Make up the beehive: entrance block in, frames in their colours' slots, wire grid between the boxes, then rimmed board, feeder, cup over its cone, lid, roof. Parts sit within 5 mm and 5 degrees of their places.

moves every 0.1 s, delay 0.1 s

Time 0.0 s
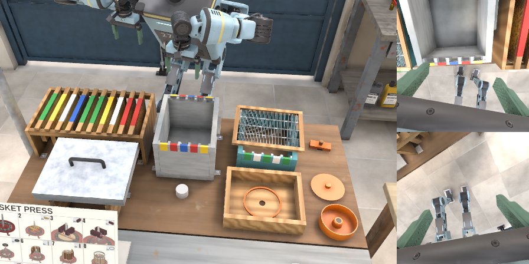C545 R422731622501600500407501537110e353690655 L485724551500600500407500537110e558687571

hold
R500498500 L500498500e499503498
R500493500e500502495 L500492500e498506495
R500486500e500501492 L500485501e497504494
R500480500e501494494 L500479501e496499495
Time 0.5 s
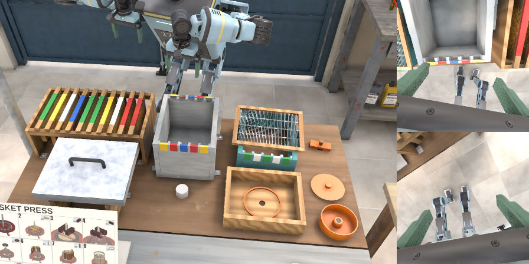C545 R422727622501600500407501537110e353690653 L485720551500600499407500537110e557688569

R500474501499500500500e502489495 L500475500499500500500e494495496
R500473501e503486496 L500473500e494491498
R500476500e503484498 L500475501e495487499
R500477500e503482499 L500476500e496485500
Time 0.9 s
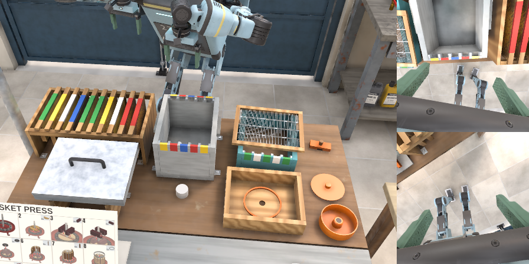C545 R422715623501600499407501537110e354684652 L485708552499600498407500537110e555684568

R500478500500500501500e503482500 L500478500e497484501
R500481500e502484500 L500481500e498486502
R501482500500500500500e502485501 L500482500e497486501
R500480500e502483502 L500481501e498485502
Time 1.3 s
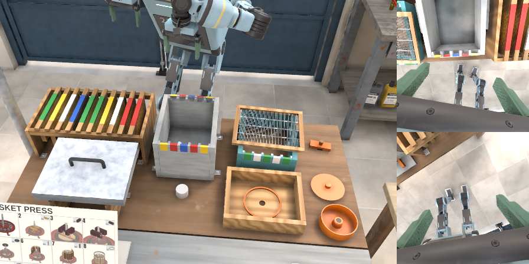C545 R423706623500600499407501537110e355676652 L485699552499600498407500537110e553677569

R500479500e502483502 L500479501e498484503
R500478500e502482502 L500478500e498482503
R500482500e503485503 L500482499e497485504
R500486500e502489502 L500488499e498489504
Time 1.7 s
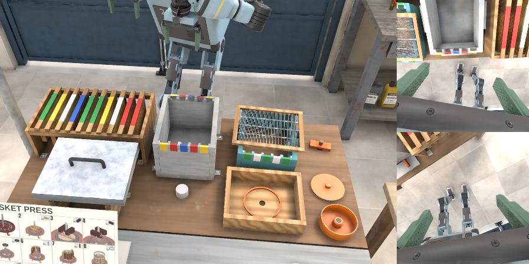C545 R423697623500600499407501537110e356669653 L485690552499600499407500537110e552670570

R500490499e502491503 L499492499e499489505
R500498499501500500500e501499501 L499500499501500500500
R500503499
hold
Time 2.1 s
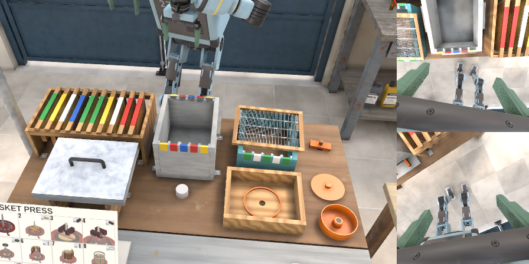C545 R423696622500600500407500537110e357668654 L485689551500600500407500537110e552668571

hold
R500497501
hold
B501502501
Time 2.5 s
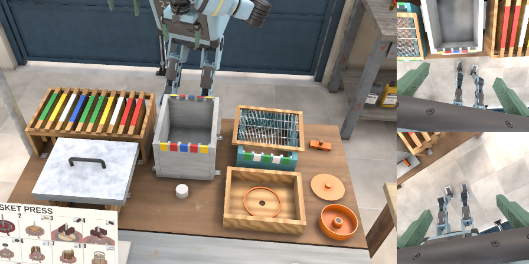C545 R423695622500600500407500537110e357668654 L485689551500600500407500537110e552668571

B504507504
B507512507
B510517510
B512522512
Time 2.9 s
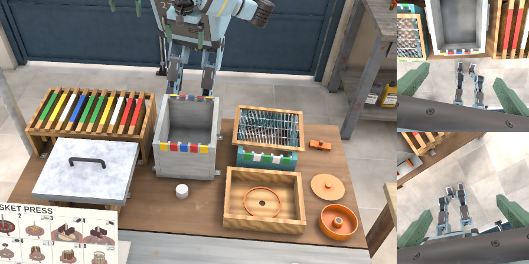C545 R427695617500600500406500535110e361668647 L491689547500600499406500535110e557668568

B514526515
B516530517
L501500499 B518532519
B519534520
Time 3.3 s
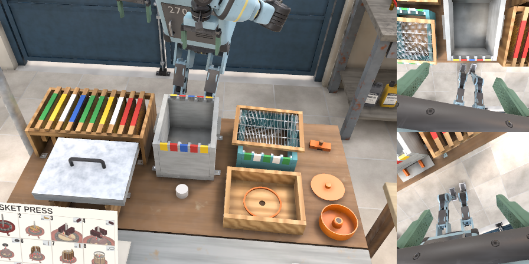C545 R440695603500600500405500530110e373668629 L508688537500600499405500530110e573668561

B519535520
B520536520
B520537521
B520536521
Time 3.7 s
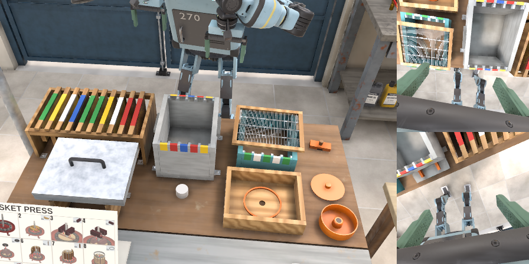C545 R457695586500600500403500524110e388668608 L529689524500600499403500524110e592668553

B519534520
B517531518
B515528516
B514525514
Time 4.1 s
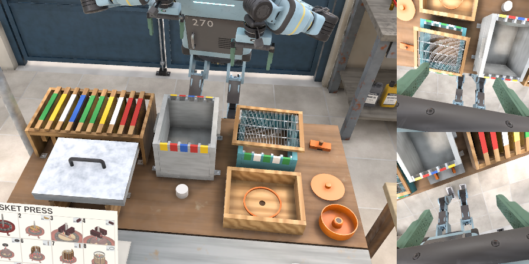C545 R473695572500600500402500519110e403668591 L548689514500600500402500518110e610668547

B512521512
B509516509
B506511506
R498500502500500499500 B503505503
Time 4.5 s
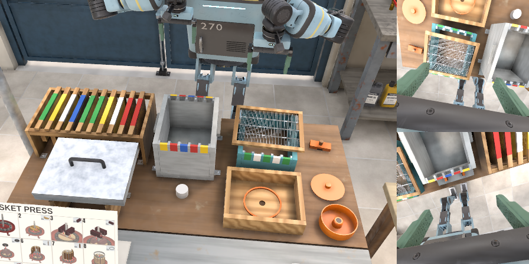C545 R483695565500600500401500516110e411668582 L560689509499600500401500515110e620668544

hold
hold
hold
hold
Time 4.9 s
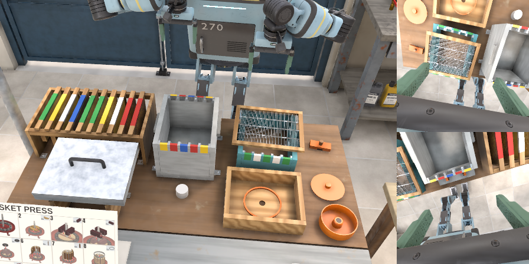C545 R482695565501600500401501516110e411668582 L559689510500600499401500515110e620668544

hold
R498503498 L509511501498491500500e514498505
R495505497e495498506 L517524503497481499500e528496511
R494508496e493497508 L526534505496473499500e535495516
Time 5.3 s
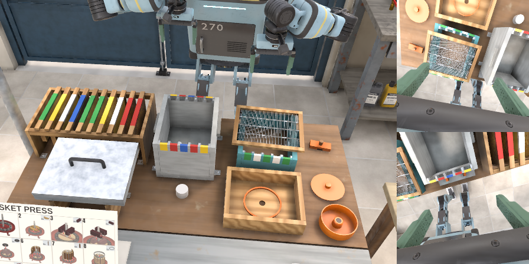C545 R481697564501600500401501516110e410668582 L564696510501600496400501496110e626667546

R492509495e492498509 L531538506495469499500e536499518
R491511494e492499510 L532542507495467498500e534509516
R489512493e491498511 L532542506495467498496
R488514492e492503509 L532542506495467498500
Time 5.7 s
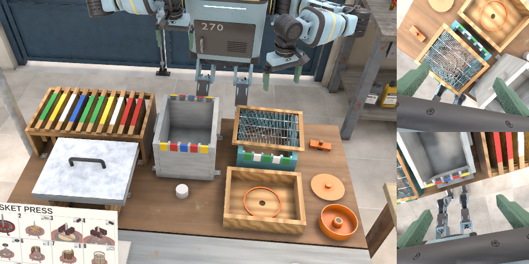C545 R478701562501600500401501516110e407667587 L576712513506599491411501454106e640670553

R488514492e493507507 L532542507496466497487
R488514492 L532541507496466496500
R488514492 L533542507497467496482
R488514492 L533541508498467495500
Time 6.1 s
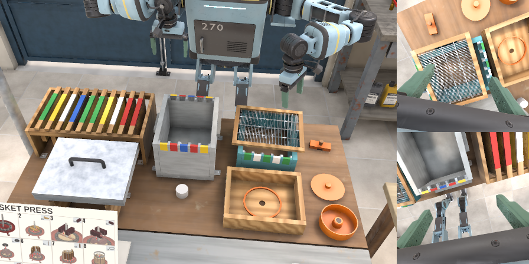C545 R472708558501600500401501516110e403671590 L591730516516598491445501416079e649677559

R488514492 L533542509498466494478
R488514492 L532541509498467494500
R488514492 L532541509498467495485
R488514492 L533542509499466495500e508513508
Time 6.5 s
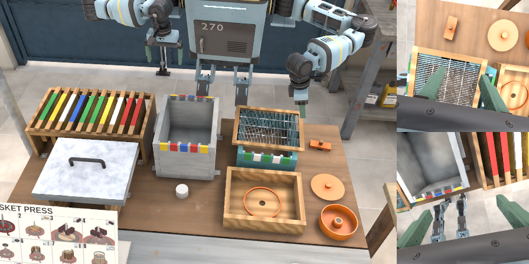C545 R466715554501600500401501516110e401675592 L607751521528596501500501400046e653685563

R489514492 L532541509500467494500
R488514491 L531541510501467494500
R488514492 L530541510502467495500
R489513492 L530541510503467495500
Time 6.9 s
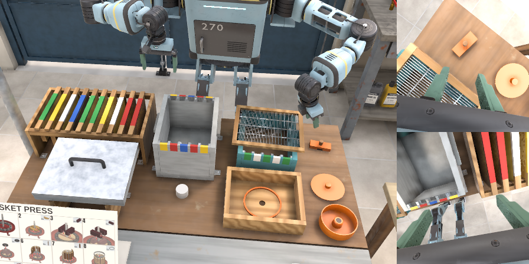C545 R462720550501600500401501516110e399679594 L619767525531594517544502410046e655691566

R491512493 L529540510503467495497
R492510495 L529540511503467496500
R493508496 L528539510503469496500
R495506496 L522532507502475496500
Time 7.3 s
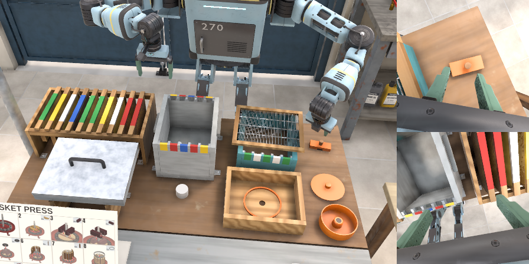C545 R458725548501600500401501516110e398681596 L632785530523590536582502442043e655699567

R497504497 L515523505501482497500e497508499
R498502499 L508511503500491499500e498502498
L503503501500497500500
hold
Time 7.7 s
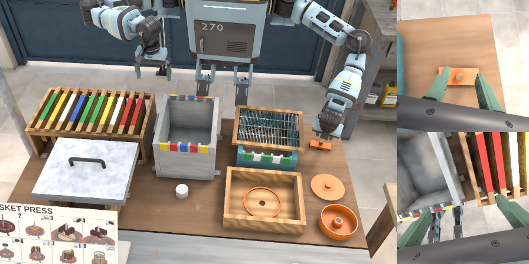C545 R457726547501600500401501516110e398681596 L636791531519589541591500458043e654701567

hold
hold
hold
L498511500
L497522500
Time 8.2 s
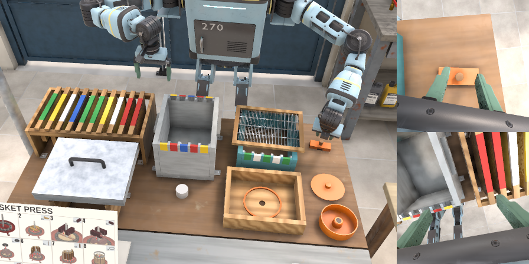C545 R457726547501600500401501516110e398681596 L635793531519589541591500458043e653702566

L497524500
L499519499
L500511500
R500500500 L500504501
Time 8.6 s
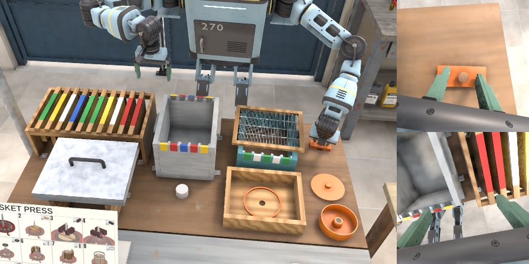C545 R457726547501600500401501516110e398681596 L635802531519589541591501458043e650706564

hold
hold
L500500499500500500466
hold
hold
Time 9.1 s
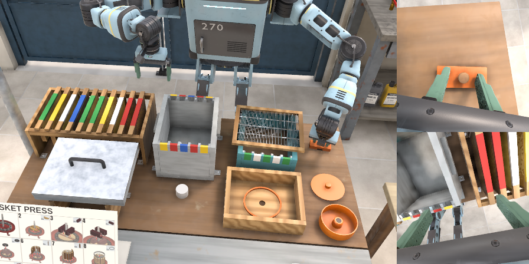C545 R457726547501600500401501516110e398681596 L635802531519589541591501458034e650706564

hold
hold
hold
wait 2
L500485500
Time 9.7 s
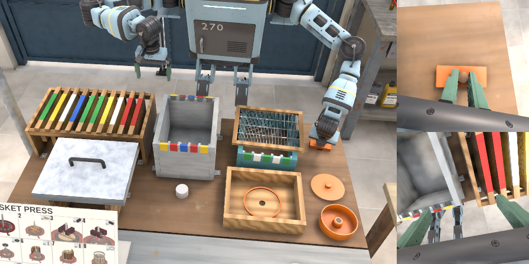C545 R457726547501600500401501516110e398681596 L635802531519589541591501458016e650706564

L500469501500501500500
L497458508500506500500
L494454516501512500500
L491453521501516500500
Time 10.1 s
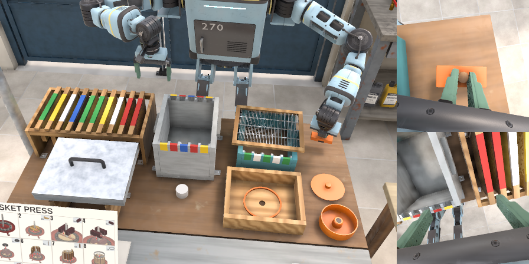C545 R457726547501600500401501516110e398681596 L633785534523589539586500449016e657698569

L488456523501519500500
L482463524501523500500
L476473523501525500500
L470486521501527500500e496495493
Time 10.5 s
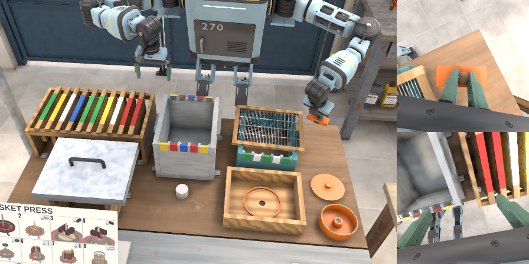C545 R457726547501600500401501516110e398682596 L624768545536589527560500420016e662692575

L465496519500528500500
L461499518500529500500
L459500517501529500500
L458500515501529500500
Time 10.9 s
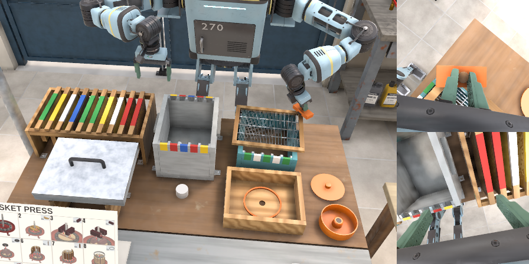C545 R457726547501600500401501516110e398682596 L609767552544589511525500403016e655694566

L456501513500529500500
L454501513500529500500e459508468
L452500512501528501500e452501466
L452499511501528501500e446497468
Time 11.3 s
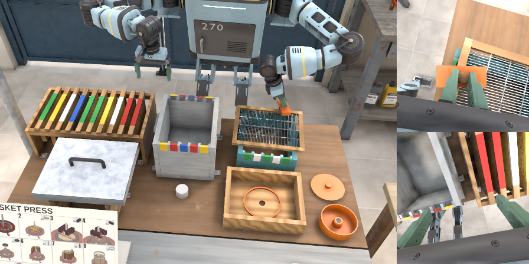C545 R457726547501600500401501516110e398681596 L589768557544589491481500402016e637697551

L452500512500529500500e443499472
L453500512500529500500e438493476
L452500513500529500500e437494482
L451500512500529501500e441499489
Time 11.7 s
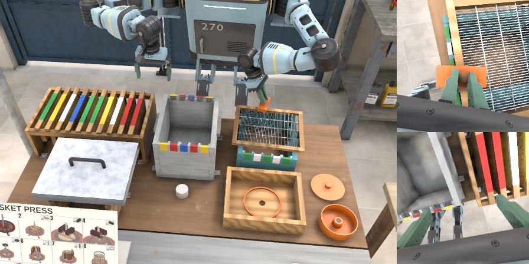C545 R457726547501600500401501516110e398681596 L565767563535589471436500423016e610695540

L450500512501529501500
L449501511501529500500
L446500510500529500500
L445501510500529501500
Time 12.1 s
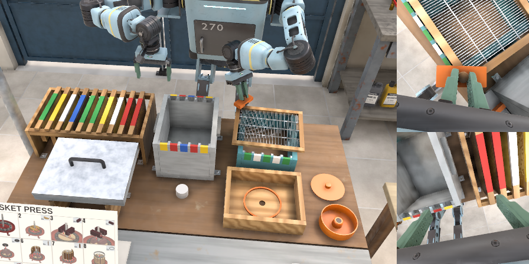C545 R457726547501600500401501516110e398682596 L544768567522589460411501454016e586696539

L445503508500528501500
L449514505500525500500
L453525503500521500500
L454530501501520501500e476517511
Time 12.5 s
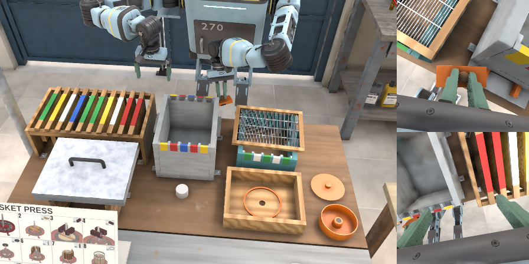C545 R457726547501600500401501516110e398682596 L519775569504589454400501494016e568697542

L454532499501519501500e478518512
L455530498500518501500e477514513
L455528497500517501500e482518513
L464523497501513501500e491522511
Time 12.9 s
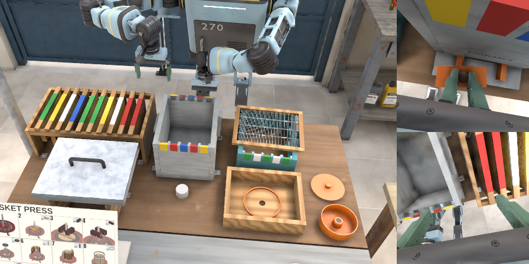C545 R457726547501600500401501516110e398682596 L501787568492589455402500518016e558704548

L475517497501510500500e495517508
L487509498
L496503499500501501500
L500500500
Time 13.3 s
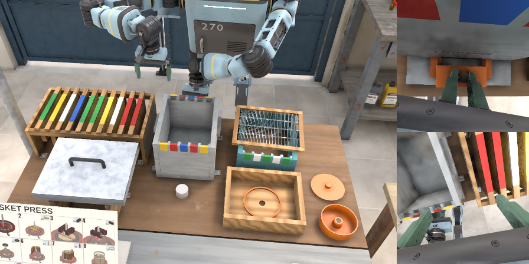C545 R457726547501600500401501516110e398682596 L494791567488589457404500527016e556709550

hold
L501501498
L500505492
L498509487501501500500
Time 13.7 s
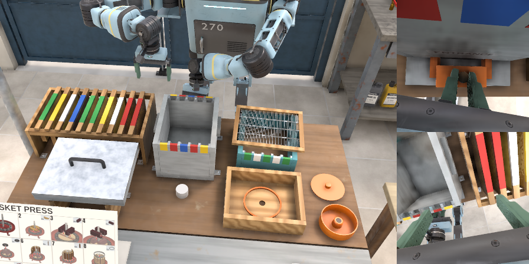C545 R457726547501600500401501516110e398682596 L494793565488589457404500527016e557709550

L498511490
L500511496
L500510499
L500509500
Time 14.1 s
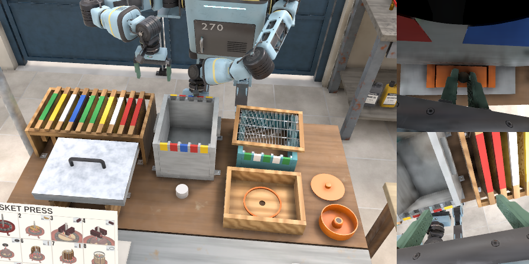C545 R457726547501600500401501516110e398682596 L494797563487590458404499528016e558711550

hold
L500502500
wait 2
L500502500500500499516
hold
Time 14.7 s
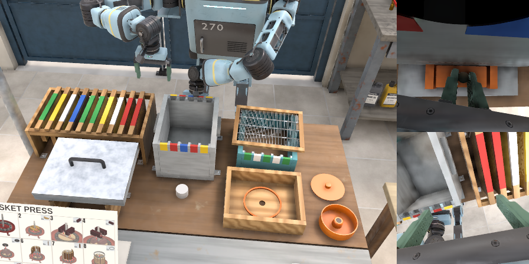C545 R457726547501600500401501516110e398682596 L494798563488590457404500527022e557712551

L500501500
hold
hold
hold
R498504500501500500496 L502487506
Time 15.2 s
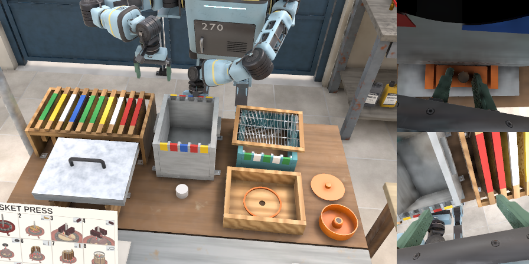C545 R457726547501600500401501516110e398682596 L494798563488590457404500527032e557712551

R495508500501500500488 L508474511
R493511500 L524473508502500499500
R492513500500499501491 L539476502504500499500
R491516500 L547479495506500498500
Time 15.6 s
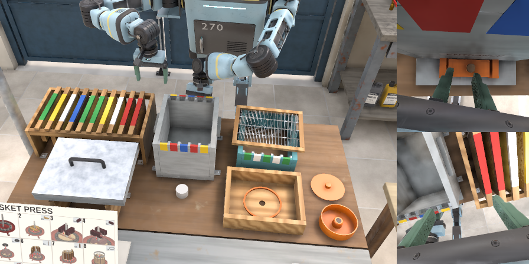C545 R454731547500600501401500516089e397684598 L503787566488591460404500528032e565705545

R490518500500499500490 L549480490506499498500
R488519500 L548479486506499498500
R488519500499499500490 L546479484507500498500
R489519500e496503509 L545480481507500497500
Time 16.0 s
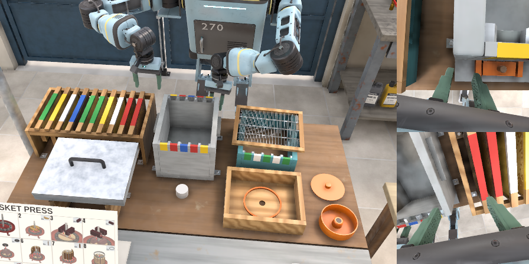C545 R449739547500600500401500514069e395687602 L524778561490595469404499528032e587694538

R489519500500499500490 L544481479507500497500
R488519500 L545482478507500498500
R488520501500499500490 L545484478507500498500
R488518500500499500500 L545483477507500497500
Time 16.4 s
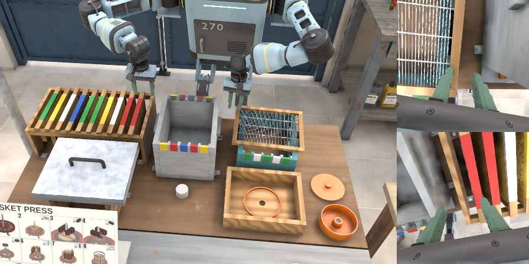C545 R444747547500600500401500513049e393689605 L544770552493597479404499528032e612682540

R488519500500498500491 L545483477507500497500
R489518500 L543484476507500498500
R490517500500499500494 L542483474508499497500
R491514500 L539483470508500497500
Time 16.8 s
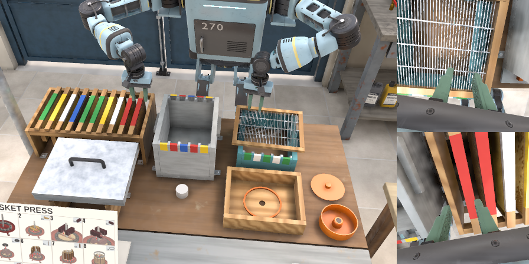C545 R439755547501600500401501511034e392692607 L564762542497599490404500527032e634673549

R492512500500499500497 L534483468507500497500e523487516
R495509500 L524486472506500498500
R497507500 L515490477504500498500
R498503500 L507495487
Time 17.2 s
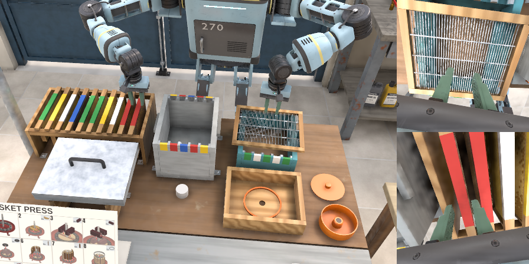C545 R437760546501600500400501510031e392693609 L575756530499600499404499527032e641669554

hold
L500500500500500500500
hold
hold
R500510499
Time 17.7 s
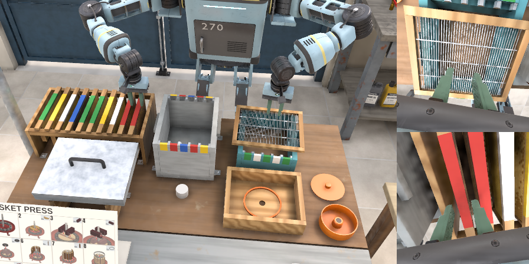C545 R437760547501600500400501510031e392693609 L576756529500600500404500527032e642669555

R500519499499500501500
R500522500
R501518500e501503498
R501511500
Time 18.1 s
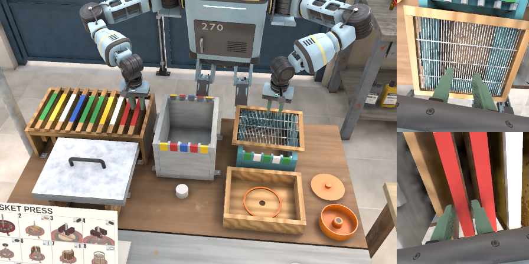C545 R437768546500600500400500510031e393696608 L576756529500600500404500527032e641669554

hold
hold
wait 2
R500500500500500500479
hold
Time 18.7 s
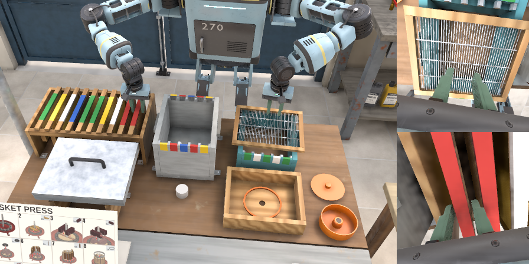C545 R437769546500600499400500510031e393696607 L576756529500600500404500527032e641669554

hold
hold
hold
hold
R500486500
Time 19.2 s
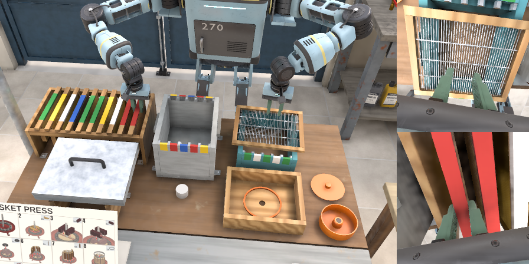C545 R437769546500600499400500510020e393696607 L576756529500600500404500527032e641669554

R500471500
R500458499
R500452500
R500448499 L500500500
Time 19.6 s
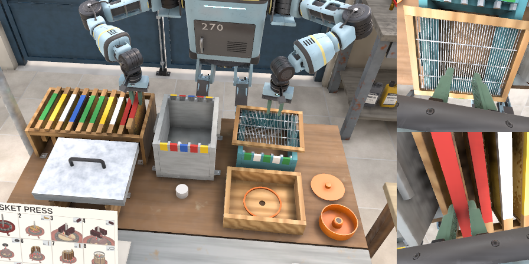C545 R437750546500600500400500510020e391691609 L576756529500600500404500527032e641669554

R500448499e499481500
R502449499e500480498
R505449498
R514454495
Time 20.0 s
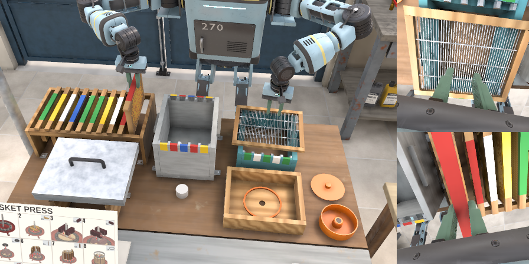C545 R438730546500600500400500510020e392683608 L576756529500600500404500527032e641669554

R524459491
R535468488
R542476486e520485466
R545483485
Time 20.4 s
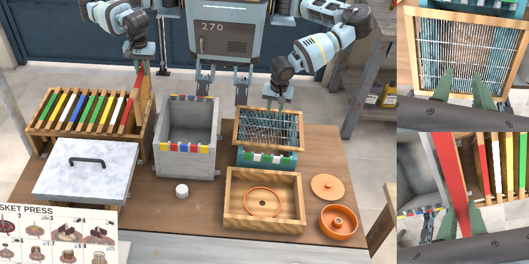C545 R455715541500600500400500510020e399677595 L576756529500600500404500527032e641669554

R546489484
R547495484
R548498484
R548499484e533494469
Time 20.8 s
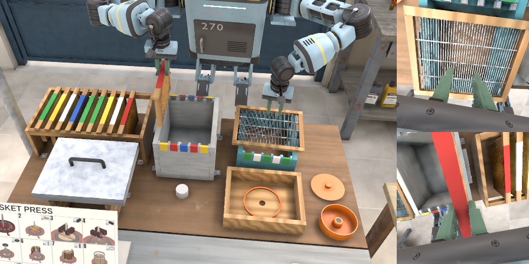C545 R473713535500600500400500510020e412674580 L576756529500600500404500527032e641669554

R548501485e535494471
R547504485e536497473
R544508486e536501476
R535509488e528503483
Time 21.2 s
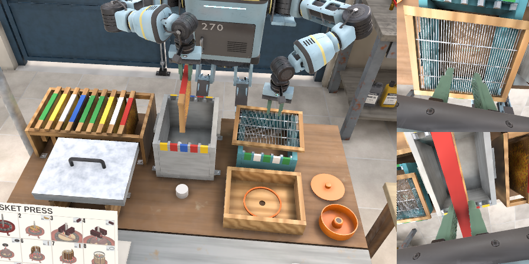C545 R494715529500600501400500510020e428673568 L576756529500600500404500527032e641669554

R524508492e520503489
R511505496
R503501499
hold
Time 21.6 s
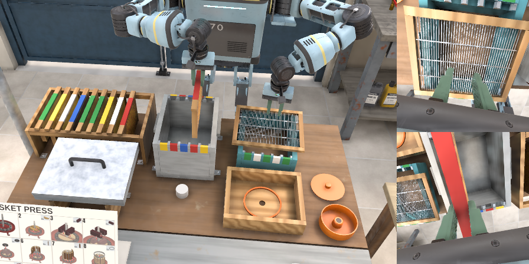C545 R501718527500600500400500510020e434674565 L576756529500600500404500527032e641669554

hold
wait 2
R499512500
R499526500
R500539501
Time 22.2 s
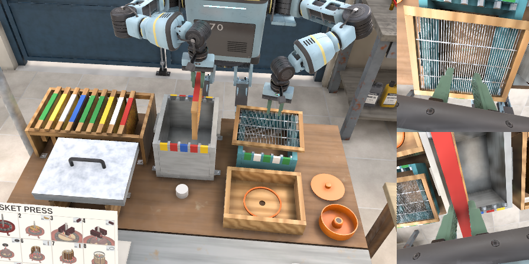C545 R500726527500600500400500510020e433677565 L576756529500600500404500527032e641669554

R500545500
R500548500e498523501
R500548501e499522501
R500546501499500500500e500522501
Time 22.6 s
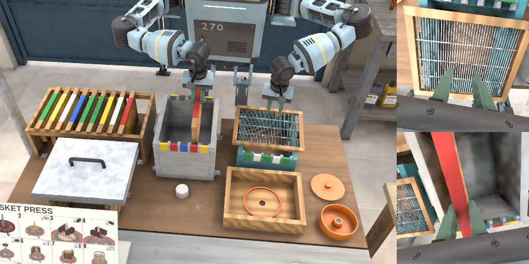C545 R500745527500600500400500510020e433688565 L576756529500600500404500527032e641669554

R500544501e501522501
R500532500e502516501
R500521500e502511501
R500513500e501507501
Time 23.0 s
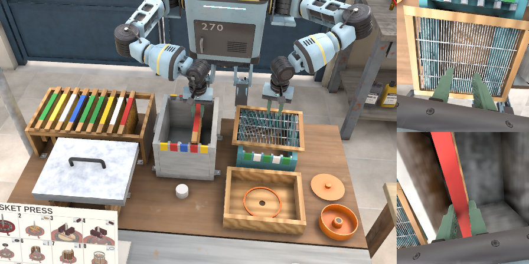C545 R500760527500600499400500510020e433696565 L576756529500600500404500527032e641669554

R500510501e501505500
R500505500
hold
hold
R500500500
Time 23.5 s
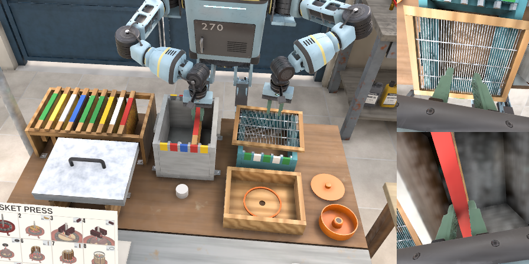C545 R500763527500600499400500510020e434697566 L576756529500600500404500527032e641669554

R500501500500500500510
R500501500500500500507
hold
hold
hold
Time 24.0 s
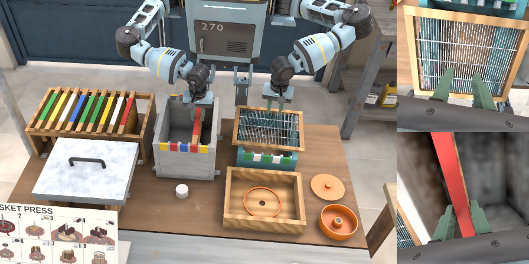C545 R500763527500600499400500510027e434697566 L576756529500600500404500527032e641669554

hold
R500486500
R498473500
R489469503
R477472507
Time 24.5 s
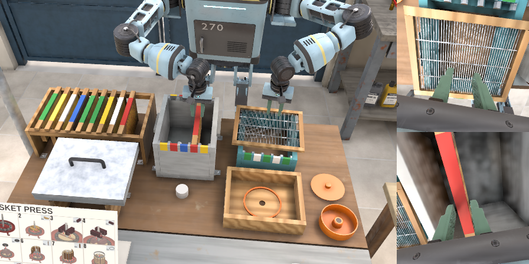C545 R498754528500600499400500510027e431693566 L576756529500600500404500527032e641669554

R465484511
R456497513500500500503e464494524
R452505515e462497529
R452505514e465499531
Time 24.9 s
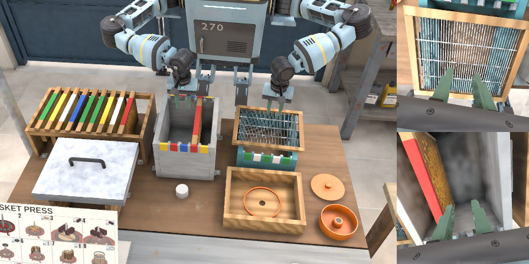C545 R480750532500600499400500510030e416690576 L576756529500600500404500527032e641669554

R452506515501500500500e467501533
R452505514e469500534
R453506514e472500534
R453506514e475499535
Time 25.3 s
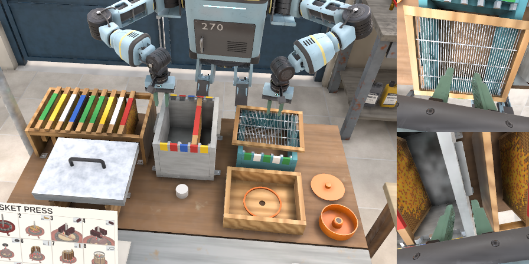C545 R456753539500600499400501510030e402690591 L576756529500600500404500527032e641670554

R453508514
R453510514501500500500
R454511514
R456510513
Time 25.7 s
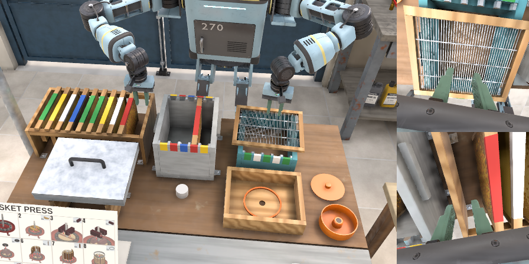C545 R438757544501600500400501510030e393690606 L576756529500600500404500527032e642669554

R465508511500500500500
R476506508
R487504504
R496501500
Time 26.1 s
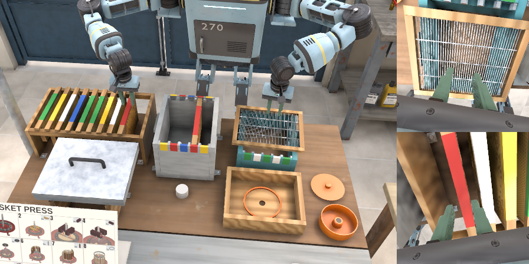C545 R426760547501600500400501510030e389691614 L576756529500600500404500527032e641669554

hold
hold
R501510500
R501520500
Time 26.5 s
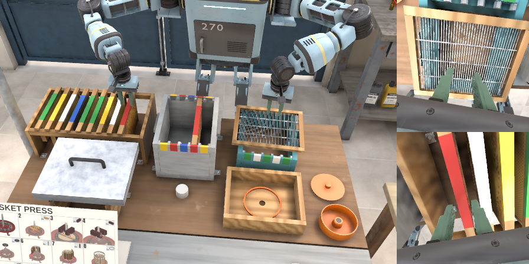C545 R426761547501600500400501510030e390691614 L576756529500600500404500527032e641669554

R500522500e502504496
R500518500
R500510500
hold
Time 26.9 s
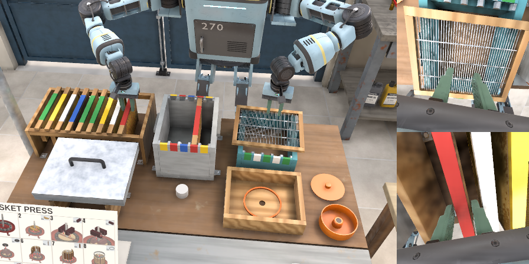C545 R426769547501600500400501510030e390693613 L576756529500600500404500527032e641669554

hold
R500500500
hold
R500500500500501500480
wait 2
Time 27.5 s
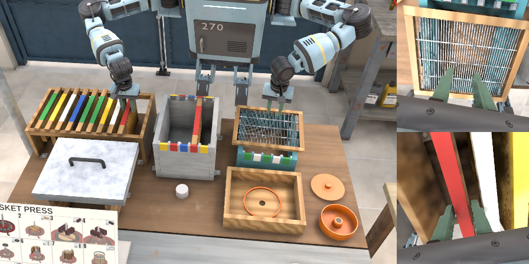C545 R426769547501600500401501511020e390693613 L576756529500600500404500527032e641669554

hold
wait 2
R500485500
R500469500
R500455499
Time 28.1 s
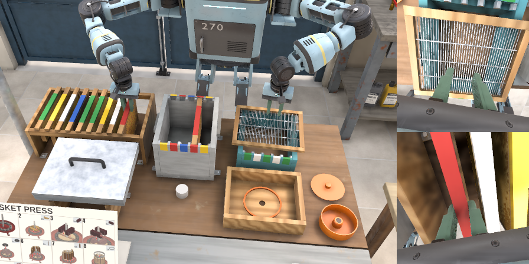C545 R426763547501600500401501511020e390691614 L576756529500600500404500527032e641669554

R500449499
R500445499
R501446500e499482501
R502446499e500481499
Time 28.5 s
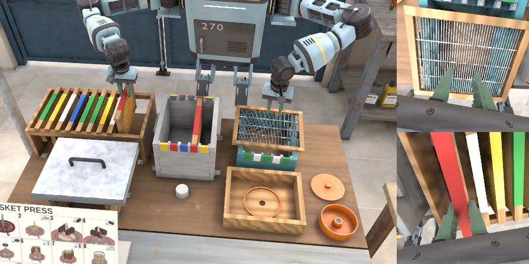C545 R426743547501600500401501510020e389684615 L576756529500600500404500527032e641669554

R504447498
R516452493
R529461489
R539470485
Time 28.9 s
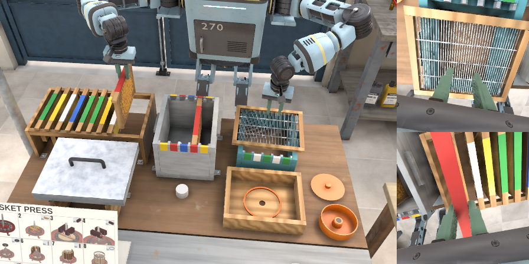C545 R431721546501600500401501510020e391678609 L576756529500600500404500527032e641669554

R545479483e518488463
R548485483e521487463
R550487482499500500500e525486462
R550490481
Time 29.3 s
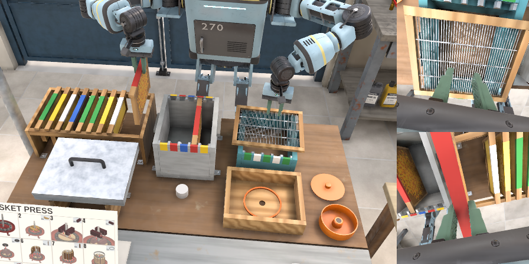C545 R454711538501600500401501510020e401672592 L576756529500600500404500527032e641669554

R549496482
R547504483
R544512485
R534515488
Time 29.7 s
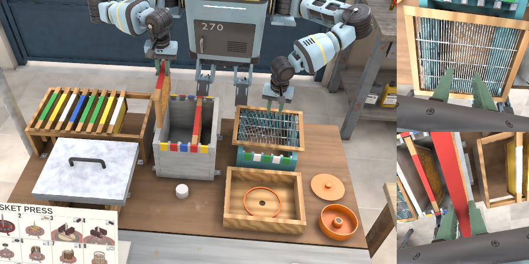C545 R473712532500600500401500510020e415672578 L576756529500600500404500527032e641669554

R523514492
R511508496
Re502497499
hold
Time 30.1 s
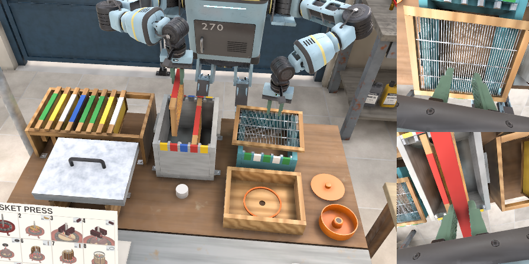C545 R482717529501600500401501510020e419673574 L576756529500600500404500527032e641669554

hold
hold
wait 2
R499499500
hold
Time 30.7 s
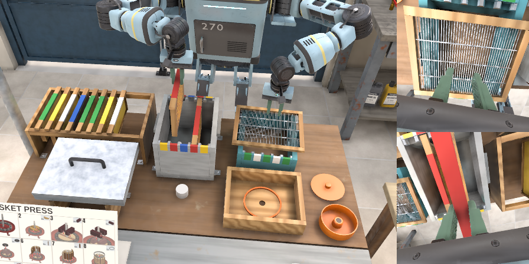C545 R482717529501600500401501510020e419672574 L576756529500600500404500527032e641669554

hold
hold
R500513500
R500527500
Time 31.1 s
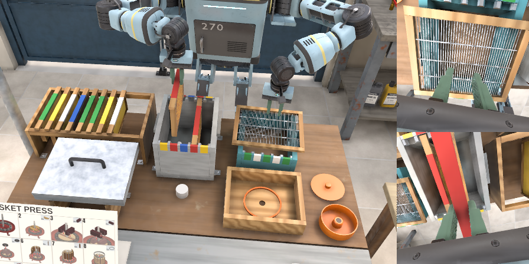C545 R482719529501600500401501510020e419674574 L576756529500600500404500527032e641669554

R500539501
R500545500
R500549500e498523500
R500548500e499521500
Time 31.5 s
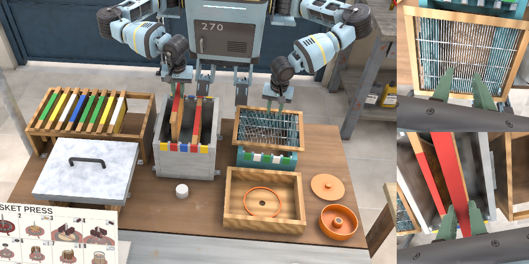C545 R481739529501600500401501511020e418684574 L576756529500600500404500528032e641669554

R500547501e500521501
R500543501e502521501
R500532500e502516501
R500522500e501511500
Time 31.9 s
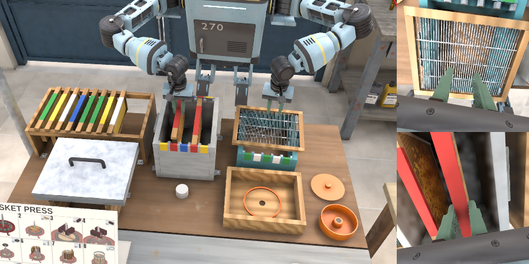C545 R481758529501600500401501511020e419692574 L576756529500600500404500527032e641669554

R500514500e500506500
R500510501
R500504500
hold
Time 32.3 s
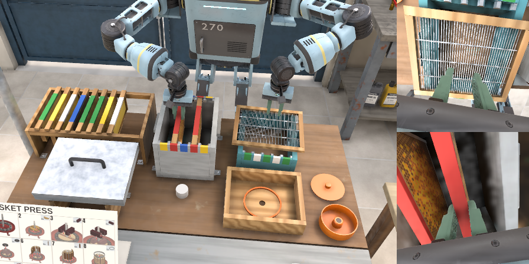C545 R481763529501600500401501511020e419695574 L576756529500600500404500527032e641669554

hold
R500502500500499500510
R500502500500499500507
hold
R500499500
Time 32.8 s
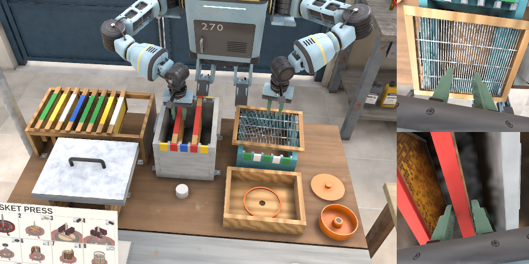C545 R481763529501600500400501510027e419695574 L576756529500600500404500527032e641669554

hold
hold
hold
R500486500
R498473500
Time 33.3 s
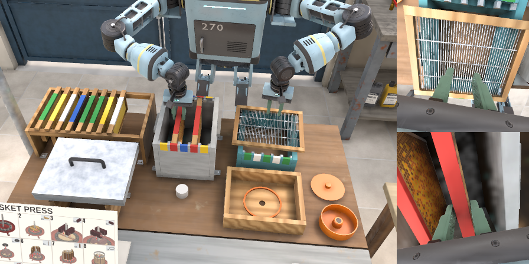C545 R481762529501600500400501510027e419694574 L576756529500600500404500527032e641669554

R488469503
R476474508
R463486511
R455500513e470495531
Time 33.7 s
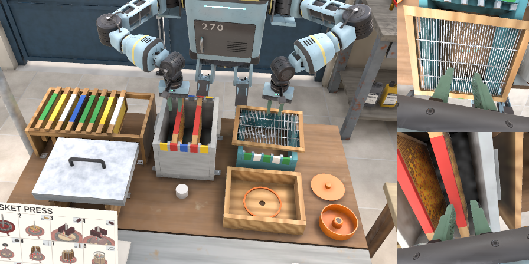C545 R471750531501600500400501510027e411689580 L576756529500600500404500527032e642669554

R451507514e471497533
R452507514500500500503
R452508515
R452507514
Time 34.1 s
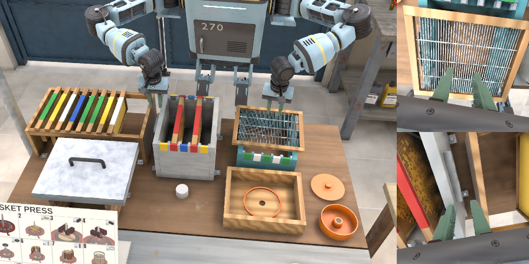C545 R452753537501600500400501510030e398689595 L576756529500600500404500527032e641669554

R452508514
R451508514
R451507514500501500500e486497533
R452507514e489496531
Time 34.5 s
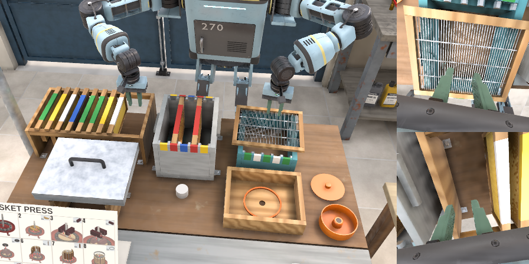C545 R428757543501600499401501510030e391689610 L576756529500600500404500527032e642669554

R453507514
R454507513
R464507511
R474504507
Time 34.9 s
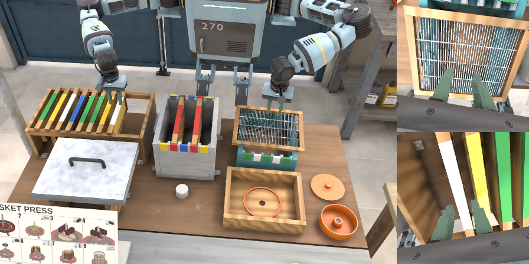C545 R410759548501600499401501511030e387688621 L576756529500600500404500527032e641669554

R486502504
hold
hold
hold
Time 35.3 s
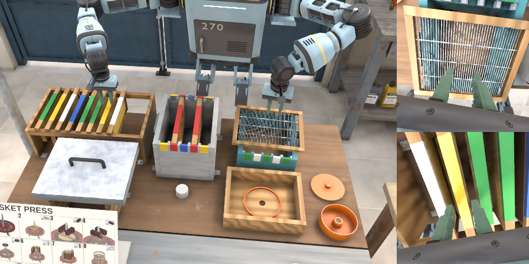C545 R405760549501600499401501511030e387688623 L576756529500600500404500527032e641669554

hold
R500509500
R500519500500499501500
R501521500
R501518499
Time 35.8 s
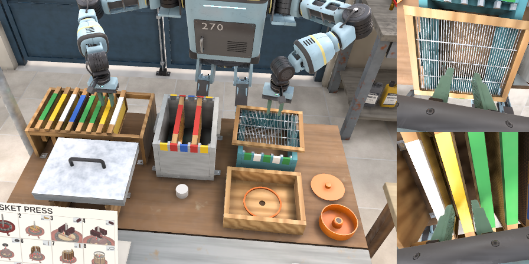C545 R405766549500600499400500510030e387690622 L576756529500600500404500527032e641669554

R500510500
hold
R500500500
hold
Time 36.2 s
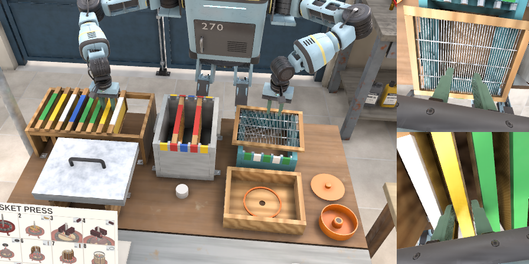C545 R405769549500600499400500510030e388691621 L576756529500600500404500527032e641669554

R500500500500500500480
hold
hold
hold
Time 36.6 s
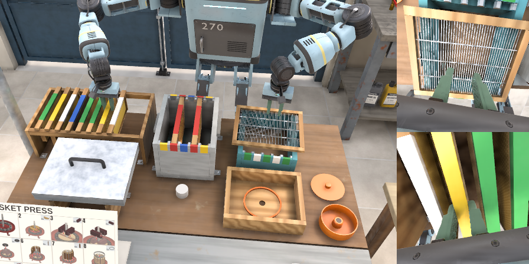C545 R405769549500600499400500510020e388691621 L576756529500600500404500527032e641669554

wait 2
R500485500
R500470500
R500456499
R500447499e498485506
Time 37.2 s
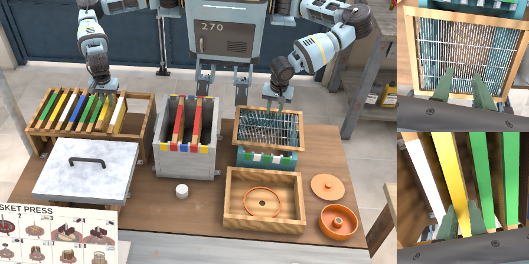C545 R405758549500600500400500510020e387688623 L576756529500600500404500527032e641669554

R500444499e498484506
R500445499e499487504
R501447500e500488501
R504447498
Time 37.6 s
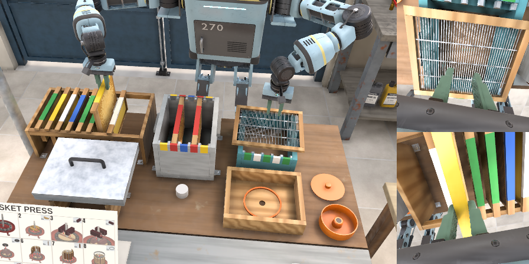C545 R405734549500600500400500510020e387682625 L576755529500600500404500527032e641669555

R517458495
R531470492
R543481489
R549488487
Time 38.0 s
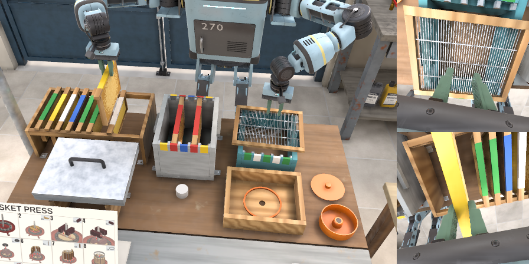C545 R420720546500600500400500510020e388679617 L576756529500600500404500527032e641669554

R551492487e510492470
R551492488e513489468
R550491488
R551492488
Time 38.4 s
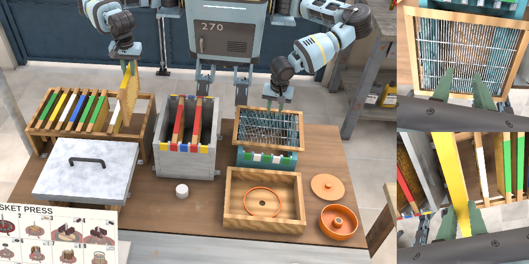C545 R440717541500600500400500510020e395675603 L576756529500600500404500527032e641669554

R551493488
R551494487
R550496487e526491466
R552497488e529491466
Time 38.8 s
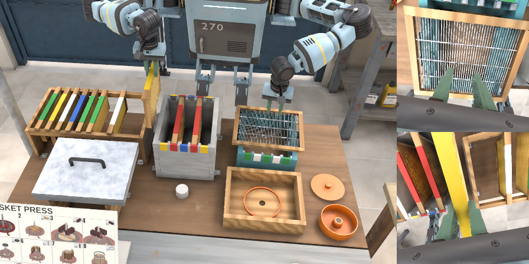C545 R466715536500600500400500510020e405672587 L576756529500600500404500527032e641669554

R551498488e531493468
R551499488e534495469
R551498487e536495471
R551500488e539497472
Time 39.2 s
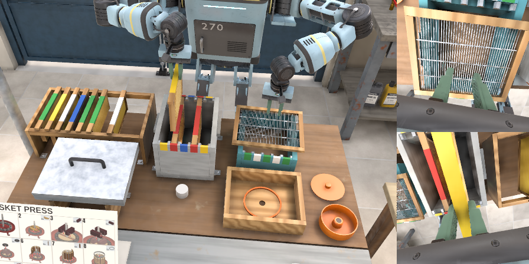C545 R489715531500600500400500510020e421670573 L576756529500600500404500527032e641669554

R551502488e540498475
R548504488e541499478
R539504491e533501484
R527502494e524499490
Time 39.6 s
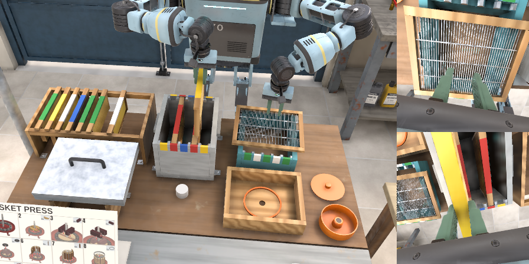C545 R507717527500600500400500510020e438670564 L576756529500600500404500527032e641669554

R514501497
hold
hold
hold
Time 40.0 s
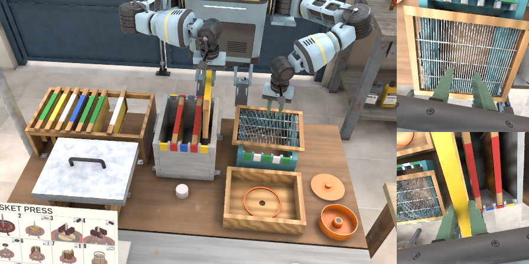C545 R510717527500600500400500509020e442670562 L576756529500600500404500527032e641669554

R499512500
R500526500
R499539500
R499545499
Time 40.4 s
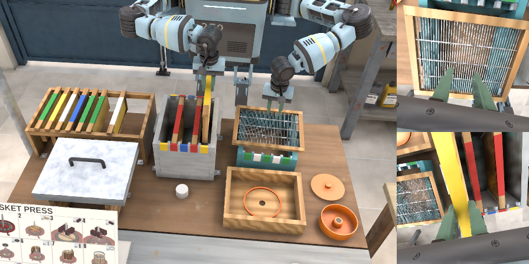C545 R510731526500600500400500510020e441676562 L576756529500600500404500527032e641669554

R499549500e498524499
R500547500e499522500
R500546500e500523500
R500542500e501522501
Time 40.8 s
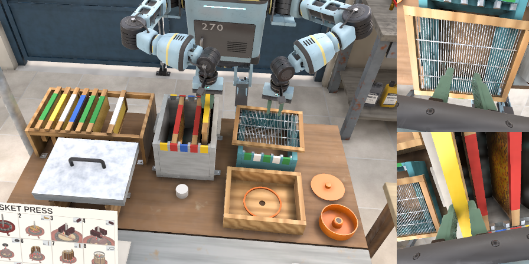C545 R510752526500600500400500510020e441687561 L576756529500600500404500527032e641669554

R499532501e501517501
R500520500e501510501
R500514500e501507501
R500509500e500505501
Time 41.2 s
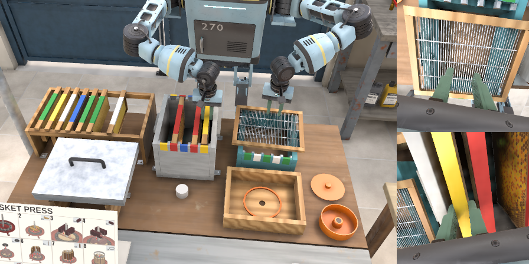C545 R510761526500600500400500510020e442693562 L576756529500600500404500527032e641669554

R499504500499500500500e499502500
Re499501500
hold
hold
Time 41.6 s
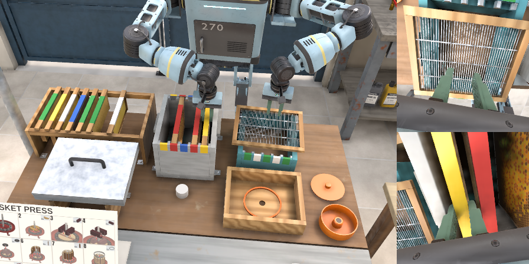C545 R510763526501600499400501510020e442693562 L576756529500600500404500527032e641669554

R500501501501500500510
R499501501501500500504
hold
hold
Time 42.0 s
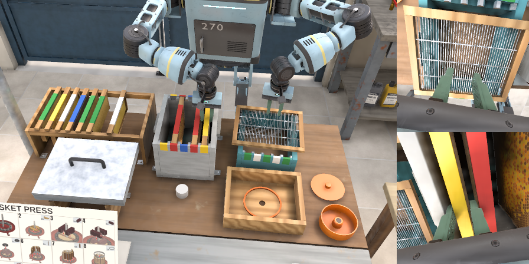C545 R509763526501600500400501510024e442694562 L576756529500600500404500527032e641669554

hold
hold
hold
R500485500
R499469500
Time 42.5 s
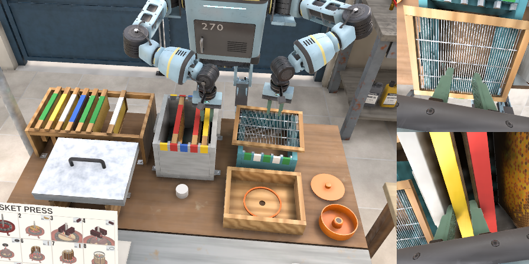C545 R509762526501600500400500510024e441693562 L576756529500600500404500527032e641669554

R495458500e492475501
R489458503e487474504
R473472506
R456492509
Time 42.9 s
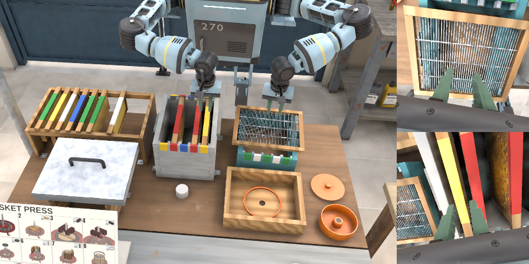C545 R503744527501600500400501510024e435683564 L576756529500600500404500527032e641669554

R448504511
R447506512500500500503
R448507512e460500530
R449507511e464499531
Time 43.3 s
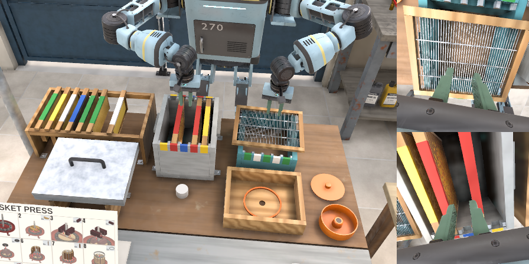C545 R483746531501600499400501510027e416684576 L576756529500600500404500527032e641669554

R449506511e467501533
R448507512e469502535
R447507511e472501535
R447507511
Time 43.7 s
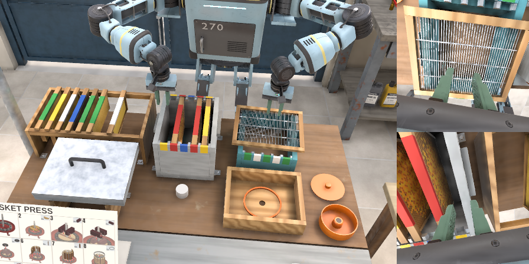C545 R460749536501600499400501510027e401685591 L576756529500600500404500527032e641669554

R448506511
R449506511
R449507511
R449507511500500500503
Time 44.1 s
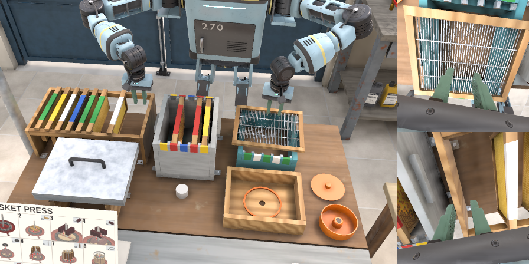C545 R436752540501600499400501510027e392686606 L576756529500600500404500527032e641669554

R448506511e489498530
R447506511e491497527
R448507511
R449507511
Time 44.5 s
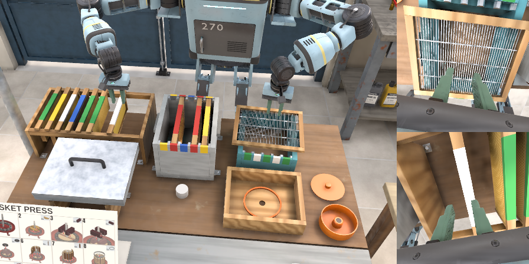C545 R413755544501600499400501510030e388686619 L576756529500600500404500527032e642670554

R448506511
R448507511
R448507511
R450506511
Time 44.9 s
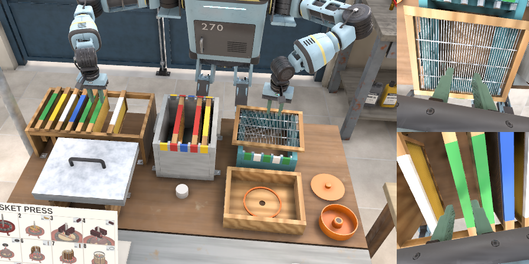C545 R390758549501600499400501510030e386687626 L576756529500600500404500527032e642669554

R460505509
R472504506
R485501502
hold
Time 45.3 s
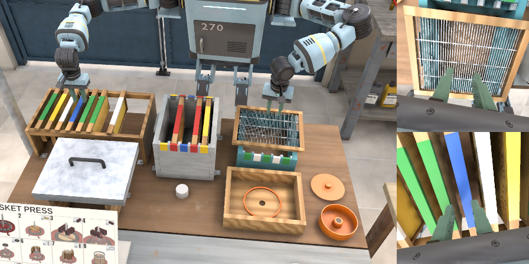C545 R374760552501600499400501510030e386688627 L576756529500600500404500527032e642669554

R500500500
hold
R500502500
R501510500e500499495
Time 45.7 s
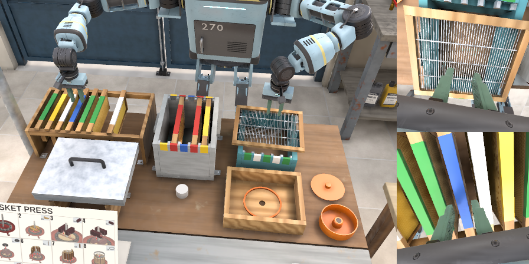C545 R374760552501600499400501510030e386688627 L576756529500600500404500527032e642669554

R501519500501500500500
R501520499
R501518500
R500510500
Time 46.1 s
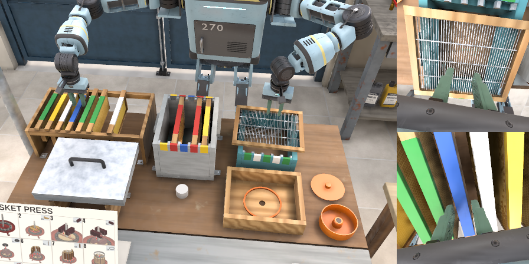C545 R374767552501600500400501510030e387689625 L576756529500600500404500527032e642670554

hold
R500500500
hold
R500500500500500500480
hold
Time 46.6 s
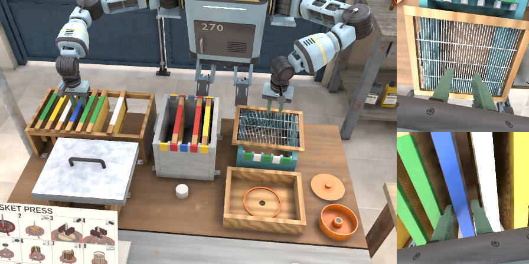C545 R374769552500600500400501510030e387689624 L576756529500600500404500527032e642670554

hold
hold
hold
hold
R500486500
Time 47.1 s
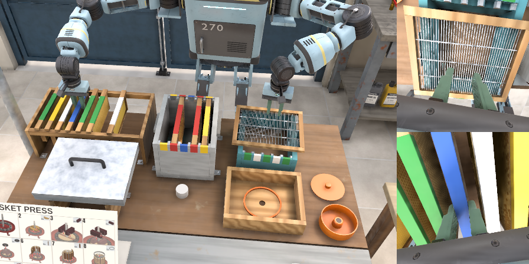C545 R374769552500600500400500510020e387689624 L576756529500600500404500527032e642670554

R500470500
R500456500
R500450500
R500447500
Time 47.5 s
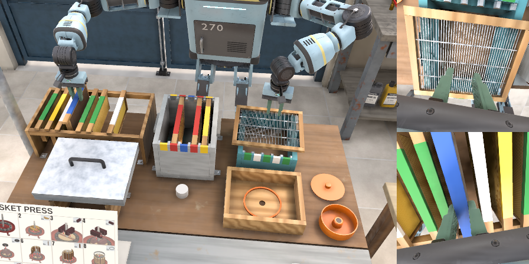C545 R374752552501600500400501510020e386686628 L576756529500600500404500527032e642670554

R500448500
R500447499
R505450499e500487497
R519460495
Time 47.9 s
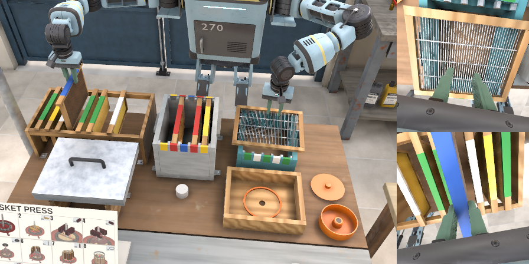C545 R375729552501600500400501510020e386681628 L576756529500600500404500527032e642670554

R534473492
R545484489
R549492488
R552495488
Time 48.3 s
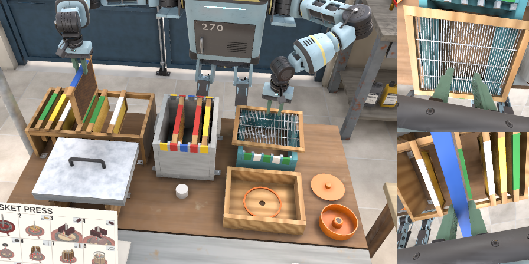C545 R393721548500600500400500510020e387679624 L576756529500600500404500527032e642670554

R552495488
R552495488e505492481
R551495488
R551495488
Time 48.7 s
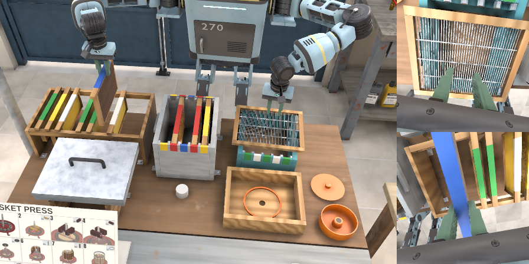C545 R419718543500600500400500510020e389676615 L576756529500600500404500527032e641669554

R550496489
R550495489
R550495488e514492470
R551495488e518490467
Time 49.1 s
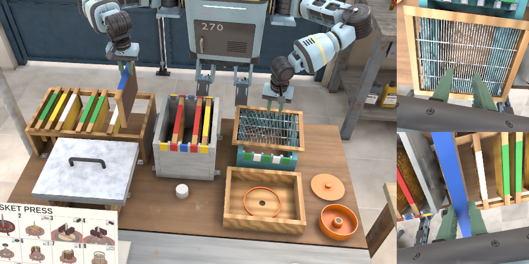C545 R438717539501600500400501510020e395674602 L576756529500600500404500528032e641669554

R551494488e520491467
R552495488e523493466
R551498488e526494466
R551499488e529493467
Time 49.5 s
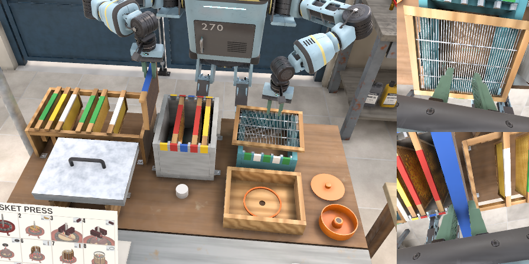C545 R464715534501600501400501510020e406670587 L576756529500600500404500527032e641669554

R550501488
R551503489
R548505489
R539504491
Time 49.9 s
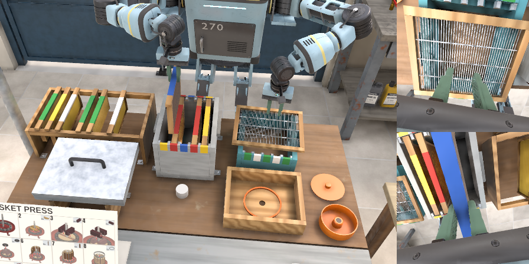C545 R484716530501600501400501510020e420669574 L576756529500600500404500527032e641669554

R527503494
R514501497
R504500499
hold
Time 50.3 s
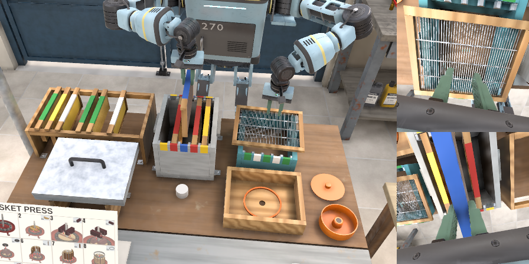C545 R491717528501600501400501510020e426670570 L576756529500600500404500527032e641669554

hold
R499513500e499502500
R499528500
R499540500
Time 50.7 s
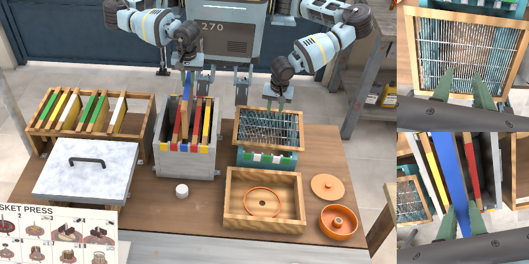C545 R491724528501600500400501510020e426672570 L576756529500600500404500527032e641669554

R500545500
R499549501
R499549500e499523499
R499548500e501521499
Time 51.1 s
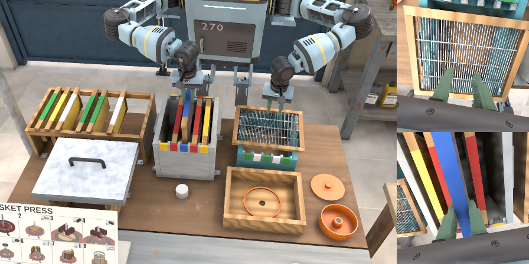C545 R491745528501600501400501510020e425683569 L576756529500600500404500527032e641669554

R500544500499500500500e502521499
R500533500e502517500
R500523501e502512500
R500514500
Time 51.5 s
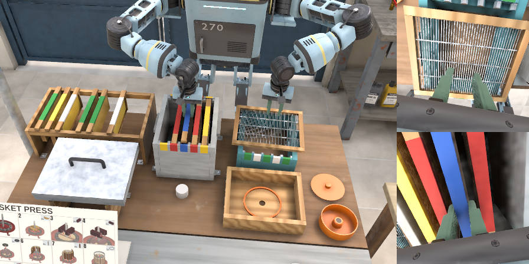C545 R491760528501600500400501510020e426690569 L576756529500600500404500527032e641669554

R500510500
R500505500
hold
hold
R500502500500500500510
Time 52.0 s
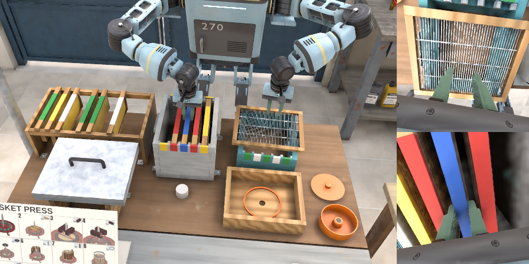C545 R491763528501600500400501510020e426692569 L576756529500600500404500527032e641669554

R500502500500500500507
hold
hold
hold
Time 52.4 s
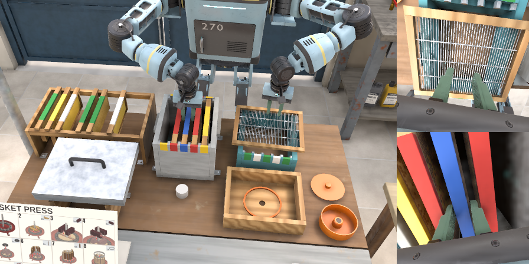C545 R491763528501600500400501510027e426692569 L576756529500600500404500527032e641669554

hold
R500485500
R498472500
R487467503
R473473507
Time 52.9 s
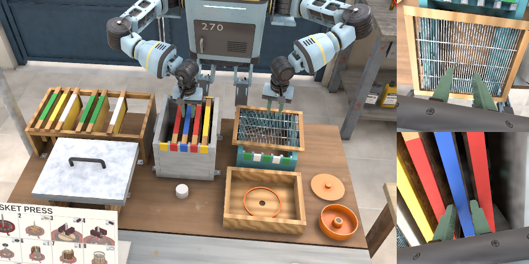C545 R489754528501600500400501510027e424687570 L576756529500600500404500527032e641669554

R460485508e469489523
R452499510e467495528
R449503511e467499531
R450504511e469500533
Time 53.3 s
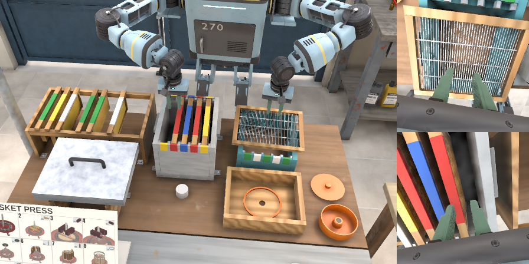C545 R471750532501600500400501510027e409684582 L576756529500600500404500527032e641669554

R449505511e472501534
R449504511e475501534
R448505511e477501534
R448505511500500500503e480501534
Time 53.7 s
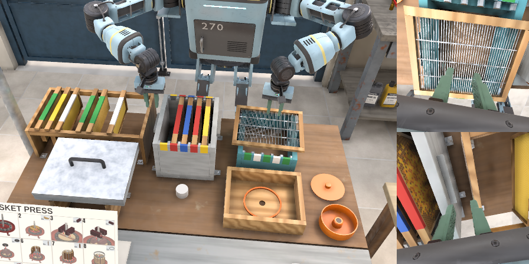C545 R449752536501600499400501510027e397685596 L576756529500600500404500527032e641669554

R449503511e483501533
R450503511e486500531
R450505511e489501528
R450504510e491500526
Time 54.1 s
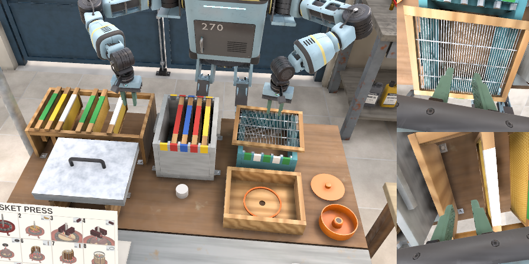C545 R426754540501600499400501510030e391685611 L576756529500600500404500527032e641669554

R449505511
R449505511
R449504510
R449504511
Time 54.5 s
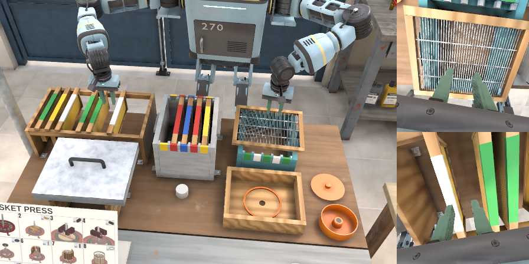C545 R403756544501600499400501510030e387686621 L576756529500600500404500527032e641669554

R449504511
R448504511
R448505511
R449504510e500499502
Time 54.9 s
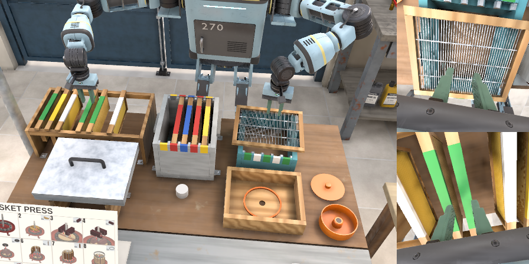C545 R380758549501600499400501510030e386687625 L576756529500600500404500527032e641669554

R450504510e500499495
R451503510
R460504508
R472502506
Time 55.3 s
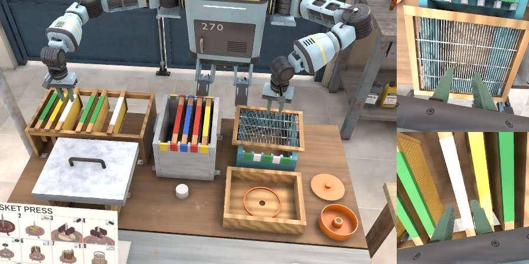C545 R358760553501600499400501510030e387687623 L576756529500600500404500527032e641669554

R486501503
hold
R500500499
hold
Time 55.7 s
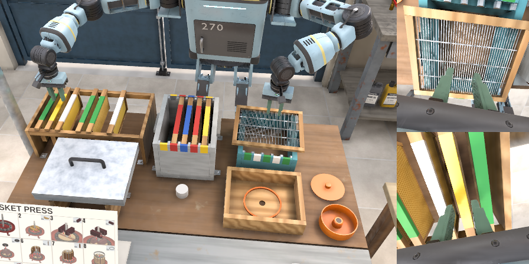C545 R353760554501600499400501510030e387688622 L576756529500600500404500527032e641669554

R500501500
R500510500501500501500
R500518500
R500520499
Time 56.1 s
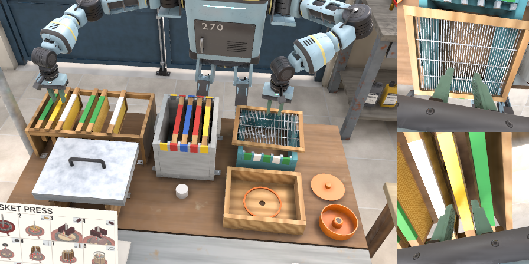C545 R353764554500600500400500510030e388689620 L576756529500600500404500527032e641669554

R500518499
R500510500
hold
R500500500
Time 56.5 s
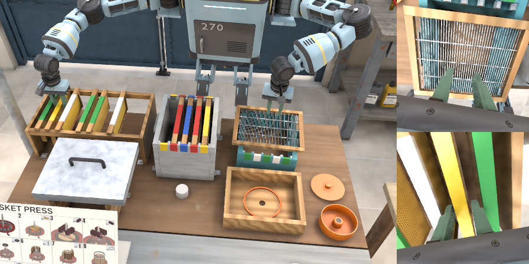C545 R353769554500600500400500510030e388691619 L576756529500600500404500527032e641669554

hold
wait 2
R500500500500500500480
hold
hold
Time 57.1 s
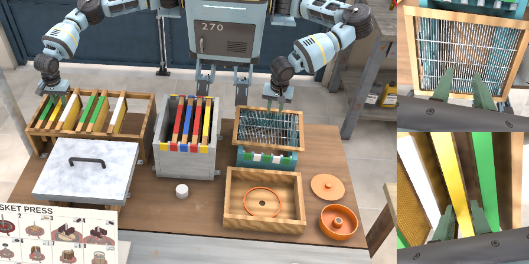C545 R353769554500600500400500510020e388691619 L576756529500600500404500527032e641669554

hold
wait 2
R500485500
R500469500
R500454499
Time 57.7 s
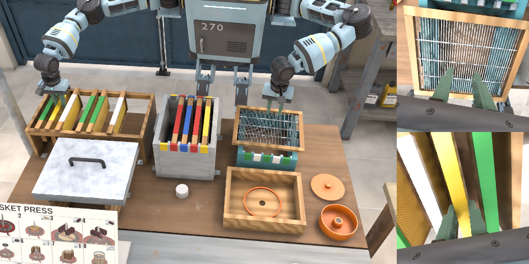C545 R353763554500600500400500510020e388689620 L576756529500600500404500527032e641669554

R501446500
R500443499e499482509
R500444499e499483504
R501445499e500485502
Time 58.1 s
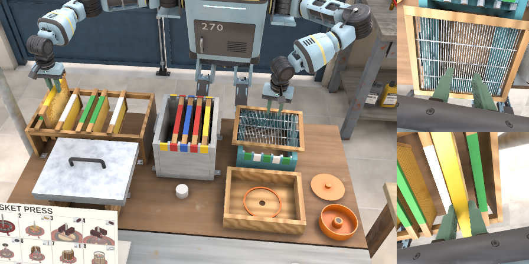C545 R353742554500600500400500510020e387682623 L576756529500600500404500527032e641669554

R504448499e501487502
R518456495
R533469492
R544482489
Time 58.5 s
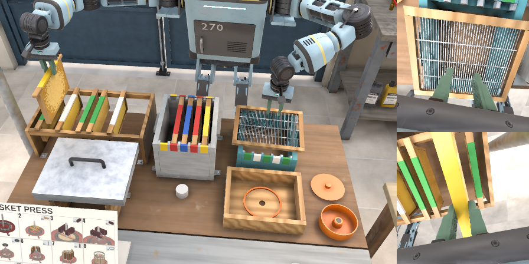C545 R358722553500600500400500510020e387678624 L576756529500600500404500527032e641669554

R550492488499500500500
R553495488
R554496488
R554496488e502495491
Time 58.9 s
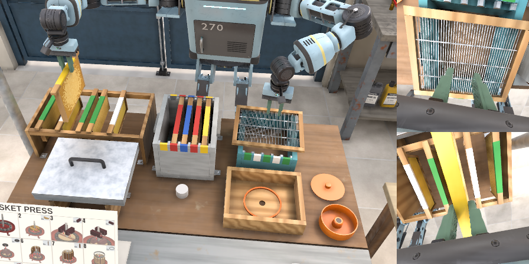C545 R380718548500600500400500510020e387678624 L576756529500600500404500527032e641669554

R553496488e503493488
R553495487e504494484
R553497488e505496481
R552495488e506495480
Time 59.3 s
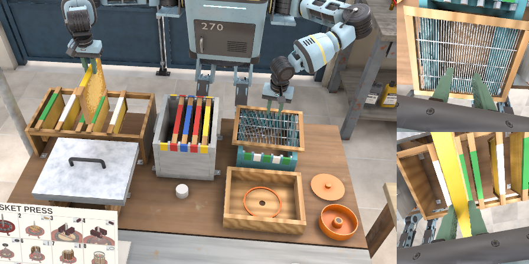C545 R406717543500600500400500510020e389675617 L576756529500600500404500527032e641669554

R553495488e508492477
R553495488
R553495488
R552496488
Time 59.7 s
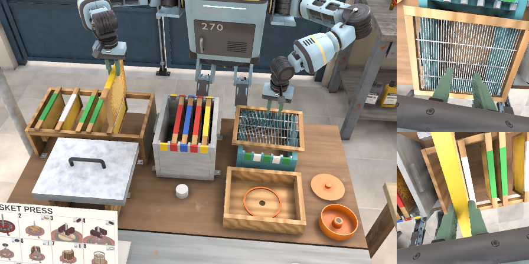C545 R430715538500600500400500510020e393672605 L576756529500600500404500527032e641669554

R552496488
R552496488e520490468
R552497488e523491467
R551501488e524493469
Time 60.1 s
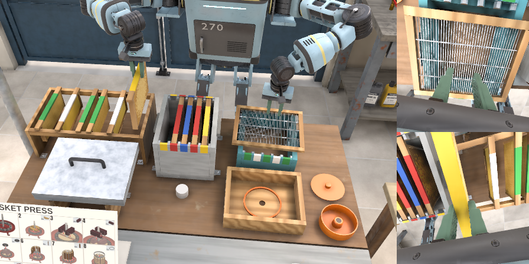C545 R450714534500600500400500510020e403669591 L576756529500600500404500527032e641669554

R549504489
R539505491
R528506494
R515503497
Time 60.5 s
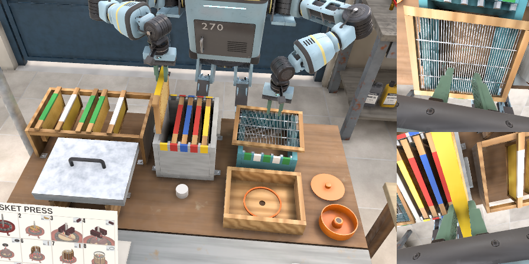C545 R470716530500600500400500509020e413669580 L576756529500600500404500527032e641669554

R504500499
hold
hold
R500512500
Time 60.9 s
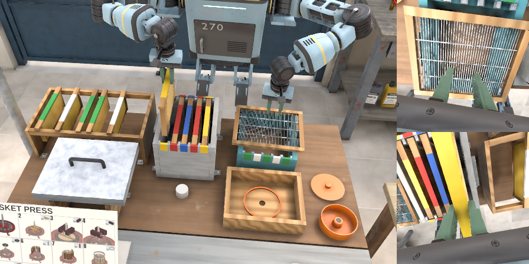C545 R472717530500600500400500510020e413669580 L576756529500600500404500527032e641669554

R500526500
R499539500e497517499
R500544500e498518499
R500548500e499521498
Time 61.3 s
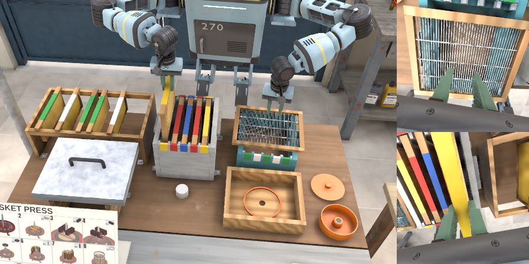C545 R472731529500600500400500510020e412676579 L576756529500600500404500527032e641669554

R500546500499500500500e500521498
R500547501e501522498
R500542500e502520498
R500532500e503516498
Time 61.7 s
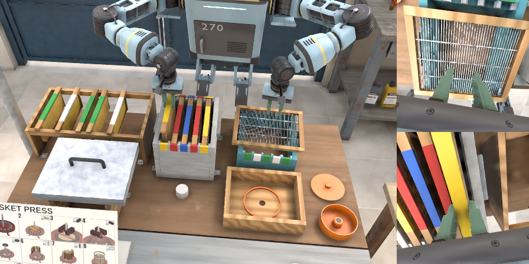C545 R472752529500600499400500510020e413686578 L576756529500600500404500527032e642669554

R500521500e502510499
R500513500e501506500
R500510501e501505500
R501504500e500502500
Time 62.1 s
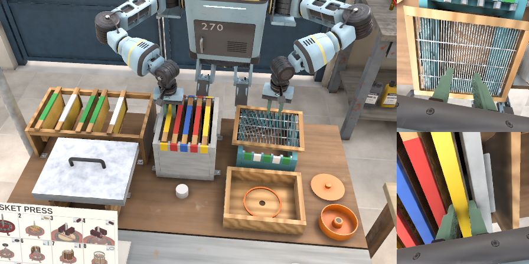C545 R472762529500600500400500510020e414690578 L576756529500600500404500527032e641669554

hold
R500500500
hold
R500501500500500500510
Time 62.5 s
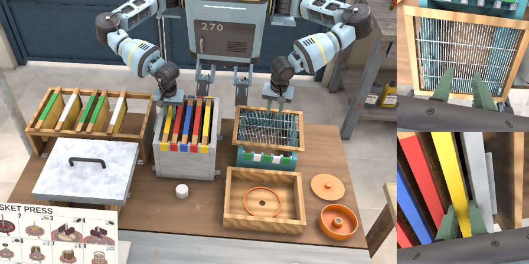C545 R472762529500600499400500510020e414690577 L576756529500600500404500527032e641669554

R500501500500500500504
R501501500
hold
hold
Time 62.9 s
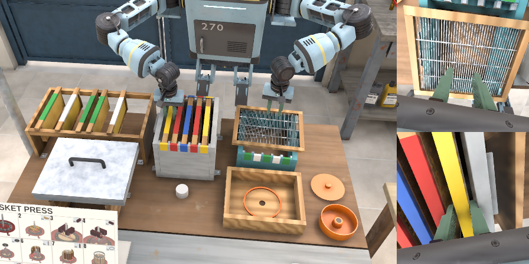C545 R472763529500600499400500510024e414690577 L576756529500600500404500527032e641669554

hold
R500485500 L503502498
R500470500 L507504496e506507503
R500458500 L510505495500499500500e508511504
R504454501 L512507494e508512504
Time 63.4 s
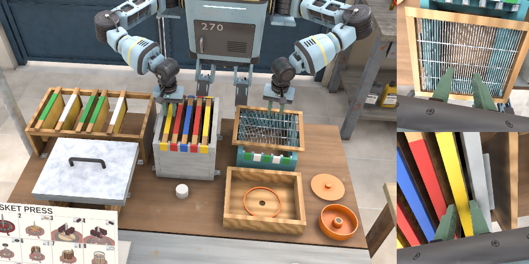C545 R472754529500600499400500510024e413684578 L578757528500600500404500527032e644672556

R521469507 L514509492500498500500
R540488512500501500503e519491484 L516509491500498500500
R549500514500502500500 L518509490500498500500
R550506515 L518510490500498500500
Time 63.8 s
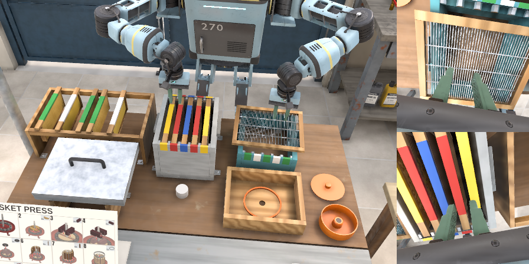C545 R487743534500600499401500511027e420680573 L585761524500600500403500524032e647675558

R550510516501501499500 L517511491500498500500
R550509515500501499500e535504479 L516510491500498500500
R550509515500502500500e538503480 L517509490500498500500
R550509515500502500503e540505482 L517510490500498499500
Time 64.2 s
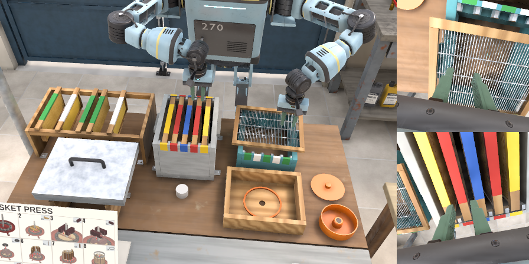C545 R509747541500600500401500513027e435682564 L593766520500600500402500521032e650678560

R549511515e539508485 L517510491500498499500
R548514514500501499500e541510487 L516510491499498500500e507512506
R544521513e540514490 L516509491e508513506
R540530512500501500500 L516509492500498500497
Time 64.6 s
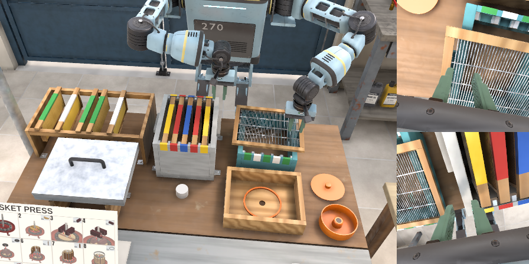C545 R527752547501600500401501515030e453687558 L599769516500600500402500519032e652682562

R533537510500501500500 L512507492
R528540508 L510505494500499500500
R521534506 L508504495
R514524505 L505503497500499500500
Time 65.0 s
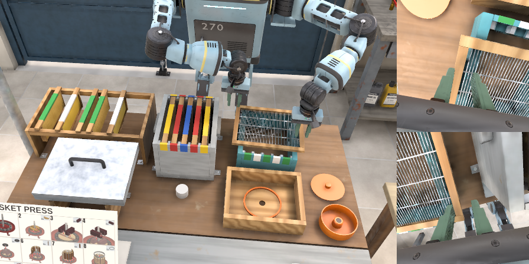C545 R541769552500600500401500516030e467697558 L605772513500600500401500517029e653683563

R508513502
L500500500
L500500500
hold
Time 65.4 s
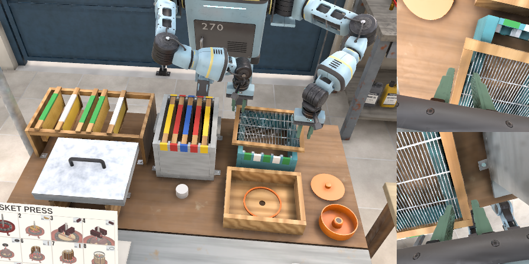C545 R544773553501600500401501516030e469700558 L606773513500600500401500516029e653683563

R500501500500501500500 L500501500
R500507500e501500500 L500507500
R500513501 L500514500499500500500
R500514500 L500515500
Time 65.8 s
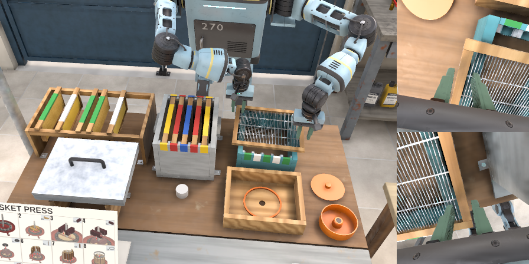C545 R544776553501600500401501517030e469700558 L606776513500600500401500516029e652685562

R499512500 L500512500
R499507500 L500507500
R500502500
hold
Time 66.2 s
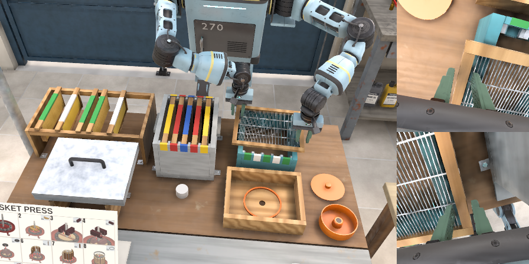C545 R544779553501600500401501517030e470702559 L606779513500600499401500516029e652686561

hold
hold
R500500500500500500470 L500501500500500500471
hold
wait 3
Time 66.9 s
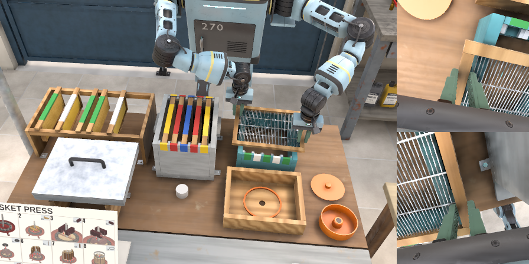C545 R544779553501600500401501517018e470702559 L605779513500600499401500516018e652686561

hold
R500486500 L500486500
R498470499 L500471500
R491461495500497500500 L496461502500497500500
R482462491500493500500e479474497 L493462507500493500500e506483506
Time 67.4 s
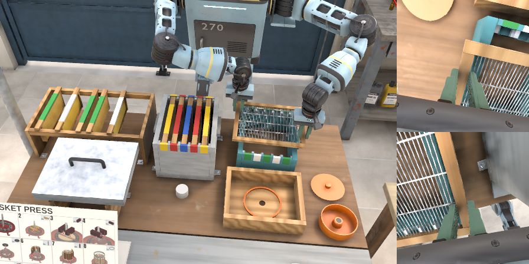C545 R543769552500600500401500514018e467697558 L605769513499600500401500514018e654682564

R476463487500491499500e475474499 L489463509500491500500
R473466486500489500500 L487466511500489499500
R471471483500488500500 L485471512500488500500
R469478482500487500500 L483478514500487500500
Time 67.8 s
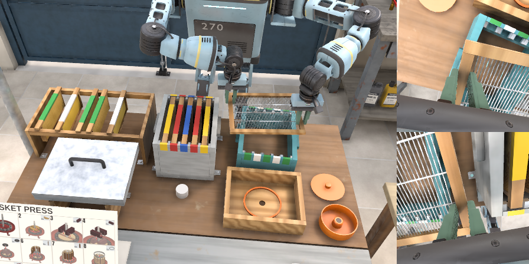C545 R531754545501600500400501497018e455687558 L599754518500600499400500497018e655676566

R466487478500486500500 L479487515500486500500
R464495476500485500500 L476495517500484500500
R464499475500484501500 L473499518501484500500
R465500475500484501500 L472500518501484500500
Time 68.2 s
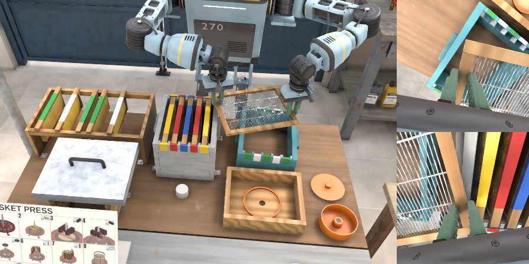C545 R514751534501600501405502470018e443685561 L587751526500600499405500470018e653674563

R467500474499484501500e483496506 L471501519500484500500
R468500474499483501500 L470500520500483500500e481494485
R470500475499484501500 L468500519501484500500
R471500475499484501500 L467500519501484500500
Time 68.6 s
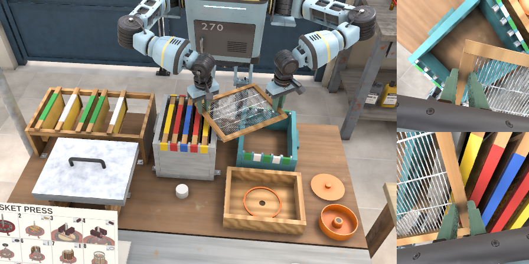C545 R501751522501600500416501446018e436684563 L574751534500600499416500446018e645672557

R472501475500483500500 L465501519500484500500
R474500475500484500500 L464500519500484500500
R475499475499483501500 L462501519501483500500e465497481
R476499475499483501500 L461501518501483500500
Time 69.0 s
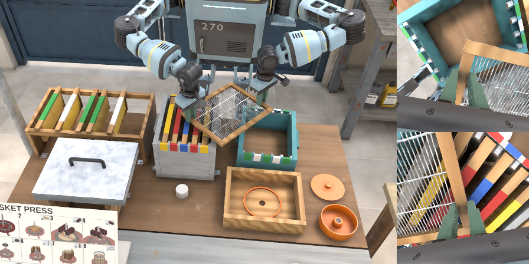C545 R491751512502600501430502428018e434685564 L560751540501600499431499428018e632672548

R478500476499483501500 L459500517501483500500
R479501477499484501500 L458501517500484500500
R480500478499483501500 L457501516500484500500e455500487
R482499479499483500500 L456500516501484500500e454501489
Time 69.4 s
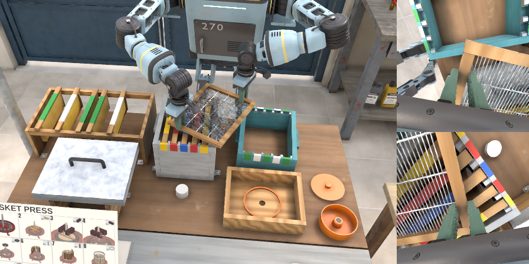C545 R481751501501600501454501411018e436686564 L539751548501600499454499411018e614671541

R483499479499483500500 L454500515501483500500e451501492
R484500480499483501500 L453501515500483500500
R485498481499483501500 L452500512500483501500
R487501484499484501500 L454502512500484501500
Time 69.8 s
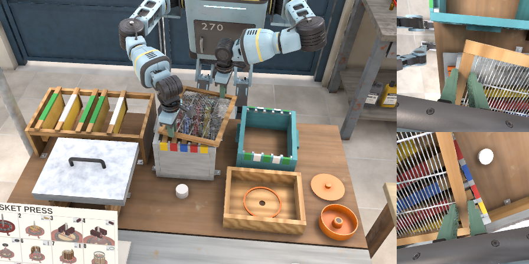C545 R475751493501600501475501403018e440688562 L521751552501600499476499403018e592672538

R490501487499487500500 L462502509500487500500
R493501491499490500500 L471501507500491500500
R496501495 L484501504501495501500
hold
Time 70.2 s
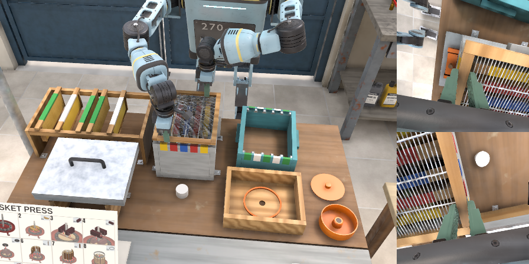C545 R472752489501600500490500401018e443689561 L508751555501600499490499400018e580674539

hold
hold
R501507500500500500500 L499508502
R501513500500499500500 L499514502
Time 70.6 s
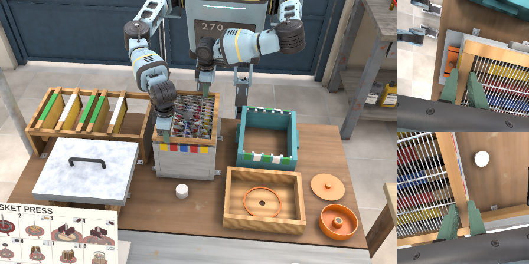C545 R472754490501600500490500400018e443689561 L508754555500600499491499400018e580675539

R501511500 L500511502
L500503501500500500500
hold
hold
R500499499500500500510 L500500502500500500510
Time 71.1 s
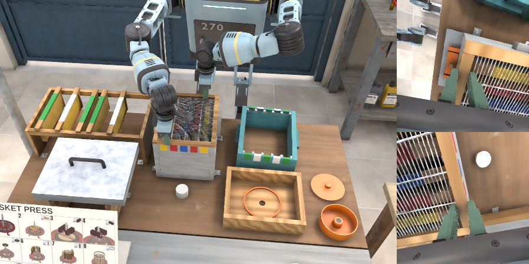C545 R472755489501600500491501400018e444691561 L508755555500600499491499400018e579677539

R500499499500500500506 L500500502500500500506
hold
L500500500
hold
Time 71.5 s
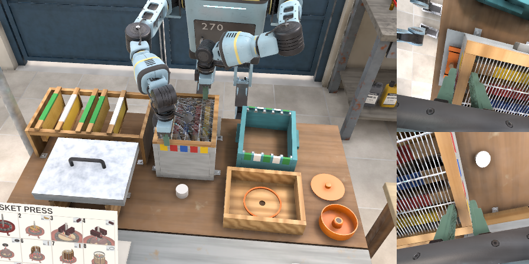C545 R472755489501600500491501400024e444691561 L508755555500600499491499400024e579677539

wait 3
L501486500e502489501
L504475498500498500500e507482501
L519480490500491500500e521485499
R500498500 L535494483501483500500
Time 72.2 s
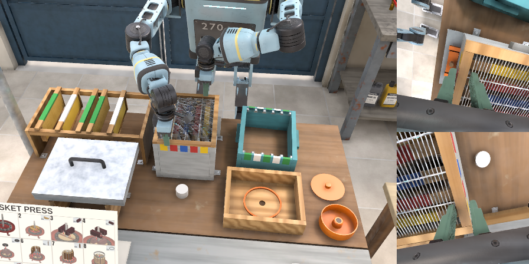C545 R472755489501600500491501400024e444690561 L512748554500600499497499400024e584671539

R501486500e497489500 L543504478500480500500
R505474502500502500500 L544510477500479500500
R518477513500511500500 L543514478500479500500
R533486524500520500503 L543516478500479500503
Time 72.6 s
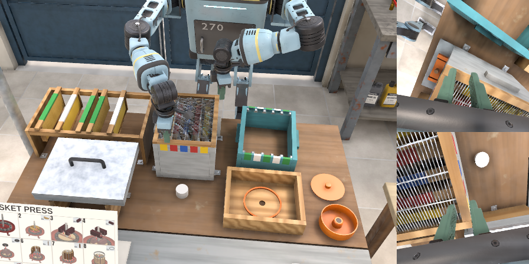C545 R476747492501600500484500401024e442685561 L531751544500600500528500404024e604672539

R541495529500524500500 L543516479500480500500
R542500530500525500500e499495500 L543516478500480500500e538505508
R543503531500526500500e504496498 L543517478500479500500
R543502531500526500503e508498497 L542516478500480500500
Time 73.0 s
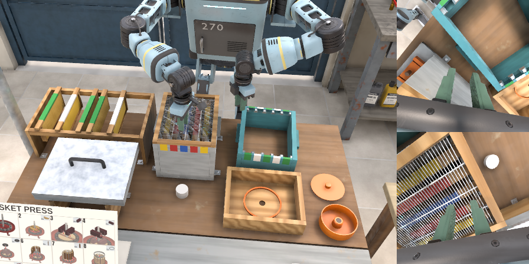C545 R491746503501600500453500412027e441683561 L547758536499600500554500416027e621676543

R543502530501526500500e511499496 L543516478500480499500
R542503530501526499500e514499495 L542516478499480500503
R543503530500526499500 L543517479500479500500
R542501529500526500503 L542516478500479500503
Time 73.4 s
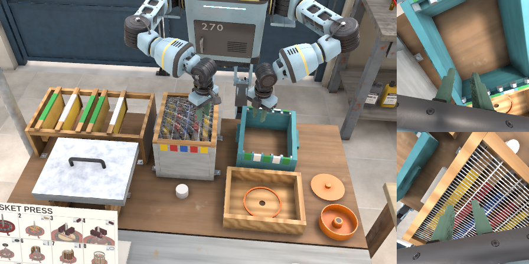C545 R510747517501600500423501437030e447682560 L566765527499600500577500436030e636679549

R542506530501526500500 L542517479500480500500
R542509530500525500500 L543517478500480500500
R538518527500523500500e526507495 L542516478499480500500e516506511
R535527525500521499500 L539515479499481499500
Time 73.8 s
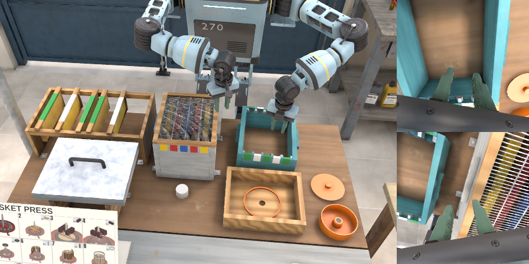C545 R528750531500600500405500470033e458685557 L585772518499600500593501464031e645683555

R531534523500519499500 L532512483500485499500
R529537520500518500500 L522509489500489500500
R528539519501517500500 L512504494
R526537519500516499500e526521503
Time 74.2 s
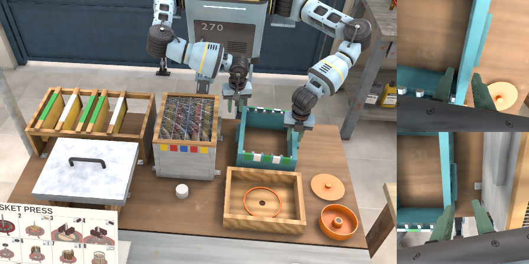C545 R542766541500600501400500498033e470695557 L598777511499600500599501484031e648685558

R521530516500513500500 L500500500500500500500
R515521511500509500500
R508512506500505500500
hold
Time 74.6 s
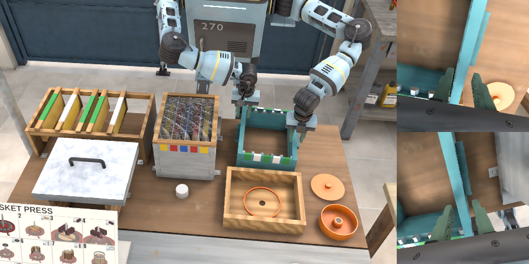C545 R550778547500600501401500516033e477701559 L598777511499600500599501484031e648685558

hold
hold
hold
R500509500500500499500 L499510500
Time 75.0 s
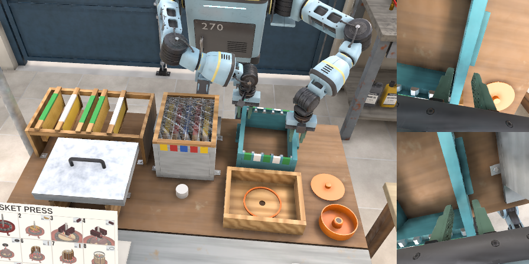C545 R550778547500600501401500517033e477700559 L598777511499600500599501484031e648685558

R500519500 L499520500
R500522500 L500522500500500499500
R500518500 L500517500
R500510500 L499510500
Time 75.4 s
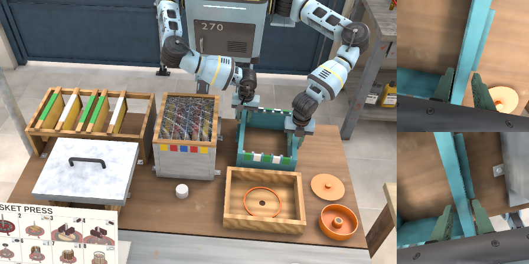C545 R550785547501600501401501517033e478706560 L598785511500600500599500484031e645689556

R500503500 L500503500
hold
hold
R500500500499500500467 L500500500500500500469
hold
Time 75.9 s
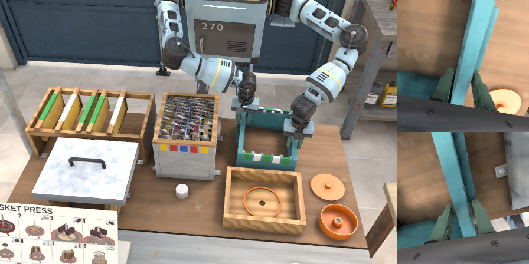C545 R550787547501600500401501517033e478706560 L598786511500600500599500484031e645690556

R500500500500500500500
hold
hold
hold
R500485500 L500485500
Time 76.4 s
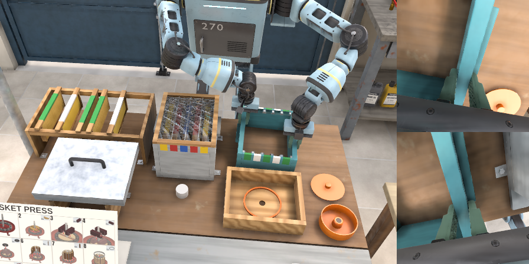C545 R550787547501600500401501517020e478706560 L598786511500600500599500484020e645690556

R499469500e494480494 L499469500
R494455498e488471493 L494455499
R488449499e482470494 L489450500
R484447498e479469495 L484448499
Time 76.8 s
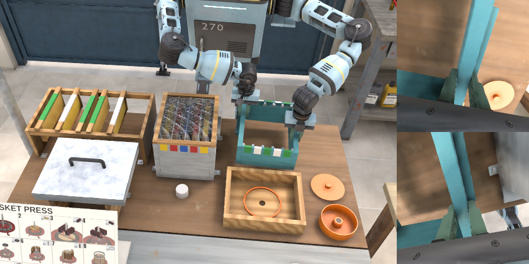C545 R547767547501600500401501516020e473696558 L595766511500600500599500484020e648682558

R481448498500500500500e477470497 L482449499500500500500
R480449499500499500500e477471499 L481451500
R480448498e477470501 L481449499499500500500
R481449499e479472502 L481450500
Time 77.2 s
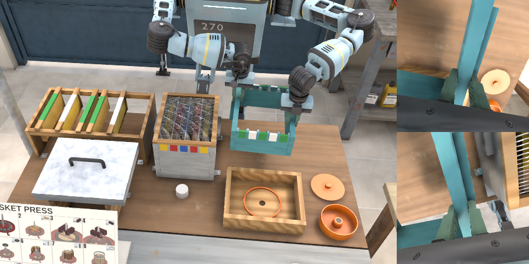C545 R540748546501600500401501516020e463683557 L588747511500600500599500485020e646673557

R480449498e478473504 L480450499499500500500e490477497
R475453498e475475506 L476454499e485477494
R469458497500499500500e471478508 L470459499499499500500e480479491
R460471496e463487511 L461473499e473485485
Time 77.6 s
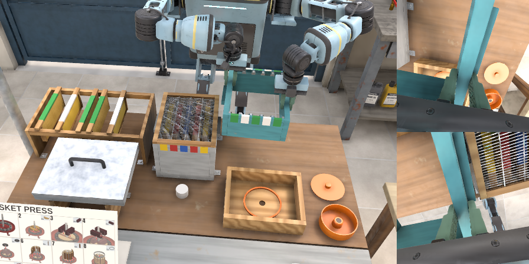C545 R529728545501600500401501514020e452672559 L577728510500600500599500486020e640664555

R452483496500499500500e457493514 L453484498e464489483
R448492495e454499517 L449494498499499500500e460493482
R447497495500499500500e455502520 L448498498e458496482
R448498495e457503522 L449499498499499500500e455497485
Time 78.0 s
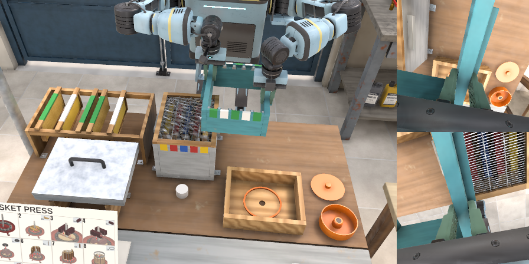C545 R506724542501600499401501513020e432671566 L556724509500600500599500488020e623661546

R448498496500499500500e459503525 L449499498e454498487
R447500496e461504527 L448501498499499500500e452501488
R447501495500499500500e464505528 L448502498499499500500e451502491
R447504495e467507528 L449505498e451505494
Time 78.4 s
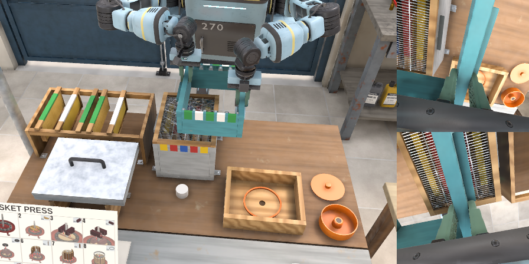C545 R480724540501600499401501510020e415673577 L531724507500600501599500490020e602661541

R450506495500499500500e471507528 L451506498499499500500e452507497
R460507497e478506523 L460508499e461508500
R472506498e486504516 L472507499e471506501
R486503498 L486504499
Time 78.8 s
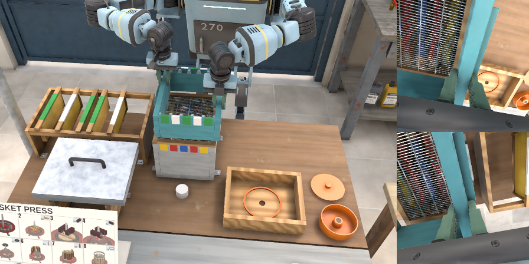C545 R464728538501600499400501509020e405676587 L515728507500600501600500491020e585664540

hold
hold
hold
R502504500 L501505500
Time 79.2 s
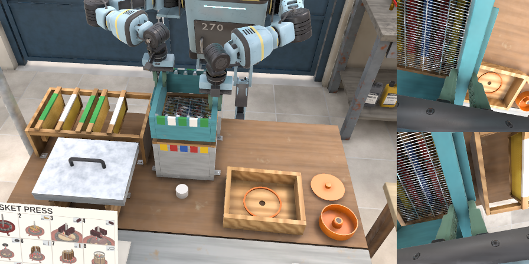C545 R464728538501600499400501509020e404676588 L515728506500600500600500491020e584664540

R502509499 L502510500
R502510499 L502511500
R502508499 L502508500
hold
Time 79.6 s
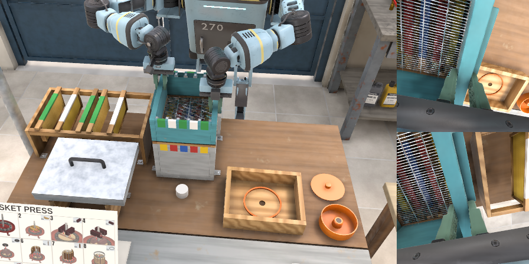C545 R465732538501600499400501510020e404678587 L515732506500600500600500491020e584666540

L501501500
hold
hold
R501501500500500500510 L501501500499500500510
hold
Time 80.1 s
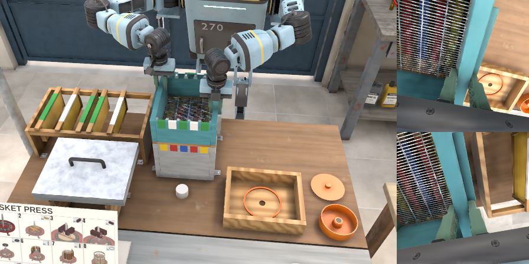C545 R465732538501600499400501510028e404678587 L515732506500600500600500491025e584667540

hold
hold
hold
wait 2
R500487500 L500487500
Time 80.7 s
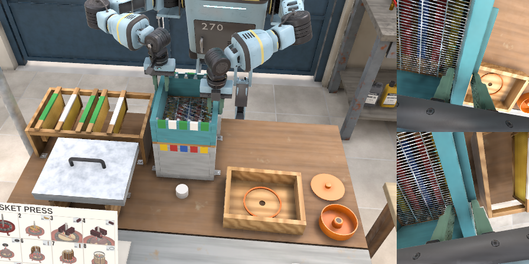C545 R465733538500600499400501510030e404679587 L516732506500600499600500491030e584667540

R498475500 L502475500
R489472502 L514471501
R479479506 L529480502
R469499508e484500523 L539497501
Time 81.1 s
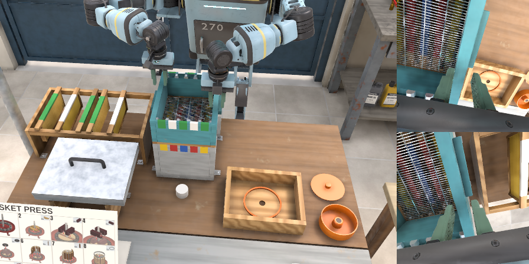C545 R462723538501600499400501510030e402675591 L520723507500600499600500491030e591661541

R463518508e481508528 L544515501
R462529508e483513527 L543526501
R464532508 L540528501
R464534509 L540530501
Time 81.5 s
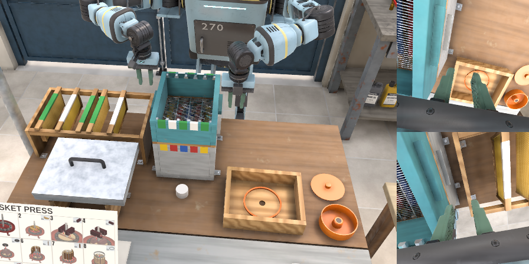C545 R446731542501600499400501510030e394680602 L538730508500600499600500491030e609664541

R465533509501500500500 L540530501
R465533509 L540530501e532510507
R465533508 L540530501
R466533508 L540529501
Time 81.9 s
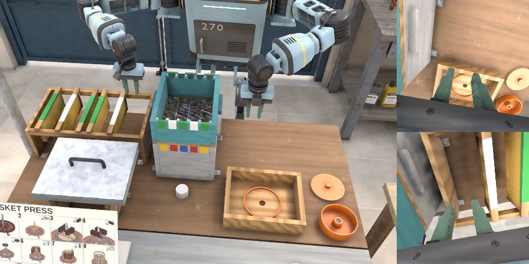C545 R430746545501600500400501510030e390685613 L556743508500600499600500491030e623669544

R468531508 L538529501
R474525506 L530523501
R481517504 L521516501
R490509502 L511508500
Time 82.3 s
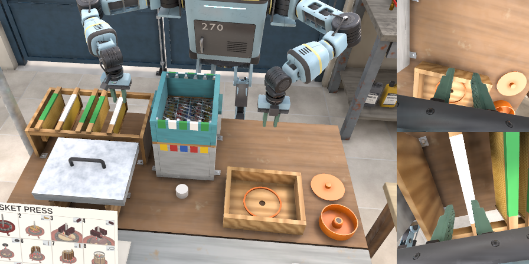C545 R417759548501600500400501510030e388688619 L571754509500600499600500491030e633675548

hold
hold
hold
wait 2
R501499500
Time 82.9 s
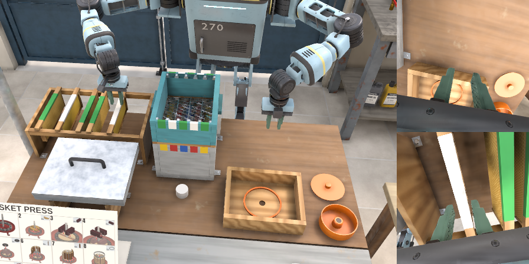C545 R416760548500600500400500510030e388689619 L572756509500600499600500491030e634675548

hold
hold
hold
R500510500
R500520500
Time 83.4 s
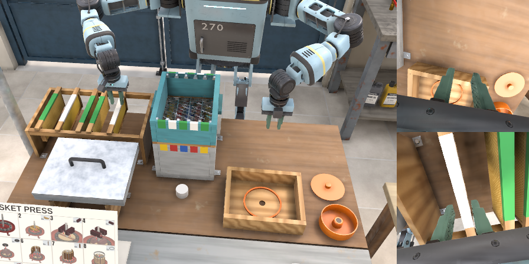C545 R416760548500600500400500510030e388689619 L572756509500600499600500491030e634675548

R500522500e501503496
R500518500
R500510500
hold
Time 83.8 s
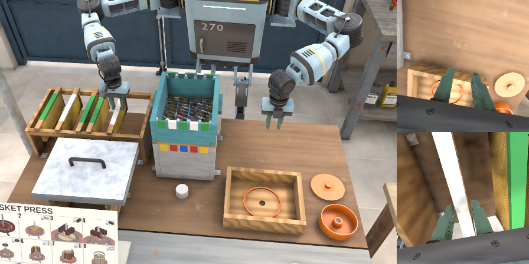C545 R416769548500600500400500510030e389690617 L572756509500600499600500491030e634675548

hold
hold
hold
R500500500500500500480
hold
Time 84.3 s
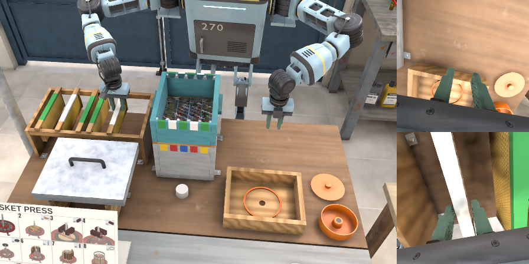C545 R416769548500600500400500510020e389690617 L572756509500600499600500491030e634675548

hold
hold
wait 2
R500486500
R500470500
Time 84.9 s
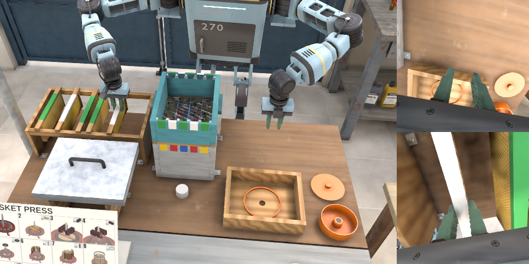C545 R416767548500600500400500510019e388690618 L572756509500600499600500491030e634675548

R501457499
R502451499
R507449498
R514452496e501485495
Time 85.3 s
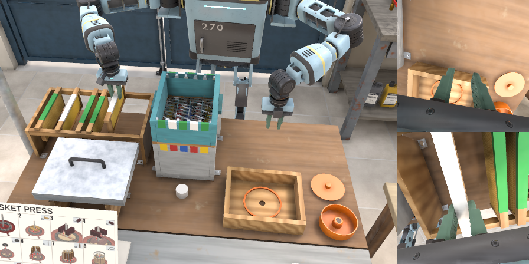C545 R418744548501600499400501510019e388685620 L572756509500600499600500491030e634675548

R524456493
R531459491
R535463490
R536464489
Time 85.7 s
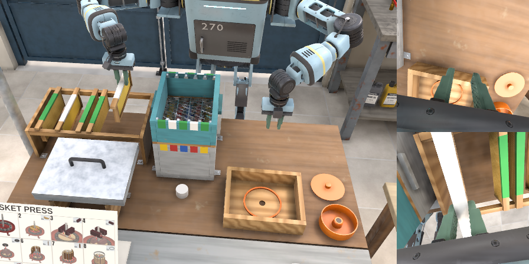C545 R430728545500600500400500510019e390679611 L572756509500600499600500491030e634675548

R537464490
R537464490e514481473
R537464489e516480473
R537466489e519481472
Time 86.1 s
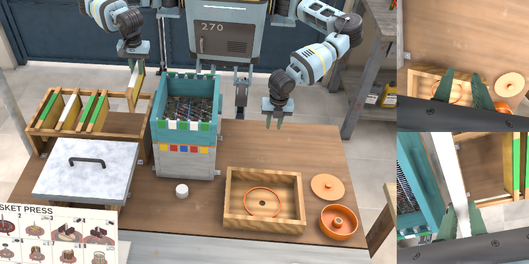C545 R446712541501600500400501510019e397672599 L572756509500600499600500491030e634675548

R540470489e522481471
R543477488
R548487487
R550495486
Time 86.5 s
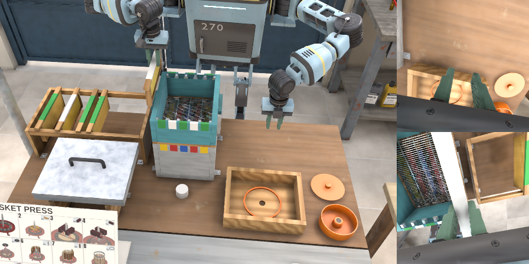C545 R466702536501600500400501510019e409664585 L572756509500600499600500491030e634675548

R550500486
R550500486e534492473
R550502486e537493474
R548505487e538495476
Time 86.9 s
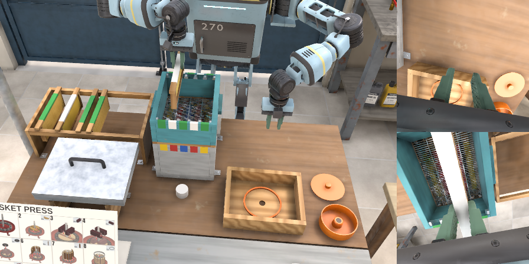C545 R488702530501600500400501510019e425662573 L572756509500600499600500491030e634675548

R539507489
R527504492 L500500500
R513502496
R504500499
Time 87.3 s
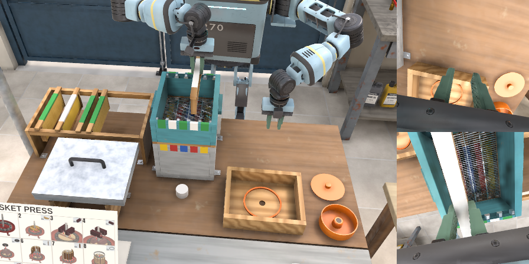C545 R501704527501600501400501510019e435661567 L572756509500600499600500491030e634675548

hold
hold
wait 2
R499500500
hold
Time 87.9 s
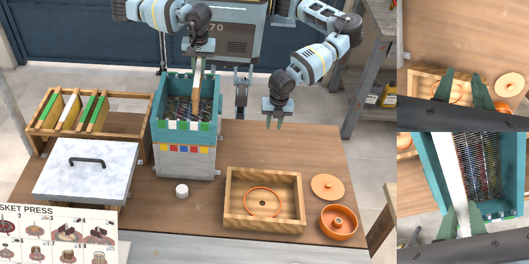C545 R501704527501600500400501510019e435661567 L572756509500600499600500491030e634675548

hold
hold
R499511500
R499524500
R500535500
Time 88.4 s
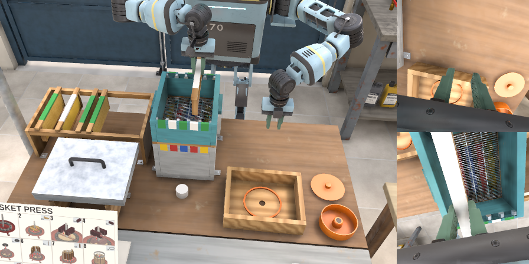C545 R501709527501600500400501509019e434664567 L572756509500600499600500491030e634675548

R500540500
R500540501499499500500e495518499
R500536501e497515499
R500526501
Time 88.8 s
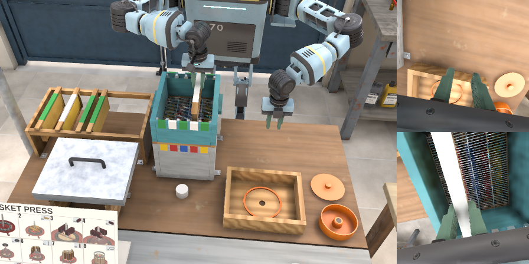C545 R501724527501600499400501509019e433672566 L572756509500600499600500491030e634675548

R500518500
R500511499
R500509500
hold
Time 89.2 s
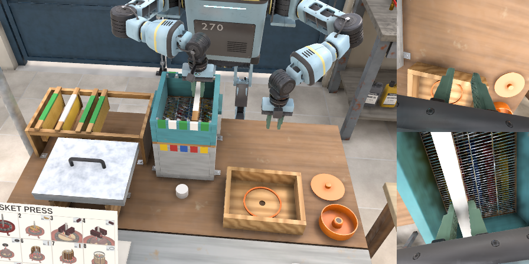C545 R501732527501600499400501509019e433676565 L572756509500600499600500491030e634675548

hold
hold
R500502500500500500510
R500502500500500500508
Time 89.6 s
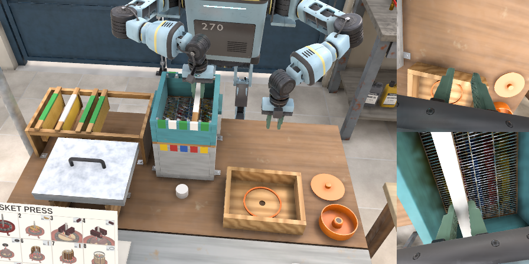C545 R501733527501600499400501509027e433676565 L572756509500600499600500491030e634675548

hold
hold
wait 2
R500485500
R497471501
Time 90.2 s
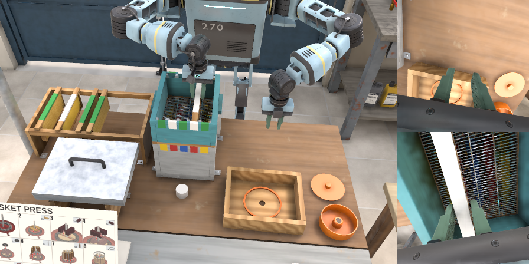C545 R501732527501600500400501509027e433675565 L572756509500600499600500491030e634675548

R486468503
R473474507
R460486510e469492521
R452499512e463499526
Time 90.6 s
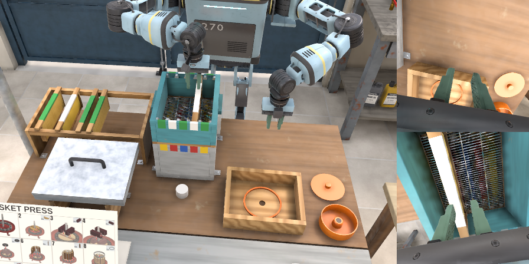C545 R492720529501600499400501509027e424670571 L572756509500600499600500491030e634675549

R449505512e462505529
R449506512e464507531
R449505513e467505533
R449508513
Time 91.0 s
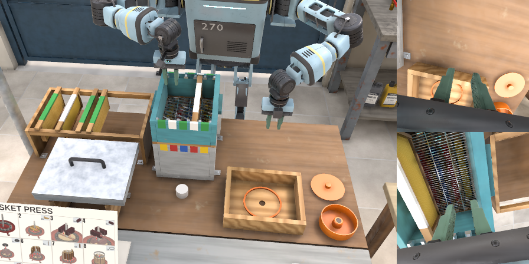C545 R470722534501600499400501509027e407672585 L572756509500600499600500491030e634675549

R450512512501501500500
R451517512
R453522511
R456525511
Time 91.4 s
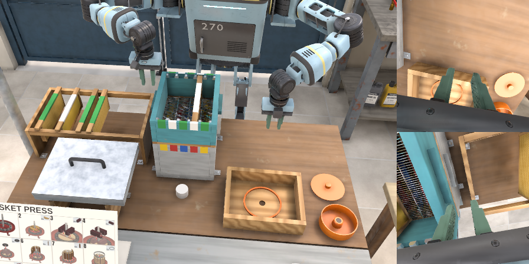C545 R445729539501600500400501510027e396678600 L572756509500600499600500491030e634675548

R457527511e486509529
R456527511500500501503
R456526511
R456527511
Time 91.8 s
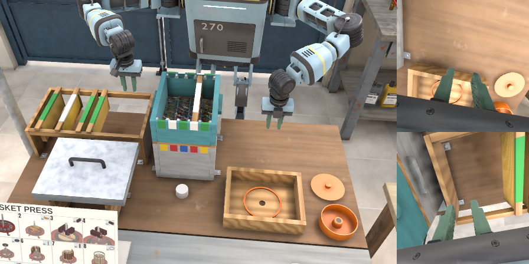C545 R428739543501600500400501510030e390682613 L572756509500600499600500491030e634675549

R456527510
R456527511
R457527511
R458526510500501500500
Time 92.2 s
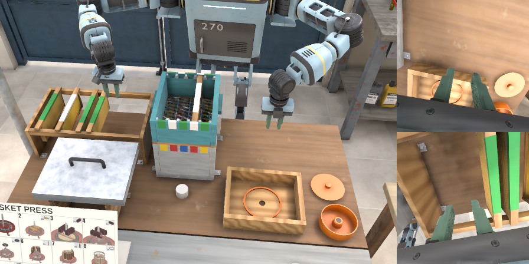C545 R408752547501600500400501510030e387686622 L572756509500600499600500491030e634675549

R466520508
R476514505
R488507503
hold
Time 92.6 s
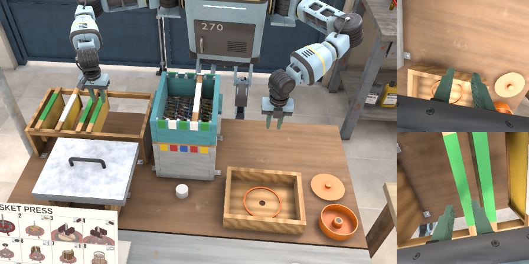C545 R395760550501600500401501510030e386688626 L572756509500600499600500491030e634675549

R500500500
hold
R500502500
R501510499500499500500
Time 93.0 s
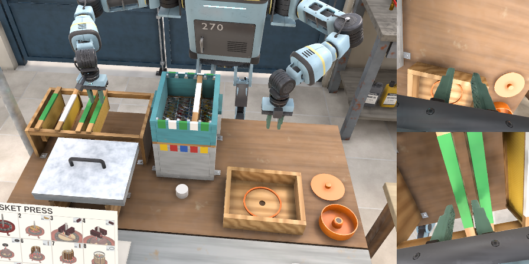C545 R395761550500600500401501510030e386688626 L572756509500600499600500491030e634675549

R501519499e501501495
R501521499
R500517499
R500511501
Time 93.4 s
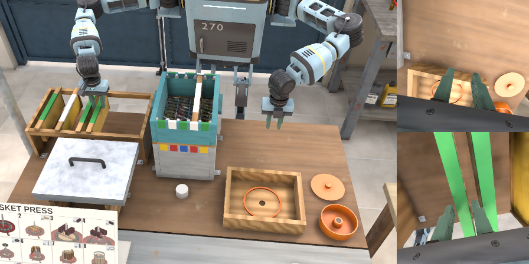C545 R395768550500600500400500510030e387689623 L572756509500600499600500491030e634675549

hold
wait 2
R500500500500500500480
hold
hold
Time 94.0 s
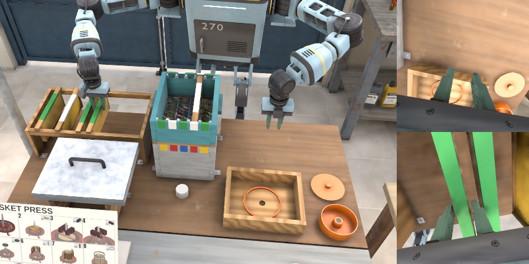C545 R395769550500600500400500510020e387689623 L572756509500600499600500491030e634675549

hold
hold
hold
R500485500
R500469500
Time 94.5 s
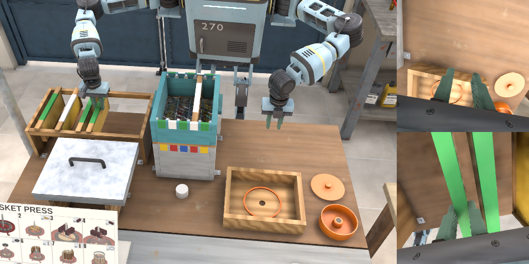C545 R395765550500600500400500510019e387689624 L572756509500600499600500491030e634675548

R500456499
R501449499
R508447498
R517451496
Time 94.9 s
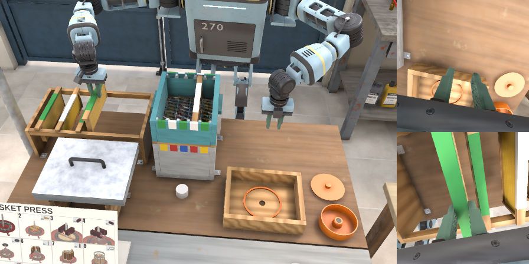C545 R396745550501600499400501510019e386684627 L572756509500600499600500491030e634675549

R528459493e502488489
R537465491
R543468490
R544472490
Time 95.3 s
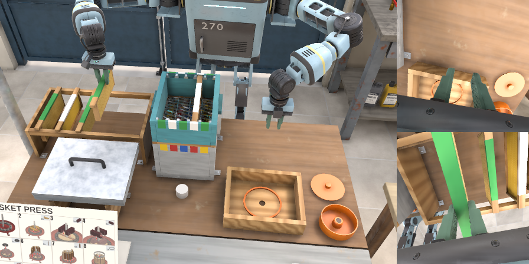C545 R412729547500600500400500510019e388680620 L572756509500600499600500491030e633675549

R545472489
R544472490e509486473
R544472490e511482473
R544471490
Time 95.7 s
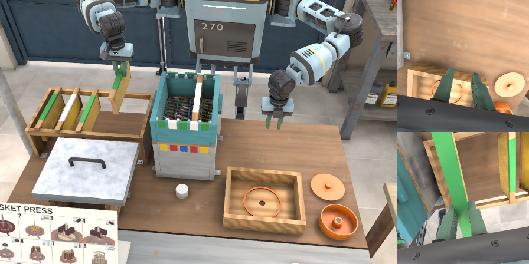C545 R434715542500600500400500509019e392674608 L572756509500600499600500491030e634675548

R544470489
R545473489
R546474489
R546477489
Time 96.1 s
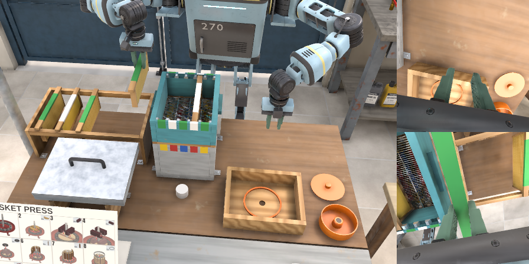C545 R454703538501600500400501509019e401667594 L572756509500600499600500491030e634675548

R549483489e527482470
R551491488
R552497488
R552499487
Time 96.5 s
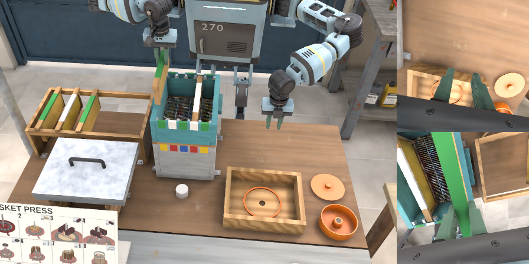C545 R474699534501600500400501509019e414661581 L572756509500600499600500491030e634675548

R552501488
R552502488e539495474
R551506488e540495477
R549510489e540499479
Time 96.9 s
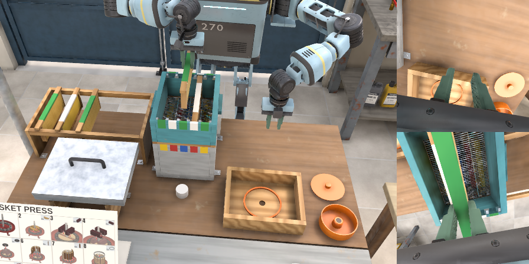C545 R497701529501600501400501509019e432659569 L572755509500600499600500491030e634675549

R539510491e532503484
R527506493e523501490
R514503497
R504501500
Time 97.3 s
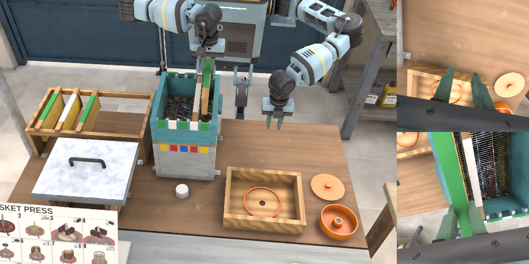C545 R510704527501600501400501509019e443660564 L572756509500600499600500491030e634675548

hold
hold
R500511500
R500523499
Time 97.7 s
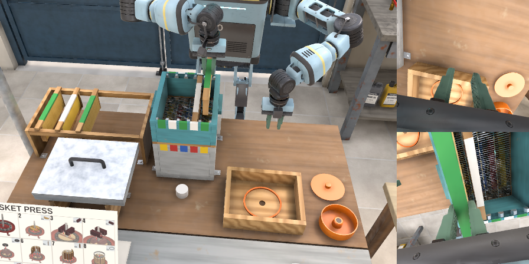C545 R510706527501600500400501509019e443661564 L572756509500600499600500491030e634675548

R499534499
R498539499
R498541500499499500500
R499536500e497516498
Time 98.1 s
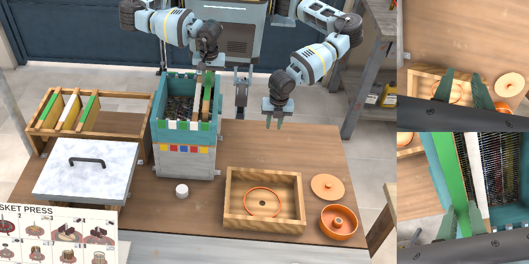C545 R510725526501600500400501509019e441670563 L572756509500600499600500491030e634675548

R500525500e499510499
R501517500e500507499
R500512500
R500509500
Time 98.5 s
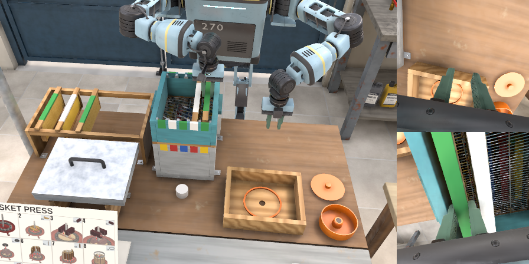C545 R510732526501600500400501509020e441673562 L572756509500600499600500491030e634675548

R500505500
hold
R500501501501500500500
hold
R500501501501500500510
R499501501501500500505
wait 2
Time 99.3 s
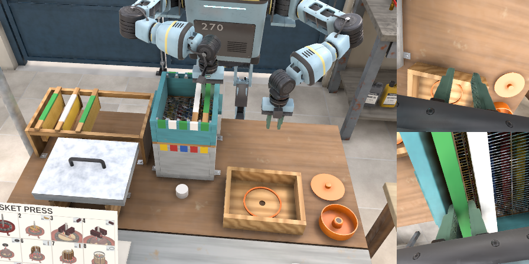C545 R510732526501600499400501509019e441674562 L572756509500600499600500491030e634675548

R499501500
hold
hold
hold
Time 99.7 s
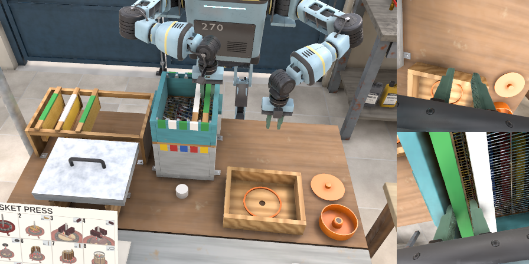C545 R510733526501600500400501509024e441674562 L572756509500600499600500491030e634675548

R500485500
R499470500
R496459501
R490458502e494477507
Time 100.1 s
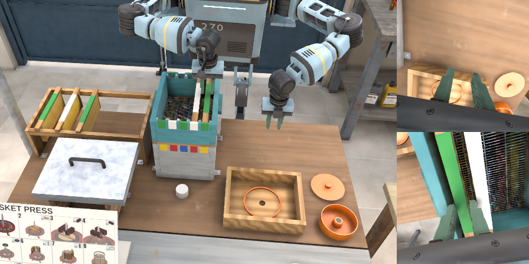C545 R509722526501600500400501509024e440669563 L572756509500600499600500491030e634675548

R473474506
R456494510
R448506512
R449509511
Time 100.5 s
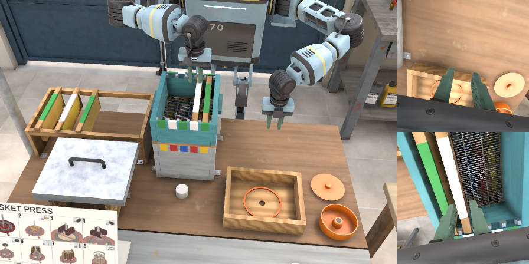C545 R489716530501600500400501509024e426667570 L572756509500600499600500491030e634675548

R450510511e461506528
R449510512e462506531
R450510512e466508531
R449512512e468509533
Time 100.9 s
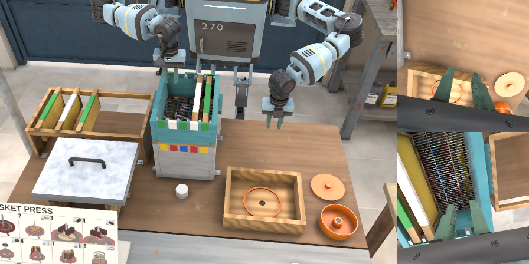C545 R470721534501600500400501509024e409671583 L572756509500600499600500491030e634675548

R450512511
R451516511
R453519510
R453522510500501500503
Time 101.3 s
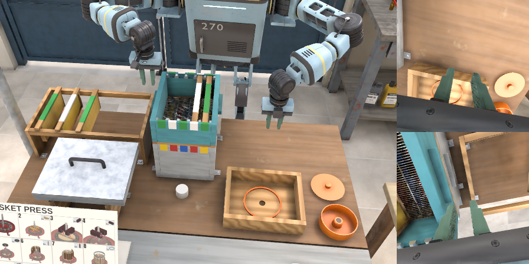C545 R448727538501600500400501509024e397676598 L572756509500600499600500491030e634675549

R453524511
R453524511
R454523510e488507530
R454524510e490505528
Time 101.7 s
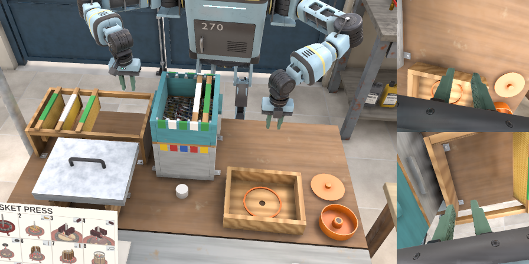C545 R427738542501600500400501510027e390681611 L572756509500600499600500491030e634675549

R454524510
R454524510
R454523510500500501503
R454524511
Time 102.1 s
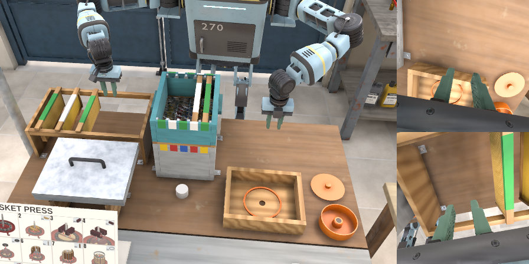C545 R404750547501600500400501510030e387684621 L572756509500600499600500491030e634675548

R454524510
R456523510
R464518508
R474513506
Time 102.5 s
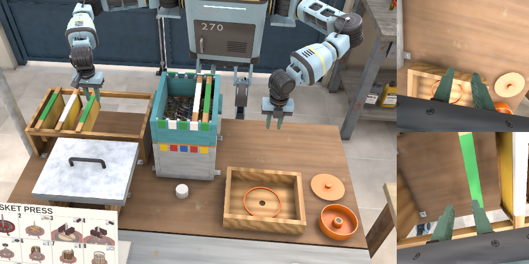C545 R388758550501600500400501510030e386687626 L572756509500600499600500491030e634675548

R487506503
hold
R500500500
hold
R500502500
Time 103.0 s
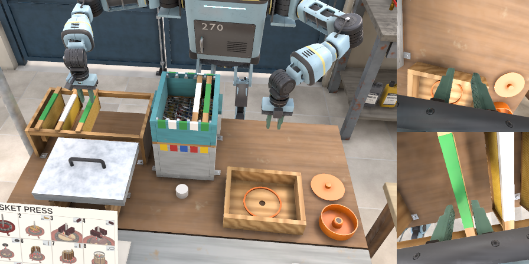C545 R384760551500600499400500510030e386687627 L572756509500600499600500491030e634675548

R501510500
R501519500
R500521499e501502494
R500518500
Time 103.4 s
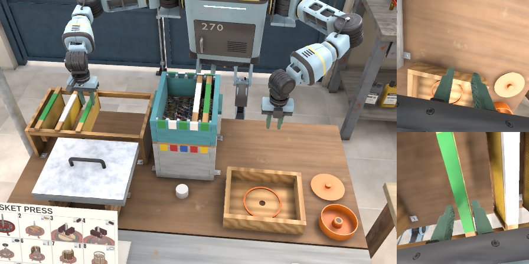C545 R384767551500600500400500510030e387688625 L572756509500600499600500491030e634675548

R501510500
R500503500
hold
hold
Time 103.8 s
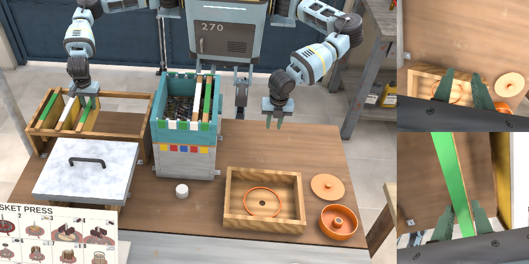C545 R384769551500600499400500510030e387689624 L572756509500600499600500491030e634675548

R500500500500500500480
hold
hold
hold
hold
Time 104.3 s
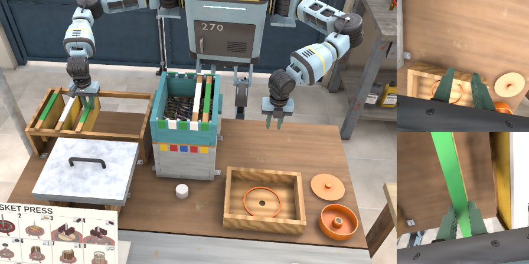C545 R384769551500600499400500510019e387689624 L572756509500600499600500491030e634675548

hold
R500485500
R500468500
R501455499
R502448499
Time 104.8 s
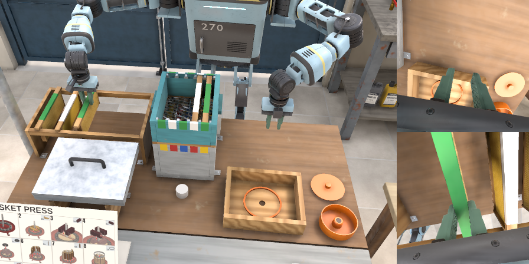C545 R384757551500600499400500510019e386686627 L572756509500600499600500491030e634675548

R509447498
R518452496
R531460492e501489493
R541467490e502489488
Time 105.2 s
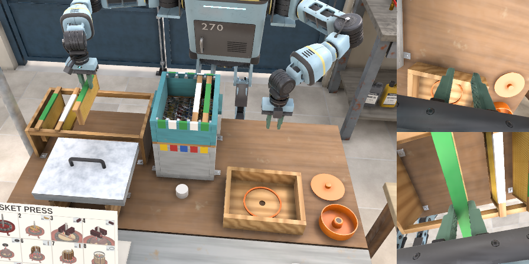C545 R392736549500600499400500510019e386682627 L572756509500600499600500491030e634675548

R545472489e503491484
R546474489e504492481
R547474488e506491476
R547474488e507488476
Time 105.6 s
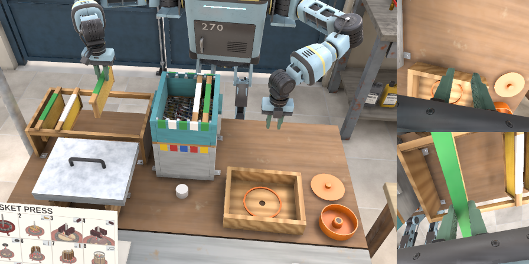C545 R413724545500600500400500510019e388678618 L572756509500600499600500491030e634675548

R547474488 L500500500
R547475489
R547474489
R546474489
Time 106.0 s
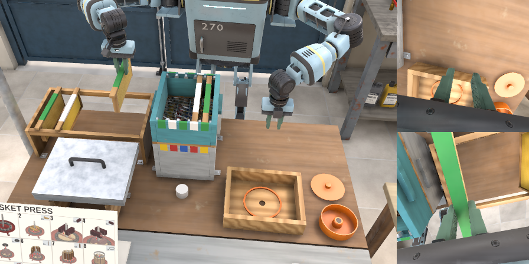C545 R436711540500600500400500509019e394672605 L572756509500600499600500491030e634675548

R546474488e519483469
R547475488e522481469
R548479488e524482470
R550484488e526485470
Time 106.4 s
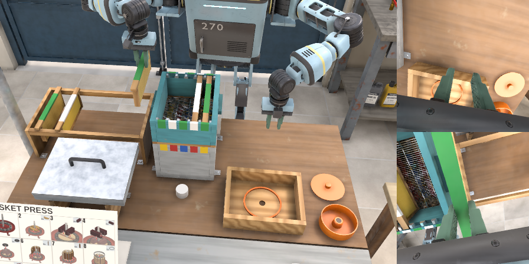C545 R455702536501600500400500509019e404664591 L572756509500600499600500491030e633675548

R551491487e529489469
R553498487e532492469
R552505488e533494471
R549510488
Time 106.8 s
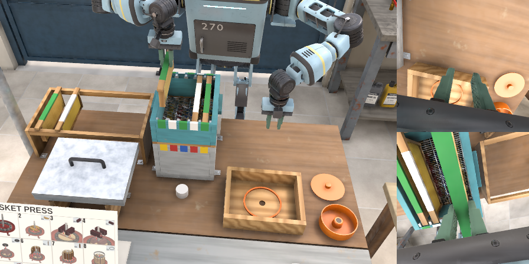C545 R481701530500600500400500509019e418660578 L572756509500600499600500491030e633675549

R539512490 L500501501501500500500
R528506493
R515503497
hold
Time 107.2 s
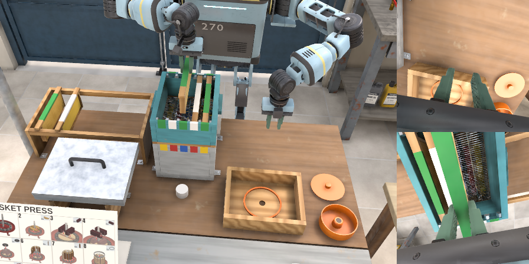C545 R492704528501600500400501509019e428661571 L572756509500600500600500491030e633675548

hold
hold
R499511500
R499524500
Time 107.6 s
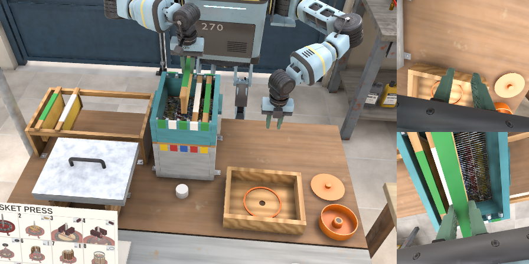C545 R491708528501600500400501509019e427662571 L572756509500600500600500491030e633675548

R499535499e495515499
R500539499e497515498
R500540500
R499537500
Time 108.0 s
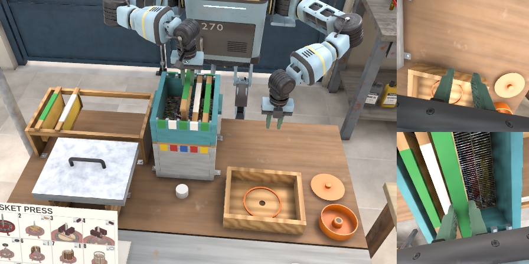C545 R491723528501600500400501509019e426669570 L572756509500600500600500491030e633675548

R499525500499500500500
R500517501 L500500500
R500511500
R500509500
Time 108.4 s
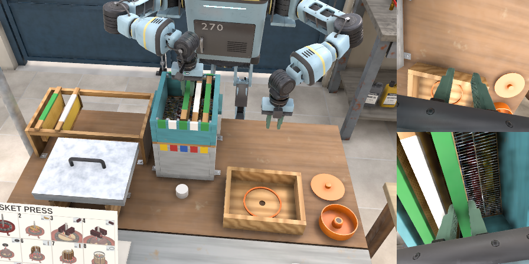C545 R491732528501600500400501509019e425674570 L572756509500600500600500491030e633675548

R500505500
hold
hold
R500501500500500500510
R500501500500500500508
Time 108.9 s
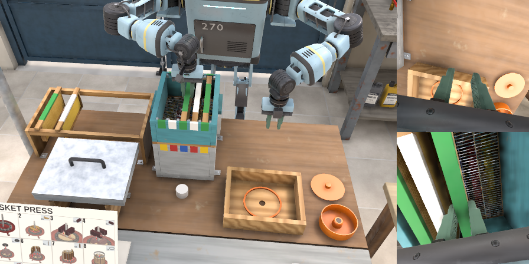C545 R491733528501600500400501509022e425675569 L572756509500600500600500491030e633675548

hold
hold
R500500500
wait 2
R500486500
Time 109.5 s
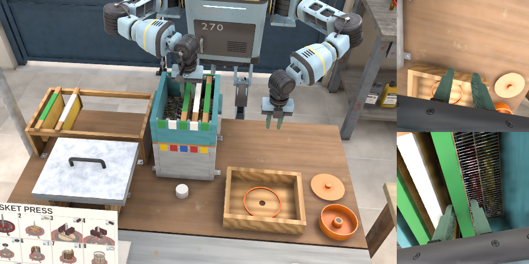C545 R491732528500600500400500509027e425675569 L572756509500600500600500491030e633675548

R498472500
R491465502e493481508
R480468505
R466482508
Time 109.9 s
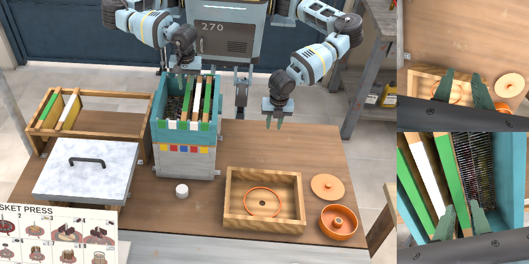C545 R485718529501600499400501509027e422668573 L572756509500600500600500491030e633675548

R455499510
R450508511
R449509511e467508532
R451511511e471507532
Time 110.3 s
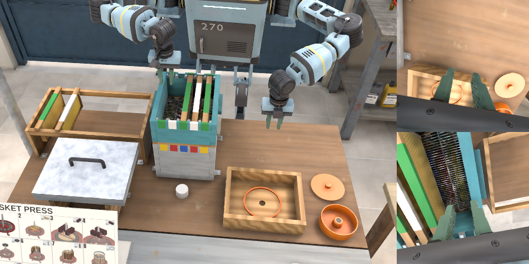C545 R465721533501600499400501509027e407671585 L572756509500600500600500491030e633675548

R451512511e474509532
R451514511e477509532
R451516511e479510533
R453518511e482511531
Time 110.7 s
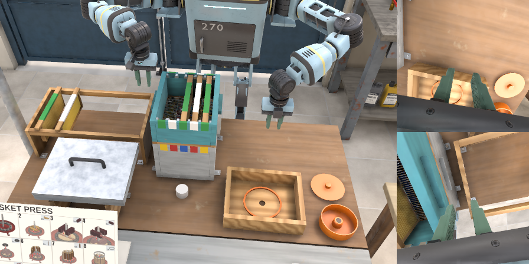C545 R441728538501600499400501509027e396675599 L572755509500600500600500491030e633675548

R453520510e484511531
R454520510e487510529
R453518510e489508528
R453520511e491508526
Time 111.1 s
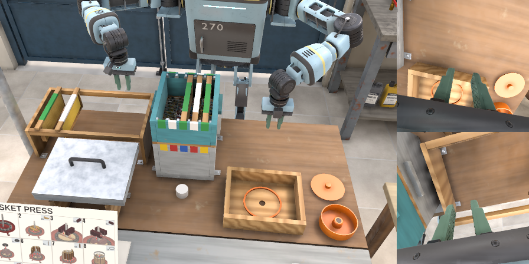C545 R423736541501600499400501509027e390679612 L572755509500600500600500491030e633675548

R453520511
R453518510
R453520510500500500503
R453520510
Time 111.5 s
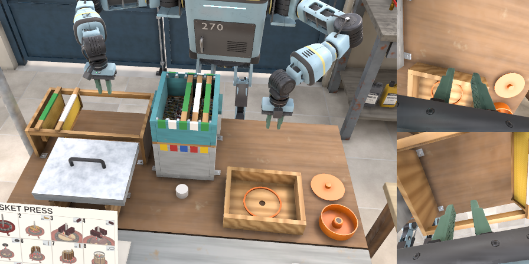C545 R399746546501600499400501509030e387683622 L572756509500600500600500491030e633675548

R454519510
R453519511
R454519510
R454519510
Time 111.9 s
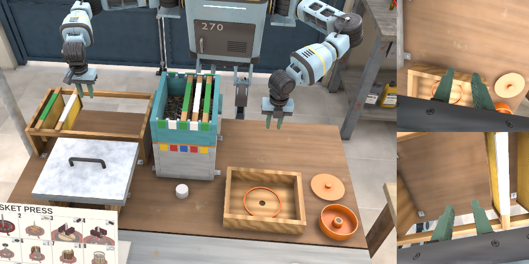C545 R381753549501600499400501509030e386686626 L572756509500600500600500491030e633675548

R455518510e500501499
R463515508
R474509505
R487505503
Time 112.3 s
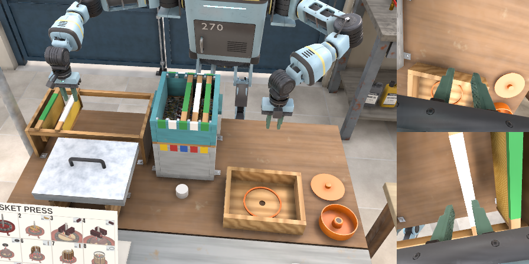C545 R364760553501600499400501510030e386687625 L572756509500600500600500491030e633675548

hold
R500500500
hold
R500502500
R500510500
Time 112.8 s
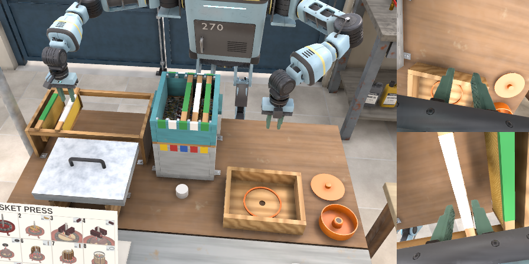C545 R363760553500600499400501510030e386687625 L572756509500600500600500491030e633675548

R500518500501501500500
R500520499
R500518500
R500510500
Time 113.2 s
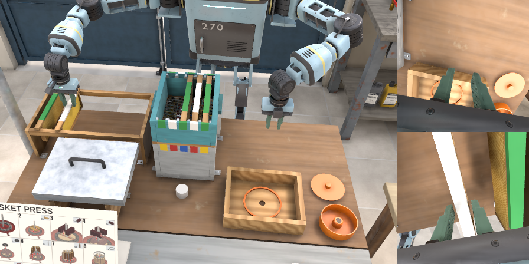C545 R363768553500600500401500510030e387689623 L572756509500600500600500491030e633675548

hold
hold
R500500500
R500500500500500500480
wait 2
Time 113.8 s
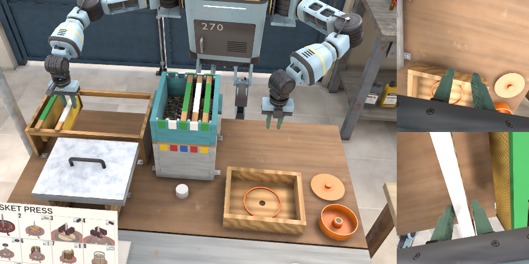C545 R363769553500600500401500510022e387689622 L572756509500600500600500491030e633675548

hold
hold
hold
R500485500
R500469500
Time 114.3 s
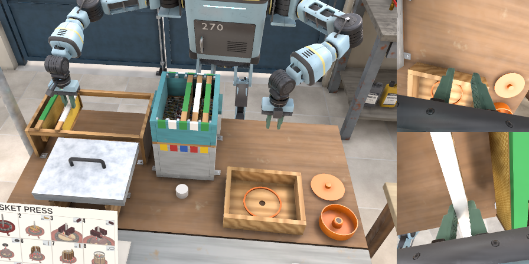C545 R363767553500600500401500510019e387689623 L572756509500600500600500491030e633675548

R500456499
R502450500
R509449498
R518453495
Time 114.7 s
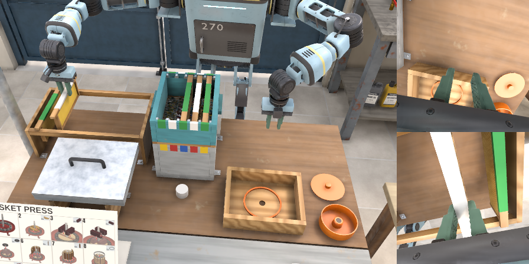C545 R366743552500600499401500510019e386684627 L572756509500600500600500491030e633675548

R531462492e500489501
R542470490e500490498
R547476489e501493496
R548480489e502495491
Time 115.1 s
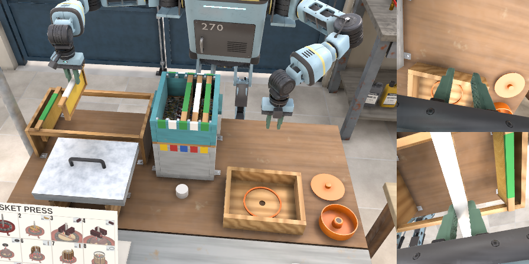C545 R382732549500600500401500510019e386681626 L572756509500600500600500491030e634676548

R549478489e502493490
R549481489e503493486
R548480489e504493482
R548477488e506489479
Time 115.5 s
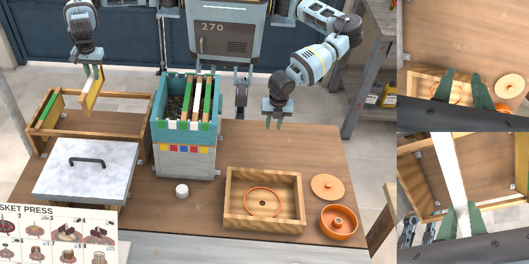C545 R403722545500600500401500510019e388677620 L572755509500600500600500491030e633675548

R548479489500499500500
R548479489
R548480489
R548479488
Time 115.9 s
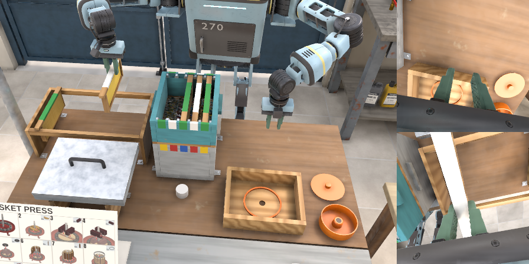C545 R425713540500600500400500509019e392673609 L572756509500600500600500491030e633675548

R548479489e515484472
R549479489
R548479489
R548481489
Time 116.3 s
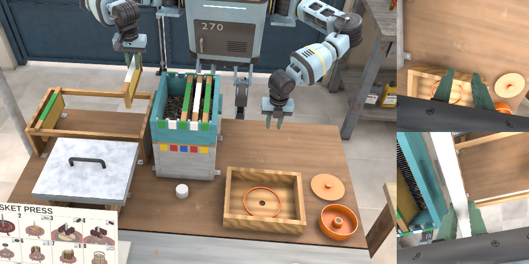C545 R446704536500600500400500509019e400666596 L572756509500600500600500491030e633675548

R549487488e524487471
R551494488e527487471
R550502488
R548507489
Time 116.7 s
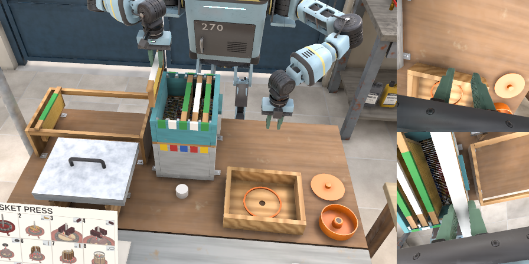C545 R471701531500600500400500509019e413661583 L572756509500600500600500491030e634675548

R539510491
R528507493
R514503497
R504501500
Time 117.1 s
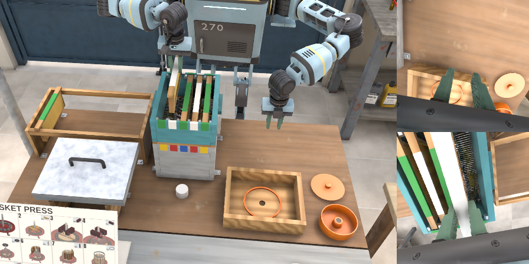C545 R482704529500600500400500509019e421661575 L572756509500600500600500491030e634675548

hold
hold
R500511500
R500524499e497508500
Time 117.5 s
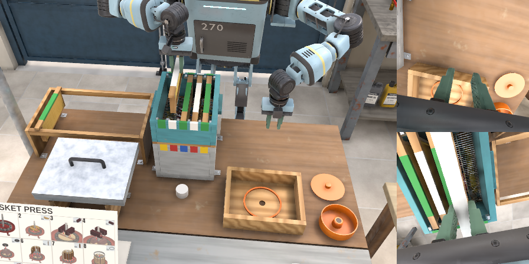C545 R482708529501600500400501509019e421662575 L572756509500600500600500491030e634675548

R499535499
R499539500
R500542501500500499500
R500535500
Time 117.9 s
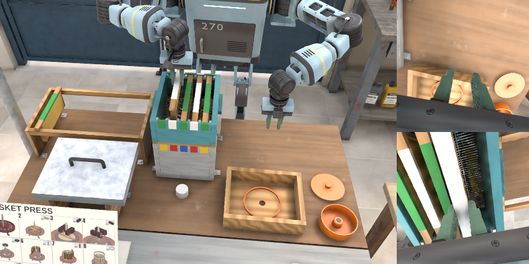C545 R482723529501600500400501509019e419670575 L572756509500600500600500491030e633675548

R500526500
R500517500
R500511500e499503500
R499509500
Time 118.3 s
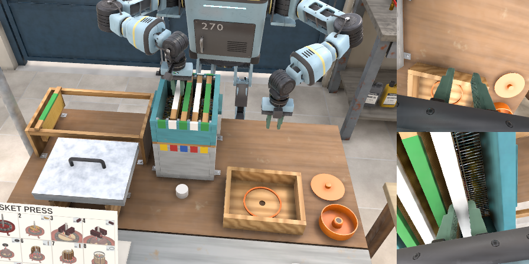C545 R482732529501600500400501509019e418674574 L572756509500600500600500491030e633675548

hold
R500502500
hold
hold
R500502500500500500510
R500502500500500500508
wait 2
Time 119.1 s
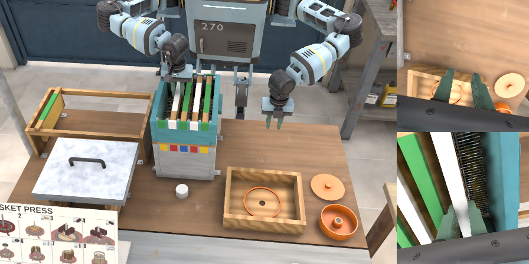C545 R481732529501600500400501510019e418675574 L572756509500600500600500491030e633675548

hold
hold
hold
hold
hold
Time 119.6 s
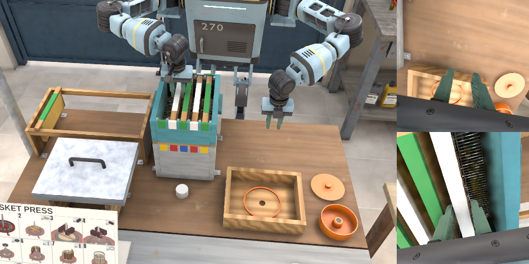C545 R481733529501600500400501510027e418675574 L572756509500600500600500491030e633675548

hold
R500485499
R497470500
R485469504
R470477507e481489519
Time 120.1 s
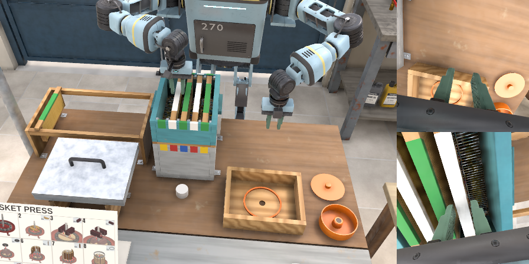C545 R480725529501600500400501509027e416671576 L572756509500600500600500491030e633675548

R457491509e474495526
R450503511
R447511511
R447512511
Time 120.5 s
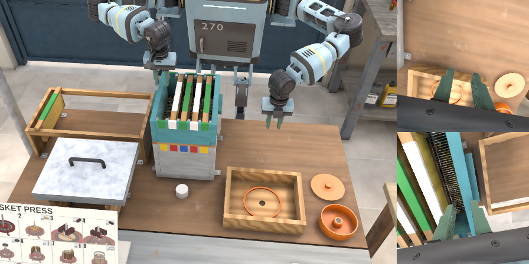C545 R461722532501600500400501509027e404672589 L572756509500600500600500491030e633675548

R449514511
R450515511
R450516511e482506533
R449517511
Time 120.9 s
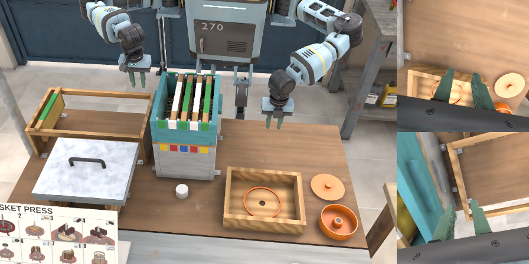C545 R438729537502600500400502509027e394676604 L572756509500600500600500491030e633675548

R450517511
R450517511
R449517511
R450517510500500501503
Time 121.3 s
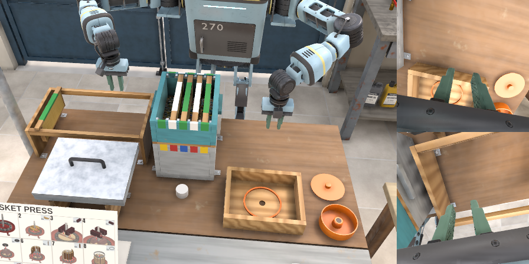C545 R415736541501600500400501509027e389681616 L572756509500600500600500491030e633675548

R450516510
R449517511
R450517511
R449517510e498501509
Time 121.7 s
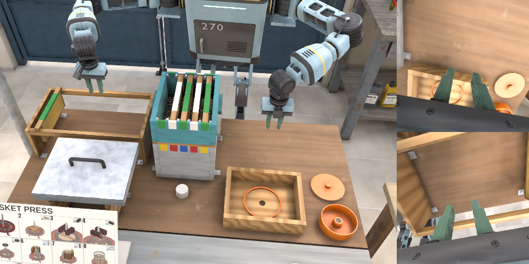C545 R392744545501600500400501509030e387684623 L572756509500600500600500491030e633675548

R449516510
R449516511
R450517511
R449517511
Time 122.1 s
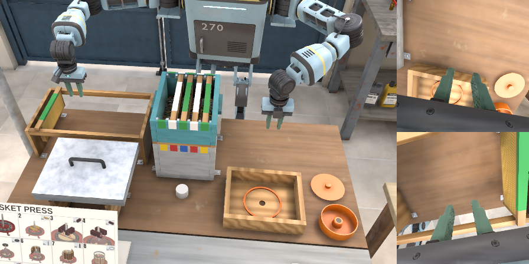C545 R370751550501600500400501510030e387685624 L572756509500600500600500491030e634675548

R450517510
R451516510
R461512507
R471509506499501501500
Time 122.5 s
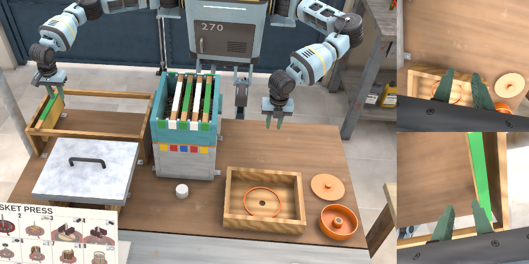C545 R346759554501600500400501510030e388689617 L572756509500600500600500491030e634675548

R485505503
hold
hold
hold
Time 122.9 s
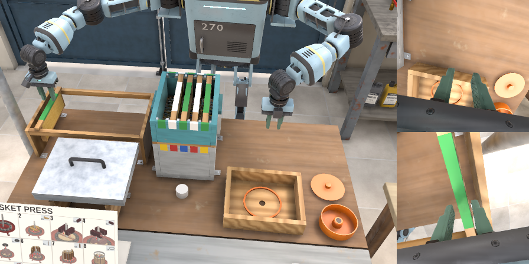C545 R343760555500600499401500510030e389690616 L572756509500600500600500491030e634675548

R500510499501500500500
R500519499501499500500e504505490
R500522499
R500517500
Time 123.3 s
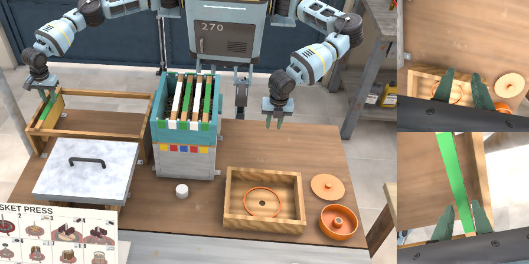C545 R342766555500600499400500510030e390692613 L572755509500600500600500491030e633675548

R501511500
hold
hold
hold
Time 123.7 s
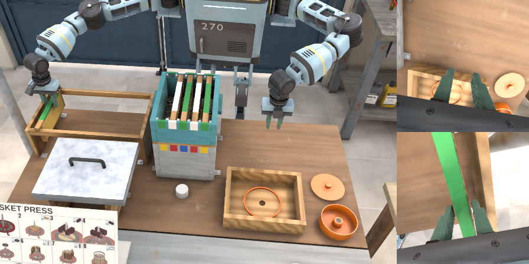C545 R343769555500600499400500510030e391693612 L572756509500600500600500491030e633675548

R499500500500500500480
hold
hold
hold
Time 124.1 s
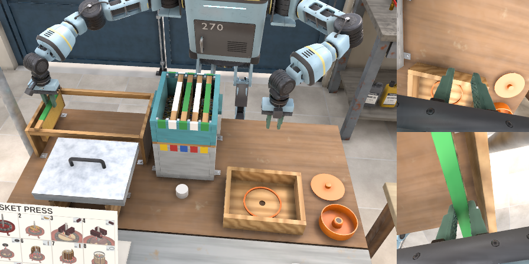C545 R342769555500600499400500510019e391693612 L572756509500600500600500491030e633675548

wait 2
R500485500
R500469500
R500456500
R502449499
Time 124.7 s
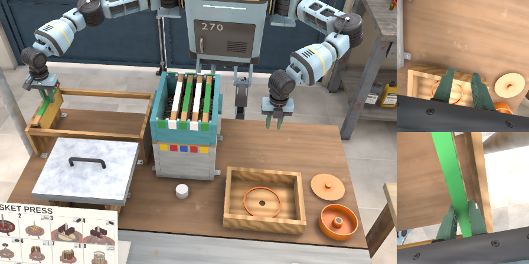C545 R342757555500600499400500509019e389688615 L572756509500600500600500491030e633675548

R507448498
R514451497
R528460494e496485514
R540470491e497488515
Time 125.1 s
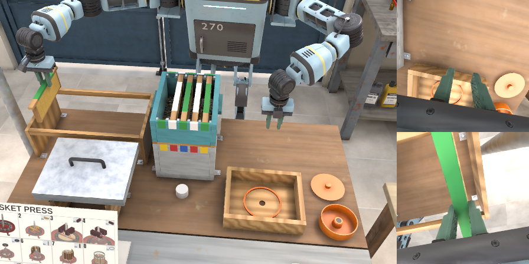C545 R349737553500600499400500509019e387681621 L572756509500600500600500491030e633675548

R547478490
R549482489
R550485489
R550484489
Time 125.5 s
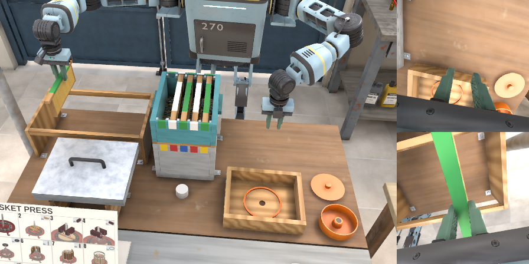C545 R370728549500600500400500509019e387679625 L572756509500600500600500491030e633675548

R551484488
R551484488e502492491
R550484489
R549483489
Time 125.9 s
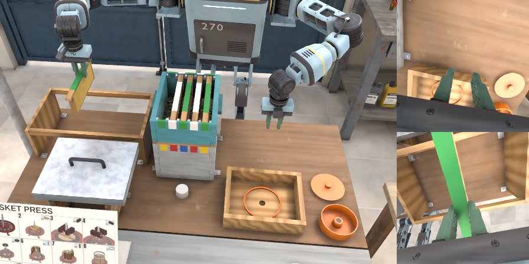C545 R393720545500600500400500509019e387676622 L572756509500600500600500491030e633675548

R550483489
R550483489
R550483489e508488478
R550483489e510486476
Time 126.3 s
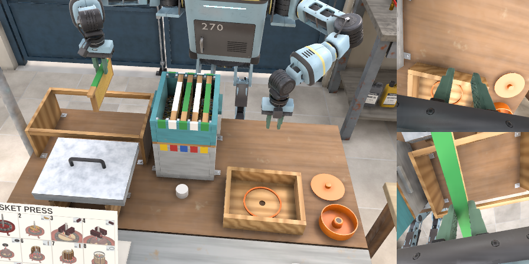C545 R415713541500600500400500509019e390673613 L572756509500600500600500491030e633675548

R550483489e512487474
R550483489e514486473
R550483488
R549484489
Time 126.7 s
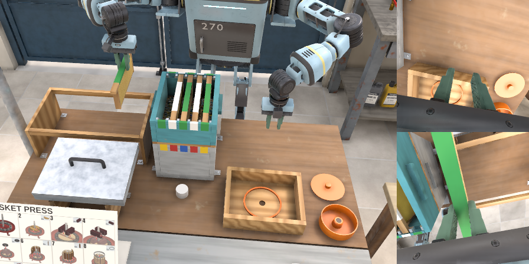C545 R437706536500600500400500509019e397666601 L572756509500600500600500491030e633675548

R549484489
R550488489
R550496489e525488472
R549503489
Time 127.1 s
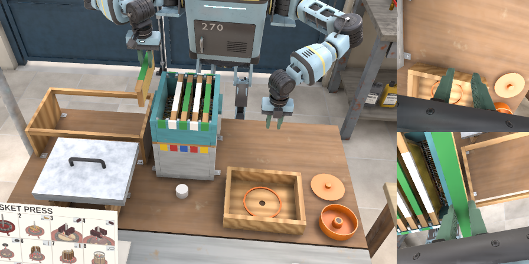C545 R460701532500600500400500509019e408661588 L572756509500600500600500491030e633675548

R539507491
R527509494
R513505497
hold
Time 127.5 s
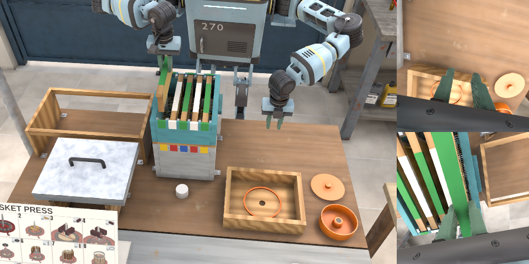C545 R472704529500600500400500509019e415661580 L572756509500600500600500491030e633675548

hold
hold
R500511500
R500524500
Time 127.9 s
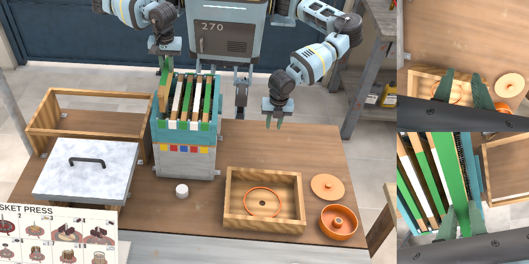C545 R472706529501600500400501509019e415662580 L572756509500600500600500491030e633675548

R499535500
R500540500e496515499
R500540500
R500535500
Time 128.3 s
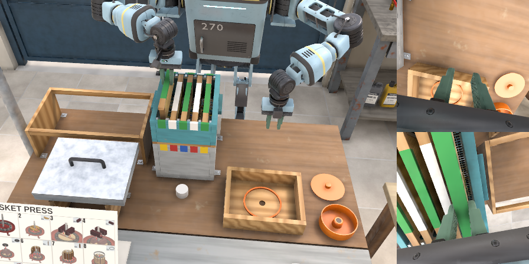C545 R472723529500600500400500509019e413669580 L572756509500600500600500491030e633675548

R500525500
R500517500
R500512500
R500509500
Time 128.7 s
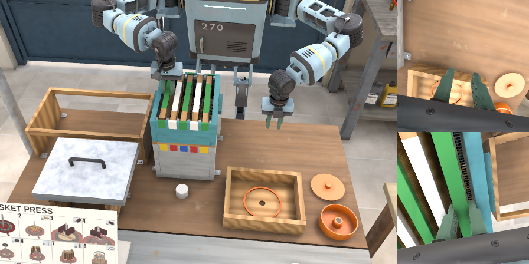C545 R472732529501600500400501509019e413673579 L572756509500600500600500491030e633675548

R500505500
hold
hold
R500502500499500500510
R501502500499500500505
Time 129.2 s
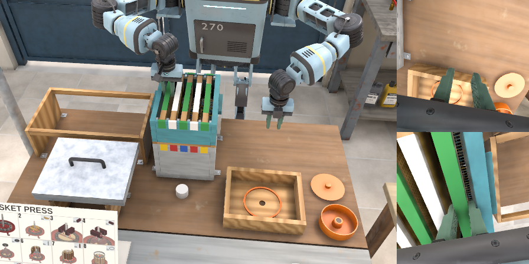C545 R472732529501600500400501509020e413674579 L572756509500600500600500491030e633675548

R500501500500500500500
hold
hold
hold
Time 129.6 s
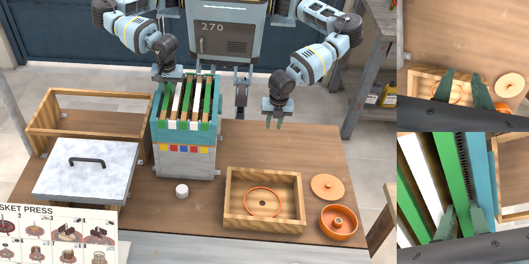C545 R472733529501600500400501509024e413674579 L572756509500600500600500491030e633675548

R500486500 L504502502500503500500
R499471500e501484502 L508505504500506500500
R498460500500499500500e501478504 L512507507500509500500
R493458501500497500500 L514509508500511500500
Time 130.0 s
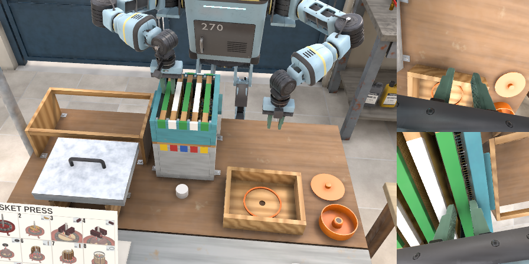C545 R472725529501600500400501509024e413669580 L575757510500600500599500485030e636676550

R476474502500493500500 L515510509500511500500
R458497503500488500500 L515511509500512500500
R450509504500485500500 L515510509500512500500
R449512504500485501500 L515509509500512500500
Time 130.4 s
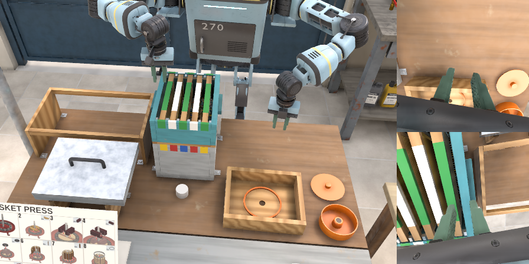C545 R459716530501600499400501495024e405669588 L581761514500600499594500467030e642678554

R451513504500485501500e481507525 L516510510500512500500
R452513504500485500500 L517510509500512500500
R452512504500486500500 L515509508500511500500
R453513504500486501500 L513508507500510500500e509500507
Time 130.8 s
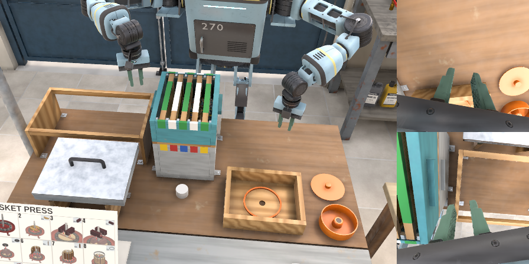C545 R437722531501600499404501473024e397673599 L588766518500600499587500450030e648680558

R462510502500489501500 L510506506500508500500
R473507502500492500500 L507504504500505500500
R487503501500495500500 L504502502500503500500
R496501500
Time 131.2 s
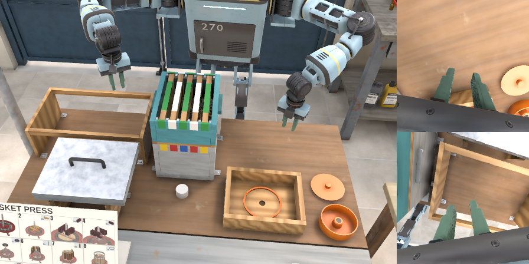C545 R422726532501600499409501459024e393676604 L592768521500600499581500442030e650680560

hold
hold
hold
hold
B500501497
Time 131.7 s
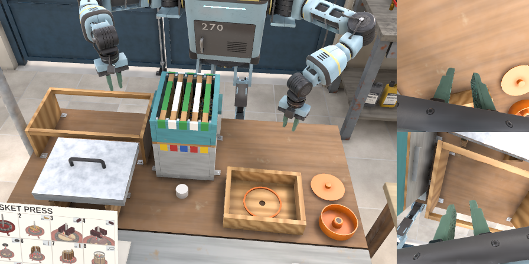C545 R422726532501600499409500458024e394676604 L592768521500600499581500441030e650680560

B502504487
B506509472
B509514458
B512519447
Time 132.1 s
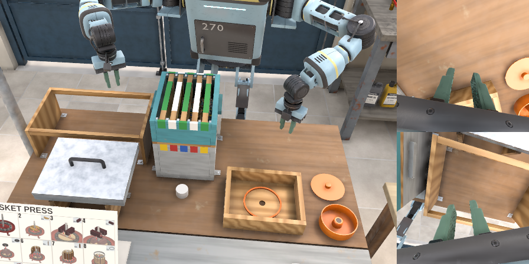C545 R417726538501600499406500465024e394676612 L586768514500600499576500435030e646680548

B514522438
B515523433
B516524429
B516524429
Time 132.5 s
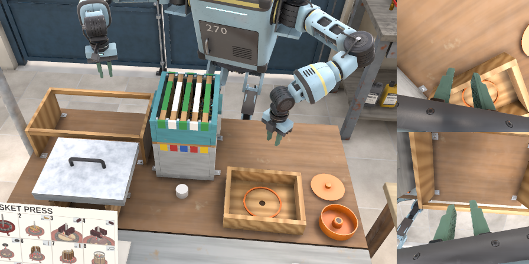C545 R406726558501600499401500488024e400676633 L565768495500600499559500419030e634680519

B515523432
B513521437
B512518445
B509514457
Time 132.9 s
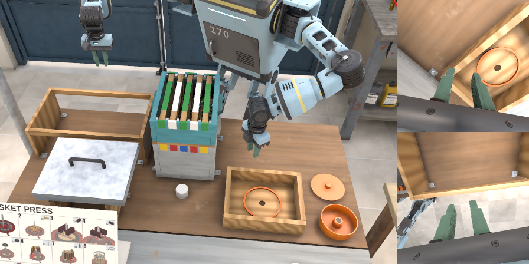C545 R401726575500600499400500506024e409676651 L545768485499600500543500410030e616680494

B506510470
B503506484
hold
hold
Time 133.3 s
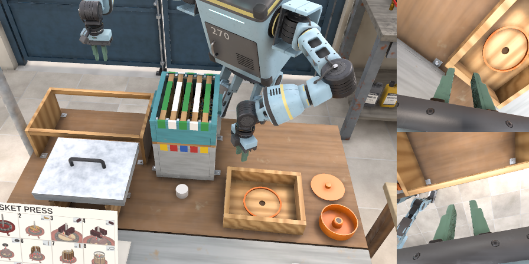C545 R400726579500600499401500510024e412676656 L540768483499600500539500408030e610680487

hold
hold
hold
hold
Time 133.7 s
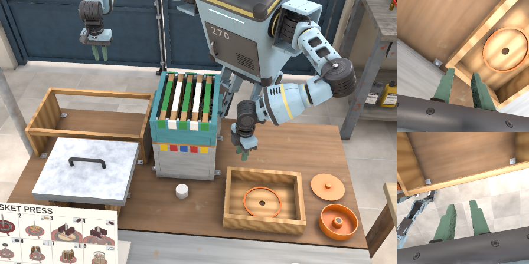C545 R400726579500600499401500510024e412676656 L541768483499600500540500408030e610680487

hold
L507505500500504500500
L515512500500509500500
L522517500500513500500
L525520500500516500500e523515506
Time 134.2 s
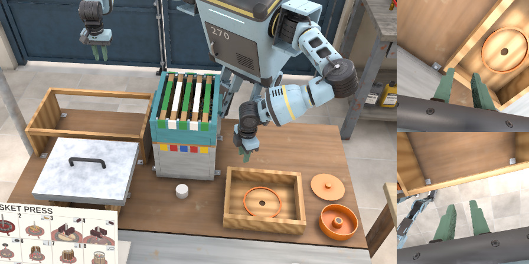C545 R400726579500600499401500510024e412676656 L545772483499600499531500405030e614682488

L527521500500517500500
L527521499500517500500
L526521500500517500500e520511507
L526520500500516500500e520512508
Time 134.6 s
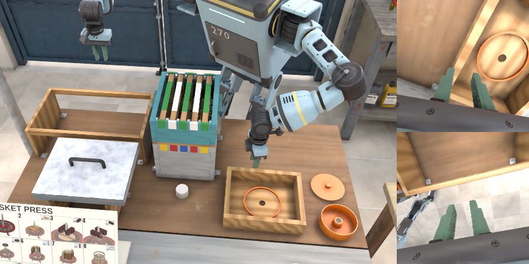C545 R400726579500600499401500510024e412676656 L558782483499600500502500400030e624688491

L521516500500513500500
L514510499500509500500
L507507500
L502502500
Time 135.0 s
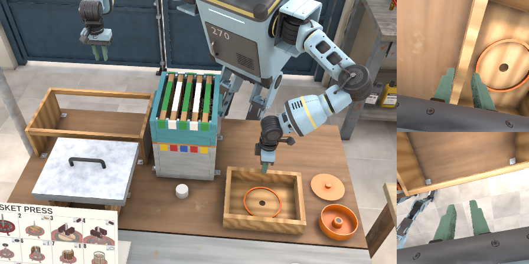C545 R400726579500600499401500510024e412676656 L564787483499600500488500401030e628690493

L500500500500500500500
hold
L500502500
L500511500
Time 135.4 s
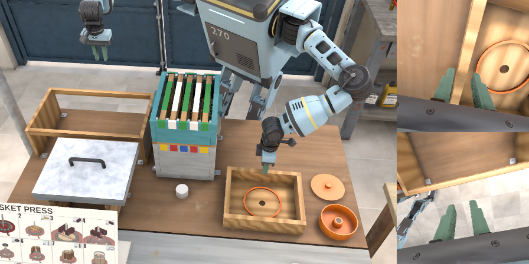C545 R400726579500600499401500510024e412676656 L564788483499600500488500401030e628690493

L500521500
L500525500500499500500
L500524500
L500522500
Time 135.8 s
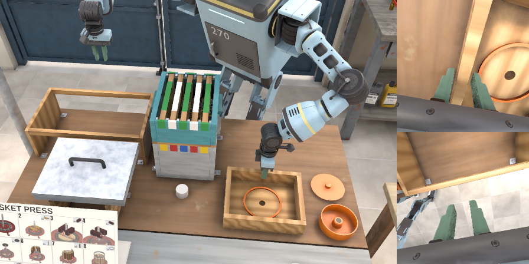C545 R400726579500600499401500510024e412676656 L564798483499600500489500401030e624694492

L500519500
L500511500
hold
hold
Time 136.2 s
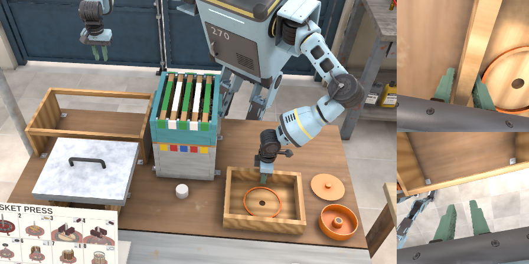C545 R400726579500600499401500510024e412676656 L565803483499600500489500401030e622697491

hold
L500500500500500500470
hold
hold
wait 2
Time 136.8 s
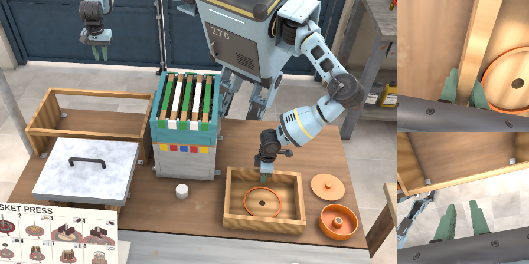C545 R400726579500600499401500510024e412676656 L565803483499600500489500401018e622697491

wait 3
L500485500
L500469500
L497454498497501501500e517479505
L497445500497503501500
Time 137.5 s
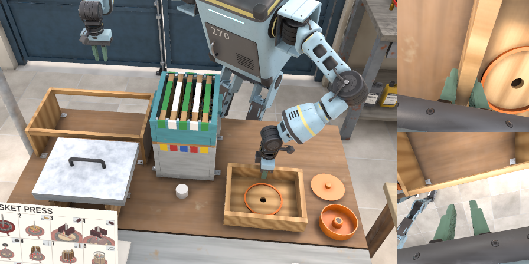C545 R400726579500600499401500510024e412676656 L564789483499600502488502401018e627692493

L496442502498504500500
L496443502498504500500
L495444502497504501500
L495444502497503501500
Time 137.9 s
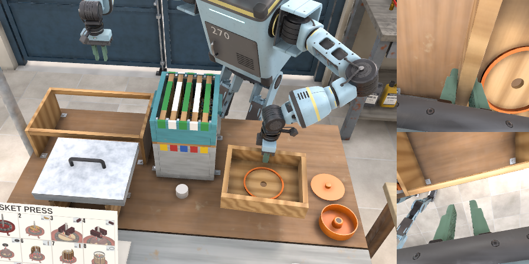C545 R400726579500600499401500510024e412676656 L563768485500600502483502402018e634685496

L495444502497503501500
L495444501497504501500
L495443502498504500500e503485502
L495444502498504500500e500484501
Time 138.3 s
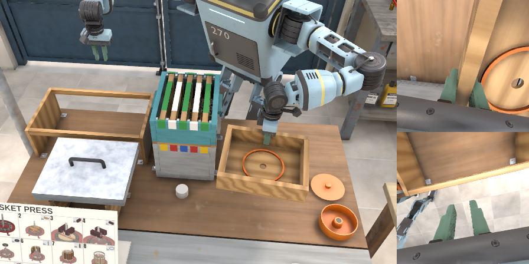C545 R400726579500600499401500510024e412676656 L562741486501600503477503403018e637679498

L495443502497504501500e502486502
L495444502497504501500e498486500
L493448505497506501500e494484498
L489455507497510501500e490484497
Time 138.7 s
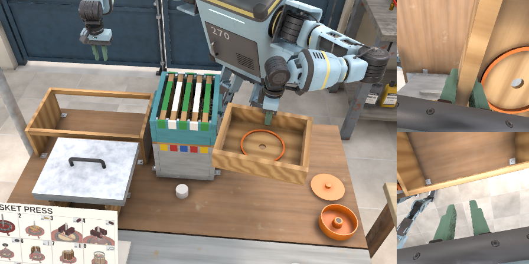C545 R400726579500600499401500510024e412676656 L560721488501600502471502404018e635673498

L484471510497514501500e487486495
L481490514498516501500e485490494
L480498515498517501500e484493493
L480497515497518502500e484493494
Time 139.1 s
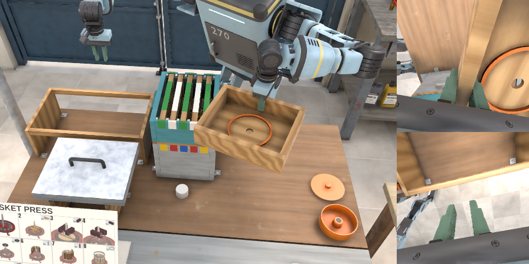C545 R400726579500600499401500510024e412676656 L552715493501600502449502414018e628668495

L481497515498518502500e484492495
L481498515498517502500e482492495
L480499515498516502500e482493495
L480498515498517502500e481494495
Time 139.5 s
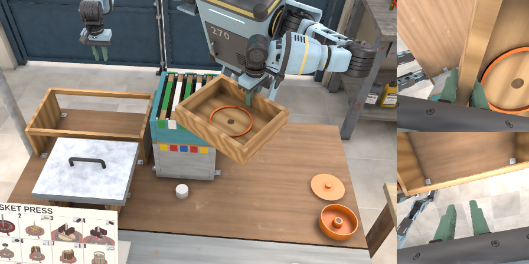C545 R400726579500600499401500510024e412676656 L544715500502600501427502432018e619665492

L481498515498518502500e481494496
L480497515498518503500e481495496
L481497515499517503500e481494497
L481497515499517502500e480494498
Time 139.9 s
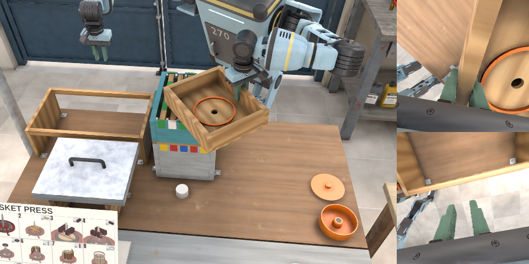C545 R400726579500600499401500510024e412676656 L535715507502600501411502455018e609663489

L481498515499517502500e480494498
L480499515499517503500
L480498515499517503500
L481500515500517503500
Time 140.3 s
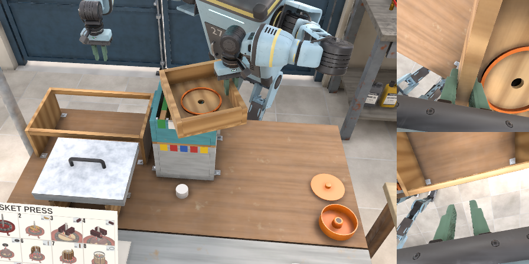C545 R400726579500600499401500510024e412676656 L527715513502600500402502481018e598661488

L481501515500517503500
L481501514500516503500
L484502512500513503500
L489502509500509503500
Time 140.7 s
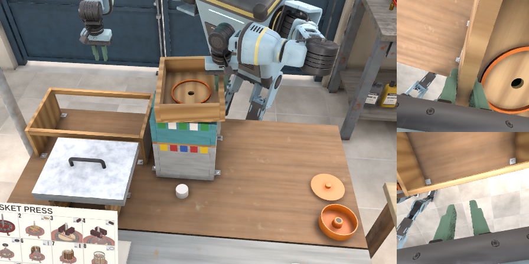C545 R400726579500600499401500510024e412676656 L519717519502600500400503506018e588661488

L494500505500504503500
L498498502500501503500e501498501
L499497500500500504500e504498501
Le505500500
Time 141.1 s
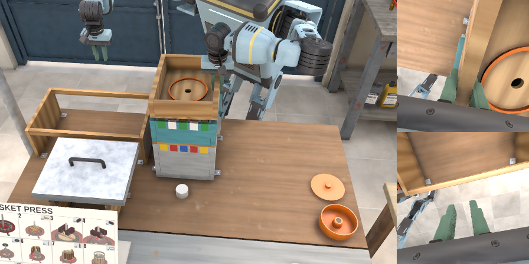C545 R400726579500600499401500510024e412676656 L518717520502600499401502510018e586661488

L500498500501500504500
hold
L500498500
L499499499500500504500
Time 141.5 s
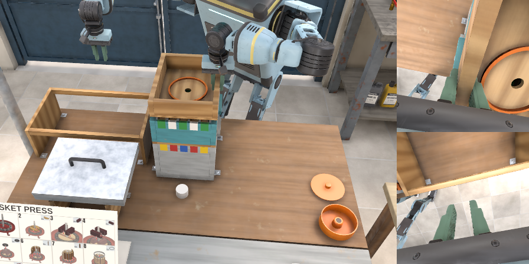C545 R400726579500600499401500510024e412676656 L518717520500600500400501510018e587661488

L498501498
L498507499501499504500
L498512500
L499508500
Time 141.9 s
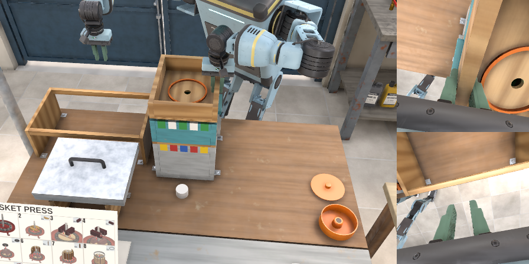C545 R400726579500600499401500510024e412676656 L517722520499600500400499509018e588663488

hold
hold
L499502500500501500510
hold
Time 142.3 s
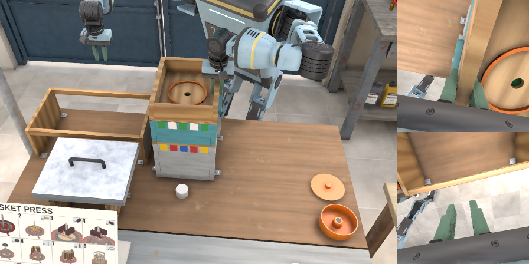C545 R400726579500600499401500510024e412676656 L517722520500600500400500509022e587664488

hold
L501500500500500502500
hold
hold
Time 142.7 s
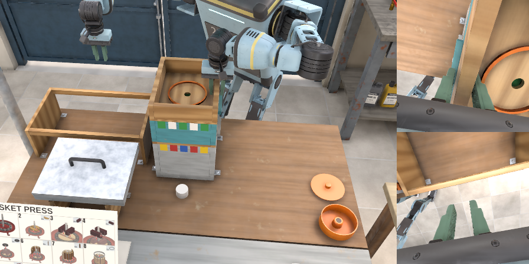C545 R400726579500600499401500510024e412676656 L517722520498600500400498510028e588664487

hold
L500484500e501489503
L500467500e502482505
L503456498500499500500e505479506
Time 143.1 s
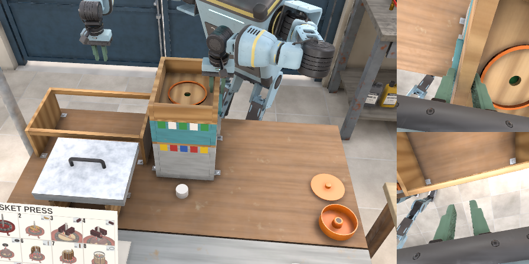C545 R400726579500600499401500510024e412676656 L517713520498600500400498510028e589660488

L509456494499498500500e512481506
L522477482498494500500e526494502
L535501471497490500500e541507499
L541519467497489499500e545518498
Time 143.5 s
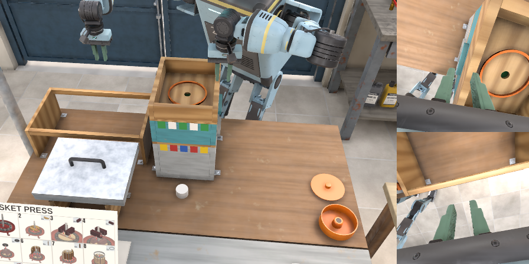C545 R400726579501600499401501510024e412676656 L526705513499600497400499501028e600657490

L539525467496489499503e543520500
L537530470497490498500e539521502
L536531471497490498500e537521506
L535532471497490498500
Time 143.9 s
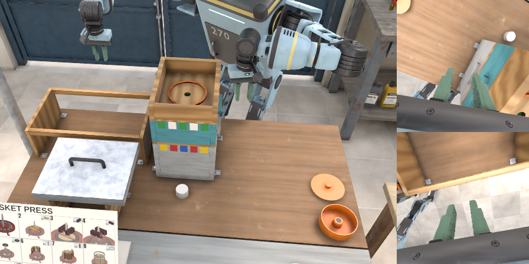C545 R400726579500600499401501510024e412676656 L543717499501600492401500485031e618667491

L536532470497490498504
L536533470497491498500
L535532471496491498500
L535532472496490498500
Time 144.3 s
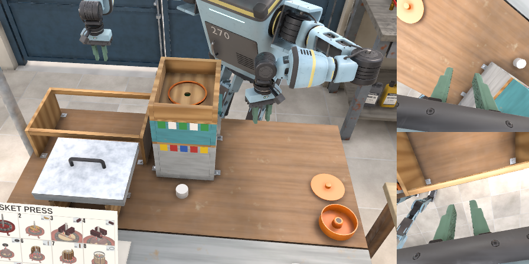C545 R400726579500600499401500510024e412676656 L559732486505599488404502470035e633676496

L536532471497490498503
L536532471497490498500
L536532471497490498500
L535532471496491499500
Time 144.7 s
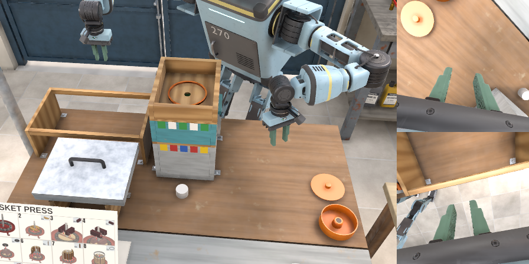C545 R400726579500600499401500510024e412676656 L575746474510598486410503456038e643682502

L535531471496491499504
L536531472497490498500
L535531472497490498500
L535532471496490498500
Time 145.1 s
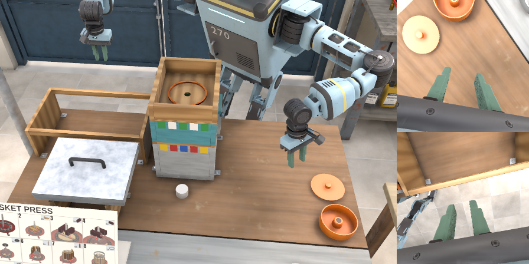C545 R400726579500600499401500510024e412676656 L591760461515597483418503443042e648686506

L536532471496491499504
L536531471497491499500
L536531472497490498500
L535532472497490498500e490503491
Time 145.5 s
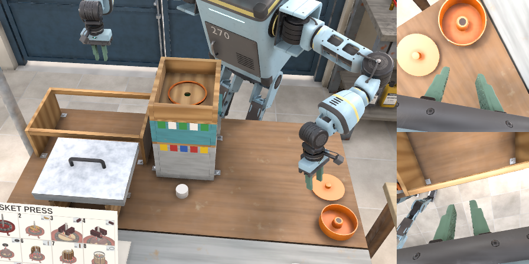C545 R400726579500600499401500510024e412676656 L609776448521596481429502430046e647688506

L534531471496490499503e487502489
L535530470496490499500e485506489
L534529473497491498500e483512489
L528525478497493498500
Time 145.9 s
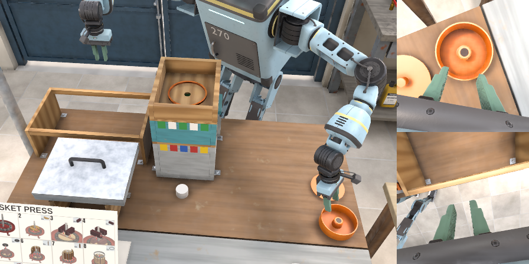C545 R400726579500600499401500510024e412676656 L625790435526594480440500420049e641690501

L519518484498495499500
L509509492
L502503498499499500500
hold
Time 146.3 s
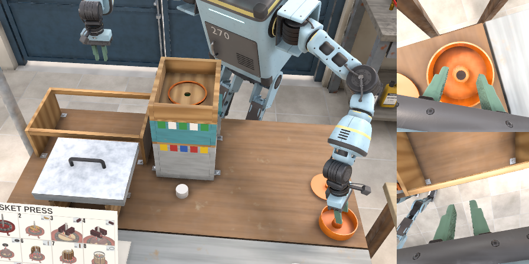C545 R400726579500600499401500510024e412676656 L628793432527594480442499418049e637693499

hold
L500500500
hold
L500504500
L499512501
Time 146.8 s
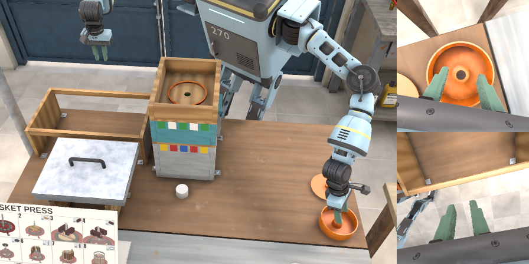C545 R400726579500600499401500510024e412676656 L628794432528594480442499418049e637693498

L498519501
L499521501
L500519500
L500516500
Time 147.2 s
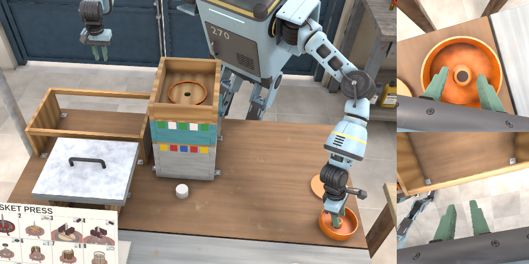C545 R400726579500600499401500510024e412676656 L628802433528594480443499418049e632698496

L500511500
hold
hold
L500500500
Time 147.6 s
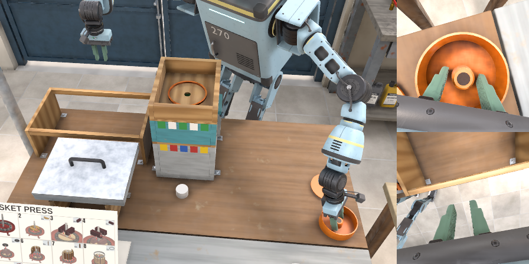C545 R400726579500600499401500510024e412676656 L628805433527594480443499418049e631700496

hold
L500500500501500500482
hold
hold
hold
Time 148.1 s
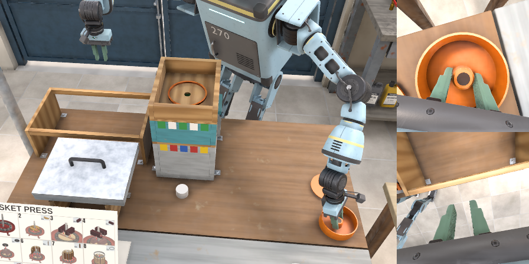C545 R400726579500600499401500510024e412676656 L628805433527594481443500418035e630700496

hold
L500500500500500500493
L500500500500500500504
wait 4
L500486500
L499470501
L493459505
L485456511
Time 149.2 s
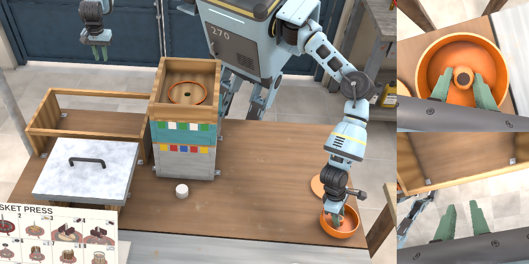C545 R400726579500600499401500510024e412676656 L627794434527594480442500418035e637694499

L476458516
L470462520
L468464521
L468465522
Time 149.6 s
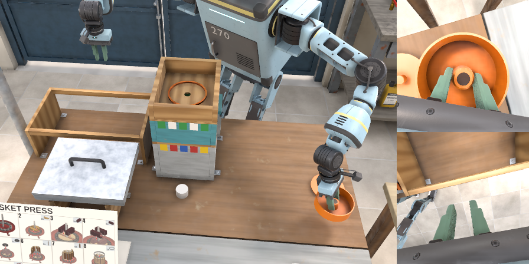C545 R400726579500600499401500510024e412676656 L615776442527594480442499418035e645688503

L467465522
L467465522
L467466522
L467465522
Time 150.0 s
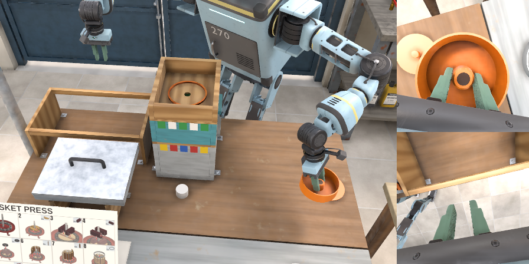C545 R400726579500600499401500510024e412676656 L600761451528594480442499418035e645686504

L467465522
L467465522e489490491
L466464522
L467464522
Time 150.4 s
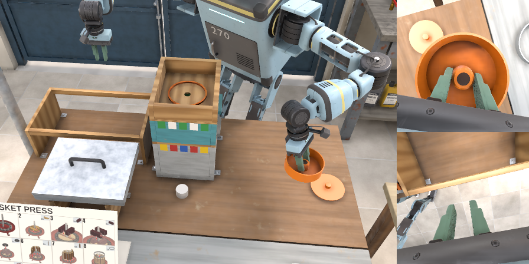C545 R400726579500600499401500510024e412676656 L588747459527594480442499418035e641682501

L467465523
L467465522
L467465522
L467464522e472481488
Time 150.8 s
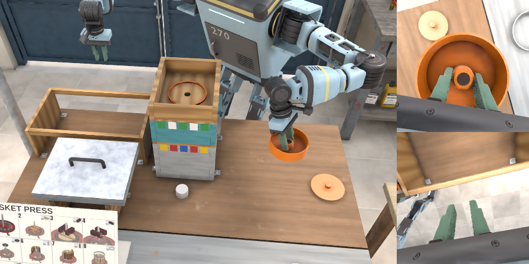C545 R400726579500600499401500510024e412676656 L573731469528594480442499418035e632677495

L467464522
L467465522
L467465522e468471493
Re500501500 L468465521e467460500
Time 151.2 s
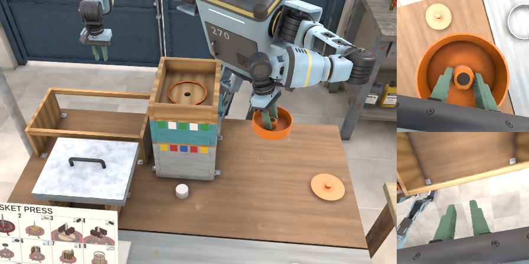C545 R400726579500600499401500510024e412676656 L556714480528594480442500418035e618667491

L468464522e468455505
L467465522e467453510
L466468523e464462510
L463471524e462472509
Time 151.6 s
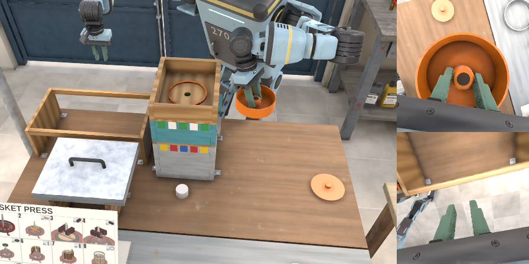C545 R400726579500600499401500510024e412676656 L544700488528594480442500418035e603648494

L461480526
L458488528
L456496529
L456501529e453491513
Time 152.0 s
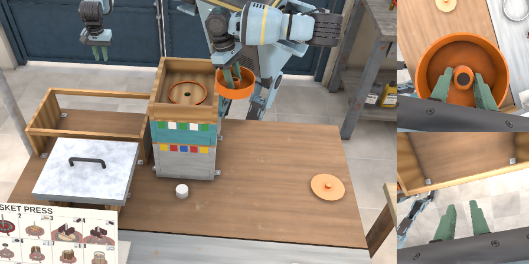C545 R400726579500600499401500510024e412676656 L526692500528594480442500418035e583641497

L457506529
L458510529
L459518528
L462525525
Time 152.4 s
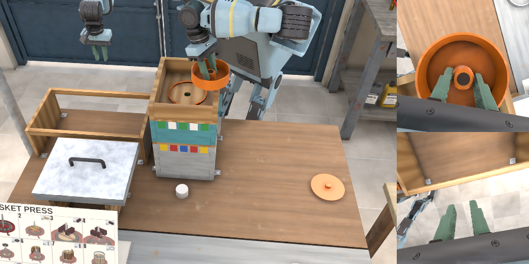C545 R400726579500600499401500510024e412676656 L507696513528594480442500418035e563641503

L468533521e463512513
L474537517
L482533513
L488525508
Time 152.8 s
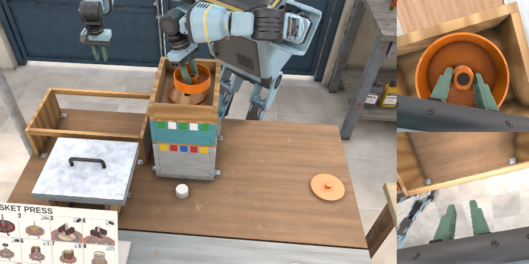C545 R400726579500600499401500510024e412676656 L493710521528594481442500418035e549648507

L495514503
hold
hold
hold
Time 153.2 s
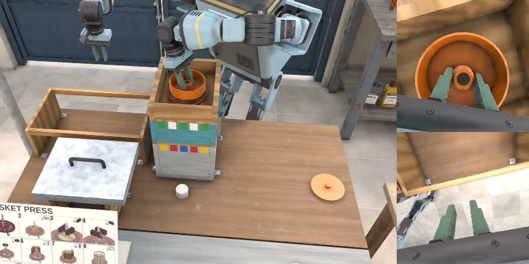C545 R400726579500600499401500510024e412676656 L491716522528594481442500418035e547650507

L499508500
L498516500
L499516500
L500511499
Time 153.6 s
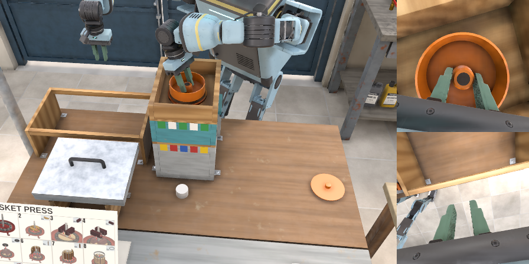C545 R400726579500600499401500510024e412676656 L490720522528594481442500418035e546652507

L501506500
hold
L500501500
hold
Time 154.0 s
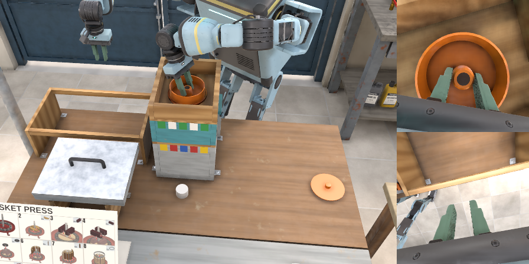C545 R400726579500600499401500510024e412676656 L491722522528594481442500418035e545653507

L500501500500500500510
hold
hold
hold
hold
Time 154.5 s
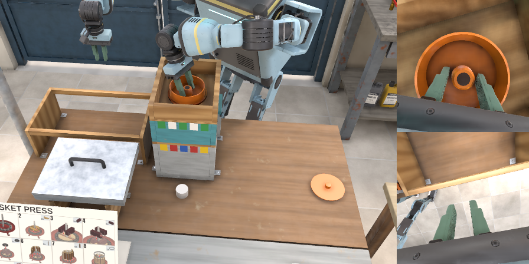C545 R400726579500600499401500510024e412676656 L491722522528594481442500418045e545653507

hold
L500487499
L500473499
L500461501
L499457498500500500503
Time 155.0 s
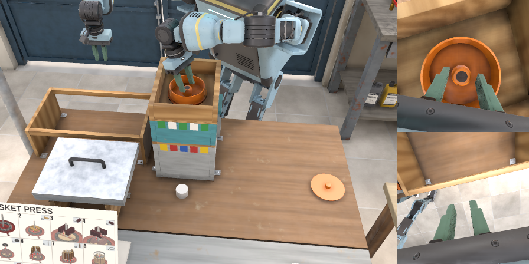C545 R400726579500600499401500510024e412676656 L491712522528594481442500418045e547649508

L497466483502502502500
L495480466504505504504e515497491
L495491455506506505500e516503487
L494498452506506506503
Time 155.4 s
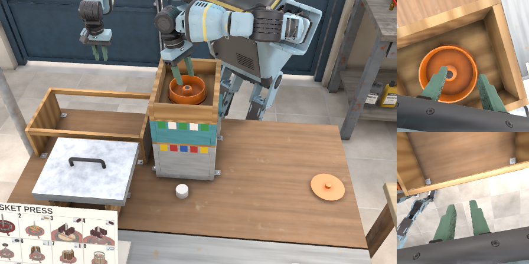C545 R400726579500600499401500510024e412676656 L489701507520597485437502423055e553646505

L493501452506507507500
L493500454505507507504
L494500453505507506500
L494501453506507506503
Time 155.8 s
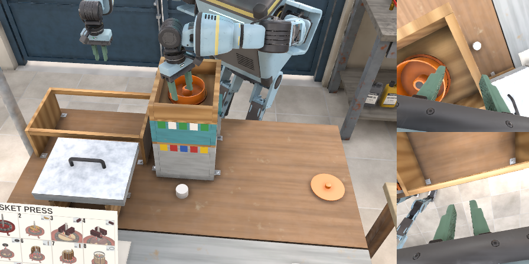C545 R400726579500600499401500510024e412676656 L487701489511599492430501429059e557652500

L493501454506506506500
L494501456505506506500
L495501465503505505500
L496500476502504504500
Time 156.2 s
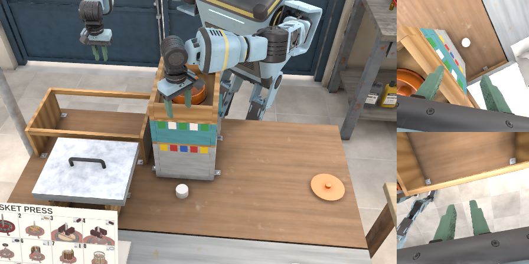C545 R400726579500600499401500510024e412676656 L484702470501600499424501435062e555658498

L498499488
hold
hold
hold
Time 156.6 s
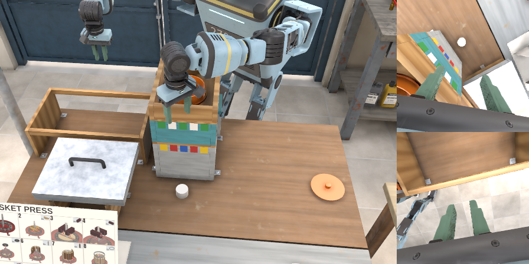C545 R400726579500600499401500510024e412676656 L484702467500600500422500437062e553659499

hold
R500504500e499506499 L500504500
R500512500501500499500e497523498 L499513500501500499500e499513495
R500521500e495540497 L499523499e499526490
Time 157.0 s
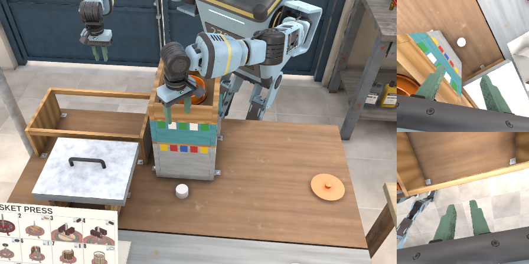C545 R400728579501600500401501510024e411681655 L484704467500600500422500437062e553662498

R499525500e495546497 L499527499501500499500e502531488
R500524500e496543498 L500524500e503529488
R501521500e496538497 L501520501e503526490
R500520500e497537497 L500519500e503526491
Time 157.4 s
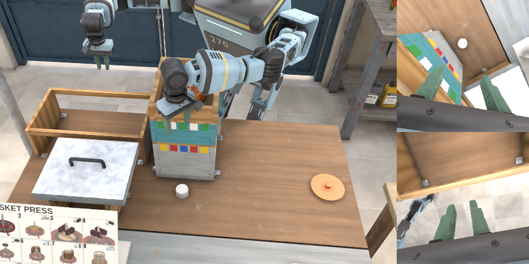C545 R400740579502600500401502510024e410700654 L484716467501600501423502437062e554675493

R500517500e498533497 L500517500e502524493
R500516499e498529497 L500516501e502522494
R500516499500500501500e498529496 L500515500e502522494
R500516500e499531496 L500515500499500501500e501523495
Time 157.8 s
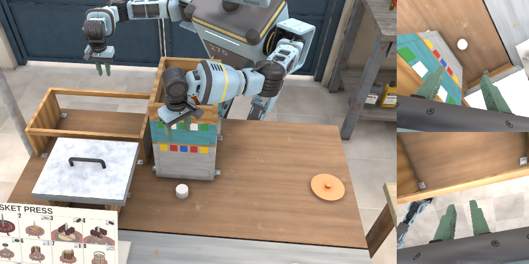C545 R400747579501600500401501510024e409714653 L484724467501600501422501437062e555686490

R500513500e499530496 L500512500e501522495
R500508500499500500500e499527495 L500507501e499518497
R499501500e500517496 L500501501e499509499
R500499500
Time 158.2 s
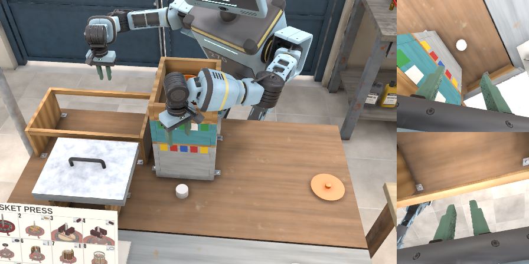C545 R400750579501600498401501510024e408725651 L484726467500600500422500437062e555693488

hold
hold
hold
L499513491502500502500
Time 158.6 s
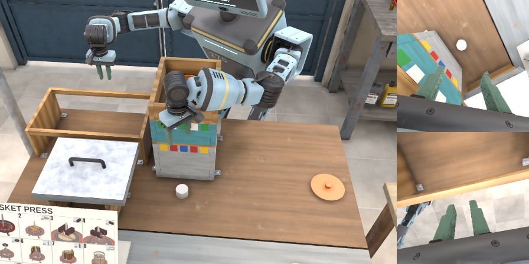C545 R400751579501600499401501510024e409725651 L484726467500600500422500437062e555693488

L498527484504500504500
L498540482507500505500
L498548486508500506500
L499553492508500507500
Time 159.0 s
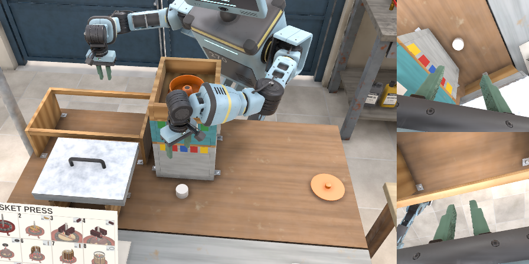C545 R400751579501600499401501510024e409725651 L483745460491599511422500437062e556702486

L499554498509500508500
L500554501509500508500
L500554502509500508500
L499553503509500508500
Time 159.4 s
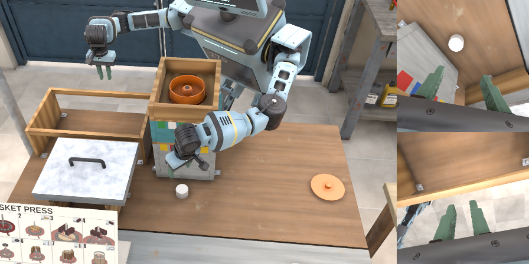C545 R400751579501600499401501510024e409725651 L483766460481596522422499437062e561717484

L500553506509500507500
L501553511509500507500
L501548517509499507500
L502537518506499505500
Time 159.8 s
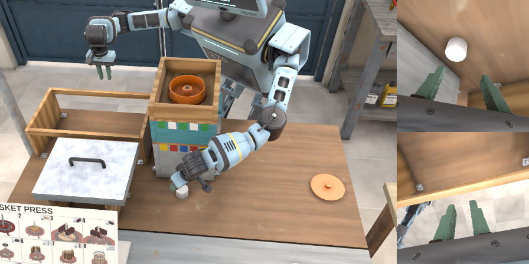C545 R400751579501600499401501510024e409725651 L483791466470588536423500436062e564732486

L502524516504500504500
L501512510
hold
hold
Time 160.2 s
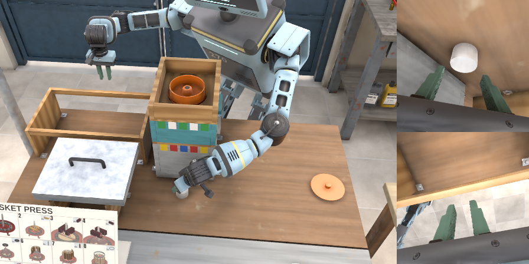C545 R400751579501600499401501510024e409725651 L483795469467586538423499436062e567737486

hold
L501511501
L501521501
L500523501
L500518500
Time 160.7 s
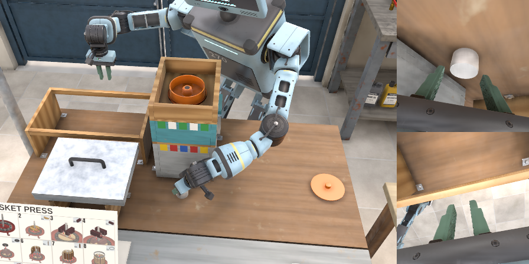C545 R400751579501600499401501510024e409725651 L483801469467586538423499436062e566740488

L500510500
L500503500
hold
hold
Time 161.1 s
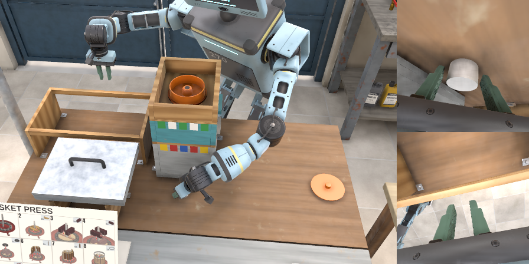C545 R400751579501600499401501510024e409725651 L483805469467586538423499436062e565741489

L500500500500499499481
hold
hold
L500500500
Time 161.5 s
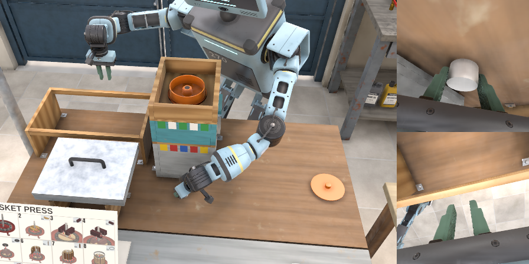C545 R400751579501600499401501510024e409725651 L483805469468587538423500436048e565741489

hold
L500500500500500501495
hold
hold
L500486500
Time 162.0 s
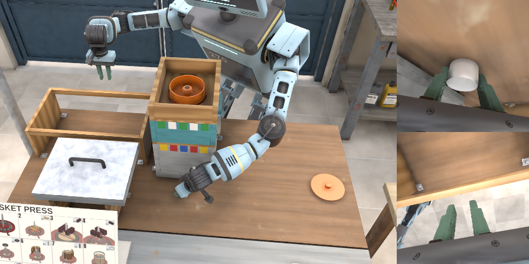C545 R400751579501600499401501510024e409725651 L483805469467586538423499436048e565741488

L500470500
L501457501
L501450503
L500446503
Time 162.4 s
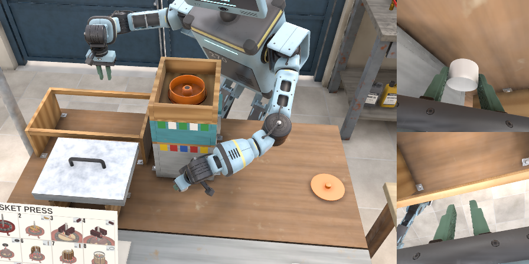C545 R400751579501600499401501510024e409725651 L484787470467587537423499436048e570734485

L500446504e505472491
L500446505e504473493
L501448504
L501448504
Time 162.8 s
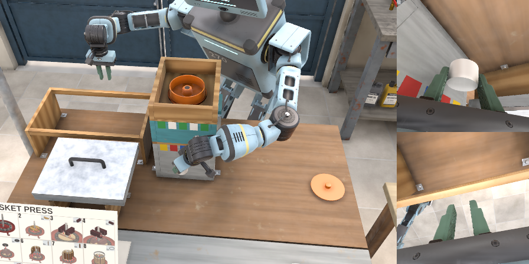C545 R400751579501600499401501510024e409725651 L484764472467587538423499436048e572723482

L501447504
L500447505
L500446505
L500448504
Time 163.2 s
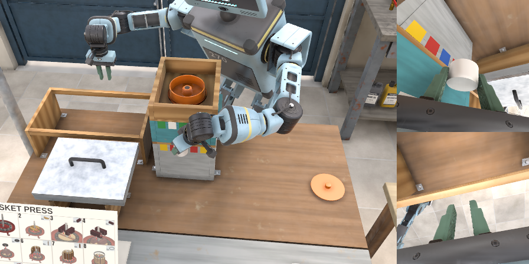C545 R400751579501600499401501510024e409725651 L484737474467587538423499436048e572712481

L500447504
L500447504
L501447505
L501448505
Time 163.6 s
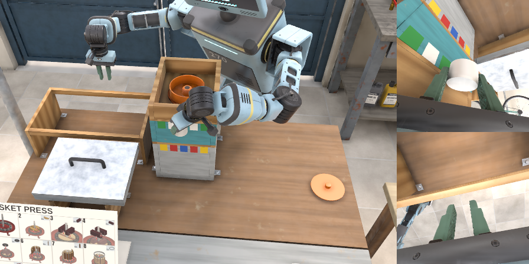C545 R400751579501600499401501510024e409725651 L484717476467587538423499436048e568700483

L501449508
L502460521e497477505
L504474535e506486500
L506488545e514496497
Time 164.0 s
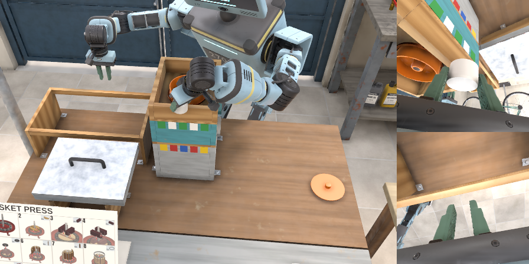C545 R400751579501600499401501510024e409725651 L485699485467587537423499436048e567691485

L507498551e514504495
L507507552501501499500e511507496
L507511552
L506518550
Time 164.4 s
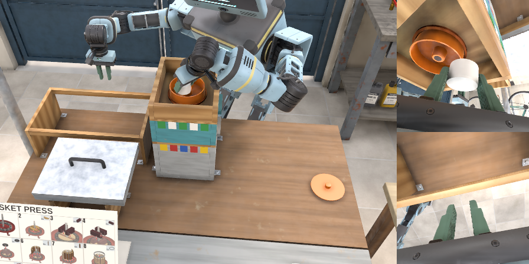C545 R400751579501600499401501510024e408726650 L488701508468587537423499436048e572693483

L506519546
L505520535
L503518522
L501511510
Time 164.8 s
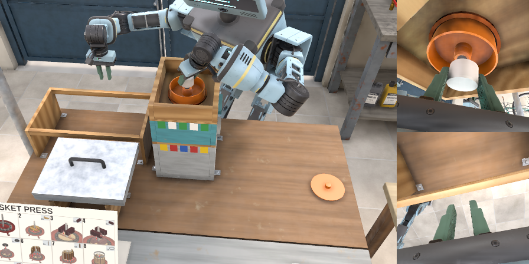C545 R400751579501600499401501510024e408725650 L490709523468587538423499436048e573696482

L500504503
hold
hold
L499511498
L499520498500499501500
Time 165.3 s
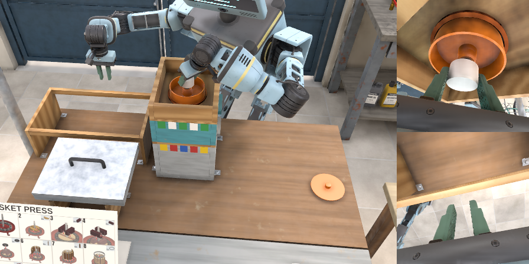C545 R400751579501600499401501510024e408725650 L490711524468587538423499436048e574698482

L499519499
L500514499
L500512500
L500511500
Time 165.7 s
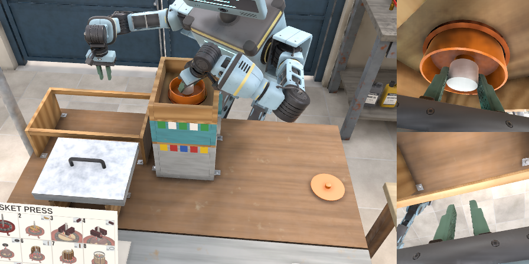C545 R400751579501600499401501510024e408725650 L490719523467587538423499436048e575702481

L500506500
hold
hold
L500500500500500500512
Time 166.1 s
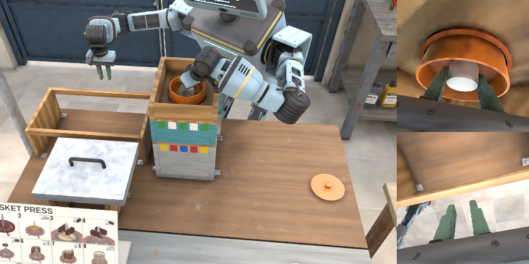C545 R400751579501600499401501510024e408725650 L489721523467587538423499436048e575703481

hold
hold
hold
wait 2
L500485500
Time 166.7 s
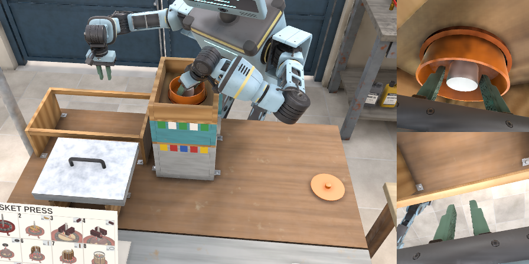C545 R400751579501600499401501510024e408725650 L489721523467587538423499436060e575703481

L501469499
L505461493499502499500e498476504
L511460485498505498500
L521470472496510497500
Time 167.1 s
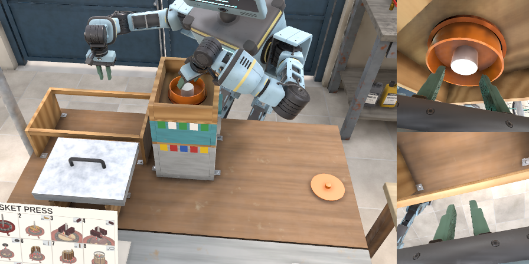C545 R400750579501600499401501510024e409724651 L491707521469587538422499437060e574694482

L530486461494513496500
L533493456493514496500
L534497455492515495490e521487501
L534500454492515496500e526479503
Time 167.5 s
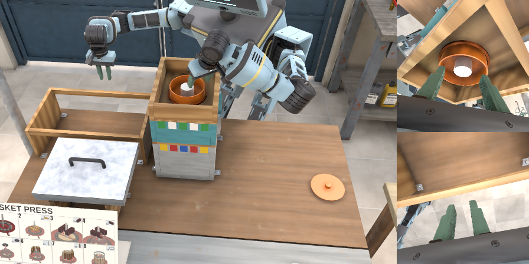C545 R400751579501600499401501510024e409725651 L504701505481592535411499454060e581690482

L534502454492515497481e527480504
L533509455492515497500e525485504
L529518459492513498500e524491503
L522532468494510498500e521506499
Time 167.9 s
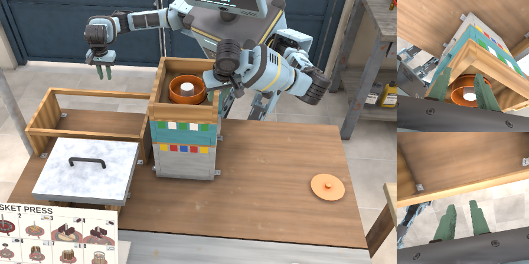C545 R400751579501600499401501510024e409725651 L521705483493596525403499477040e593684484

L516543478495507499500e518516496
L513551482496506499500e517523495
L512551483497506500500e516523496
L512551483497505500500e514521497
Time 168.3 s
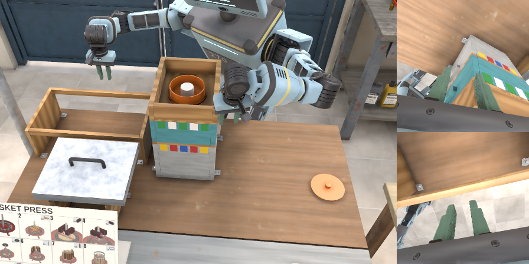C545 R400751579501600499401501510024e409725651 L526723475497598521401500486040e600693482

L511551484497505500500e512519498
L511552485497505500500
L510552485497505500500
L509551486497504500500
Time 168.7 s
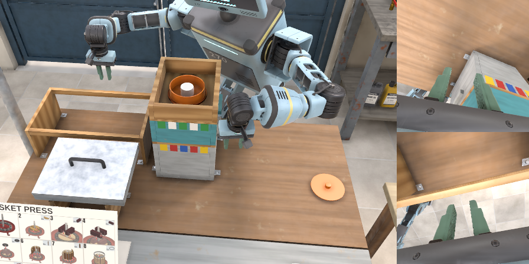C545 R400751579501600499401501510024e409725651 L531746468498599517400499494040e606702482

L509552487497504500500
L510552487497504500500
L510552486498504500500
L509552486498504500500
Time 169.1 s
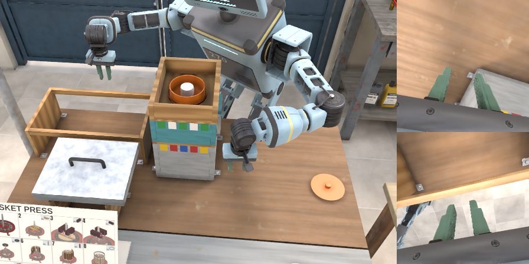C545 R400751579501600499401501510024e409725651 L535769462500599513400499500040e608711482

L509551487497504500500
L509551487497504500500
L509549487497504501500
L507541490498504501500
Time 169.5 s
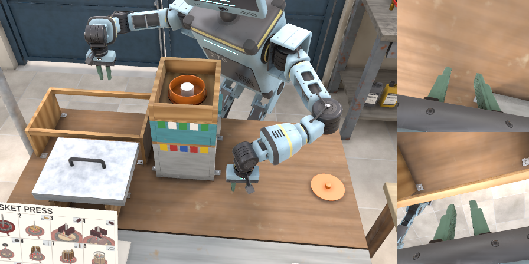C545 R400751579501600499401501510024e409725651 L539792456500600510400500507040e607720482

L505528493498503500500
L503514496
L501504498
hold
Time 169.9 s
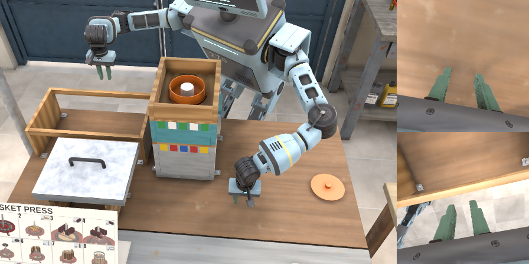C545 R400751579501600499401501510024e409725651 L541802454500600508401500510040e606723482

hold
R500498500 L500497500
R500491500500500501500e501498497 L499490500e502497502
R500482500e503494495 L499482499e502494504
R500475500e503486496 L499476499499500501500e503490505
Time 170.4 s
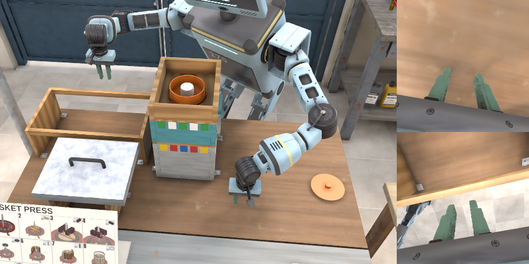C545 R400748579500600499401500510024e409723649 L541799453500600507400500510040e607721483

R500472500499500500500e502480497 L499472500e503488505
R499475500e502479499 L500475500e501487504
R499479500e503480499 L500479500e499486504
R500480500e503479499 L500480500e498484504
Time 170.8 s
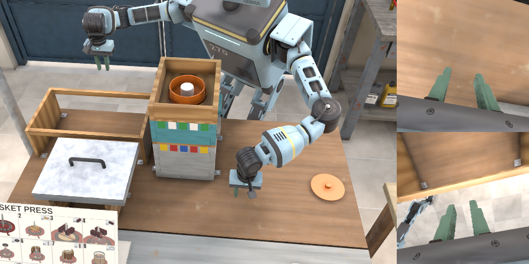C545 R400736579500600498401500510024e410714649 L541787453500600506401499510040e608715485

R501480500e504479500 L499480500e498484505
R500480500e504479499 L500480500e498484506
R500482500e505480499 L501482500e498484506
R500489500501500500500e506482500 L501490502e496487507
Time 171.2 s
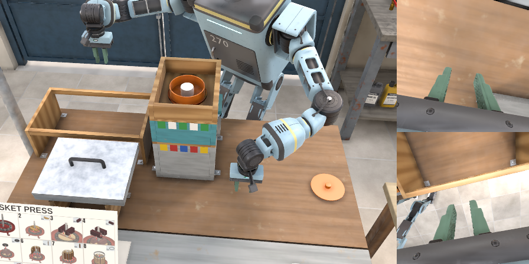C545 R400727579500600498401500510024e412705648 L541778453499600506400499510040e607708487

R500498500e506489501 L501499502501500499500e495495507
R500503500 L502503501
R500504500501500499500
L500499500
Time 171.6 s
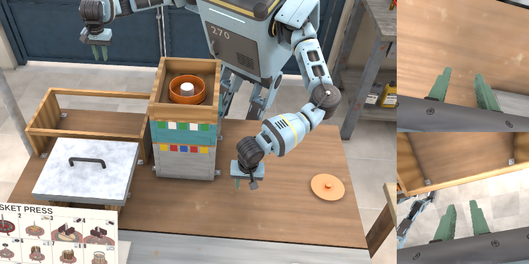C545 R400727579500600499401500510024e414703649 L542778454501600508400500510040e605707489

hold
hold
B501499504
B502496514
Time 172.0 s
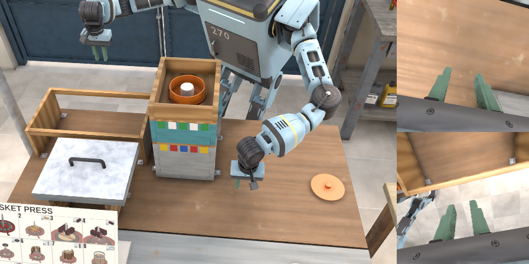C545 R400726579501600499401501510024e413703648 L542777454500600507400500510040e606707489

B504492527
B506489539
B508487550
B510484559
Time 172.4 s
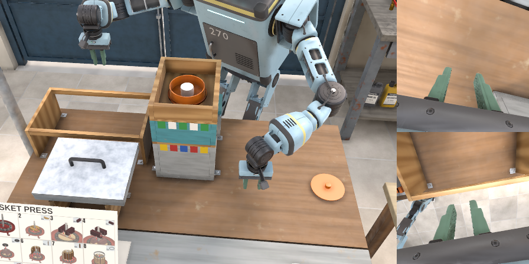C545 R400726566501600499400501501024e406703633 L553777454500600507400500501040e615707497

B511482566
B512481571
B512480575
B512480575
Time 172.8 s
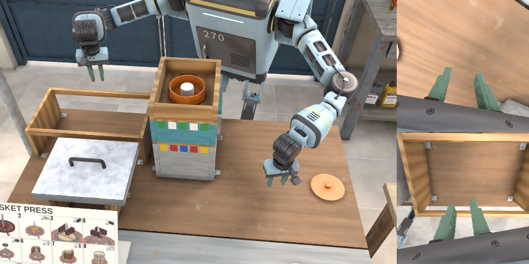C545 R404726536501600500402501480024e396703603 L577777459498600507402500480040e629707515

B513480575
B512482570
B511483565
B509485557
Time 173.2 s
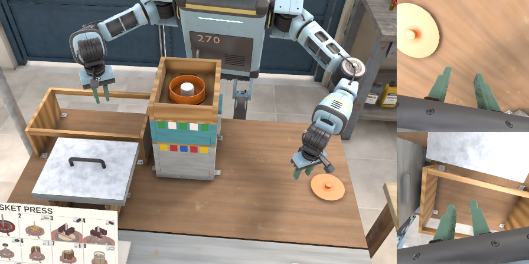C545 R418726504501600500410501457024e393703570 L604777471496600506410499456040e640707535

B508487548
B506490537
B504493526
B502497513
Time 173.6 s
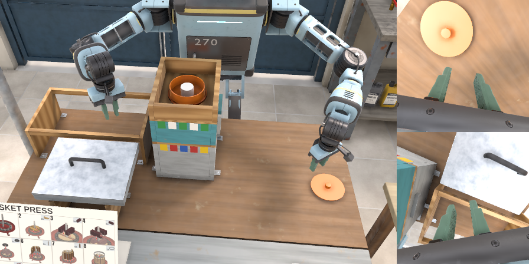C545 R426726490501600500415501447024e394703552 L615777478496600506416499447040e644707547

hold
hold
hold
hold
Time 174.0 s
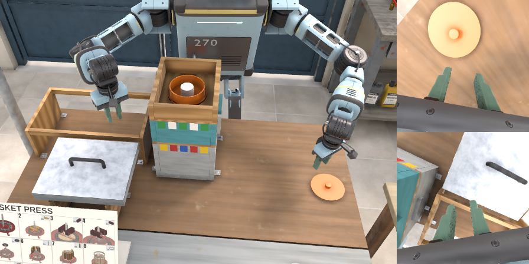C545 R428726489501600500416501446024e395703551 L616777479496600506416499445040e644707547

L501502499
L508512497499502499500
L516524495498505499500
L522534492497507499500
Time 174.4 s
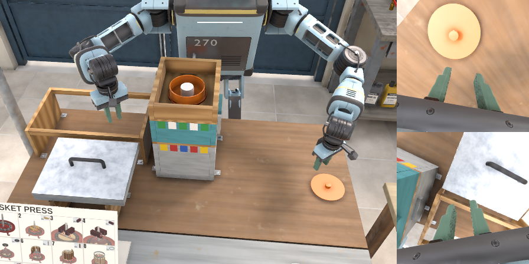C545 R427726489501600500416501446024e395703551 L620782478497600505414500448040e643709547

L525538491496508498500
L522532492496507498500
L516524494497505498500
L508512497
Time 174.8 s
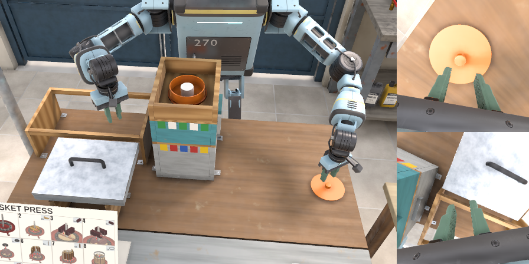C545 R428726489501600500416501446024e395703551 L629797475499600500410500457040e640714546

L503504499500501500500
hold
hold
L499508500499500500500
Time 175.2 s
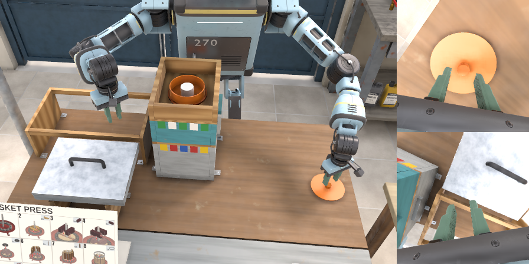C545 R428726489501600500416501446024e395703551 L630798475499600500409499458040e639715546

L499516500
L499518500
L500514500
L500509500
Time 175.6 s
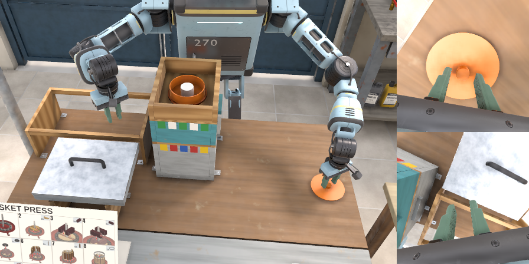C545 R428726489501600500416501446024e395703551 L629804475499600499409499458040e636718545

hold
hold
hold
L500500500500500500476
hold
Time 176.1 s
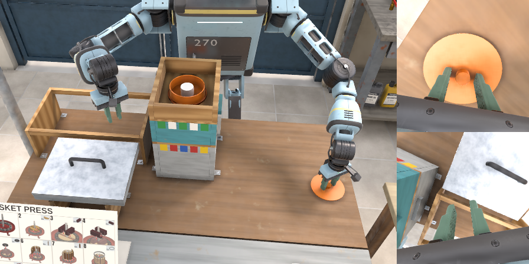C545 R428726489501600500416501446024e395703551 L629805475499600499409499458040e636718545

hold
hold
hold
hold
L500500500500500500490
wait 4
L500485500
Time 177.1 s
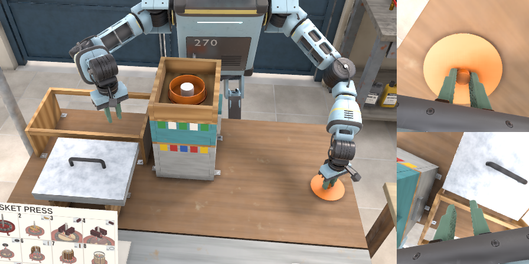C545 R428726489501600500416501446024e395703551 L629805475499600500409499458022e636718545

L498469501
L488459504
L476458509
L468459512
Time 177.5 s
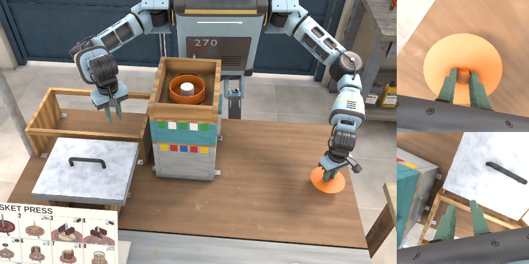C545 R428726489501600500416501446024e395703551 L624789476500600499409499458022e643711548

L464462513
L462463514
L462463513
L462463513
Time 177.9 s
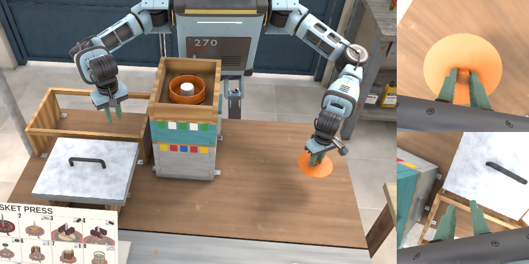C545 R428726489501600500416501446024e395703551 L606770483500600499409499458022e646706549

L462463514
L462463514
L462463513
L462463513
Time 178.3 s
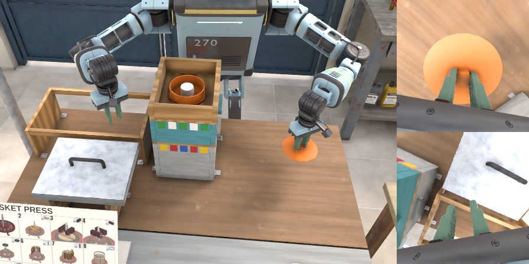C545 R428726489501600500416501446024e395703551 L591756488500600499409499458022e644702545

L463464514
L463463513e485486483
L462462513
L462463514
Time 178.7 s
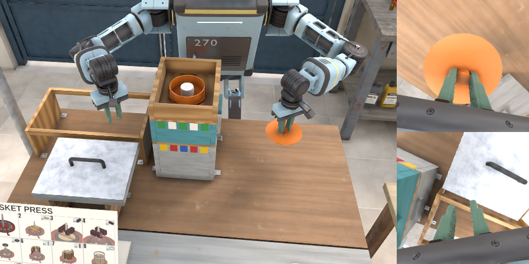C545 R428726489501600500416501446024e395703551 L572738495500600499409499458022e637696538

L462463514e477479480
L462463513e477470481
L463463513e475464483
L463463514500500500500e473465485
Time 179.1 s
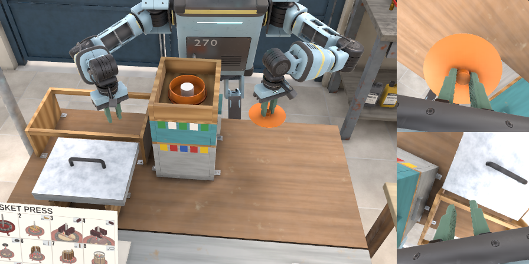C545 R428726489501600500416501446024e395703551 L556721500500600499409499458022e627684529

L463463514e470464487
L461464514e469466489
L460466514e467465492
L457473516e463469493
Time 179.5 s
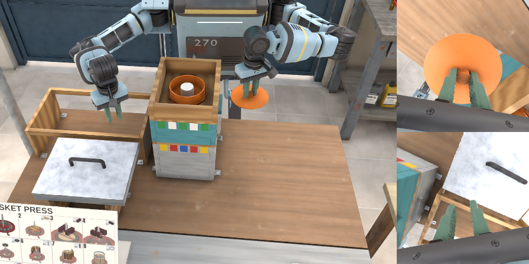C545 R428726489501600500416501446024e395703551 L538706506500600499409500458022e614669524

L453481517e458477493
L450491518e455487493
L449496518e454491495
L449501518e452494497
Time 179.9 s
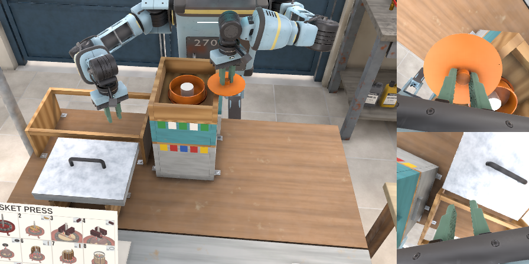C545 R428726489501600500416501446024e395703551 L519702513500600499409500458022e594661521

L450504518500500500500
L450507518
L452511517
L462513514
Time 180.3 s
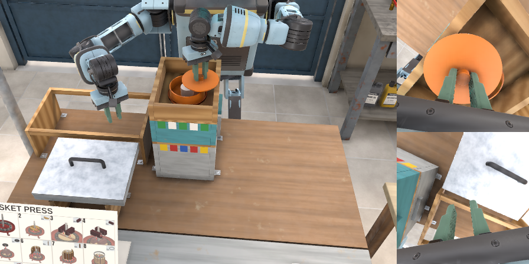C545 R427726489501600500416501446024e395703551 L497705521501600499409500458022e573661521

L475513509
L488508504
hold
hold
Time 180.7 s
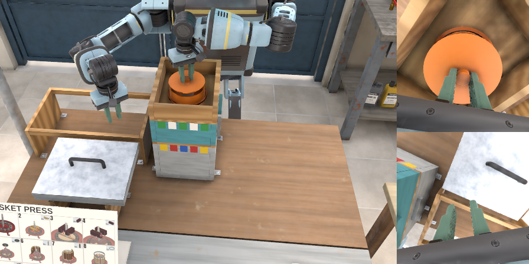C545 R428726489501600500416501446024e395703551 L490709523500600499409500458022e566663522

hold
L500506500
L501513499500500501500
L501513499
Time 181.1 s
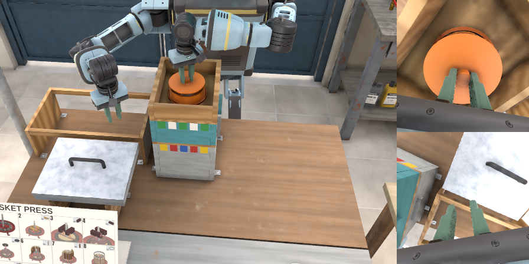C545 R427726489501600500416501446024e395703551 L490712523500600499409499458022e567664522

L501509500
hold
L500502500
hold
hold
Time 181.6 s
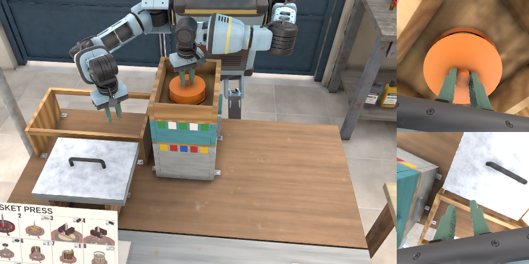C545 R428726489501600500416501446024e395703551 L490714523499600499409499458022e567665521

L500502500500500500510
hold
hold
hold
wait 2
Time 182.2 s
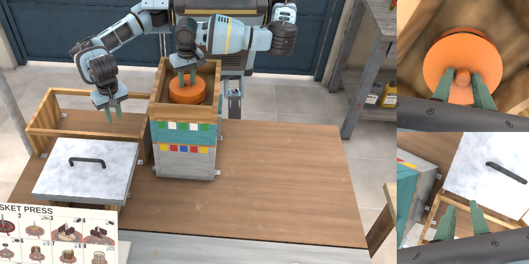C545 R428726489501600500416501446024e395703551 L490714523499600499409499458032e567665521

R496504497500496500500 L500485500
R492508494500492500500e497496502 L505472500
R488511492500489500500e495492504 L523475501
R486513491500487500503e495491503 L542487501
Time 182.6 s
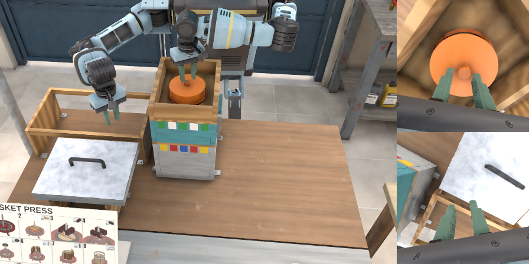C545 R423730486501600500424501435024e394701552 L497705523499600499409499458032e571661521

R485514489500485500500e496491502 L554495501
R485514489500485500500e498493501 L555500501
R484513489500486500500e500496500 L554502501
R484514489500485500500 L555504502501500499500
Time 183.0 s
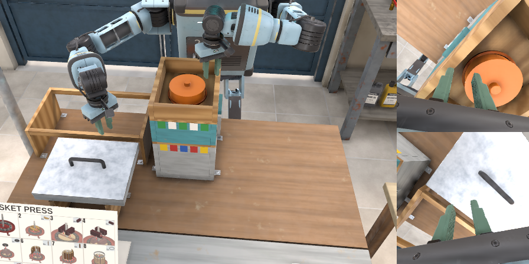C545 R418735481501600500438501422027e393698552 L518705524499600498409498458032e595662521

R485514489499485500500 L555505502e553505509
R484514489499485500504 L555504501
R484514489500485501500 L555505501
R484514489500485501500 L555506502
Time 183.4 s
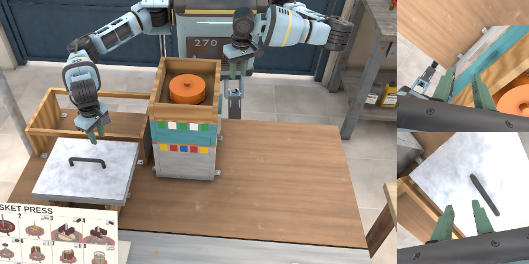C545 R411741476501600500458501409031e394699551 L542707525499600499409499458032e619665527

R485514489499486500500 L554506502
R485514490500486500500 L554505501e549510530
R485514490500486500500 L554505501e547509535
R486512490500486500503 L553505501e543511537
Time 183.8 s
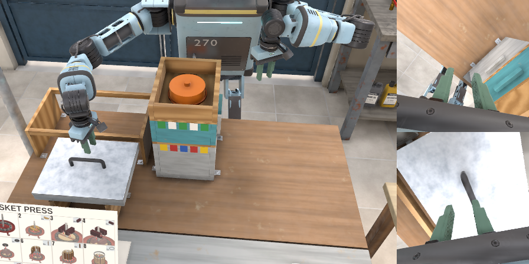C545 R404748472501600500478500402031e397700548 L566709526499600499409499458032e640670541

R488510492499489500500 L543505501e533510532
R492507494499492501500 L530504501
R495503496 L515501501
R499502499500499500500
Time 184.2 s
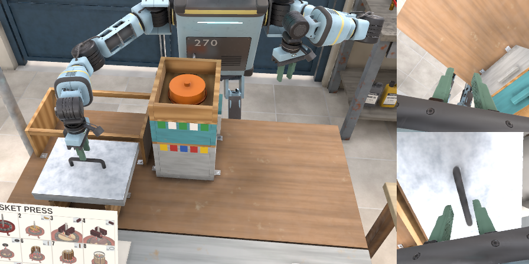C545 R400751469501600499491499400034e398700546 L580711527500600499409499458032e651674552

hold
hold
hold
hold
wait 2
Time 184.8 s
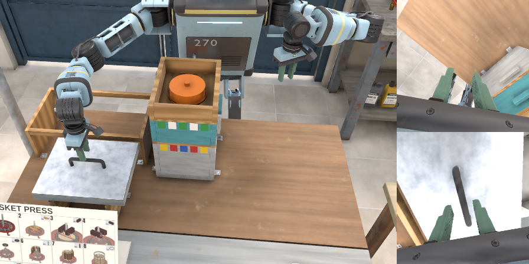C545 R401751469501600499491499400034e398701546 L580711527500600499409500458032e651674552

hold
R500511500
R500521499501500500500
R501524499
R501520499
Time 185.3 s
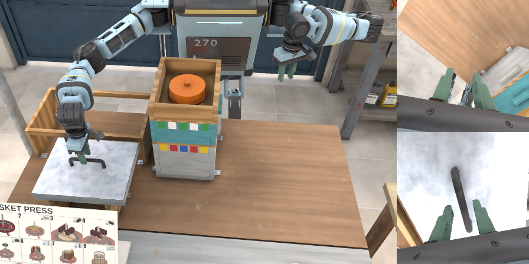C545 R401758469501600500491501400034e400703546 L580711527500600499409500458032e651674552

R500512500
hold
hold
hold
R500500500500500500466
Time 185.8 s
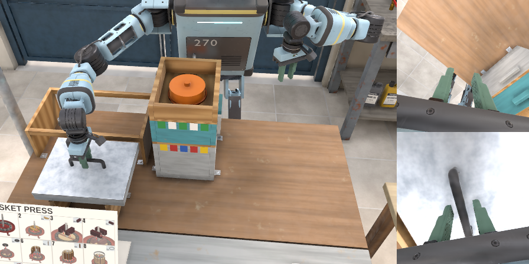C545 R401761469501600500491500400034e400705546 L580711527500600499409500458032e651674552

hold
hold
hold
hold
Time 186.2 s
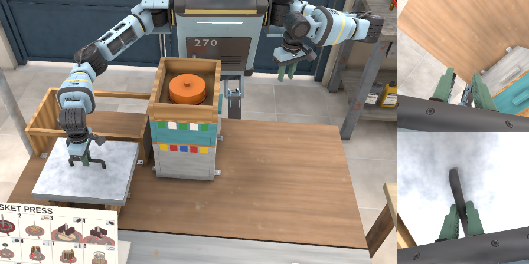C545 R401761469501600500490500400014e400705546 L580711527500600499409500458032e651674552

hold
R500485500
R500469500
R501451499
R503442501499501500500
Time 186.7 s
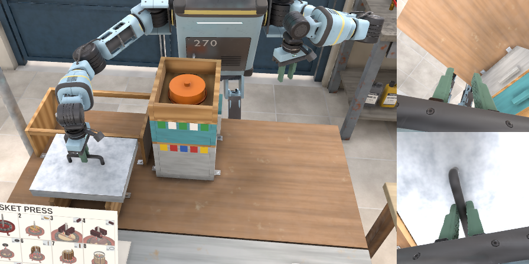C545 R401747469501600500490501400014e399701546 L580711527500600499409500458032e651674552

R506440502499502500500e496475498
R507442503500503500500e498475498
R508444504500504500500e501478496
R509444504500504500500e502475497
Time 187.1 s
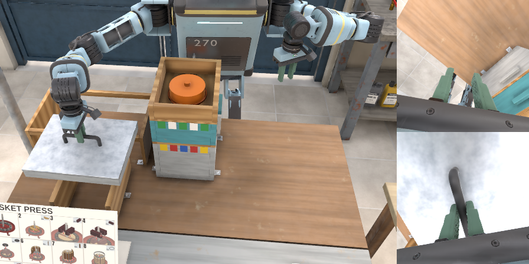C545 R403725470501600501486501401014e398691545 L580711527500600499409500458032e651674552

R509444504500504500500e502467498 L501500500
R509444505500504500500e502462500
R509444505499503500500e504460499
R510445505499504500500e506460501
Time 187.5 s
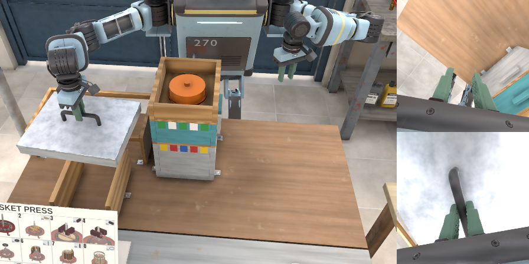C545 R408699472501600500479500402014e399675544 L580711527500600499409500458032e651674552

R516448509500508500500e507460502
R523456513500511500500e504466506
R530470517499514500500e497474512
R535486521500517500500e494480515 Le501501500
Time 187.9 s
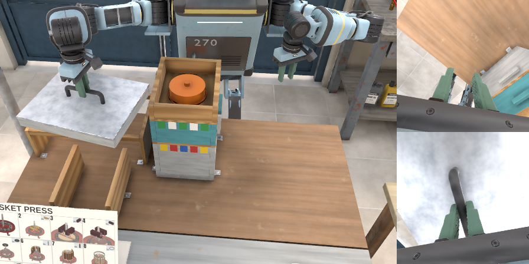C545 R416684478501600500464500407014e400661547 L580711527500600499409500458032e651674552

R537492522500517500500e496478515
R538497522500517500500e497482513
R538498522500518500500e498490508
R538498521501518500500e500495504
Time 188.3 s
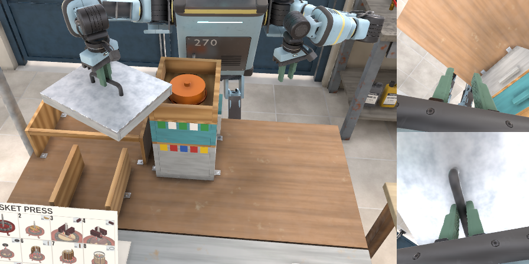C545 R434683489501600500436500423014e398654552 L580711527500600499409500458032e651673552

R539498521500517499500e502496500
R538497521500517499500e503493501
R538496521500517500500e506490499
R538497521500517500500e507490498
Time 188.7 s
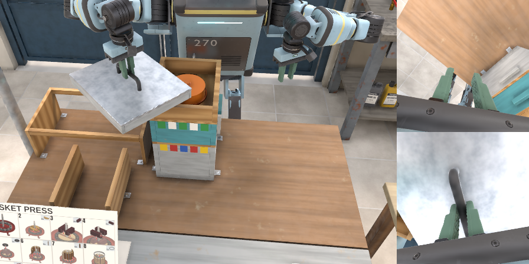C545 R449683497501600500419501441014e399651553 L580711527500600499409500458032e651674552

R539497521500517500500e508489498
R538497521500517500500e510489496
R538498521500517500500e512488495
R539498521500517499500e514486495
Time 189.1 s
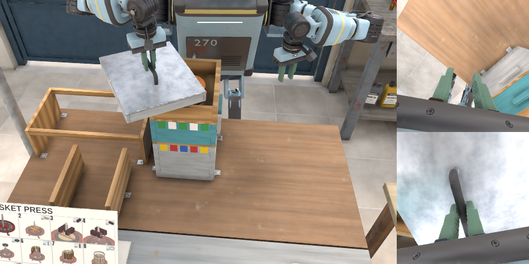C545 R465683507500600500406500466014e404646551 L580711527500600499409500458032e651674552

R538501521500518499500
R538503521500518500500
R538507521500517500500
R537511520500516499500
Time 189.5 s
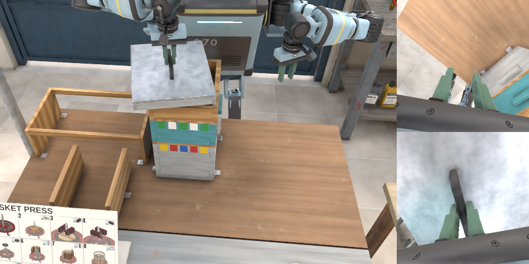C545 R481686517500600500400500494014e411641548 L580711527500600499409500458032e651674552

R530512516500513499500
R521510512500509500500
R511505506500504500500
hold
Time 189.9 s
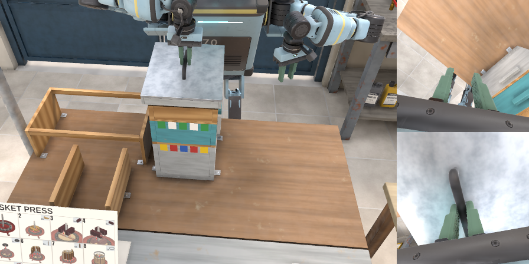C545 R491691522500600500400500509014e417639546 L580711527500600499409500458032e651674552

hold
hold
R501506500500500499500
R501514499
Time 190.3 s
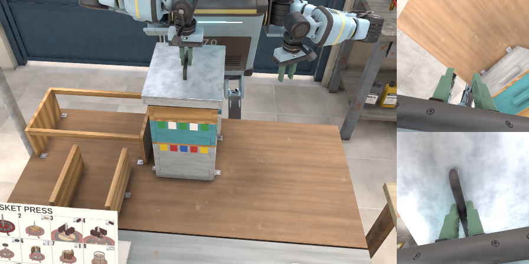C545 R491693522502600500400501509014e416639545 L580711527500600499409500458032e651673552

R500514499
R499509500
R500507501
R500508501
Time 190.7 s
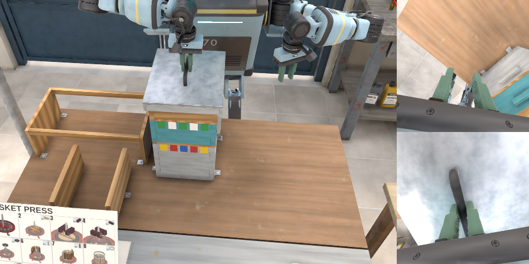C545 R491699522501600500400501509014e416642544 L580711527500600499409500458032e651674552

R500507500
R500506500
R500503501
R500499501
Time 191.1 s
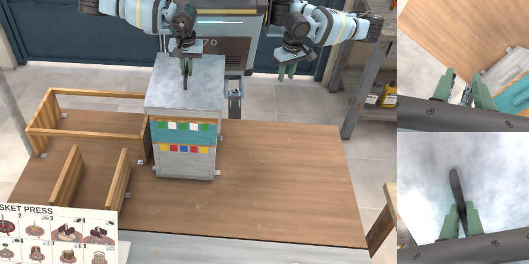C545 R491702522502600500400501509014e416643543 L580711527500600499409500458032e651674552

hold
hold
R500501500500500500514
hold
hold
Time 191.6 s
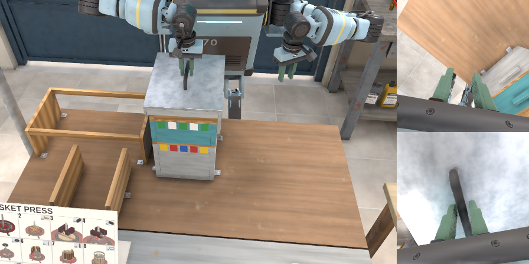C545 R491702522502600500400502509028e415644543 L580711527500600499409500458032e651674552

hold
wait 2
R500485501
R498470501500500500505
R488466503e492488516
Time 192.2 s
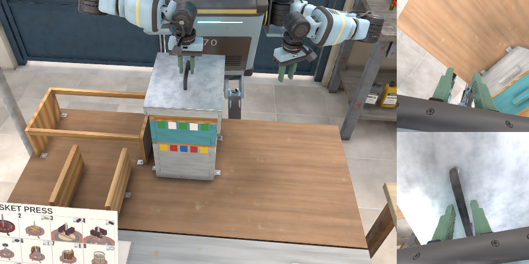C545 R490696522502600500400501509033e415642544 L580711527500600499409500458032e651674552

R474470507500500500508
R461482511
R452494513500500500508
R448501513
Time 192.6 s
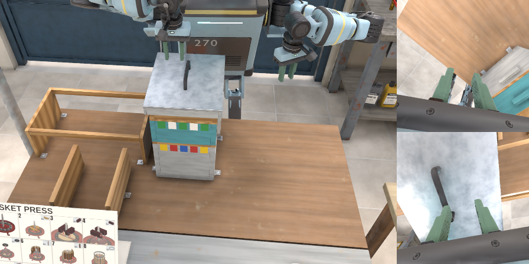C545 R475687526502600500400502509049e403643555 L580711527500600499409499458032e651674552

R448501514500500501508e462521535
R449501514e467520537
R451502513500500501503
R460502511
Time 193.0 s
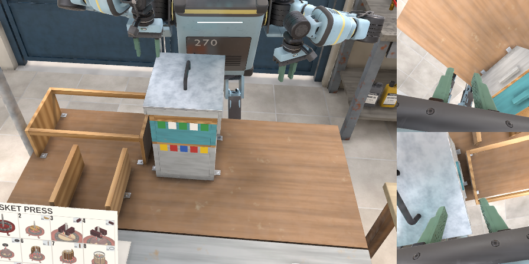C545 R450688532502600500400502509060e387654570 L580711527500600499409499458032e651674552

R471501507
R486500503
R496500501
hold
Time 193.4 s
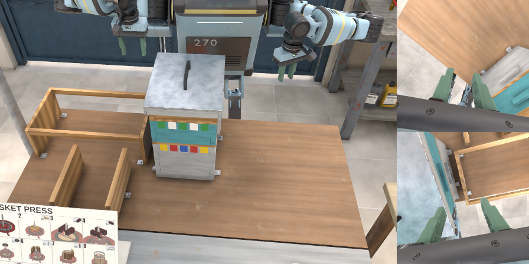C545 R444688533501600500400501509060e383658575 L580711527500600499409500458032e651674552

hold
hold
hold
hold
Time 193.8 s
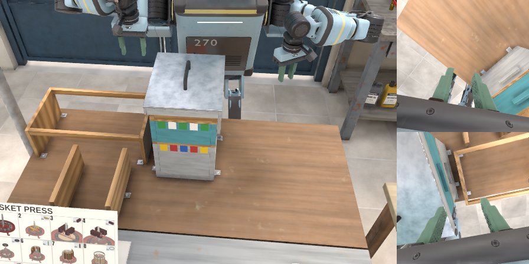C545 R444688533501600500400501509060e383658575 L580711527500600499409500458032e651674552

hold
hold
hold
hold
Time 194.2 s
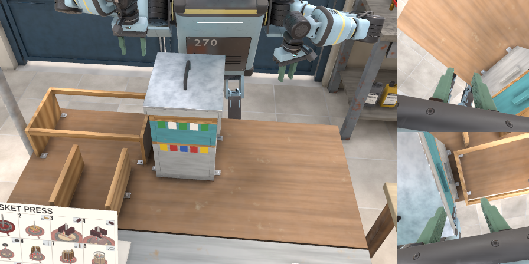C545 R444688533501600500400501509060e383658575 L580711527500600499409500458032e651674552

done
